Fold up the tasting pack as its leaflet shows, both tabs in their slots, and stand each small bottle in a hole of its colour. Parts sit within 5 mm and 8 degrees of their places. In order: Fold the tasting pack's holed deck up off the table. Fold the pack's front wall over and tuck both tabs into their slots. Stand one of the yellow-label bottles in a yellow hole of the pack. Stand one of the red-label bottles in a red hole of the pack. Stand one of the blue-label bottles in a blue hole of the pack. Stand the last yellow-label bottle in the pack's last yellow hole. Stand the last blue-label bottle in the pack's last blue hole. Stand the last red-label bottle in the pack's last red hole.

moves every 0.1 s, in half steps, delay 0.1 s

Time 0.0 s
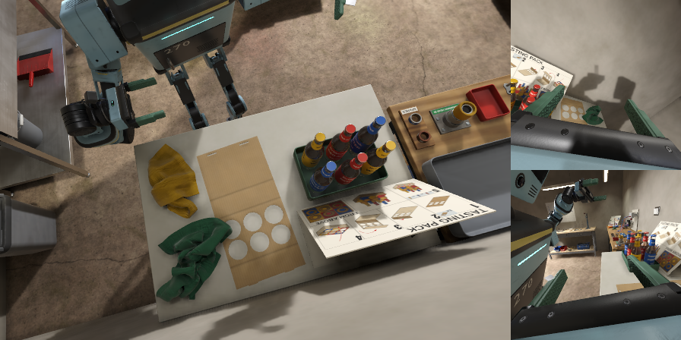C573 R427662352594507533534488407110e360730359 L525614372488507401409460508110e562639491

hold
R500494500e486490499 L498494501
R498478501499500498500e463470500 L498478504e491470511
R497462503e450448503 L497458505499500498500e484446519
R497448503e452434502 L497444505e481428521
R498442501497500500500e457428500 L498440504497500500500e477420522
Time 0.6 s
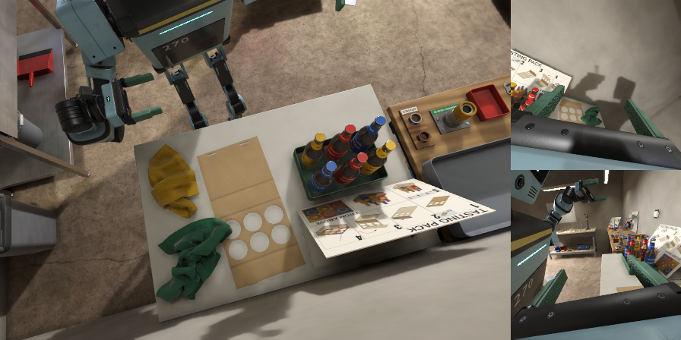C573 R426654353594507533534486407110e351720358 L524606373488506401408461509110e559629494

R501450502e466434506 L500448503e477422522
R500454500e472440514 L500454503e477424522
R500458500e473442518 L501458502e474418522
R500460500e472440519 L502460499e467408523
R500470497e468444525 L502470496e460400521
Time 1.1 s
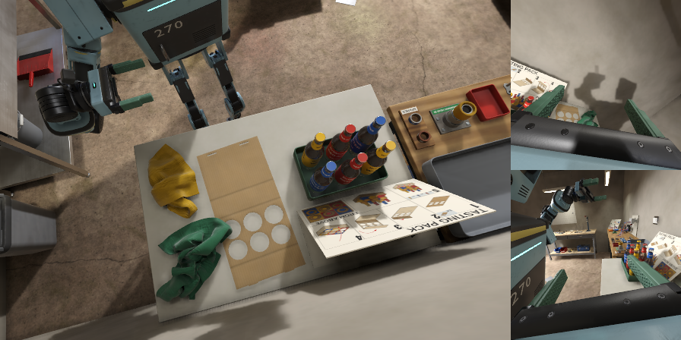C573 R426641353594507533534485407110e343703361 L524593373488505401409460509110e552606500

R502484496503502500500e468452530 L503486492503498500500e466410513
R503500495504502502500e473472521 L506504489e474440504
R502508496e485490507 L506512492503500500500e487474498
Le494496500
hold
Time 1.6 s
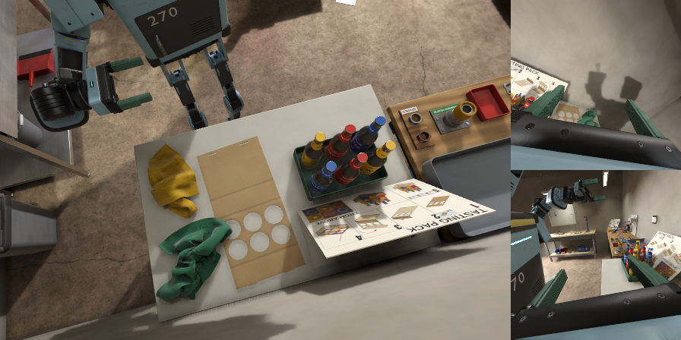C573 R427640352594507533533488407110e338696365 L525593371488508401409460508110e546593502

R498496501500500500500 L497494503500500500500
B501499499
R500498500 B509496496
B522490489
B535484482
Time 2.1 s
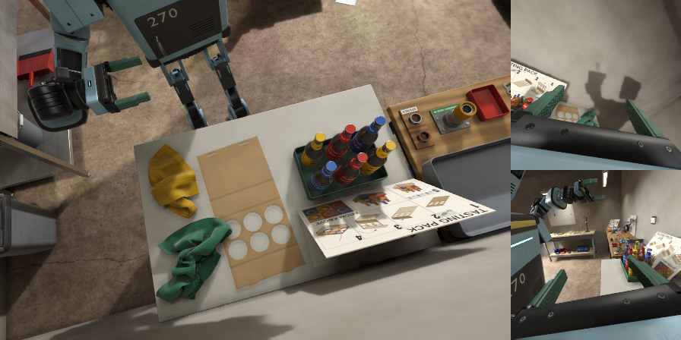C573 R425639349595507531532487406110e337696362 L523591368487507401409460510110e547592496

B545478476
B551476474
B551476474
L500498503 B544479477
B534484482
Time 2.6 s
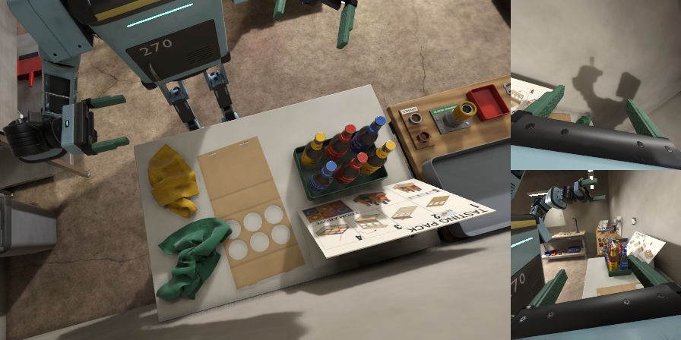C573 R416640319597507522523488403110e329696342 L515592328478508403410460517110e550592456

B521490489
hold
hold
hold
hold
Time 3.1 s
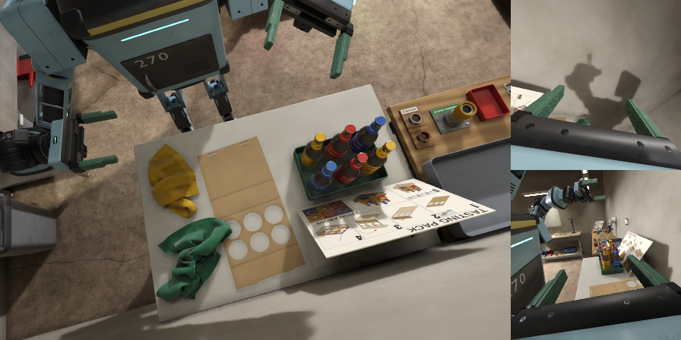C573 R414639315598507521522487403110e327696338 L513592323476507403410460519110e550592448

hold
hold
hold
hold
hold
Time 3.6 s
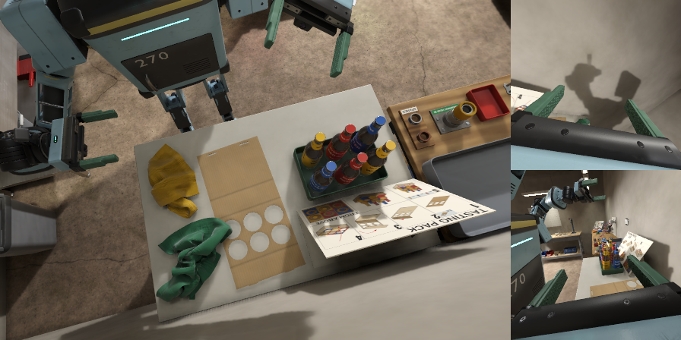C573 R414639315598507521521488403110e327696338 L513592322476508403410460519110e550592448

hold
hold
L501498502
L504494502498500501500
L510490502494500502500
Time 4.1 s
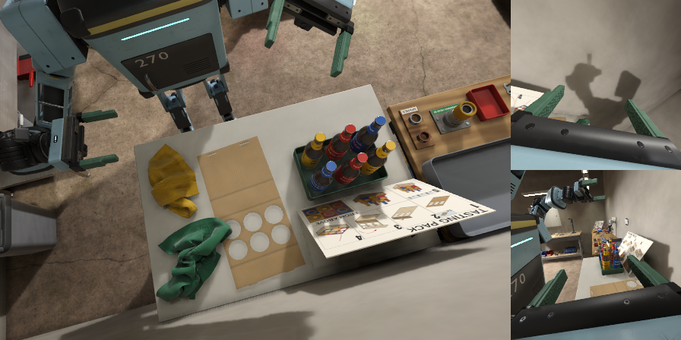C573 R414639314598507521521488403110e327696338 L513591322476507403411460519110e550592449

L515488503493502504500
L520486504491502505500e508518506
L521482506488502505500e511522506
L525480507487502506500
L531478508485504507500
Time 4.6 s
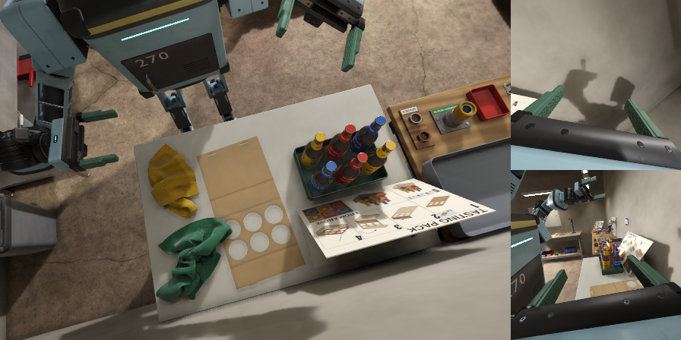C573 R413639314598507521521488403110e327696338 L519587323474497404413458525110e553598450

L535482510485504507500
L536484511485504507500
L535484512484506509500
L536490511484508509500e521552500
L535498510485510507500e521558497
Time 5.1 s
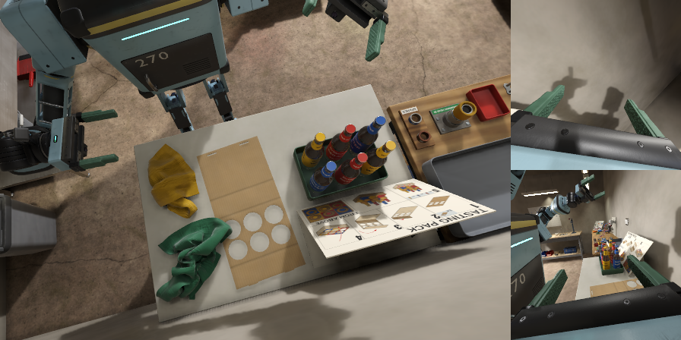C573 R413639314598507521521488403110e327696338 L528583326470481407418456536110e558610451

L533504508487510506500e522562494
L531514505490512506500e521564487
L525518505490512504500e519568486
L520534496493514504500e519570479
L513540491494516502500e516570470
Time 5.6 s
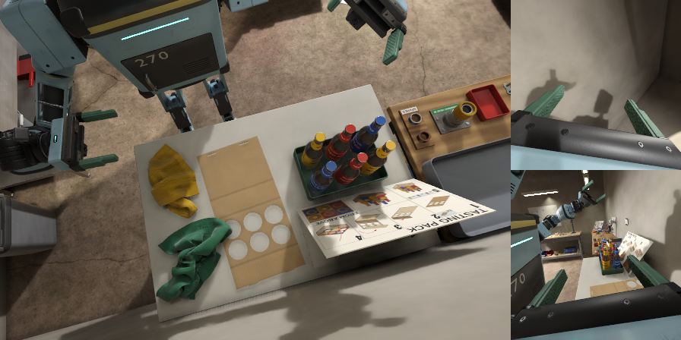C573 R414639315598507521521488403110e327696338 L535587327461470413425456549110e564628448

L505550485498518501500
L496558480502520499500
L488570471506520498500
L477574464509520495500e505564448
L468582459513522494500e501562441
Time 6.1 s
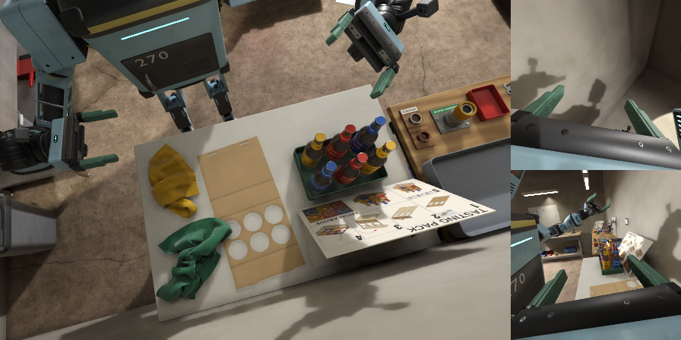C573 R414639314598507521521488403110e327696338 L534603321445473421434455561110e566646436

L459590453516522491500e498558436
L451592450519520489500e494552431
L442598445524520485500e491548426
L433600444525520483500e487540421
L430600444526518481500e483534422
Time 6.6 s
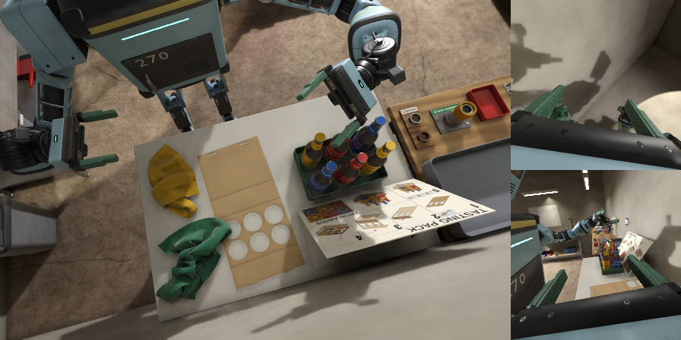C573 R414639314598507521521488403110e327696338 L520628307429494430442450564110e564660417

L427598446529516478500e479528420
L426598448530514474500e475522419
L427596449529512472500e472514419
L428592451529510470500e470508420
L434588454528506468500e467506422
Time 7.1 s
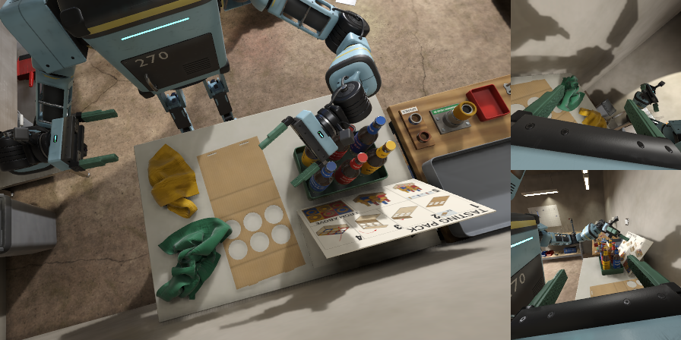C573 R414639314598507521521488403110e327696338 L501654293423528443437448558110e557666395

L439580457527502466500e464502425
L445572461524500466500e464496431
L450566464521498466500e464492434
L457558466517496464500e462488438
L464548468514492464500e460486442
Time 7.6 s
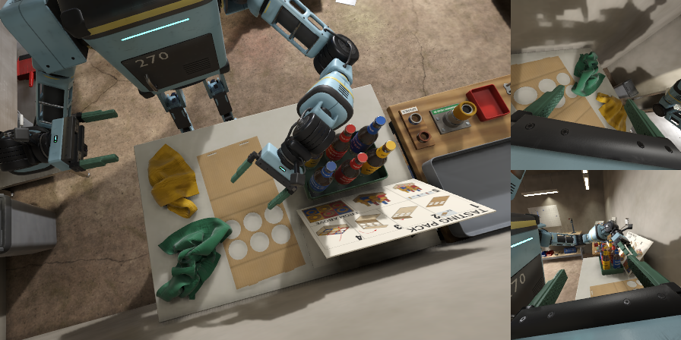C573 R414639314598507521521488403110e327696338 L486673283437561452423459548110e547665377

L470540468512490465500e461484446
L475534471509490468500e462484450
L481524472506490471500e465484456
L485516473504490470500e466484461
L489514478502490475500e468486467
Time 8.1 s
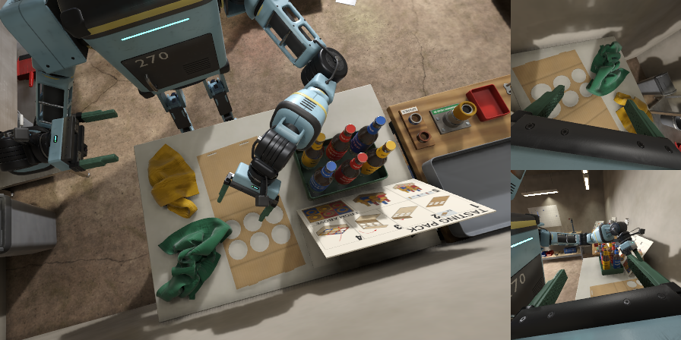C573 R414639314598507521521488403110e327696338 L480682275463580453409480537110e537661364

L489508481500490476500
L491502484499490480500
L493502485498492483500
L497500487498492486500
L496498490499494490500
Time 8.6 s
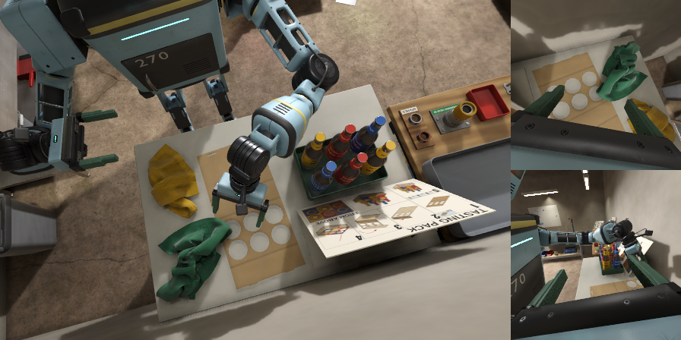C573 R414639314598507521521488403110e327696338 L477683270482585450405497530110e531657358

L498500494499496493500
hold
L499498498
hold
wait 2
R511520480501504510489 L502524496500500500460
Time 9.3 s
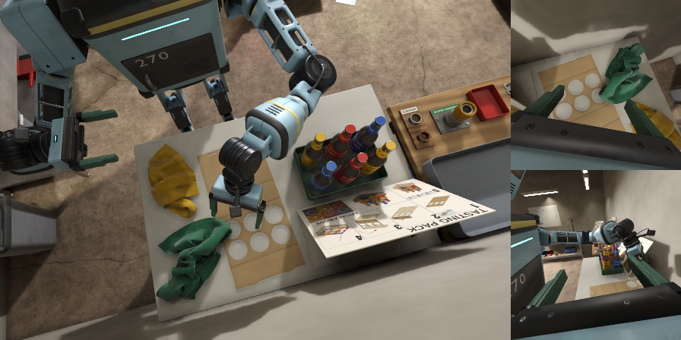C573 R414639314598507521521488403110e327696338 L477682269485585449404500528110e530656357

R526544457501510520500 L503550492500500500460
R542568432503514531500 L504576486500500500460
R552582416504518539500 L504588480500500500460
R554592406504520541500 L506598479500500500460
R552594405505522543500e538474452 L507600481499500498460
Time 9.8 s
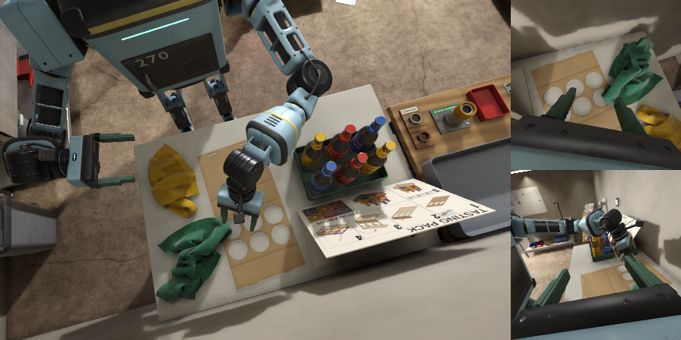C573 R423655299595530510513494401099e328689329 L478699266485585450404500528056e527664358

R552594405504522544500e552476450 L506598482499500498460
R554594406504522544500 L506592482498500501466
R552596407504522544500 L504574486
R552598410504522544500 L504554489
R551602419504518539500 L502528493499500498500
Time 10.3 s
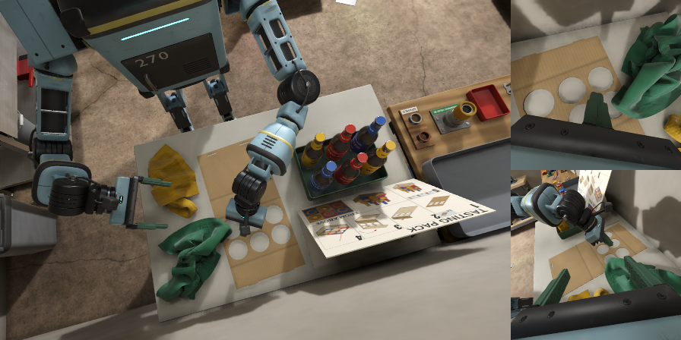C573 R437680274576565496494500400099e345683316 L479723261485585449404500528000e521673358

R552610431503516531500
R550618454501510520500
R547618475499506511500
R536596490
R526566496
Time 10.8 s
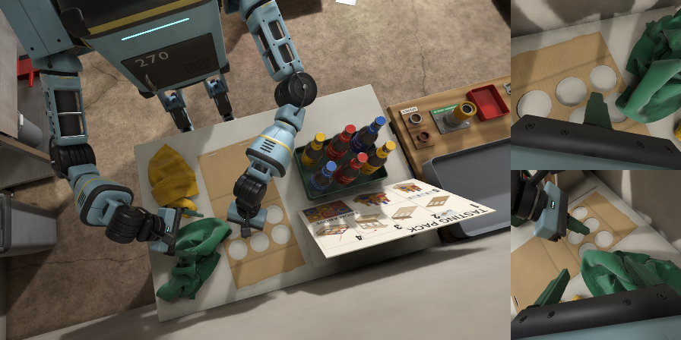C573 R450709260560579491485500401099e360685315 L479725261485585449404500528000e520673358

R513536500
R506512500
hold
hold
R503520500e507512508 L499514498
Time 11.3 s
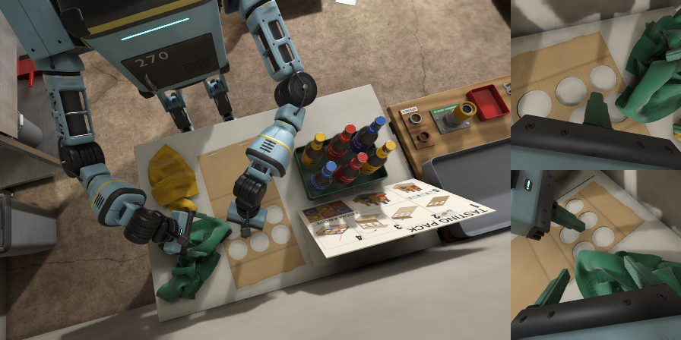C573 R453715260561579490484500401099e362686316 L479725261485585449404500528000e520673358

R504540499e510518512 L497528500501500502500
R504554499 L497534500
R505548496499502498500 L499524498
R503544497 L500522500
R500536500 L500522500
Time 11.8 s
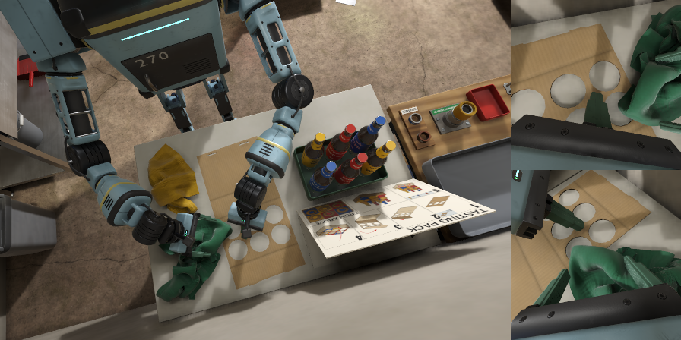C573 R454727259561579490484500401099e364690319 L479732260485585449404500528000e518676358

R500528500 L500514500
R500528500
hold
R500516500501500502490
R500516500503500503490
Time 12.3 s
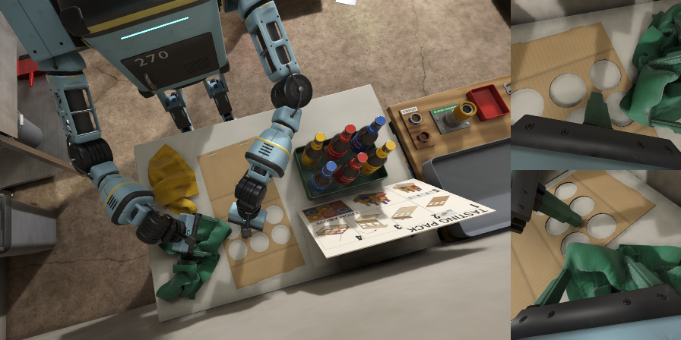C573 R454730259562578489484499401093e365691320 L479732260485584448404500528000e518676358

R498516501503500503490
R500516503503500503490
R500516503504500502490
R498516501504500502490
R498516501504500502490
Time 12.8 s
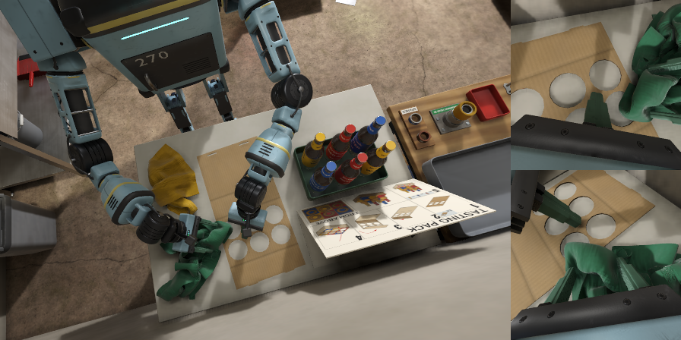C573 R454730259562578488483498401070e365691320 L479732260485584448404500528000e518676358

R500514503505500503490
R500514506505500503490
R500514506505500503490
R498514504505500503490
R500516503505500503490
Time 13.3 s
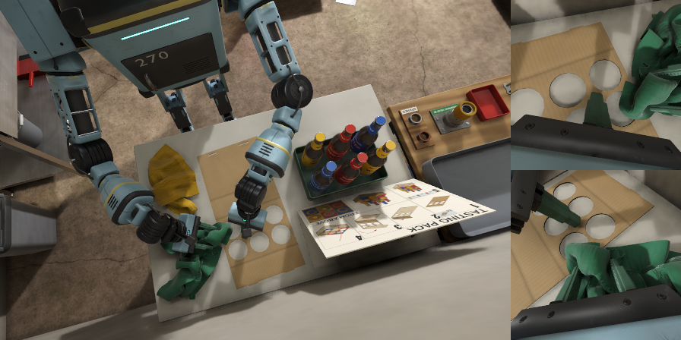C573 R454730259561578488483498401046e365691319 L479732260485584448404500528000e518676358

R500516503504500502490
R498516504504498502490
R498516504505498503490
R498516504505500503490
R500516506504500502490
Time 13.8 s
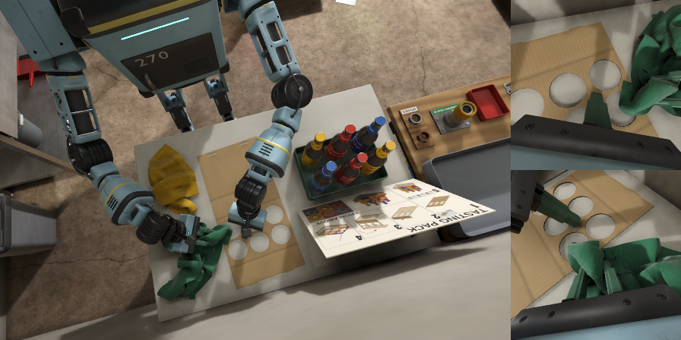C573 R454730259562578488483498401024e365691319 L479732260485584448404500528000e518676358

R500516506504500502490
R500516503505500503491
R500516503505500503492
R500516503503500503494
hold
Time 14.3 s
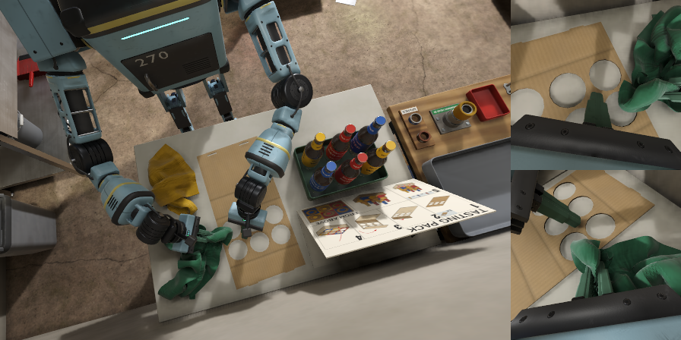C573 R454730259561578488483499401007e365691319 L479732260485584448404500528000e518676358

R500512503
R500496503
R500478500
R502458499
R502450499
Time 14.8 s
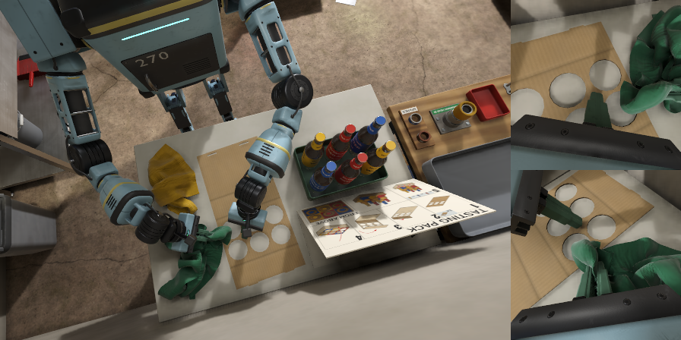C573 R454726260561579489483499401006e364690318 L479732260485584449404500528000e518676358

R500452497
R500454497503498500500
R502452499
R502454499
R500454497
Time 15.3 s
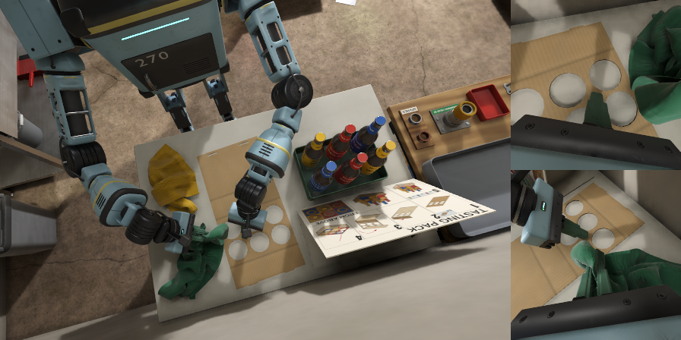C573 R454712259561579490484500401006e363685315 L479732260485584449404500528000e518676358

R499454498e502490493
R498454494e502488493
R494458490500502500500
R481468472500504497500
R468484457500504497500
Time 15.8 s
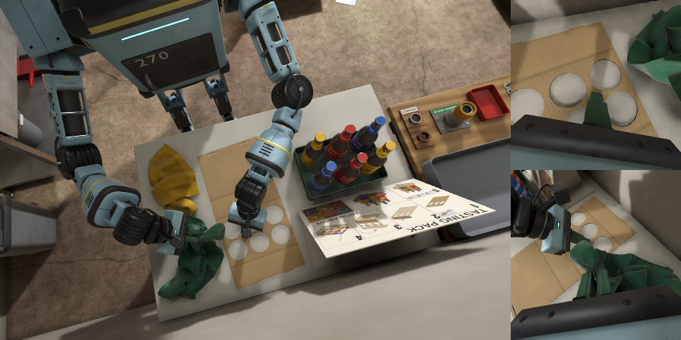C573 R452700257561578489482500402006e363681312 L479732260485584449404500528000e518676358

R459502446500506497500
R457510444499508496500
R460514447
R465512456499506498500
R479508473
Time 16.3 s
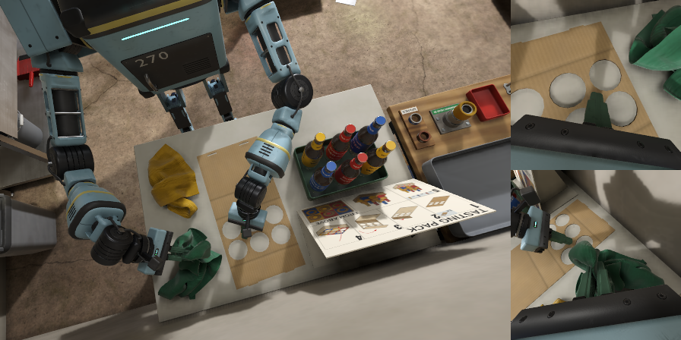C573 R441702244563577485477500403006e360678311 L479732260485584449404500528000e518676358

hold
hold
hold
hold
hold
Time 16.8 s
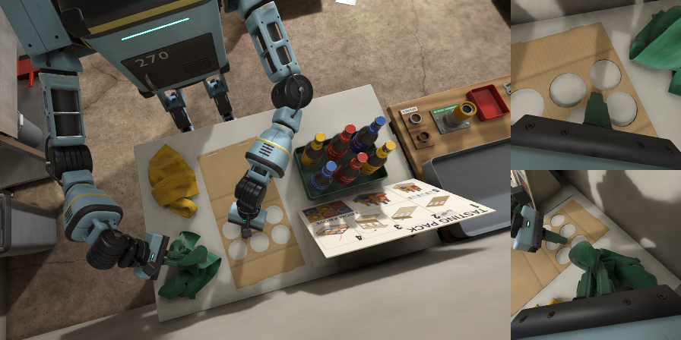C573 R440702243562577484476499403006e359678311 L479732260485584449404500528000e518676358

R502504499
R502504496
hold
R500502497
hold
hold
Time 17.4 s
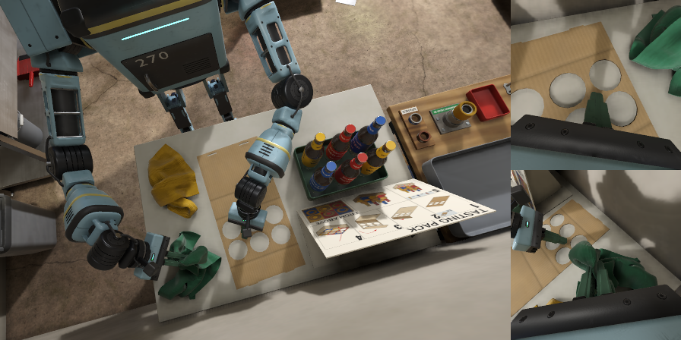C573 R440702242562577484476499403006e360678311 L479732260485584449404500528000e518676358

hold
L500492500
L501472502503498500538
L508462506506490500500
L516476515513482500500
L524492522517476501500
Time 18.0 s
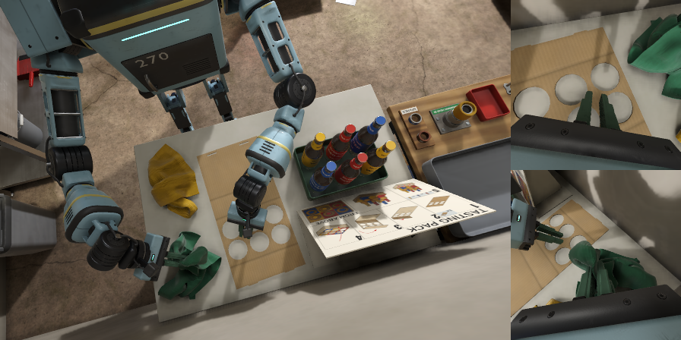C573 R440702242562577484476499403006e360678310 L481726262488587452402499521029e520673358

L527502525518472500500
L528508526518470500500
L528506526520470501500
L528506526521470500500
L526506527520470499500
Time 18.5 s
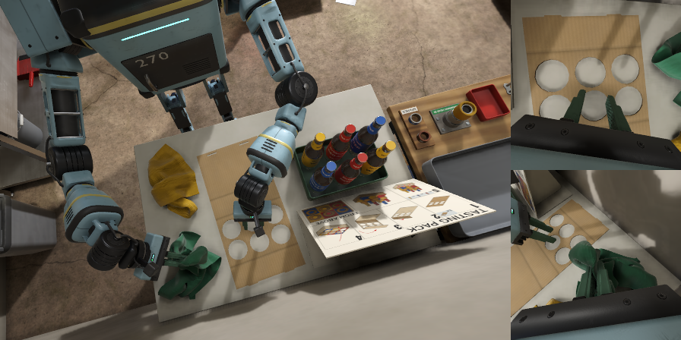C573 R440702242562577484476499403006e360678310 L488727269499594466400497494038e520672357

L526506527518470500500
L525506526520470501500
L522510523517474501500
L517518520513480500500
L510526512508488501500
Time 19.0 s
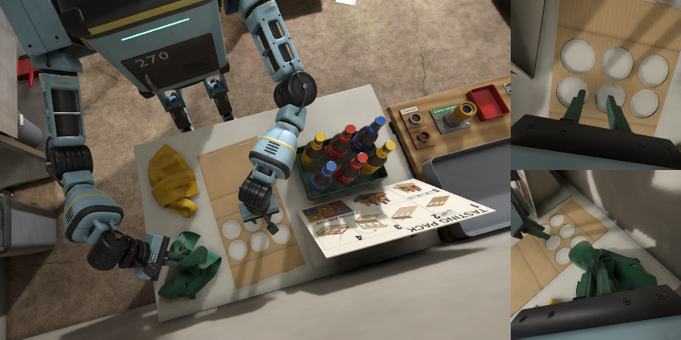C573 R440702242562577484476500403006e360678310 L494729275505598482405499469038e520671357

L503530503
L500524500
L500514500502502499462
L500506500
hold
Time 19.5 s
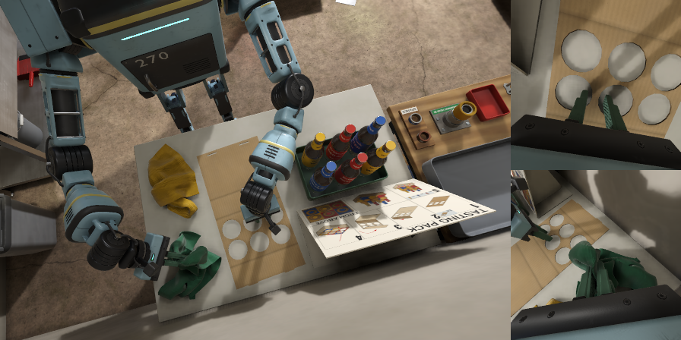C573 R440702242562577484476500403006e360678311 L494734275505599484405499468015e518672356

hold
R503504500 L504502505499500498500
R501520502 L498486513492502497500
R500538500 L491464521485504495500
R500548500 L487444527481506493500
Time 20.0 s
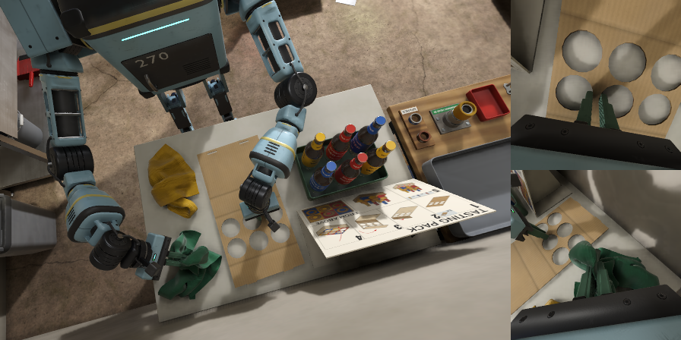C573 R441707242562577485476500403006e360679311 L493730278507597478405500469013e523673359

R498552501 L483440533479506494500
R498558501 L483440536479506494500
R500556500 L486442539479504494500
R500550500 L487442540479504494500e533500529
R500542500500500500540 L490444543479502494500
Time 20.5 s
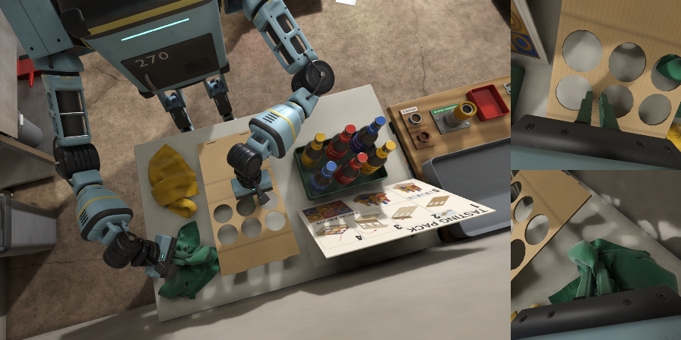C573 R440721242562577485477500403006e361683314 L490714287511590458403500474013e535672368

R501524502500500500540 L490446543479502494500
R497506503500500500540 L490446546479500494500
R484466503500500500539 L491448548479500494500
R473430505e468490496 L492448546478498493500
R468410506e465484493 L492448546478498493500
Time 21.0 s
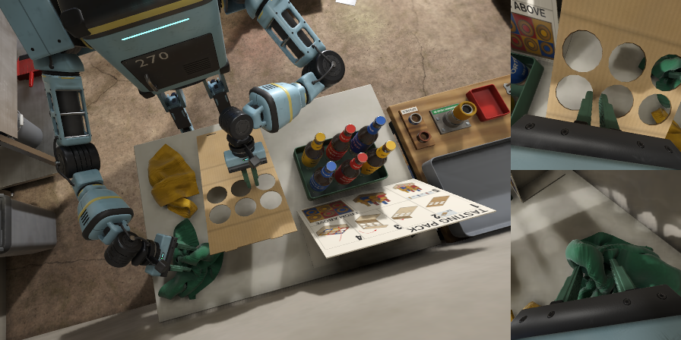C573 R438716243563576485477500403060e358683314 L487699300516579440403500474013e542671374

R471420509503502497484 L494450545479498494500
R485444510515518490500 L496454541480496496500e515482505
R500470513530536479500 L496462532483496496500e514472498
R510484515539544472500 L497478518490498495500e507478496
R512482516543548468500 L500492506e503492497
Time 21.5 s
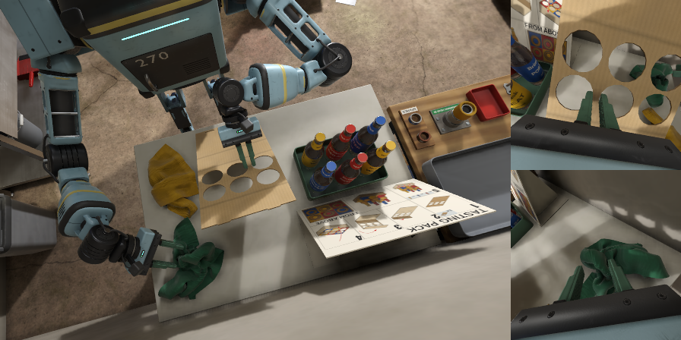C573 R435703246569570484458521412044e352684316 L486688310521567429404500471013e545667375

R513480518549550465500 L500500500500500500500
R511482519556552464500
R513474521561552460500
R512474524568552457500
R512476524573548456500
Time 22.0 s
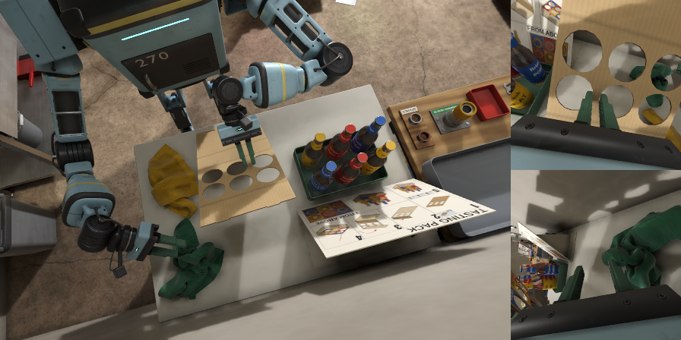C573 R438697252583553481444575464044e351693323 L486688310521567429404500471013e545667375

R512474524579546453500e517542538
R512472524583542452500e523542541
R514472525584538451500e525540542
R512470526586532450500
R512472526590526448500
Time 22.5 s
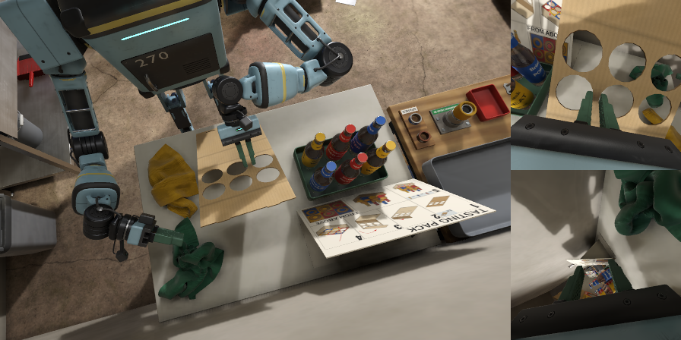C573 R441689258594527479485588546044e356704334 L486688310521567429404500471013e545667375

R511470525592520450500
R512470526592516450500
R511472525592510450500e539526543
R511472525590504451500e542524540
R510472523589500453500
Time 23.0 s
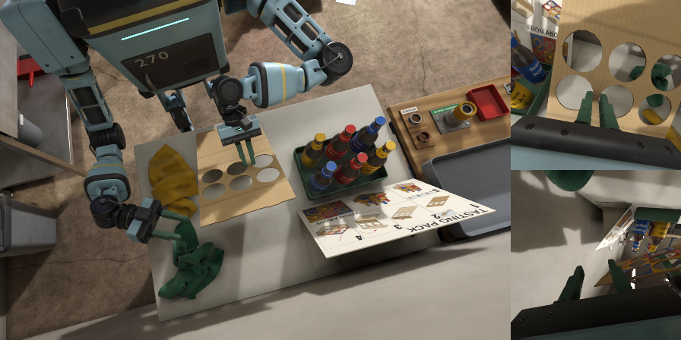C573 R444681265598500479521521596044e366711344 L486688310521567429404500471013e545667375

R510474523584496454500
R507474523580490455500
R507476523577486457500
R506476519569484461500e531508526
R506478519562482465500e531506524
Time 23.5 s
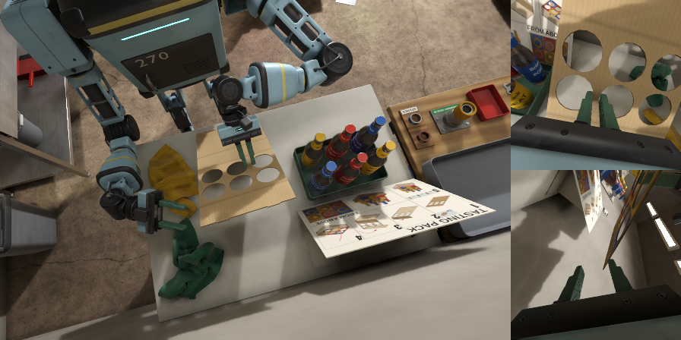C573 R445674271595476479505446584044e374715353 L486688310521567429404500471013e545667375

R506482519558480469500e527504522
R505484515550482472500e519502518
R502488509531490481500
R500498503510496494500
hold
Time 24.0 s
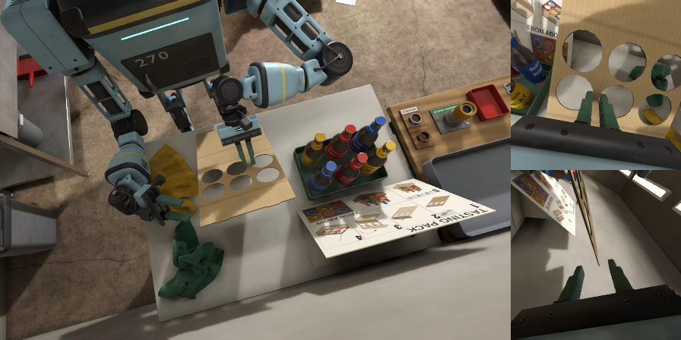C573 R446671274591464480482421559044e378715357 L486688310521567429404500471013e545667375

hold
hold
hold
R501498502
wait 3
R516492497
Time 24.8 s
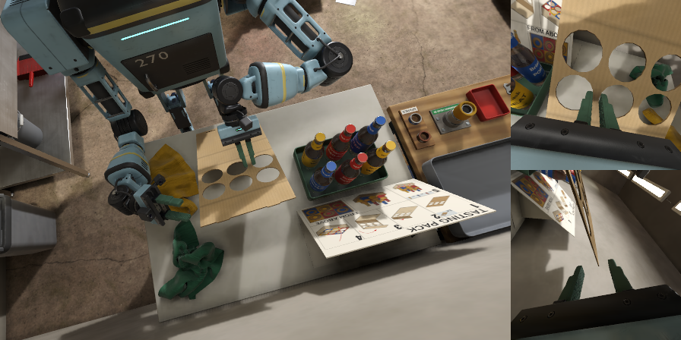C573 R446671274591465480482421559044e378715357 L486688310521567429404500471013e545667375

R533486492
R545482490
R547482491
R546482489501502502500
R543482489
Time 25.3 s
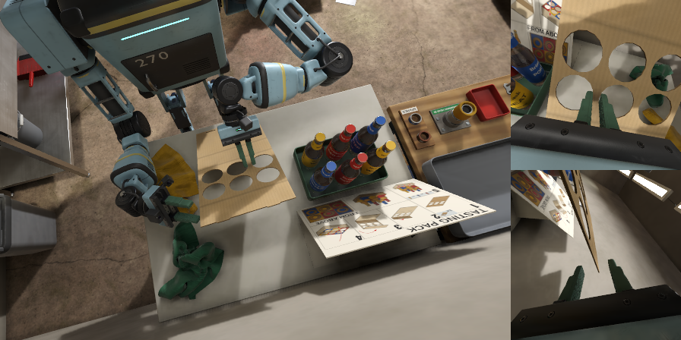C573 R456667272591465480482421559044e384712352 L486688310521567429404500471013e545667375

R542484490
R536486493500500500460e528488489
R523490496500500500460
R507496499502500499463
hold
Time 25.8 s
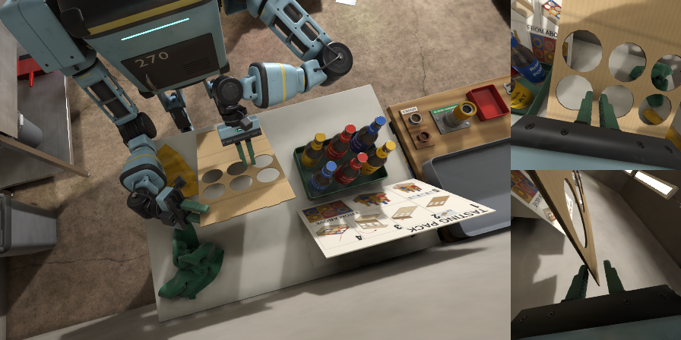C573 R465663270591465480483421559015e389710350 L486688310521567429404500471013e545667375

hold
hold
L500500500500500500518
hold
R500500500
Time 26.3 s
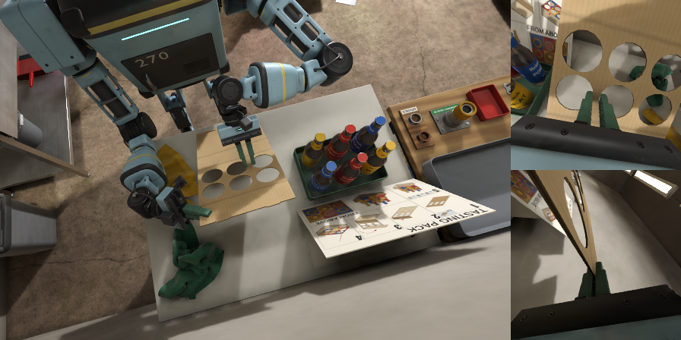C573 R464663270591465479482421558002e389710350 L486688310521567429404500472021e545667375

hold
R500500500498500501500 L500498503
R500504503493500498500 L496486517e506480495
R498510504486500496500 L492478531503504500469e510464494
R500512506483500496500 L490492535509514498500e515470505
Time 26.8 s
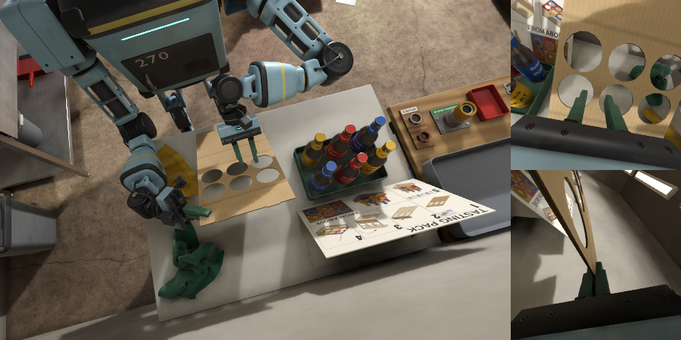C573 R464664271591463481482423561002e389710350 L485686312521567429404500472031e546663375

R498512507482500494500 L492518531516524497500
R500512506482500494500 L494542529522534494500
R498512504482500494500 L495558531526542493500
R498510507482500494500 L495562531529546494500
R497512505482500494500 L495562531530546495500
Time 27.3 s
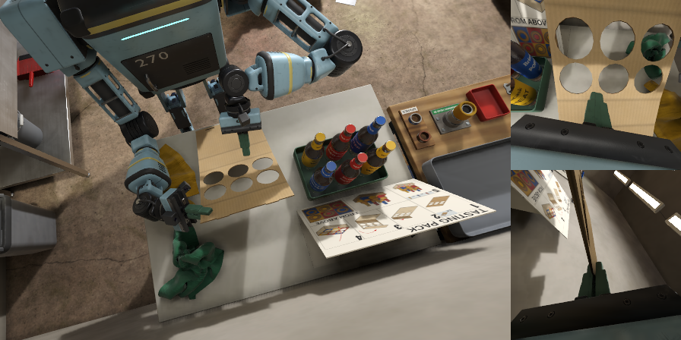C573 R464667272589457487479434572002e391710351 L484695320505579438400507501000e553662383

R497512505482500494500 L496562532529546496500
R497512505482500494500 L498562534526546496500
R498512507482500494500 L496560538523550502500e517494532
R498512507481500493500 L496556541519552507500e520492538
R498512507479500494500 L495548544515550514500e522494547
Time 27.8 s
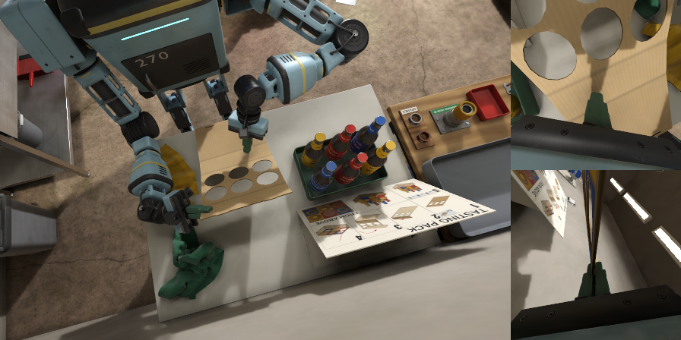C573 R463671274587451494476447581002e392709350 L482711330484591461411504545000e558661392

R498512507479500494500 L495544546510550521500
R498512507482500494500 L497540545502550524500
R498512507481500493500 L504538541497548527500
R497510505481498493500 L516530531487540527500
R498508504482498492500 L530526522477530528500
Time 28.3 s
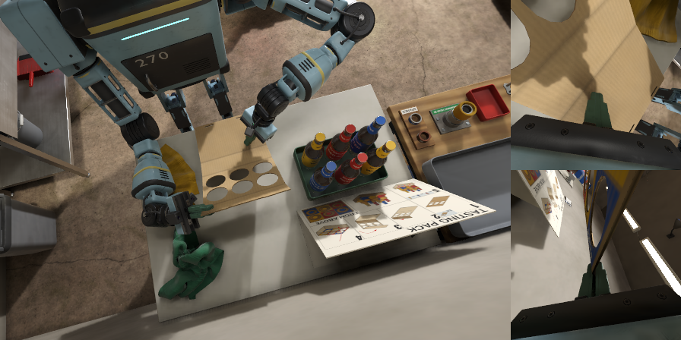C573 R463674276585447502474462589002e392708347 L482722341452585478441488579000e563660408

R497510503482500494500 L539520514471522525500
R498512507480500496500 L541514504467514523500
R497512505480500496500 L533518498472508516500
R497512505480500496500 L523530499484504509500
R497508508479500494500 L510540499493502504500
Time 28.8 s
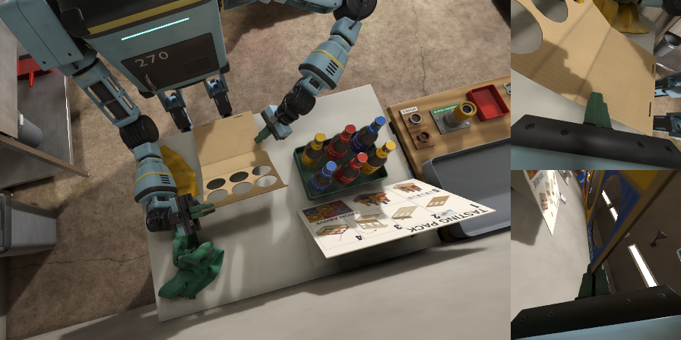C573 R463677277582444511472478593002e393706344 L490727343433566467455499589000e564660421

R494504511478500493500 L504544502
R491496523471500491500 L498532501
R487490540460500487500
R488490550451500487500
R489490554449500486500e503502500
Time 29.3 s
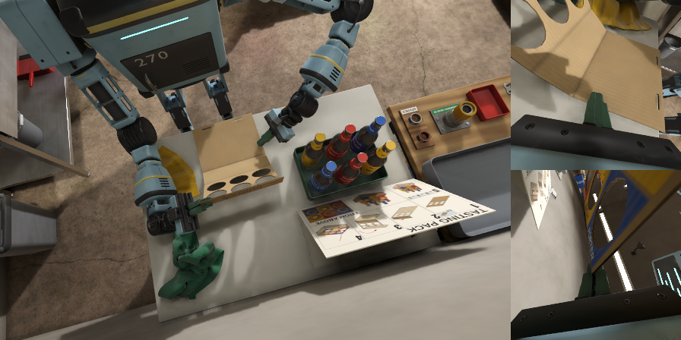C573 R459677284577441526472506596002e392704342 L491731342432564464454501589000e564662422

R489488557447500488500e493506501
R489488557447500488500e482508497
R489492557447502488500e479508500
R486494557446502486500e473508499
R487500559446502486500e467510499
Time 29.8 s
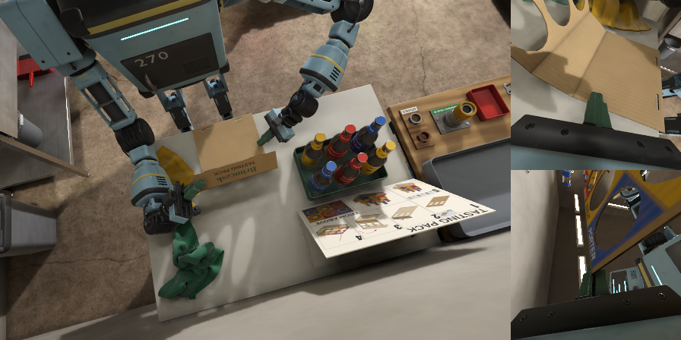C573 R455674299569450552475552582002e388706342 L492731342432563464454501589000e564663422

R486504557447502485500e460512500
R486508560449504486500e452512499
R484512561447504485500e450512501
R484516558447504485500e449510502
R484518558447504485500e453510504
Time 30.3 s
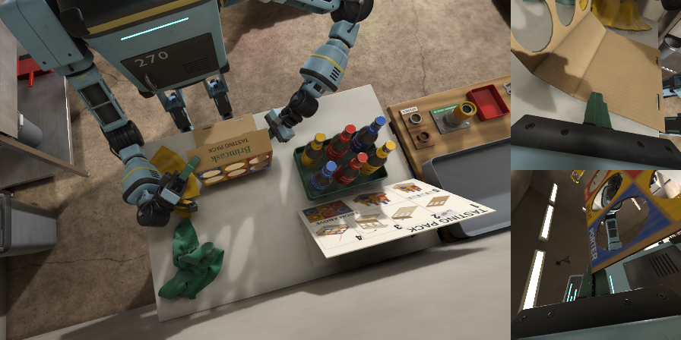C573 R451676315563470572485586549003e376709342 L492731342432563464454501589000e564663422

R484516558447504485500e458510510
R484516558449504483500e451508508
R486520554449502483500e451508508
R485522553447502482500
R487526549447502482500
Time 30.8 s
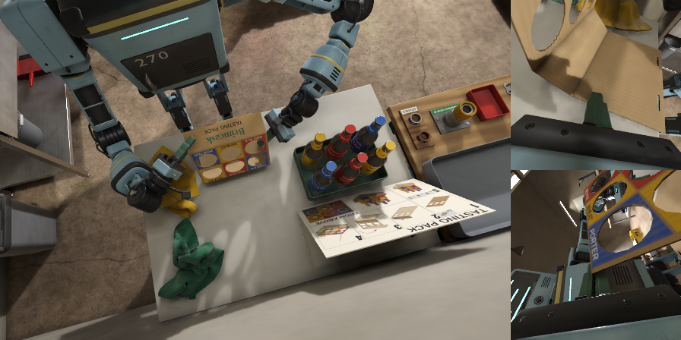C573 R446682331561498579498600504003e365711344 L492731342432563464454501589000e564663422

R488532547447502482500
R490538543449502483500
R490542540450502482500
R492544536450500482500
R493546538447500482500e469514540
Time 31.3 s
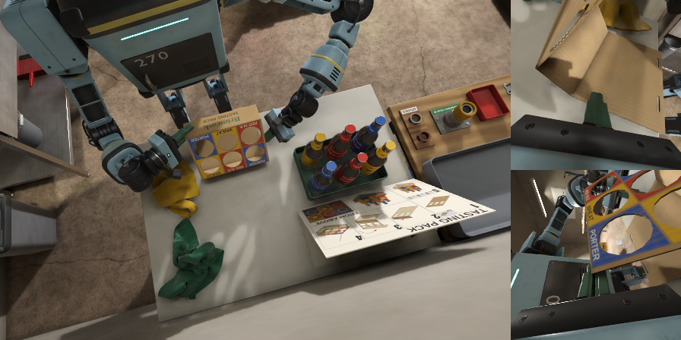C573 R442691343564525573512590458002e356714351 L492731342432564464454501589000e564663422

R493546535447500482500e468512543
R495548531450498482500e466510543
R497548524450498482500e463506543
R497550521450498482500e461506547
R499552517449498483500
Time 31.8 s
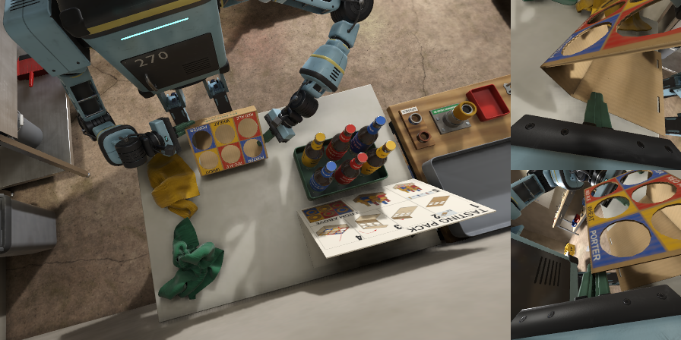C573 R440704351569547555522559422003e346716362 L492731342432564464454501589000e564662422

R499552514449498483500
R499552511447498482500
R501554507450498482500
R503548500457498484500
R505538496467498486500
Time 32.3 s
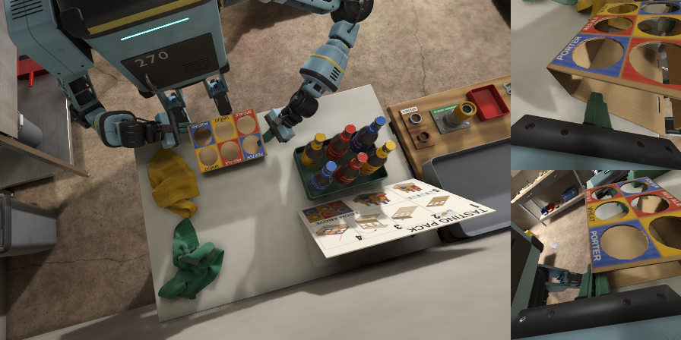C573 R439718354576558531527515405003e335715375 L492731342432564464454501589000e564663422

R503524495479496491500
R503510497492496494500
hold
hold
hold
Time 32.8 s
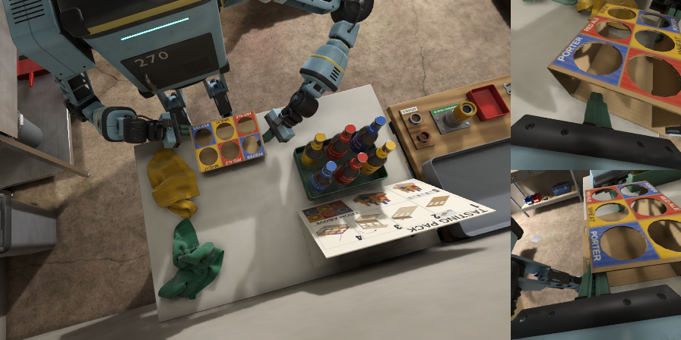C573 R439723353578558523527502404003e333715378 L492731342432564464454501589000e564663422

hold
R504498499
hold
R504498499
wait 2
R502506511
R500514521e493498525
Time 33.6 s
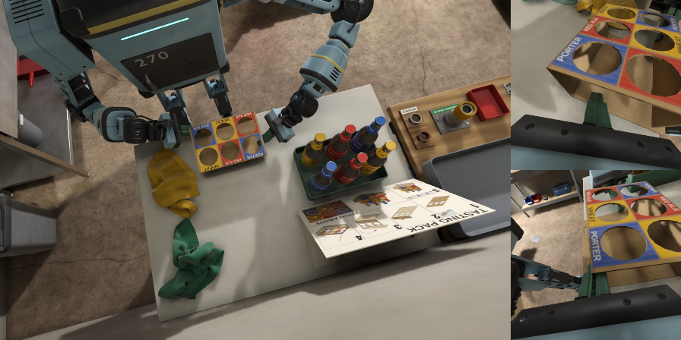C573 R439723353578558523527502404003e333714378 L492731342432564464454501589000e564663422

R497516527
R498512525
R498510523
R500506521
R500504521
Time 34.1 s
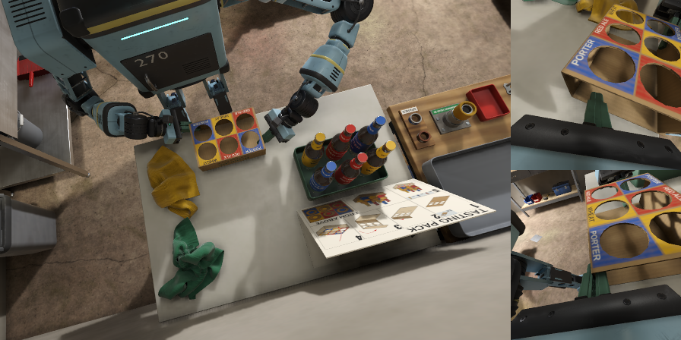C573 R438726358578558523527502404003e330714384 L492731342432564464454501589000e564662422

R500504521
R500502518
R499504514
R500506503
R500512494
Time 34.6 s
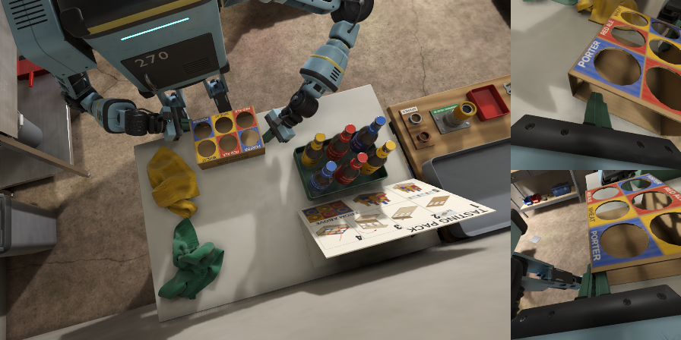C573 R438726361579557522526501404003e330713386 L492731342432563464454501589000e564662422

R502516490
R502518490
R502520493
R502518493
R502510493
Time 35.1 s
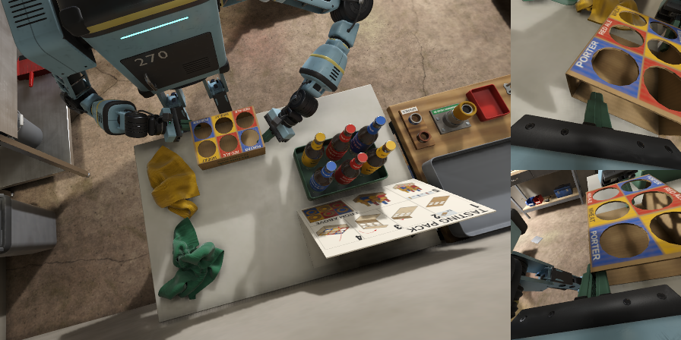C573 R438726360580556523527501404003e329713385 L491731342432564464454501589000e564662422

R502502493
R502494496
R503488497
hold
hold
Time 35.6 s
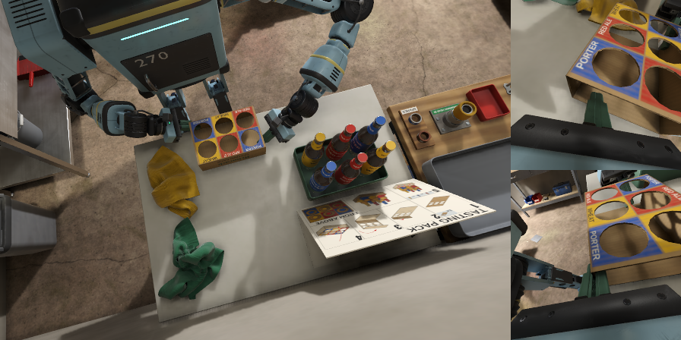C573 R438725359578558523527501404002e330714384 L492731342432563464454501589000e564662422

hold
L512502511
L526478517505502496522
L533442517505498496500
R500498497 L532414515503492495500
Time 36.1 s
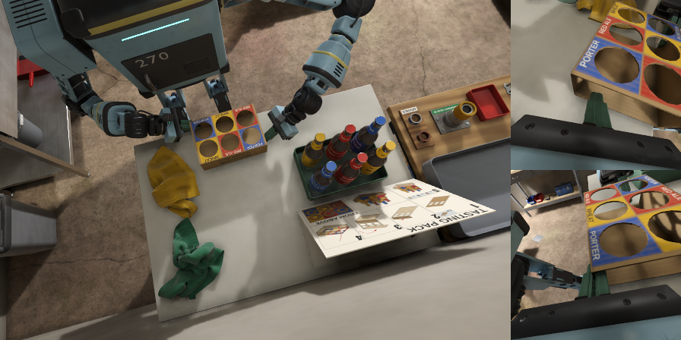C573 R439725359578557525529502404002e330714383 L497725345433566465454500589012e565657426

R503492476 L522404510505486493500
R512484450 L513402502506480492500
R521488421500498500500e541512438 L511402491508478491500
R526496401 L514402483506474492533
R528502394500498500500 L519404470506472495500
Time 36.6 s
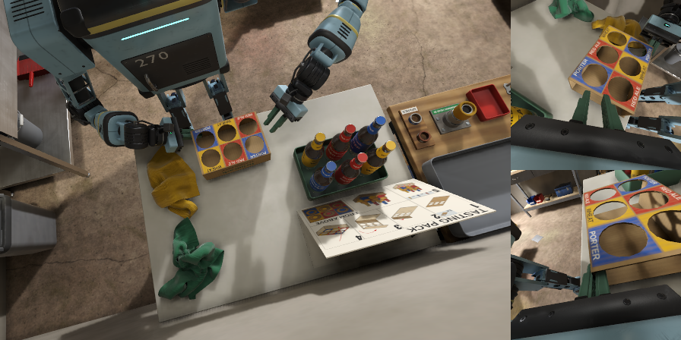C573 R442722344578557526530502405002e338716370 L501699344446572457438500579036e567645435

R526504401 L523408459505470496500
R520510422 L525416447503466497500
R514516443500500500500 L529422435503464500500e506488461
R510522462 L531426431501464502500
R507524475500500500522 L531430431500466500500
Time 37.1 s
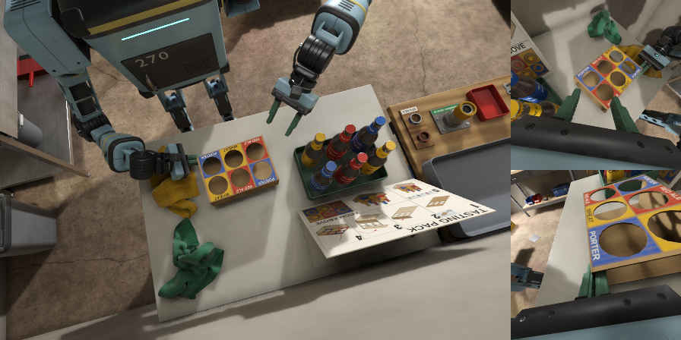C573 R447725325577557527531502405002e346714357 L509676330462574445417500556055e568641427

R502518487 L525446444500472500500
R498506494 L517460459500480500500
R482488494e491500502 L509480479500490500500
R464470489499500498540
R450450485499506496540
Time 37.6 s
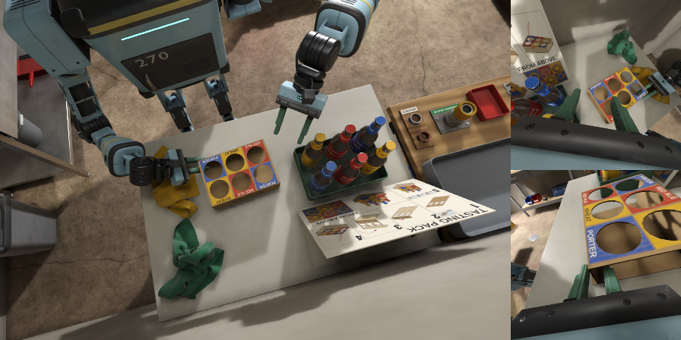C573 R444724322578557526531501405038e344714356 L513667321471575440410499543055e567641418

R443432480501512492528 L500500500
R449426483502518487500
R459426486501524483500e464498531
R464426489501528480500e472502540
R465426488501528480500e476502542
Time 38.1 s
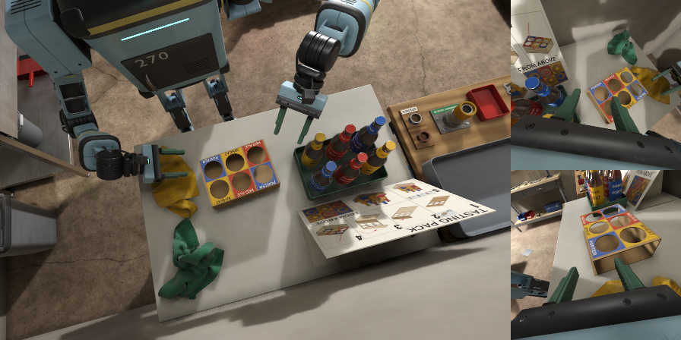C573 R431704318588546511513499401066e333712361 L513667321471574440410499543055e567641418

R464426486501528480500
R463428487501528480500
R468440491501524483500
R478452493501518486500
R488474495501510492500
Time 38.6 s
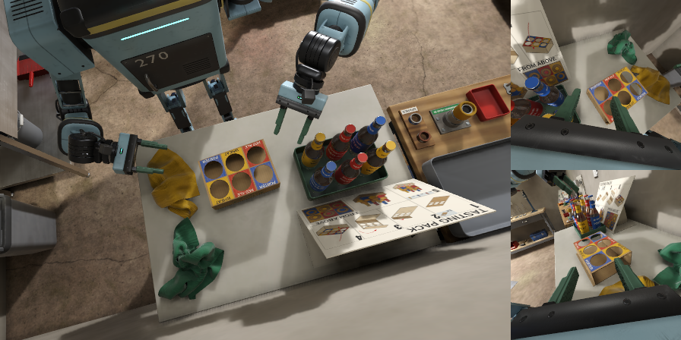C573 R422687315594532491490500400066e329712370 L512667321471574440410499543055e567641419

hold
hold
hold
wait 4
L510502505500488500500
L520502511500478500500
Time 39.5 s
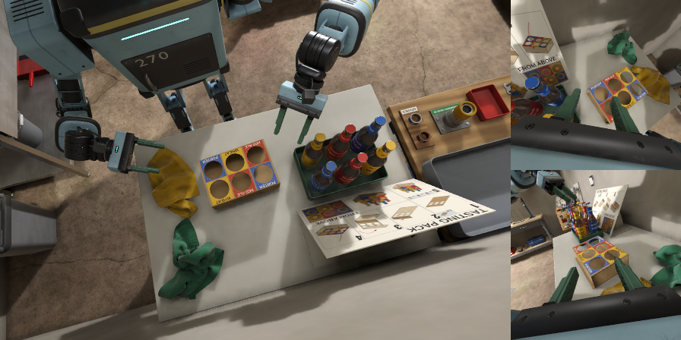C573 R422686315595530489489500401066e329712371 L513667321471574440409499542055e567641419

L528502518502468499500
L535500520503460500500
L537500521503458500500
L538502523504458499500
L538502523504458499500
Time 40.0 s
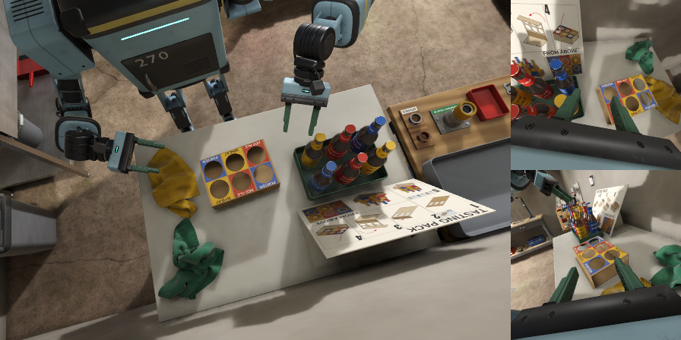C573 R422686315595530489489500401066e329712371 L521667326493576435401499510055e568640424

L537502524503458500500
L535504522502460499500
L535510520503460497500
L531524508504468499500
L524540498503480500500
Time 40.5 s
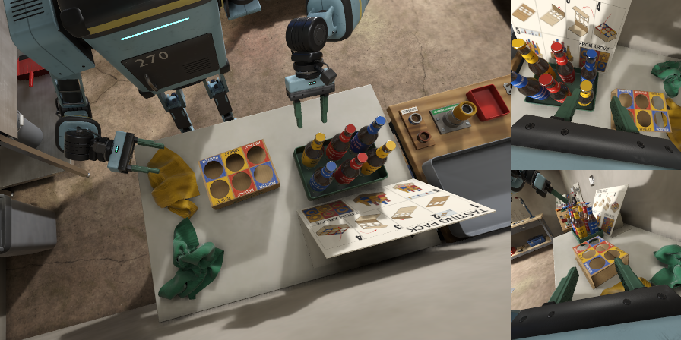C573 R422686315595530489489500401066e329712371 L531669331517577439404500473055e568640425

L515548490500490500500
L508544488
L502526490500500500500e500502494
L502510496
hold
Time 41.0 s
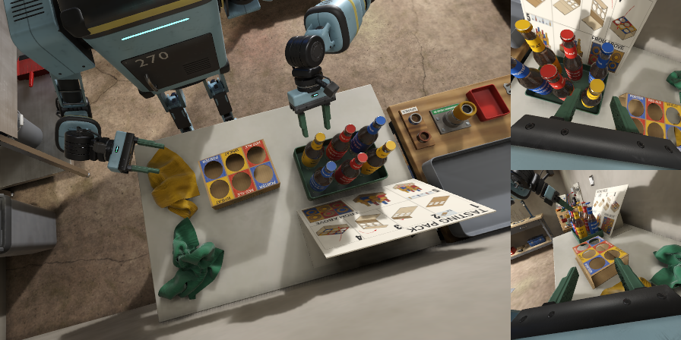C573 R422686315595530490489500401066e329712371 L534678329521578440406500467055e568642424

R498500501
hold
L500504497
L507520486
L513536473
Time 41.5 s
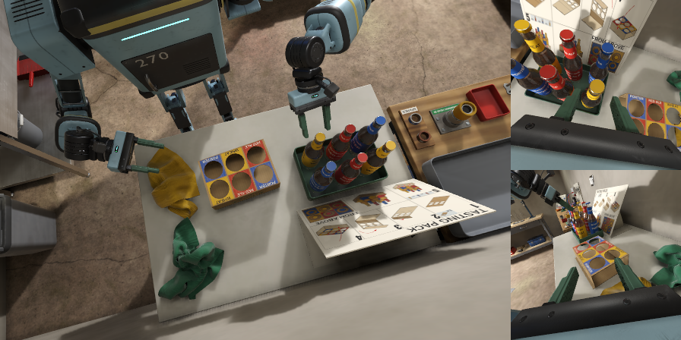C573 R422686315595530489489500401066e329712371 L534679328521577440406500467055e568642423

L514540470
L511536472
L509530477
R500500500 L508524482
L504514489
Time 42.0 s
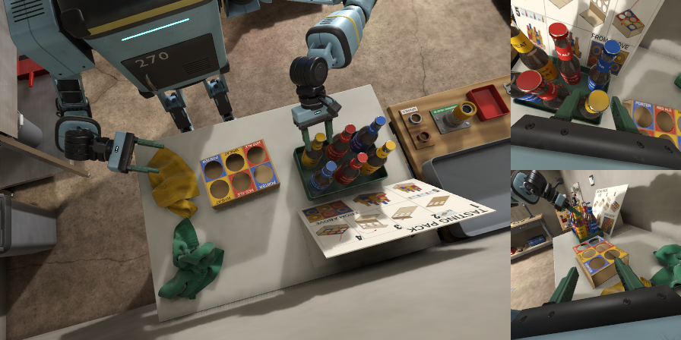C573 R422686315595530489489500401066e329712371 L537688321521578441406500467055e567646418

hold
L500500500
L501500502500500500460
L500500500500500500460
L500500500500500500460
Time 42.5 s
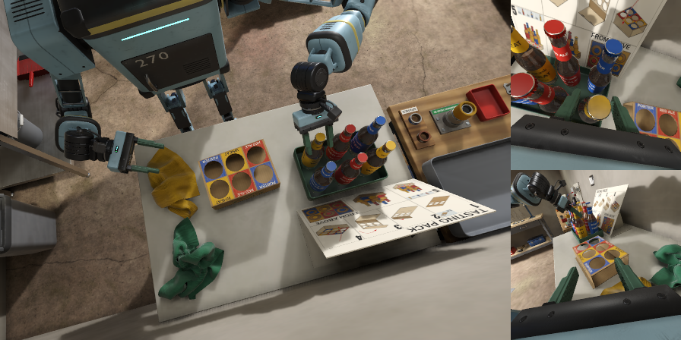C573 R422686315595530489489500401066e329712371 L538689320521578440406500467043e567647418

L500500500500500500464
hold
hold
L500496500
L500476500
L500450500
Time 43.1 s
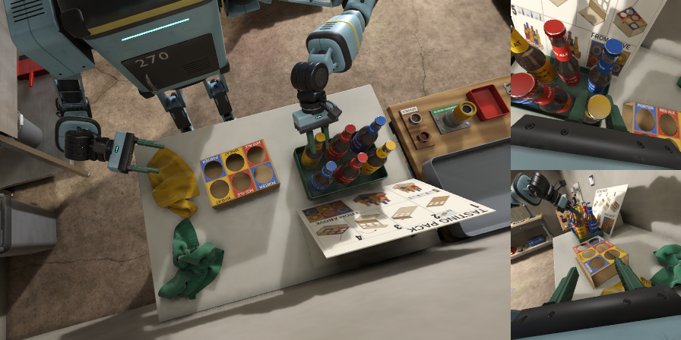C573 R422686315595530490489500401066e329712371 L538688320521578441406500467030e567646418

L499420498
L494404500
L482414494499504498500e500472482
L464438486500508500500e498478467
L438466474500514500500e493490446
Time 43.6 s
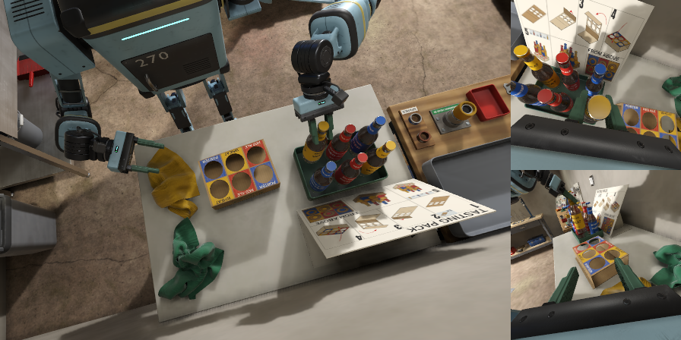C573 R422686315595530489489500401066e329712371 L534668319519578440405500469030e567640414

L416484464500520500500e489502433
L401494462497526500500e483504428
L396496463498528501500e478504426
L392500464500530503500e473504423
L391498462502532506500e471504424
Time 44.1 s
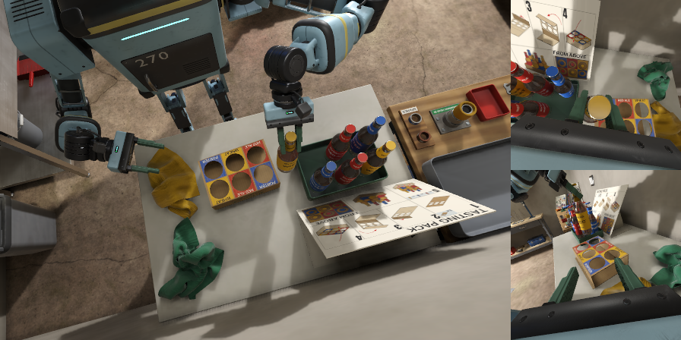C573 R422686315595530489489500401066e329712371 L509667309504578437400499492029e562641394

L394498460502534509500e467506428
L395498458502534511500e465508435
L397500457500532513500e461510436
L397500457500532513500e457510434
L401506462502524511500e452510436
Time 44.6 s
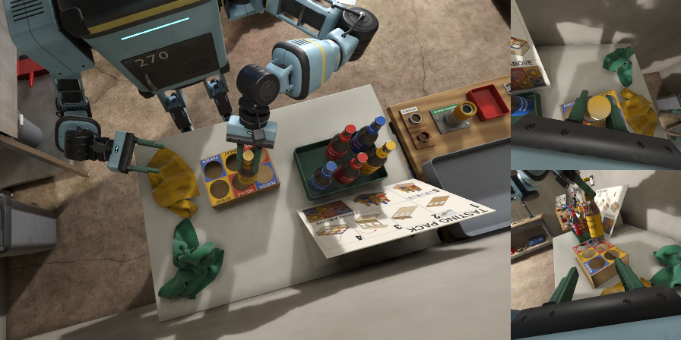C573 R422686315595530490489500401066e329712371 L480667298478578441403489522029e552644375

L406504465501516507500e451508440
L424504473500512506500e455506451
L449504481e470504468
L477500491500502503500
hold
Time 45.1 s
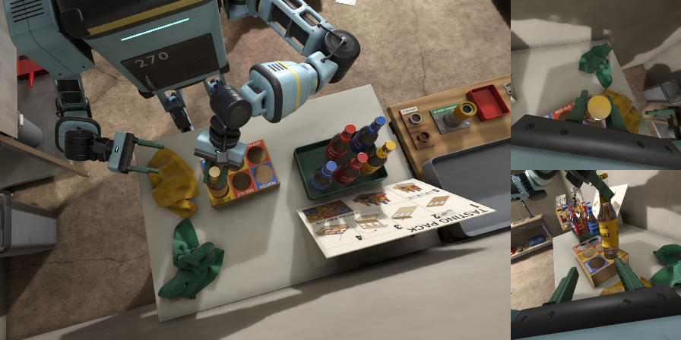C573 R422686315595530489489500401066e329712371 L463669291469577444406485532029e542645364

hold
hold
L500510503
L501522504
L508522501
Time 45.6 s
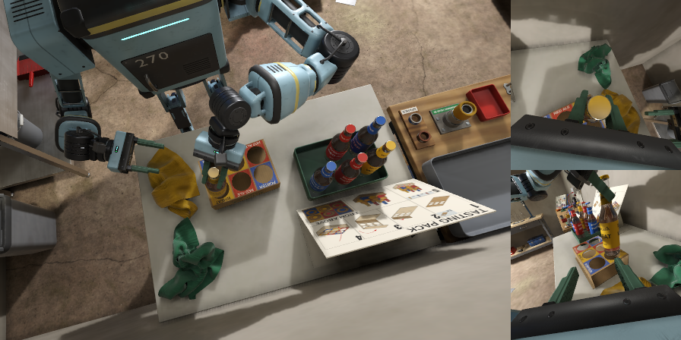C573 R422686315595530489489500401066e329712371 L463671292469577444406485531029e542647365

L516512497
L504510499499500496500
L485520507497500487500
L468534512494502481500
L462546514493502480500
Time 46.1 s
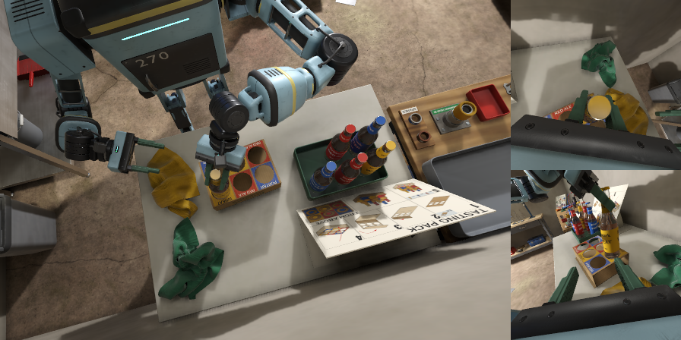C573 R422686315595530489489500401066e329712371 L462677292475577442405494532029e540648363

L474554509495500485500
L491552505
L500540503
L503524503
L501508502
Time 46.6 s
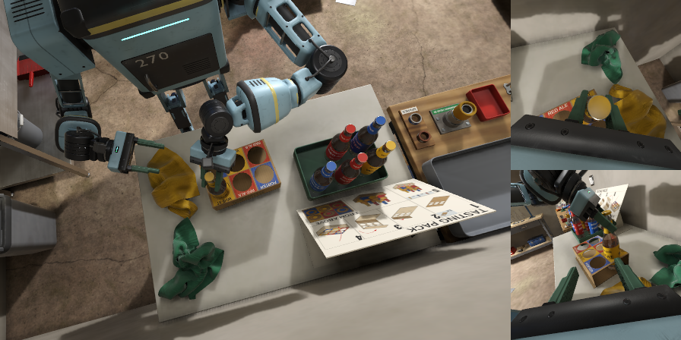C573 R422686315595530489489500401066e329712371 L458689293480578440405500532029e537654362

hold
hold
L498502501500500500515
hold
hold
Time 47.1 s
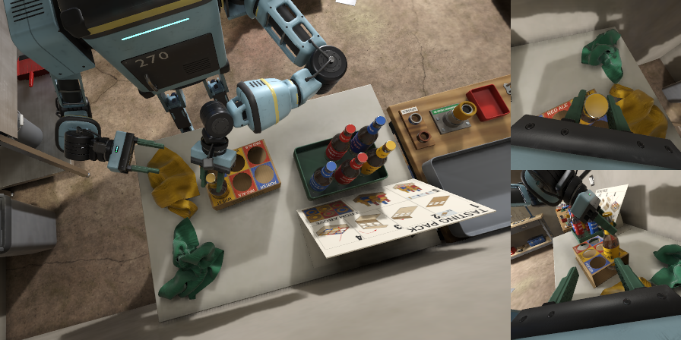C573 R422686315595530489489500401066e329712371 L458690293480577440405500532045e537655362

hold
L502484506
L506456516e513470502
L515424529e519452507
L523402541500498500503e526444515
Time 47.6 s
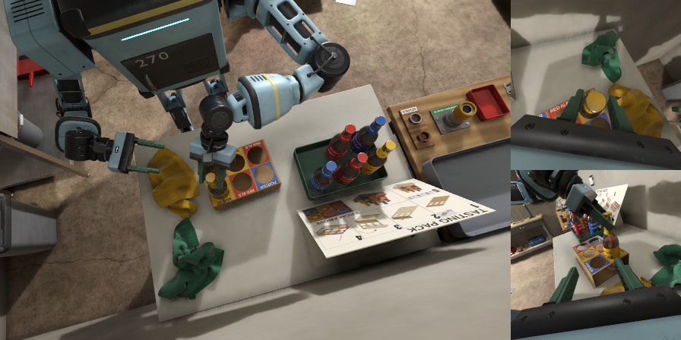C573 R422686315595530490489500401066e329712371 L459681297480577440405500532044e539649363

L545408549500490500511e538448528
L577438552500480500500e553464552
L608472552500472500500e564484574
L625488550497468500500e568494591
L632502552497466500500e566500604
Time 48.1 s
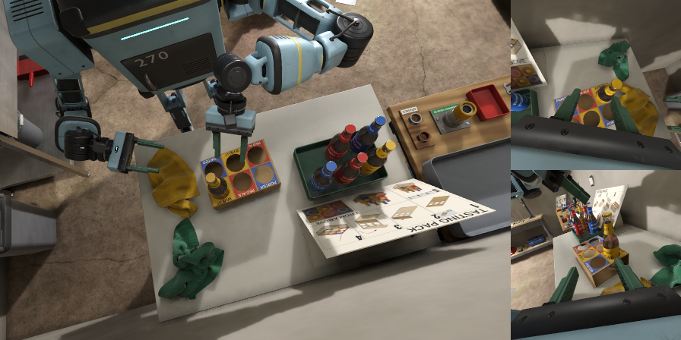C573 R422686315595530490489500401066e329712371 L482667310492577436401501513055e554641378

L631502553497464500500e559498611
L632500552500464500500e550496616
L632502552500464500500e540496619
L632502552499464498500e530494620
L631502553499464498500e521490619
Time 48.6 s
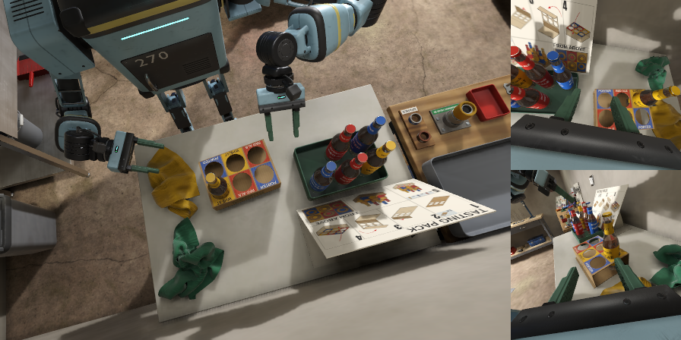C573 R422686315595530490489500401066e329711371 L517667324513575436402501481055e566640410

L631502553497464500500
L631502553497466500500
L621508546497468500500
L601526531500474500500
L573542511500482500500
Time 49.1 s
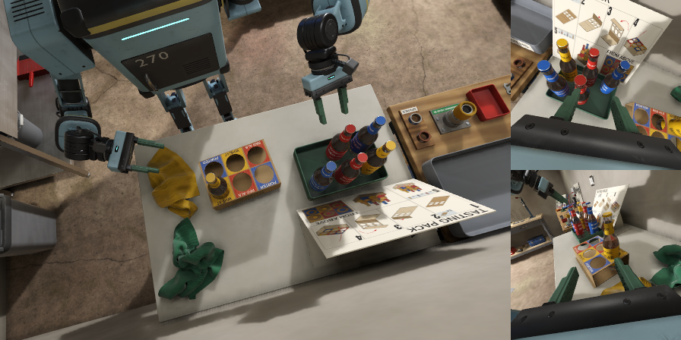C573 R422686315595530489489500401066e329712371 L550670336531574441412500453055e567638437

L542552493
L516542488
L503522492
hold
hold
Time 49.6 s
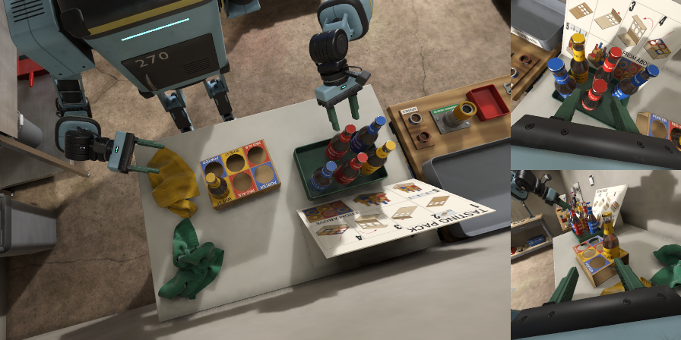C573 R422686315595530489489500401066e329712371 L555678335533574442413500450055e567639438

hold
L507518483
L514534470
L517540467
L515534471
L513530475
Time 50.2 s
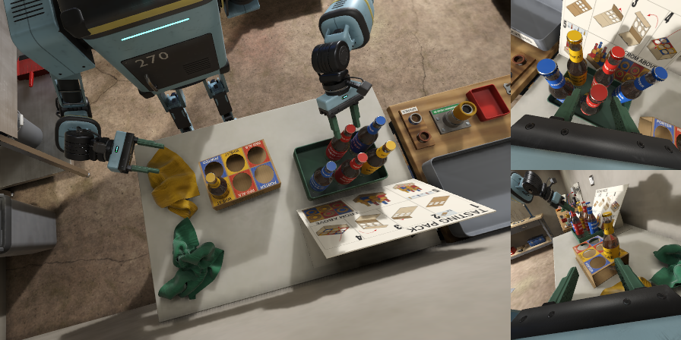C573 R422686315595530489489500401066e329712371 L558685329533574442413500450055e567642432

L510524481
L506514489
hold
hold
L500498500502500499460
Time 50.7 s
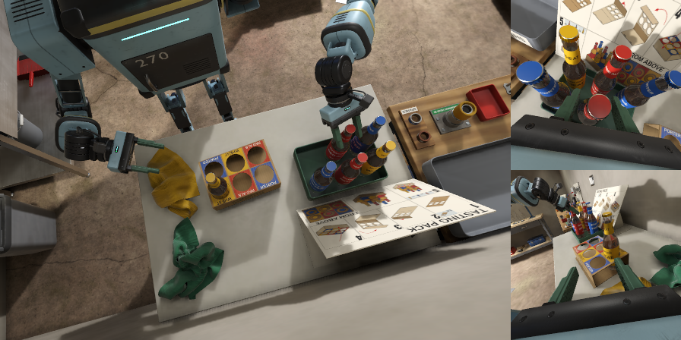C573 R422686315595530489489500401066e329712371 L560689326533574442413500450055e567644430

L500500500502500499460
L500500500500500500460
L500500500500500500466
hold
hold
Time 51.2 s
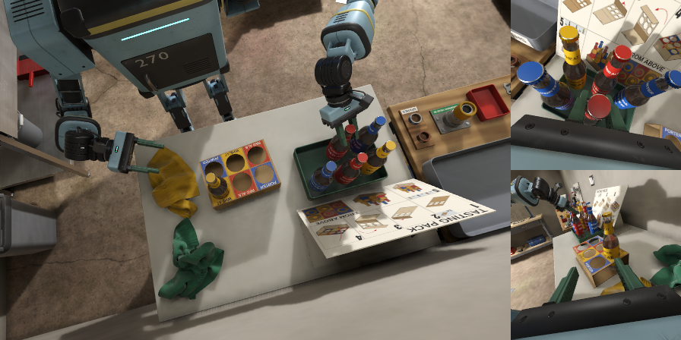C573 R422686315595530489489500401066e329712371 L560689326534574442413500450029e567644430

L500496500
L498476501
L498448501
L500416500497500500500
L494402500e500476494
L479416497499504498500e502478490
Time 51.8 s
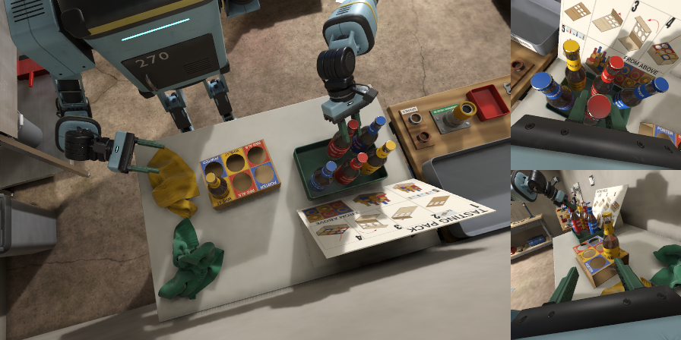C573 R422686315595530489489500401066e329712371 L560677326534574442414500450029e567641430

L458438491500510500500
L429468485500518500500
L406486480497524500500
L390498476498528501500
L389498472501530502500
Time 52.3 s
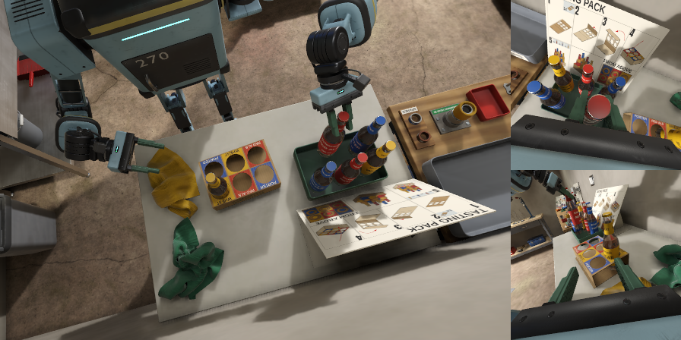C573 R422686315595530489489500401066e329712371 L543667323525574437407500463029e568640420

L388498465500532503500
L388498462500534506500e490502430
L391498457499534508500e487500430
L394498454501534510500e483504428
L397502451500534513500e478510429
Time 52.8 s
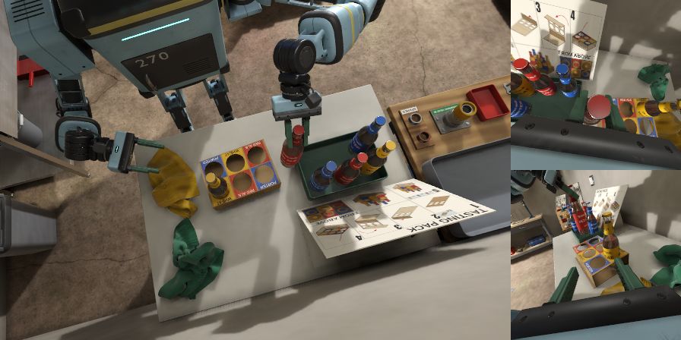C573 R422686315595530489489500401066e329712371 L513666312501575434400495492029e564641401

L397502451499534514500e473512429
L400504454499526511500e470514425
L404504459499518508500e464512425
L423504469500512506500e468508438
L446500480500508503500e476504460
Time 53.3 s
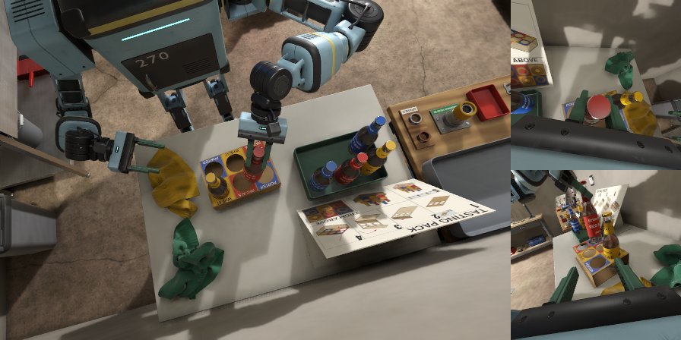C573 R422686315595530489489500401066e329712371 L486668300478574436402486516029e556644382

L474500491e487502479
Le495498494
L501498502
hold
hold
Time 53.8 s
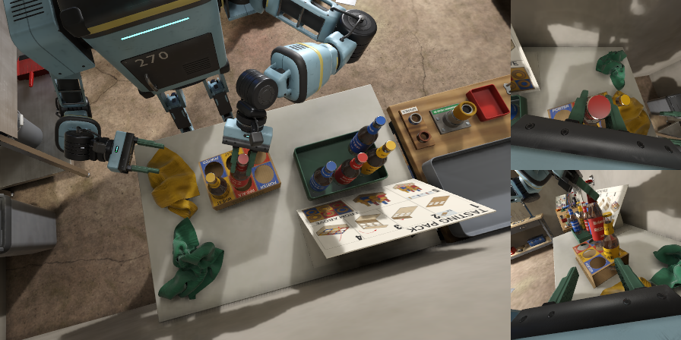C573 R422686315595530490489500401066e329712371 L481669298476574437403485519029e554645379

hold
L500510500498500501500
L501520502
L508520501
L514512498
L503512500500500494500
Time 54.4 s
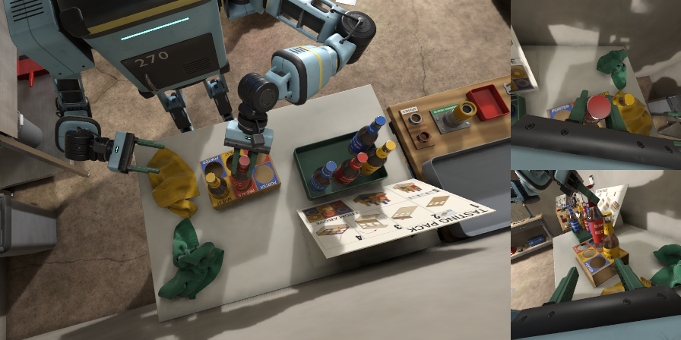C573 R422686315595530489489500401066e329712371 L483672298476573436403485519029e555647381

L485520505498500489500
L467534508497500481500
L461548510497500479500
L472554508498500486500
L490552506e493522495
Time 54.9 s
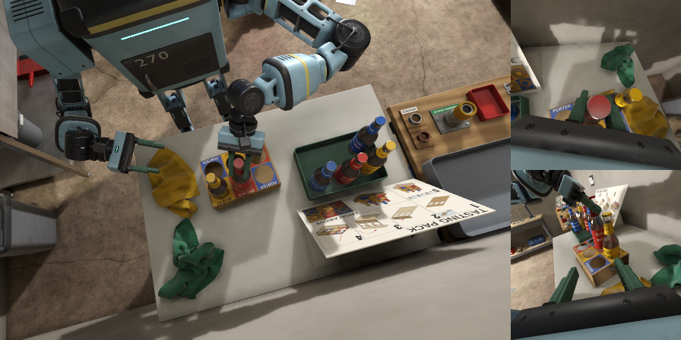C573 R422686315595530489489500401066e329712371 L477682299487574434402500519029e549652374

L500540503e501516504
L501524502e500510503
hold
L500502503
hold
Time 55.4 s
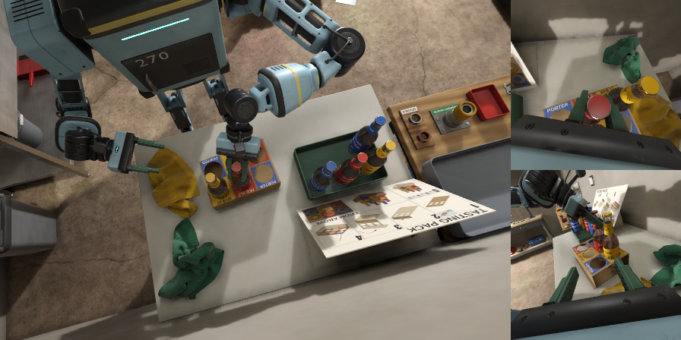C573 R422686315595530489489500401066e329712371 L476689299487574434402500519029e549654375

hold
L500502500500500500515
hold
hold
hold
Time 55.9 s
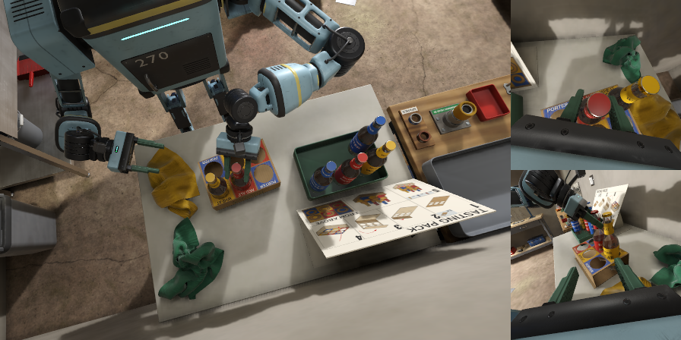C573 R422686315595530489489500401066e329712371 L476690299487574434402500519044e549654375

L501486507
L503460519
L508430530
L514408541500500500503
L533412548502494499511e528444529
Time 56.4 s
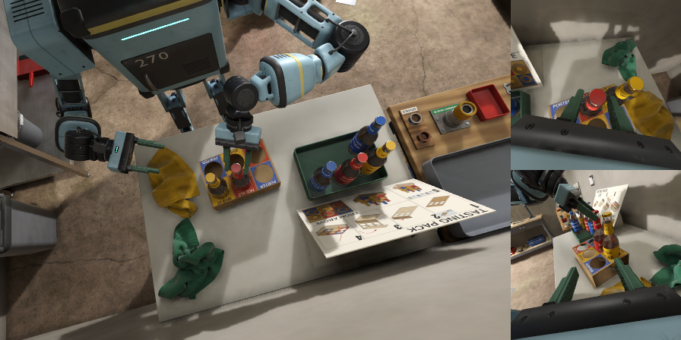C573 R422686315595530490489500401066e329712371 L478676305487574434402500519047e552648377

L565436547502484499500e537454552
L595464545501476502500e541474575
L614486544501470502500e546488595
L624498543503468500500e541494602
L627500543503466500500e535492607
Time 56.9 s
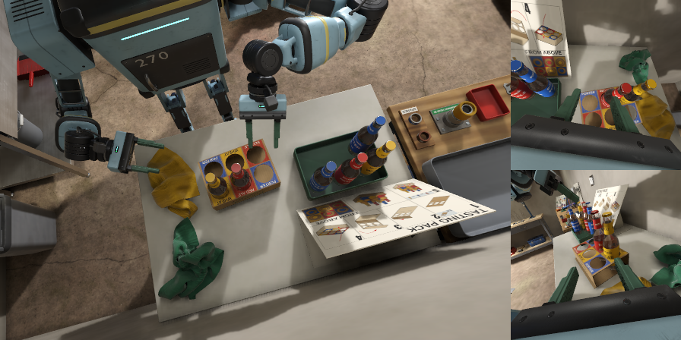C573 R422686315595530490489500401066e329712371 L504667318502575434400500497055e563641398

L624500543501466502500e526492607
L627500543500466500500e518492606
L627502543502468499500e510492600
L626500545502468499500e503490595
L626500545501466502500
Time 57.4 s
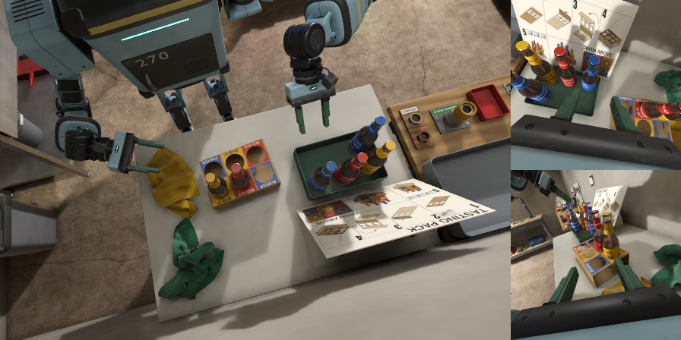C573 R422686315595530490489500401066e329712371 L537667329522575438406500467055e568639426

L626500545503466500500
L627500546502466499500
L623502544500468500500
L615512538500470500500
L595528524502476499500
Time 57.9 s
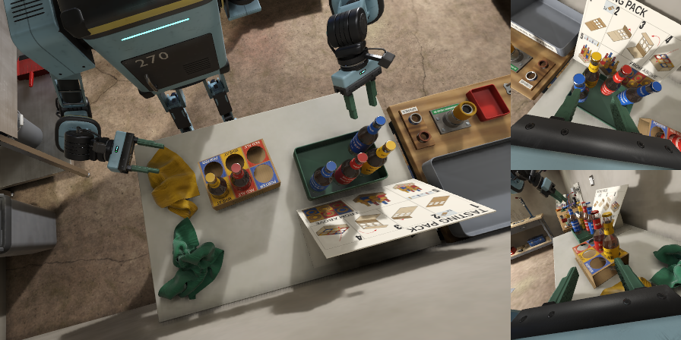C573 R422686315595530489489500401066e329712371 L570668340538576448420499440055e565637444

L567542508502484499500
L536550493
L515540490
L505520493
hold
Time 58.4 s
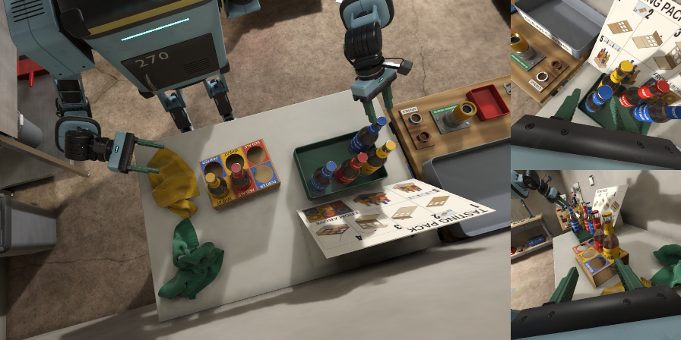C573 R422686315595530489489500401066e329712371 L580678340542576451424500435055e565637444

hold
hold
L495480504
L491464508
L487474506
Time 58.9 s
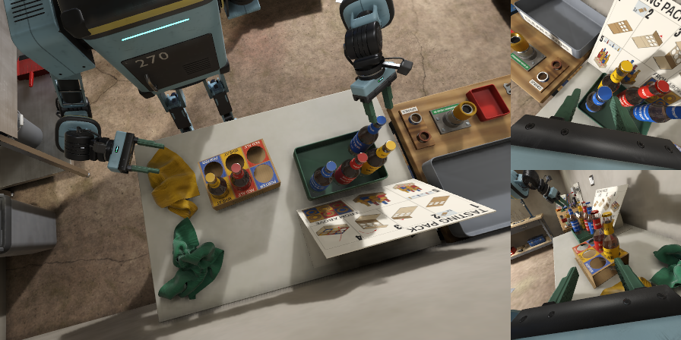C573 R422686315595530489489500401066e329712371 L579674341542576451424500435055e565637444

L486496499500502500500
L486520493500504500500
L489532491
L493524492500502500500
hold
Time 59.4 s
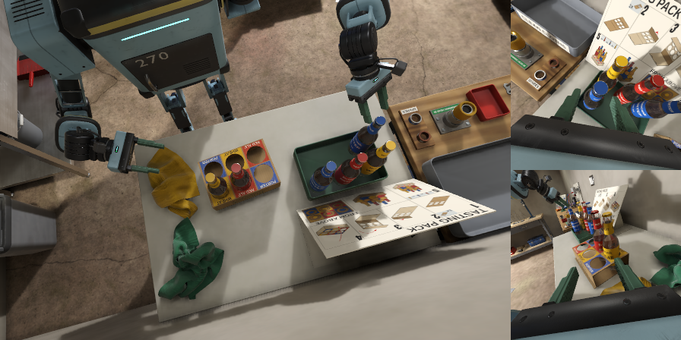C573 R422686315595530489489500401066e329712371 L576678340541576450423500436055e566638443

hold
hold
L508518488
L513538475
L515542471
L516534476
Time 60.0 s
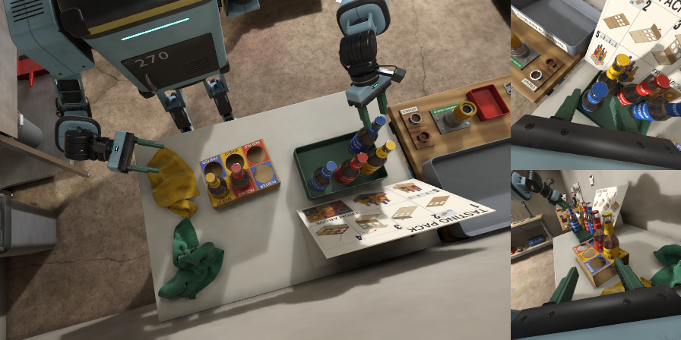C573 R422686315595530489489500401066e329712371 L578683336541576450423500437055e566640439

L514528480
L511526485
L506516492
hold
hold
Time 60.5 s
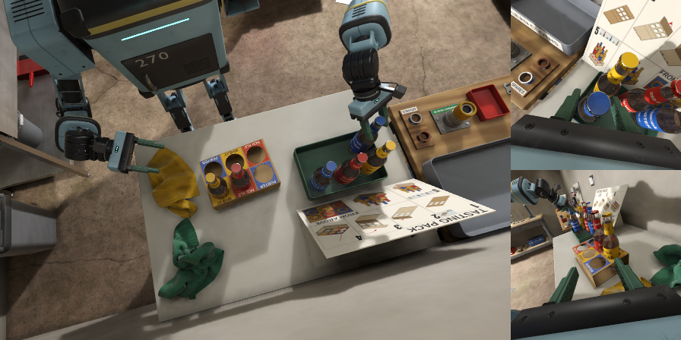C573 R422686315595530489489500401066e329712371 L581689332541576450423500437055e567641436

L500498500500500500460
L500498500500500500460
L502500499500500500460
L500500500500500500460
hold
hold
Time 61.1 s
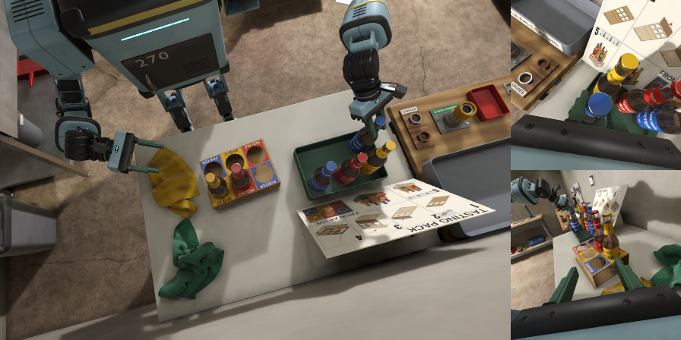C573 R422686315595530489489500401066e329712371 L581689332541576450423500437030e567641436

L500496500
L500478500
L500452500
L499420498
L494404500
L482414494500504500500
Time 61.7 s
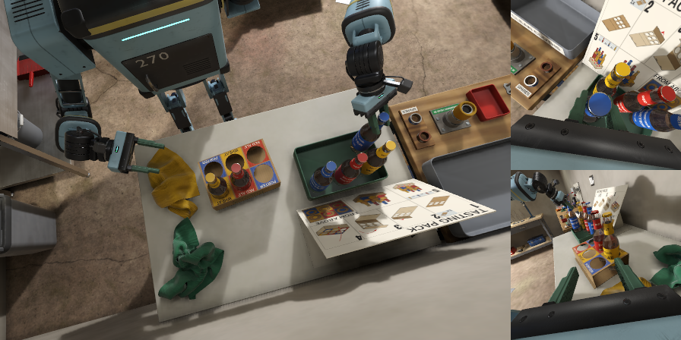C573 R422686315595530489489500401066e329712371 L581678332541577450423500437030e567639436

L465438490500508500500e502486487
L439464484499516498500
L414482480497520500500
L396498481500524500500
L392498482500524500500
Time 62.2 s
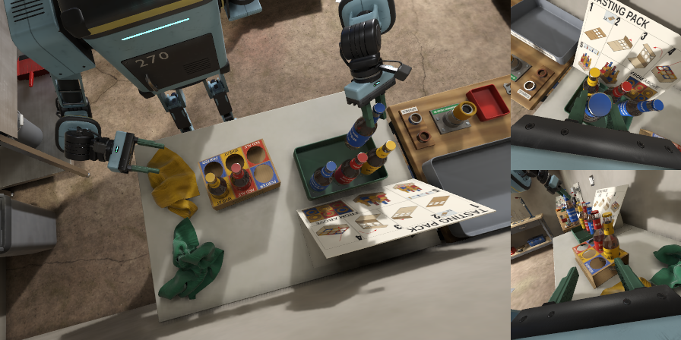C573 R422686315595530489489500401066e329712371 L566667329534577446415500447030e567638431

L388496483500524500500
L388498486500524500500
L389498490500524500500e502498459
L388498493500524503500
L388496493500524503500
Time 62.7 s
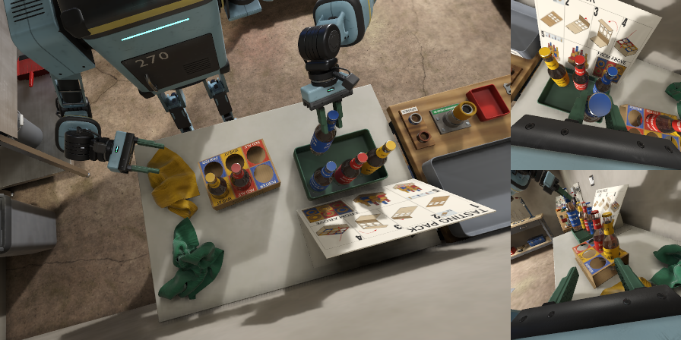C573 R422686315595530489489500401066e329712371 L536667325521577439406500467030e568639419

L387500492501524504500
L389498490501524504500
L389498490500524506500e484500427
L387498489500526506500e481500423
L388498486501526507500e476502420
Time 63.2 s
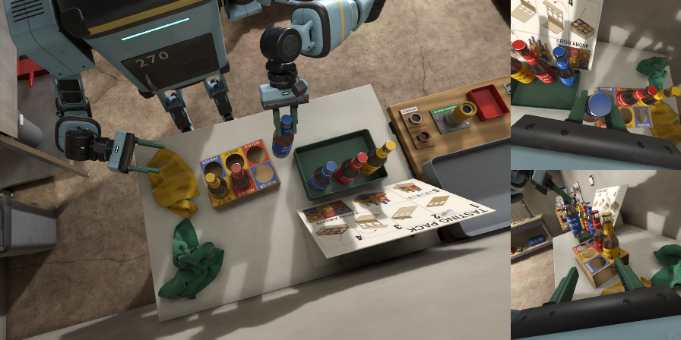C573 R422686315595530489489500401066e329712371 L506667323504577437401496489030e564640400

L388500483502528509500e469506418
L390498476499528508500e467506422
L391502472499526508500e460508421
L395500467499524508500e453510421
L401502459498522507500e449510425
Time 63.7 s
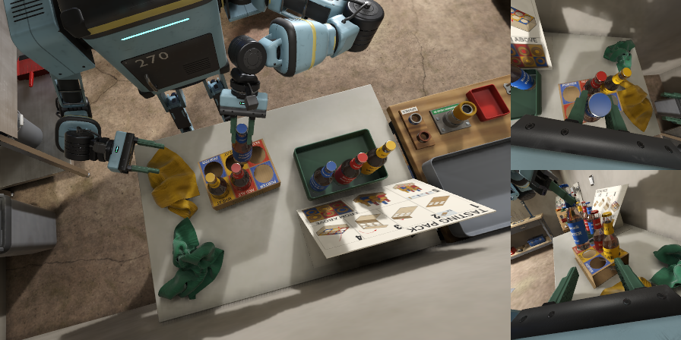C573 R422686315595530489489500401066e329712371 L476667317483577439402489513030e554642378

L411504458498518507500e450510433
L430504465498512504500e457508447
L454500474500508503500e467504465
L478498487e484500485
L495500497e496500495
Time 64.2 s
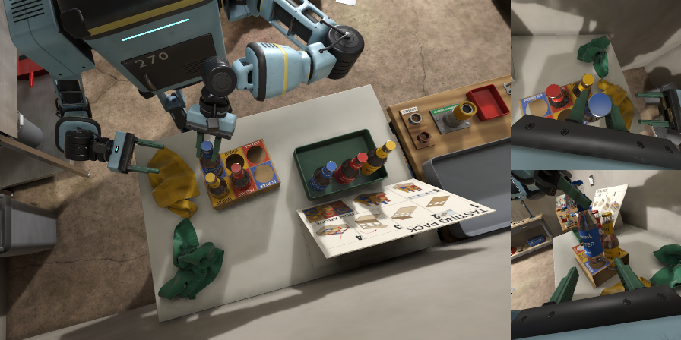C573 R422686315595530489489500401066e329712371 L457668308472576441405485526030e543644366

Le501500502
hold
hold
L501510502
L501520502
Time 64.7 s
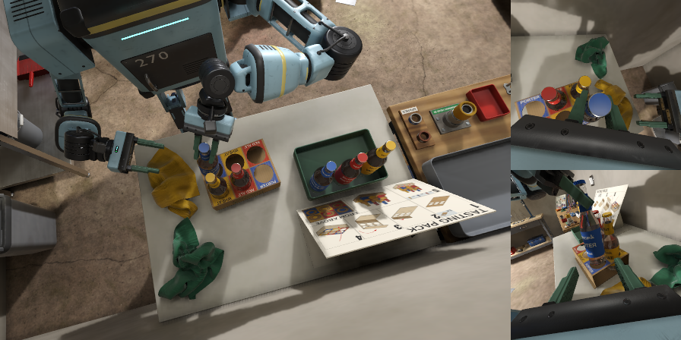C573 R422686315595530490489500401066e329712371 L457669308472576441405485526030e543644366

L510520499
L514512498
L503512500498500494500
L485520505495502488500
L470534508493500480500
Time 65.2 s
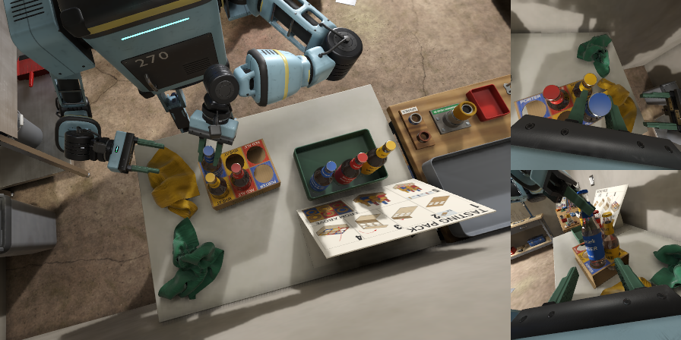C573 R422686315595530489489500401066e329712371 L458674308473576441404487526030e543647366

L464546510493500477500
L474554509497500484500e466516473
L491554505e489522494
L500540503
L501524502
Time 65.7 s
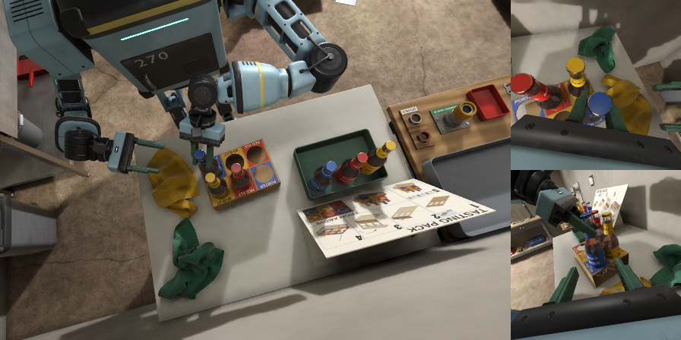C573 R422686315595530490489500401066e329712371 L452688309483577438403500526030e536652361

L498508501
hold
hold
hold
L500504500500500500515
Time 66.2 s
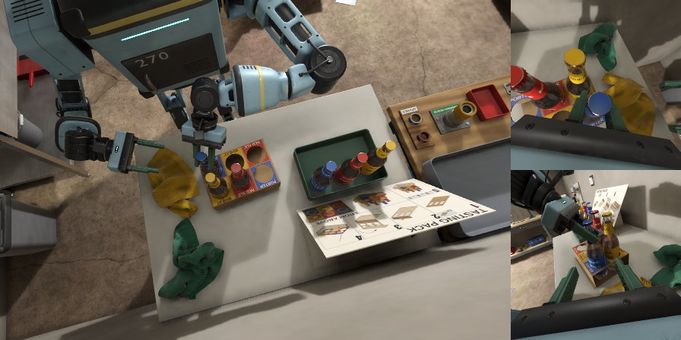C573 R422686315595530489489500401066e329712371 L452689309483576438404500526030e536653361

hold
hold
hold
L501494502
L503470513
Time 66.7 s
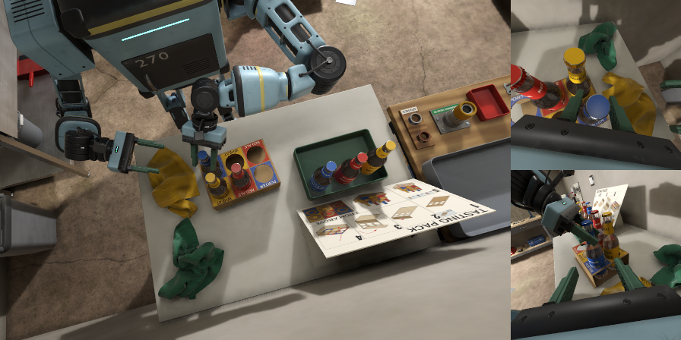C573 R422686315595530490489500401066e329712371 L452690309483576438404500526045e536653361

L507442523
L514416535
L527402540502496499511e525436513
L558420534503490500500e542444533
L591450522501482502500e561466558
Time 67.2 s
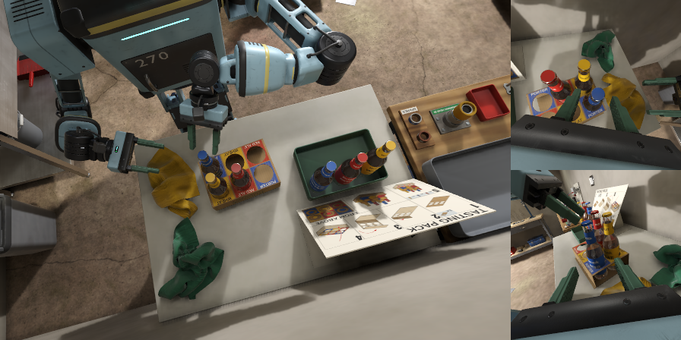C573 R422686315595530489489500401066e329712371 L459669318485576437403500523056e542641364

L618482514503476500500e572490580
L631490508503474500500e571494597
L636500507503472500500e567500606
L638502507503470500500e557502606
L636500507503472500500e546500603
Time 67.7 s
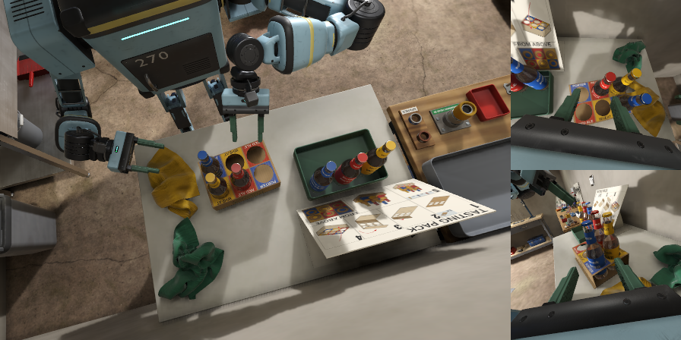C573 R422686315595530490489500401066e329712371 L493667320500578437400499499056e560640390

L637498506503472500500e538498602
L637500509503472500500e527498596
L638498507500470500500e519496589
L637500509502472499500
L637500509503472500500
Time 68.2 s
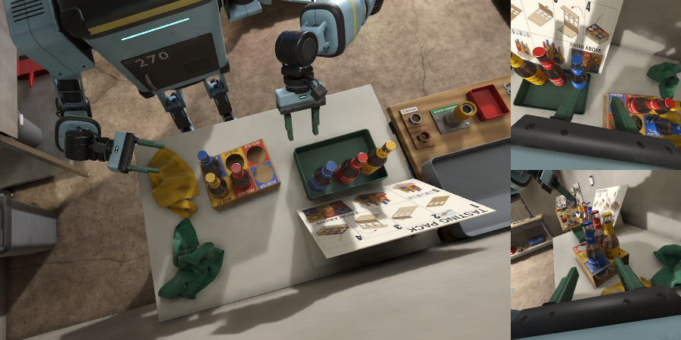C573 R422686315595530489489500401066e329712371 L530667322516579441404499473056e567639415

L634500508503472500500
L637500509502470499500
L635500510502472499500
L634504508503472500500
L615518501502476499500
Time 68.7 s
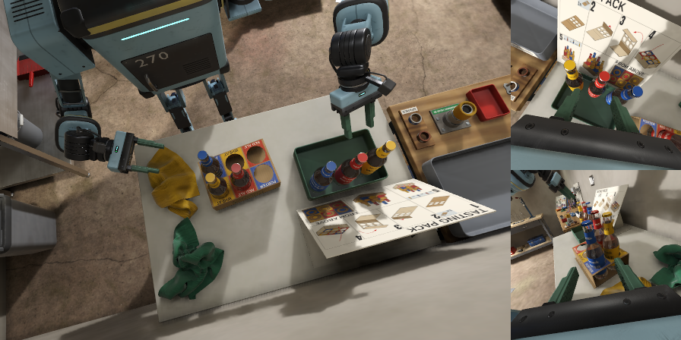C573 R422686315595530489489500401066e329712371 L566667324529581449414500450056e568639426

L591536495502482499500
L553548488
L525550486e500504494
L508532491
L502510496
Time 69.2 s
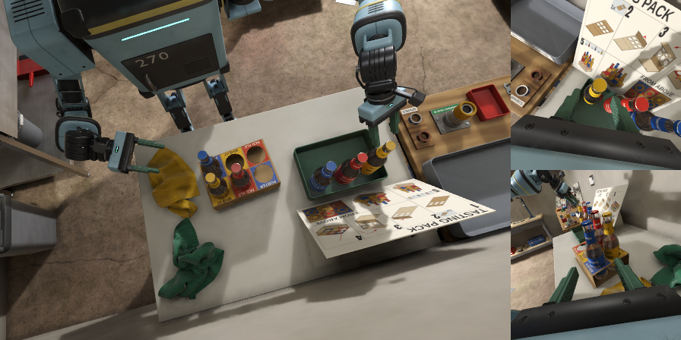C573 R422686315595530490489500401066e329712371 L580678322534581452418500443056e568640425

hold
L497500500500498500500
hold
L500500500
L503504497
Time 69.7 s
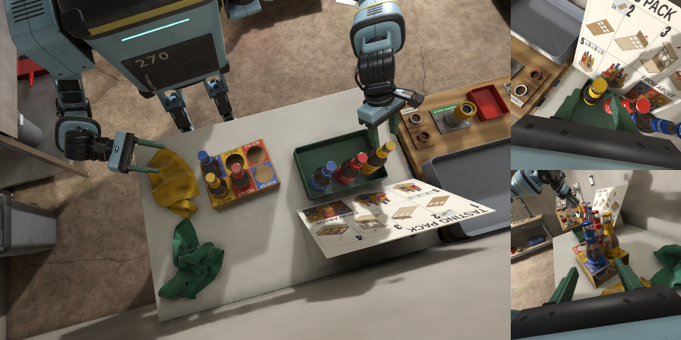C573 R422686315595530489489500401066e329712371 L580678322534581452418500442056e568640424

L509520487
L513536473
L515542468
L515538474
L514532480
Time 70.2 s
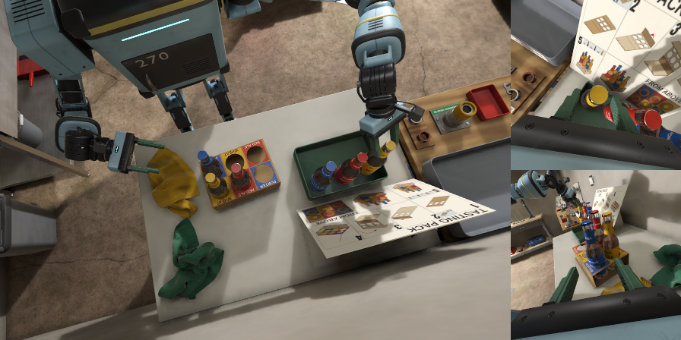C573 R422686315595530489489500401066e329712371 L583686316534581452418500442056e567643419

L513526484
L506514489
hold
L498500501
L498500501500500500460
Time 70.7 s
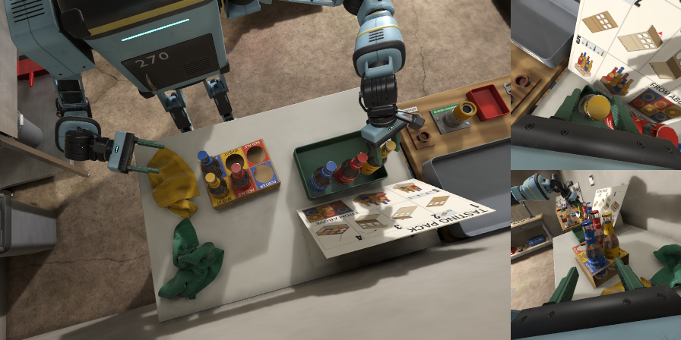C573 R422686315595530489489500401066e329712371 L585689314534581452418500442056e567645417

L500500500500500500460
L500500500500500500460
L500500500500500500465
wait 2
L500496500
L500476500
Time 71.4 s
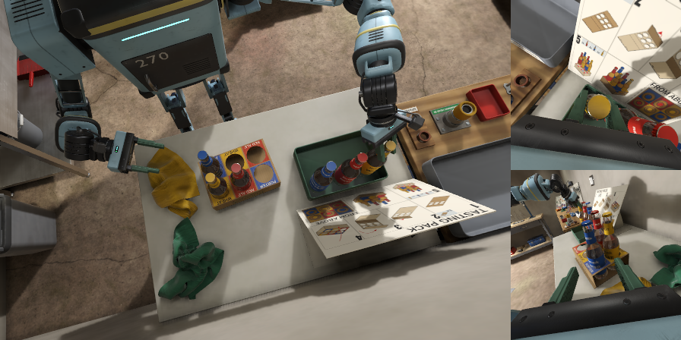C573 R422686315595530489489500401066e329712371 L585689314534581452418500442030e567645417

L500450500
L499418498
L494404502497502500500
L486412512497506500500
L476438524500512500500
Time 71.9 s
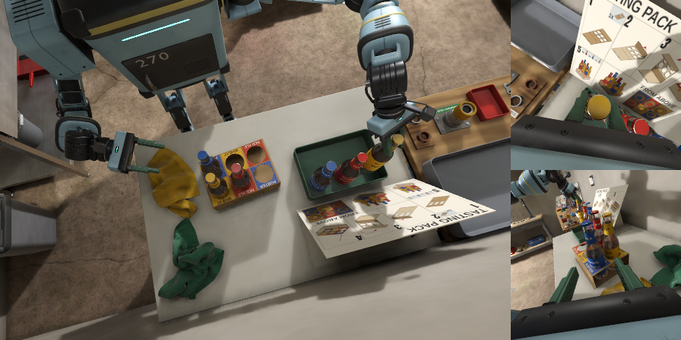C573 R422686315595530489489500401066e329712371 L584673314533581451418500443030e567640417

L453466538500522500500
L431486546500528500500
L410496546500530500500
L397498536500530500500
L390498526498528501500
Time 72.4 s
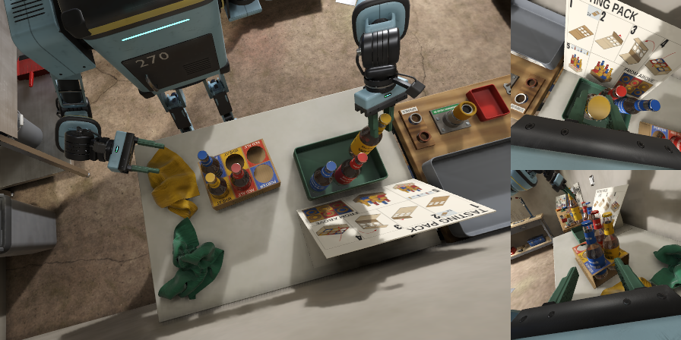C573 R422686315595530490489500401066e329712371 L568667324522581445407500463030e568638429

L388500517500526503500
L386500512501526504500e499492490
L385500504501526504500
L385498499500524506500
L384500494501524507500
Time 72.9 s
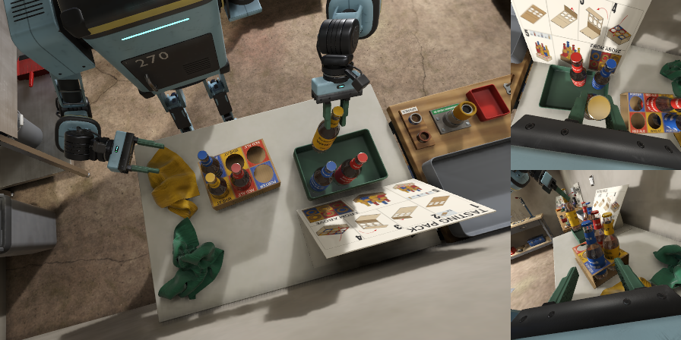C573 R422686315595530489489500401066e329712371 L538667328506581442401498486030e568638426

L386496490501524507500
L386498487501524507500
L386500482499524508500e493502427
L388498478499524508500e488502418
L388498475499522508500e481504411
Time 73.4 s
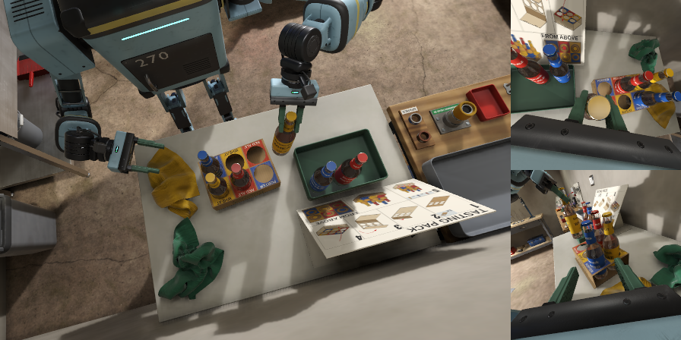C573 R422686315595530489489500401066e329712371 L507667325488581443401491508030e566639408

L390502471501520507500e474508406
L396502468500516506500e467506407
L404504469498514504500e462506414
L425504475500510503500e468506432
L447500482500506503500e475504453
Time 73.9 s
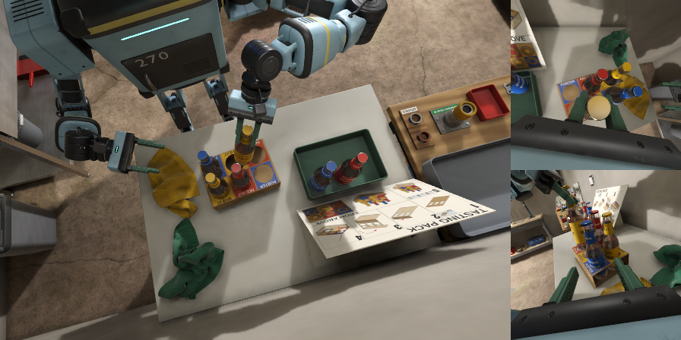C573 R422686315595530489489500401066e329712371 L480669317475580446404486523030e557641384

L475500493e488502476
Le498500494
hold
hold
L500510500
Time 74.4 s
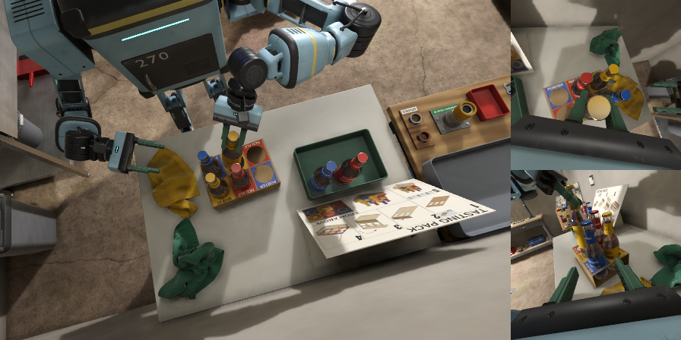C573 R422686315595530489489500401066e329712371 L475669315473580446404485525030e556641381

L500522500
L507520499
L514510498
L503510500499502496500
L485520505498502489500
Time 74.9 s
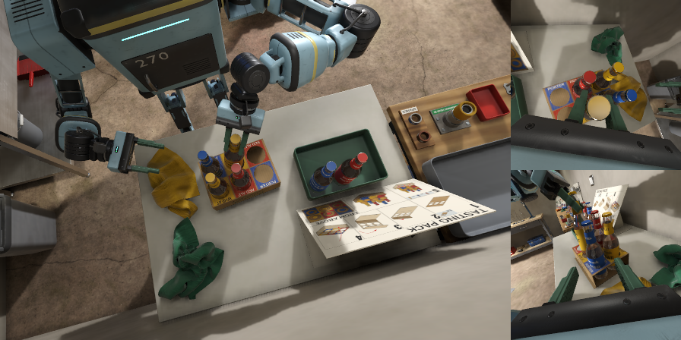C573 R422686315595530489489500401066e329712371 L477673315474580446404485525030e556644382

L470534508494500481500
L464546510493500480500
L474554509495500485500
L490554506e489524491
L500542503e498518504
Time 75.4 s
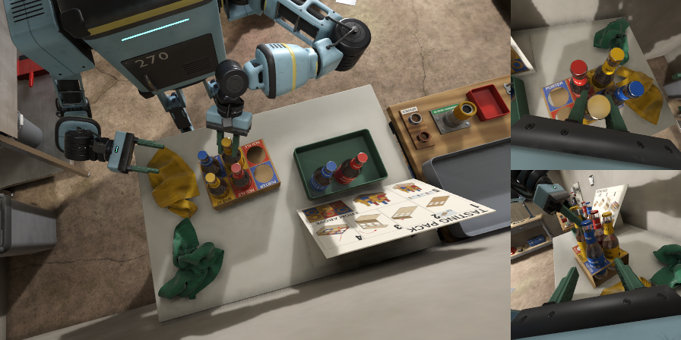C573 R422686315595530489489500401066e329712371 L470685316485581443403501526030e550649374

L501524502e501510504
Le498504501
L500502503
hold
hold
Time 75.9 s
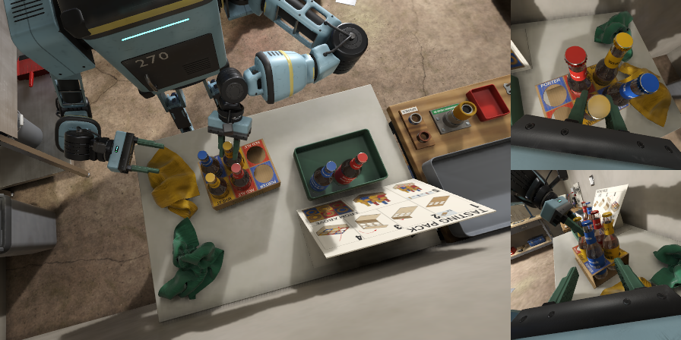C573 R422686315595530489489500401066e329712371 L470690316485580443403500526030e550651375

L500502500502500499514
hold
hold
hold
L502484506500500500503
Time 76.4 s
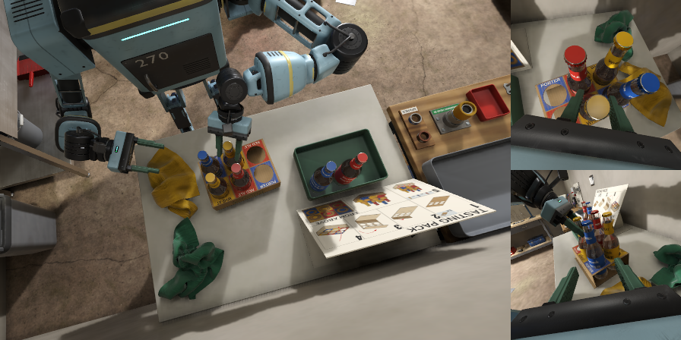C573 R422686315595530489489500401066e329712371 L470690316485581443403500526044e550651375

L503456516
L509426526
L516402534500498500500e517438517
L539406527498492501508e526440533
L573436508497484500500e536462556
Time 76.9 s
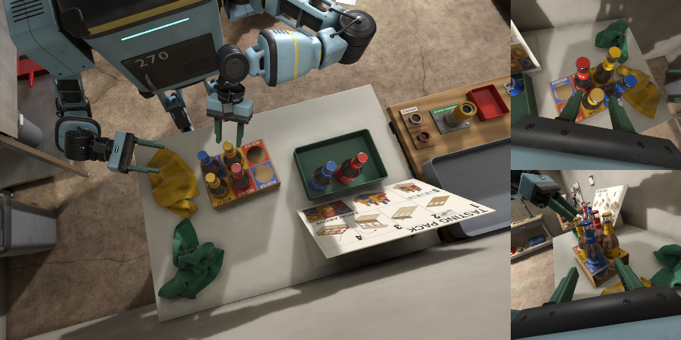C573 R422686315595530489489500401066e329712371 L475671323486580442403501523055e554639379

L606472491497474500500e543490574
L626486478496470501500e542498585
L637502475496466501500e536506585
L640502472494466500500e528506579
L640500472493466498500e519504568
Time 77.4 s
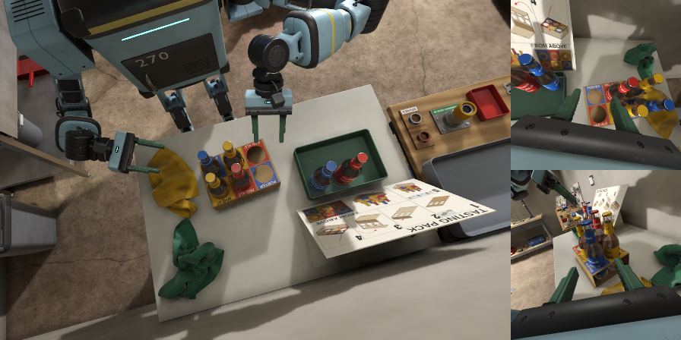C573 R422686315595530489489500401066e329712371 L507667318503578438400500496055e564639400

L640502472494466500500e514504559
L627512472494468500500
L610526471496474498500
L576544471499482498500
L537550473
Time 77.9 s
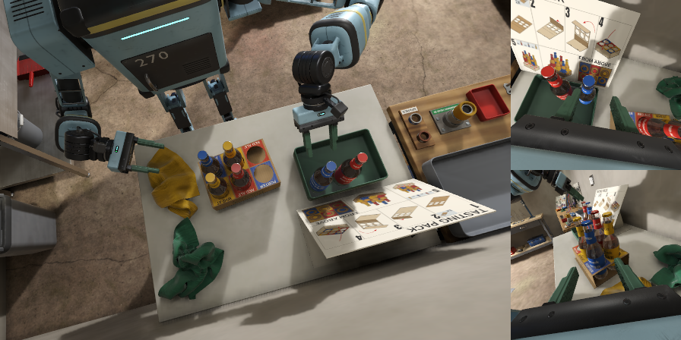C573 R422686315595530489489500401066e329712371 L538673310519576438404500471055e566641410

L511542480
L501522492
L499506498
hold
hold
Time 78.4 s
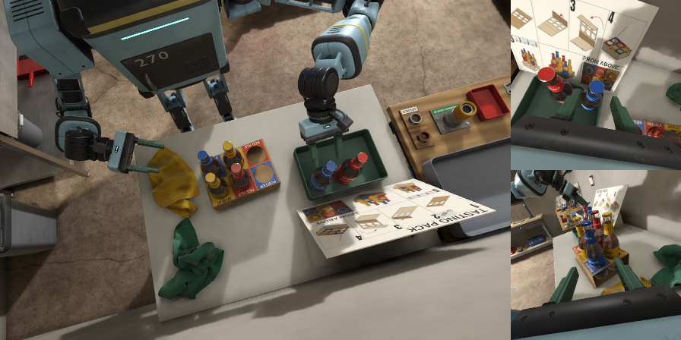C573 R422686315595530489489500401066e329712371 L540678307520576438405500470055e566644409

L507518486
L512536474
L514540470
L513534473
L510528478
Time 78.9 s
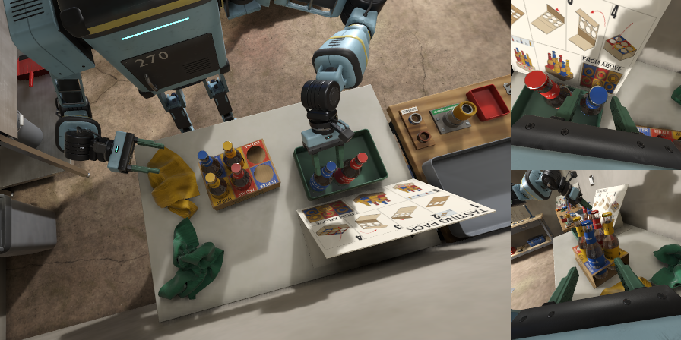C573 R422686315595530489489500401066e329712371 L542686301519576438405500470055e565647405

L507524483e498504489
L504514489
hold
hold
L498500501499500498460
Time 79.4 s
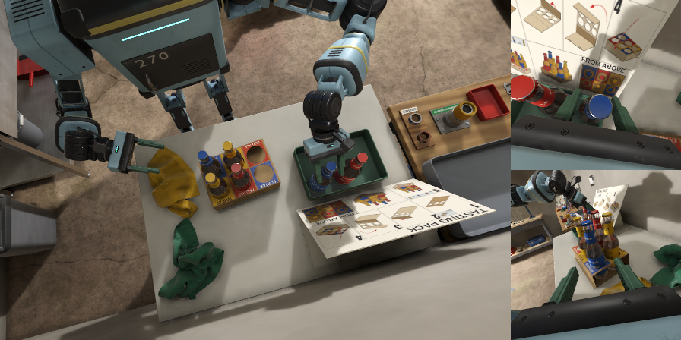C573 R422686315595530489489500401066e329712371 L543689299520576438405500470055e564647403

L500500500500500500460
L500500500500500500460
L500498500500500500466
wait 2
L500496500
L500478500
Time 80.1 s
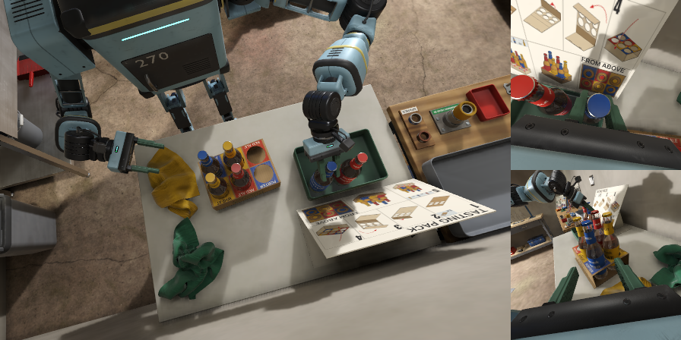C573 R422686315595530489489500401066e329712371 L543689299520576438405500470030e564648403

L500452500
L499422498
L494408502
L485414505498502501500
L472436508498504501500
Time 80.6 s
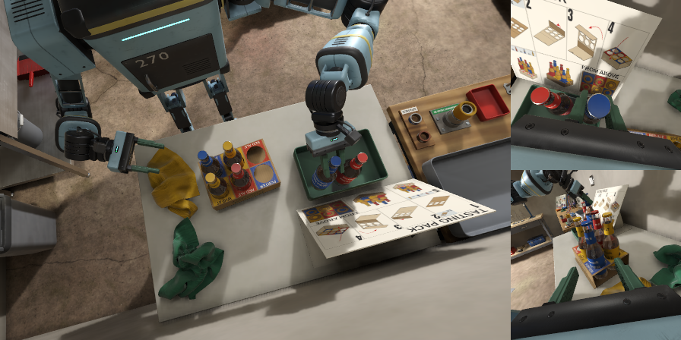C573 R422686315595530489489500401066e329712371 L543673299520576438405500470030e565642402

L450464512500508500500e498482491
L425480517499510498500e497488487
L408494519500514500500e494496481
L398498519500516503500e492500475
L401496517500520506500e492500475
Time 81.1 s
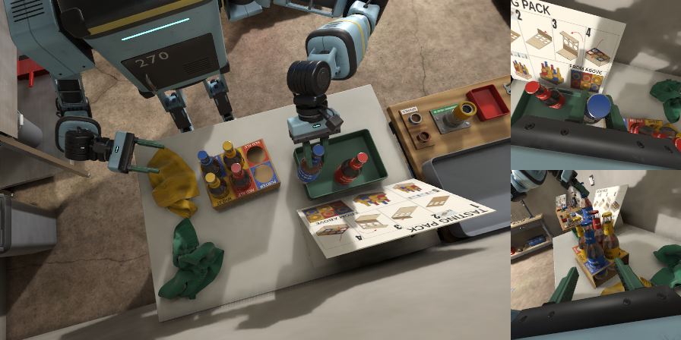C573 R422686315595530489489500401066e329712371 L525667303513576436402500480030e563640398

L408500513499522511500e492504478
L426502509499524514500e496506490
L439500505497524518500e500508500
L450506503497518515500e500510500
L460510503499512511500
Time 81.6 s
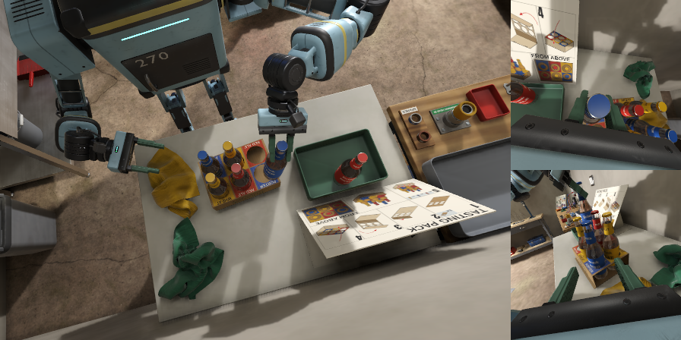C573 R422686315595530490489500401066e329712371 L504667306491575434401488500030e562642395

L476504502
hold
hold
hold
hold
L500510500
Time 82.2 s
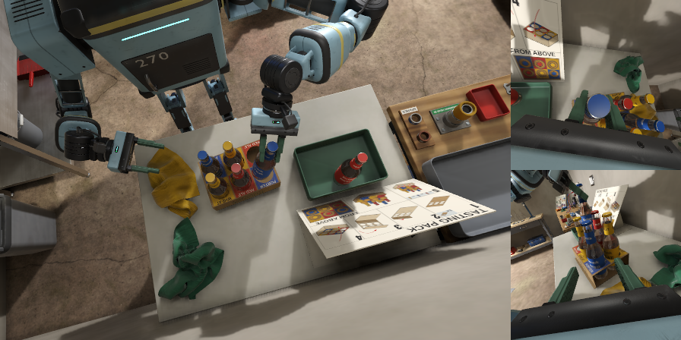C573 R422686315595530489489500401066e329712371 L500668306487575435401485503030e562642394

L500522500
L508522501
L514512501
L504512502500502494500
L484520503501502489500
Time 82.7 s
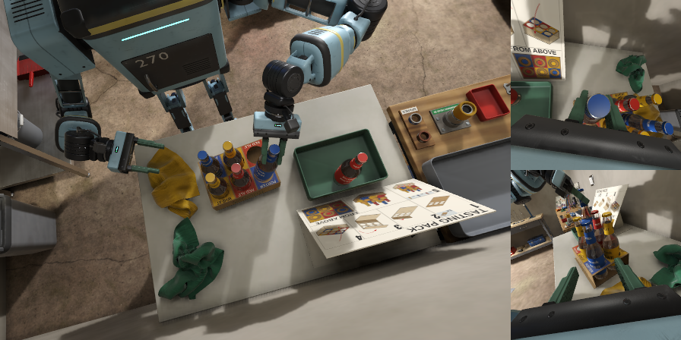C573 R422686315595530489489500401066e329712371 L502673306487575435401485503030e562645395

L467532502500500482500
L460546503499500477500
L470554502498500486500
L490552504e492522494
L498540504e498514504
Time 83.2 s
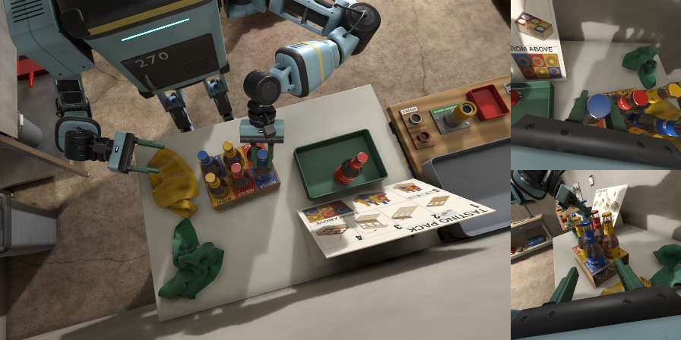C573 R422686315595530489489500401066e329712371 L495685306498575434400501503030e558650388

L500524503501500502500
L498512501
hold
hold
hold
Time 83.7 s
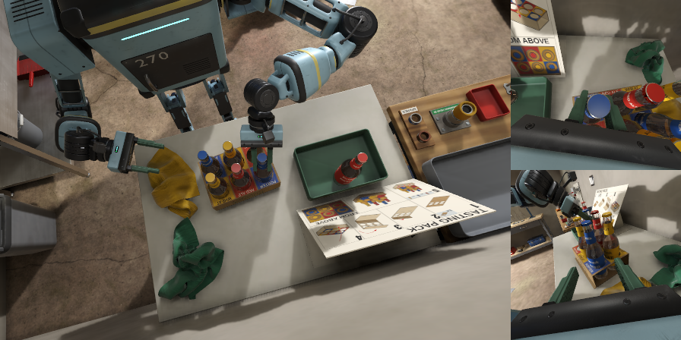C573 R422686315595530489489500401066e329712371 L495690306498575434400500503030e558651388

L498502501500500500515
hold
hold
hold
L502484506
L502458517
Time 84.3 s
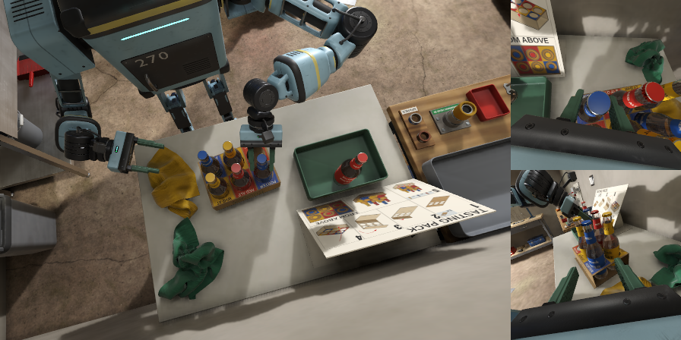C573 R422686315595530490489500401066e329712371 L495690306498575434400500503045e558651388

L503428531
L510406542501498502503
L531408539503494500511e519446534
L566436528506486500500e522456550
L601464513507478502500e522474563
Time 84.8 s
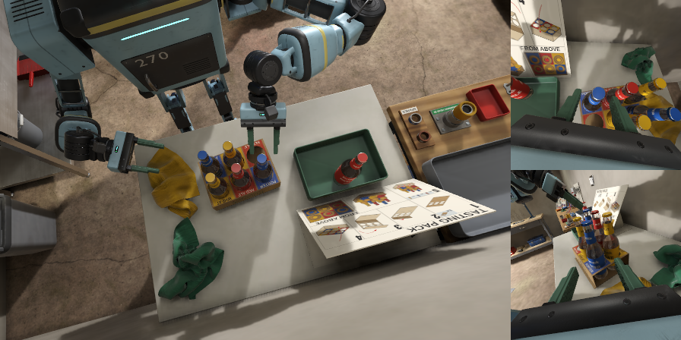C573 R422686315595530489489500401066e329712371 L500670315500576435400500500056e563640396

L624488506508472503500e521490567
L636494501510468502500e517494562
L638498500510468502500e510494552
L635498500510470502500
L636502501510470502500
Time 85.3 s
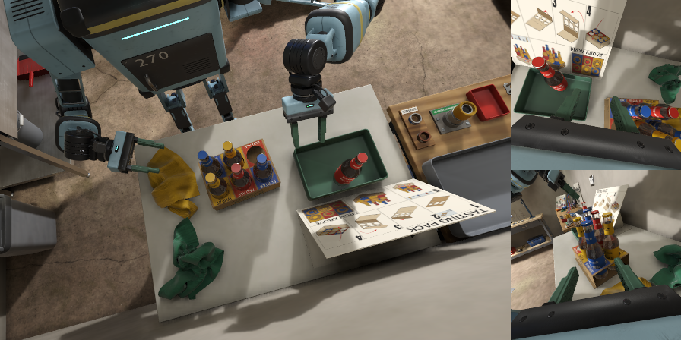C573 R422686315595530489489500401066e329711371 L534667316514581443403499474056e567638411

L625510498508472501500
L600526493506478500500
L569542488504486499500
L535552486
L512542487
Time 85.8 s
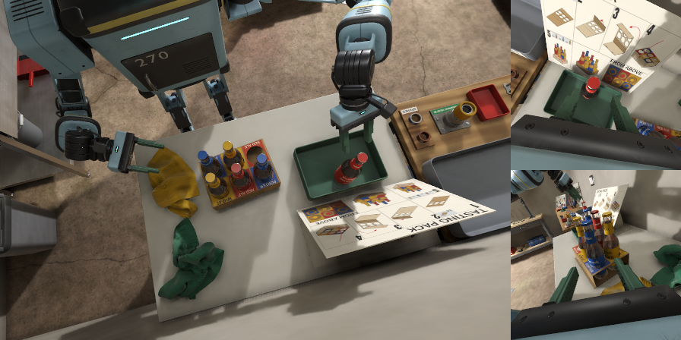C573 R422686315595530489489500401066e329712371 L560673314523585453410500456056e567640413

L500522494
L499504498
hold
hold
L507520486
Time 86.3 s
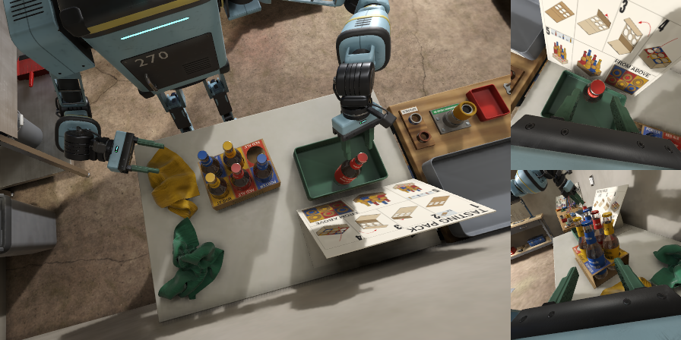C573 R422686315595530489489500401066e329712371 L561677313524585452410500456056e567641413

L513540475
L513546473e497508479
L513538475
L510532481
L508526485
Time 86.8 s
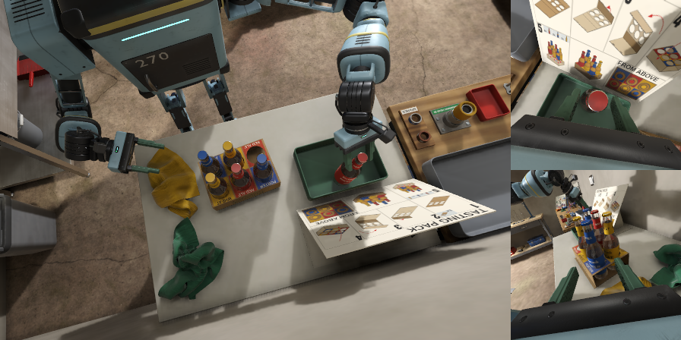C573 R422686315595530489489500401066e329712371 L564688307524585452410500456056e566644408

L503516492
L503506497
hold
L500500500500498500460
L500500500500498500460
L500500500500500500460
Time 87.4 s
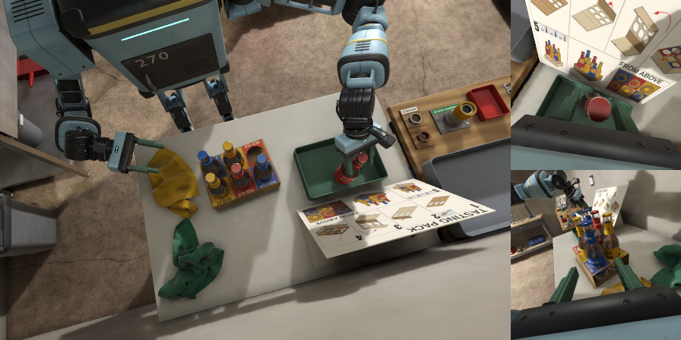C573 R422686315595530489489500401066e329712371 L564690305524585453411500455046e566645407

L500500500500500500461
hold
hold
L500486500
L500462500
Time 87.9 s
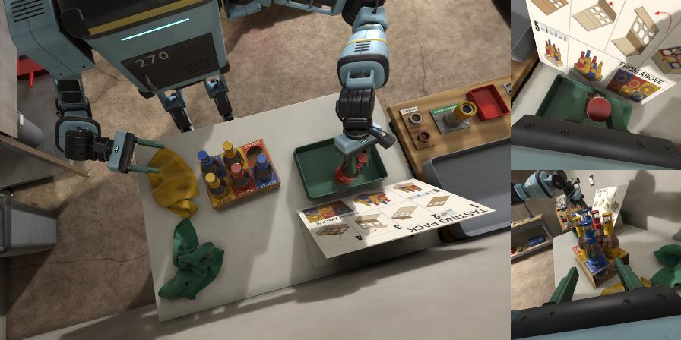C573 R422686315595530490489500401066e329712371 L565690306524585453411500455030e566645407

L499430498
L496404501
L485406505500504500500
L471426509498510501500
L446458517500516500500
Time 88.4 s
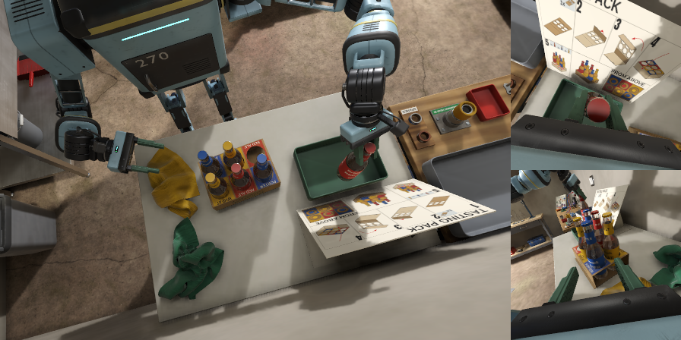C573 R422686315595530489489500401066e329712371 L562670306522585452409500458030e566639406

L421478528499524498500
L402492537499530498500e504494523
L393498542498534501500e504494526
L396498542501536504500e503496519
L399500539502538506500e503498516
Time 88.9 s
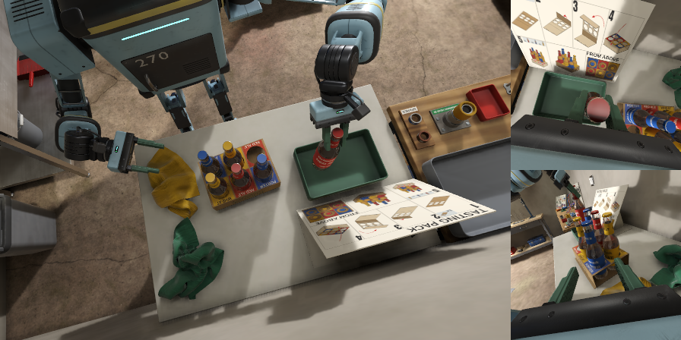C573 R422686315595530489489500401066e329712371 L537667316508585448401499484030e567638412

L405500534501538507500
L411496529501538510500
L413500522502538511500
L414500514502536511500
L409502505502532511500
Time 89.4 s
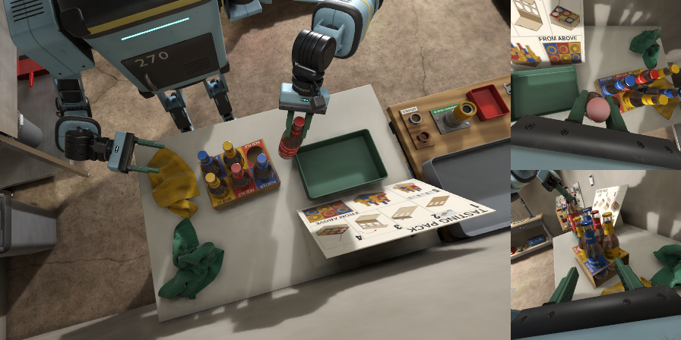C573 R422686315595530489489500401066e329712371 L513667323483585450402491518030e567639411

L400504497501528510500
L407506493499522508500e487504445
L428504493500514506500e488500455
L458500497
L482498500501502502500
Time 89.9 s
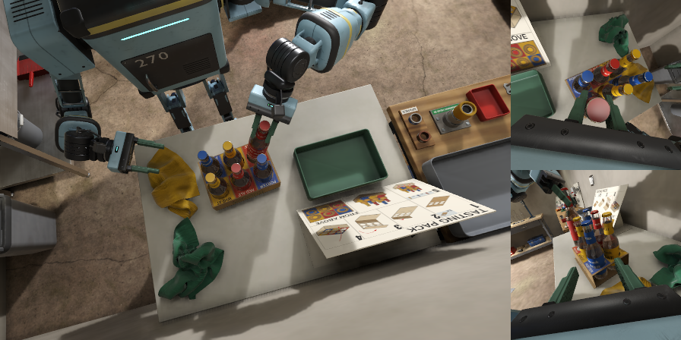C573 R422686315595530489489500401066e329712371 L492669322469584454407485535030e564640399

L498500501
hold
hold
L500510500
L500520500
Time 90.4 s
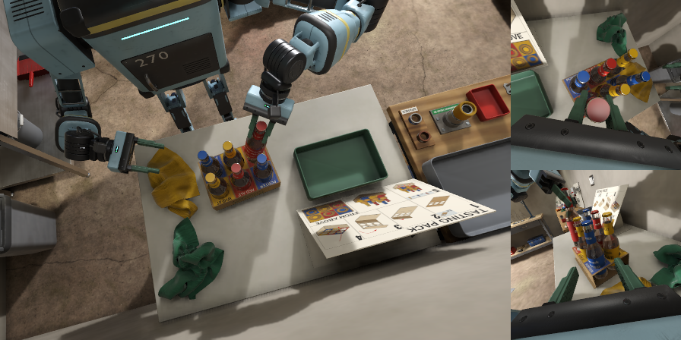C573 R422686315595530489489500401066e329712371 L492670322469584455408485535030e564640399

L509520498
L514512498500500500500
L503512500498500494500
L487518506495500488500
L469534511494500481500
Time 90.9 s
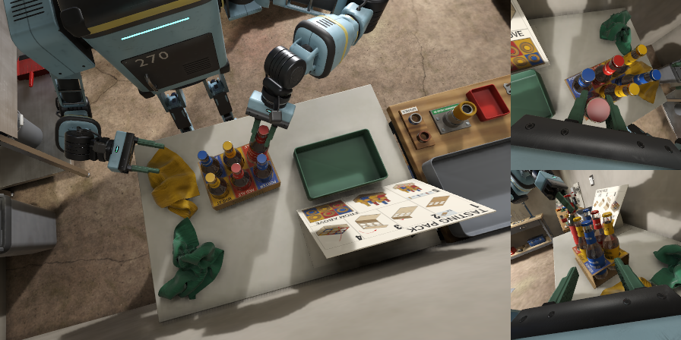C573 R422686315595530489489500401066e329712371 L493676322473584453407490535030e563643398

L465548514493500480500
L475552511495502488500
L491552508
L498540504
L500524503e498506501
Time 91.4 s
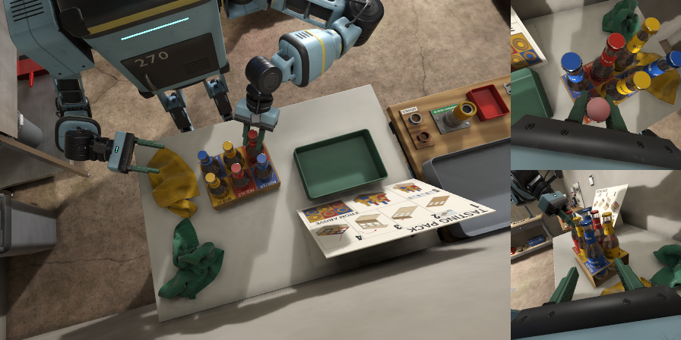C573 R422686315595530490489500401066e329712371 L488689324481584450407500536030e561649395

L498510501e499498498
hold
hold
hold
L498502501500500500514
hold
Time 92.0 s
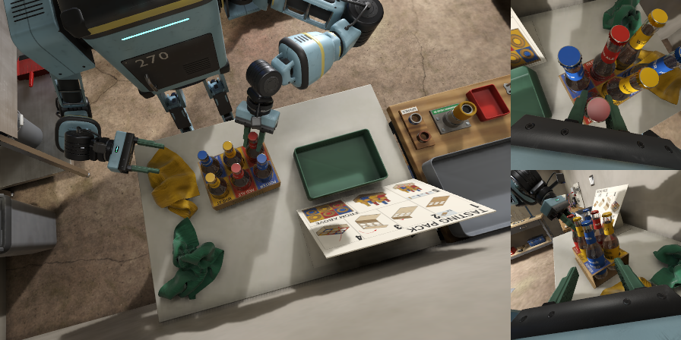C573 R422686315595530489489500401066e329712371 L488690324481584450407500536030e561649394

hold
hold
L502484506
L505458512
L509426519
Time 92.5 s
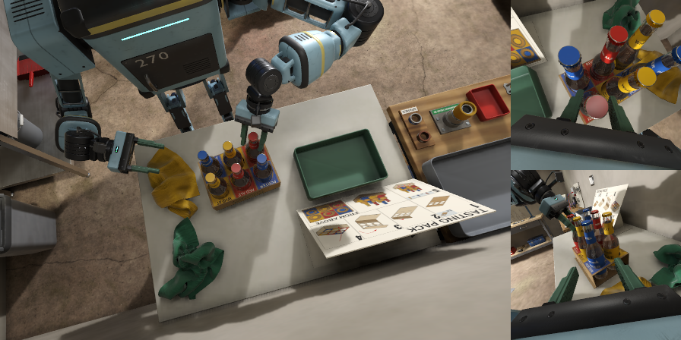C573 R422686315595530490489500401066e329712371 L488687325481585450407500536044e562647395

L512398524500500500503
L530392519500500500533
L556406504e514452544
L569430491
L564452485
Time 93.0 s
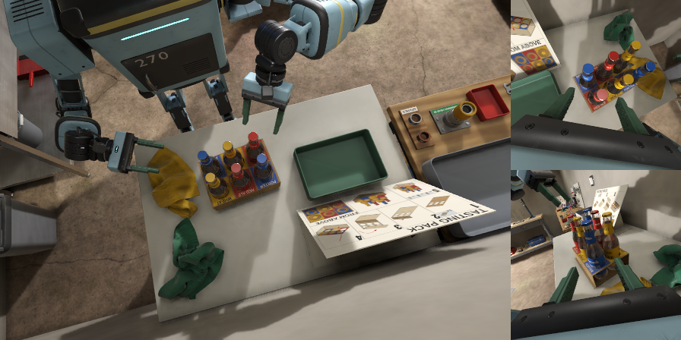C573 R422686315595530490489500401066e329712371 L499663328481585450407501536077e565635404

L545472488
hold
hold
hold
L500500500
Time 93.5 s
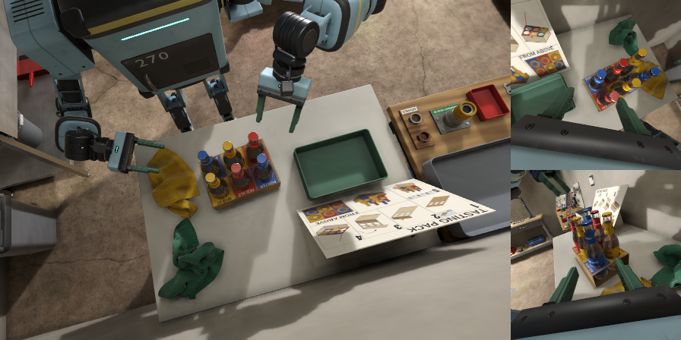C573 R422686315595530489489500401066e329712371 L504659326481585450407501536077e566635406

hold
hold
hold
hold
hold
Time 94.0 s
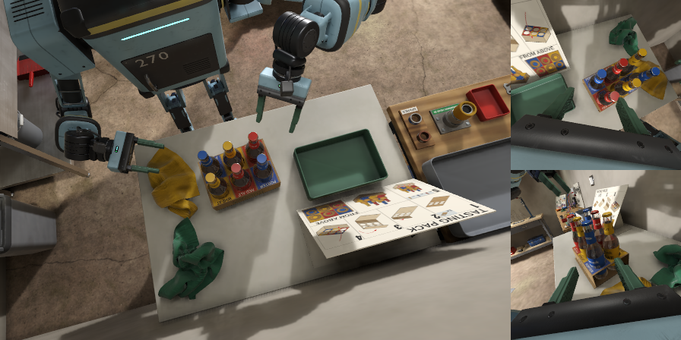C573 R422686315595530489489500401066e329712371 L504659326481585450407501536077e566635406

hold
hold
hold
hold
hold
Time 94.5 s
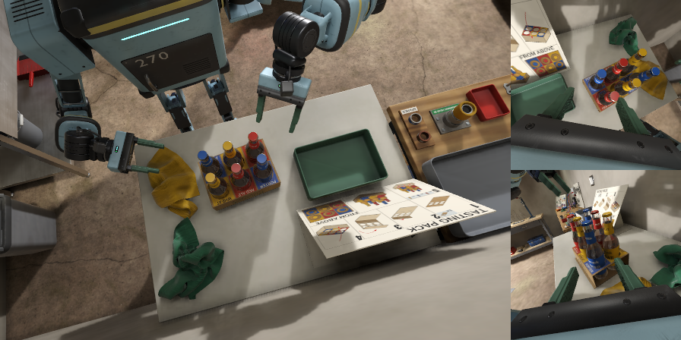C573 R422686315595530489489500401066e329712371 L504659326481585450407501536077e566635406

done
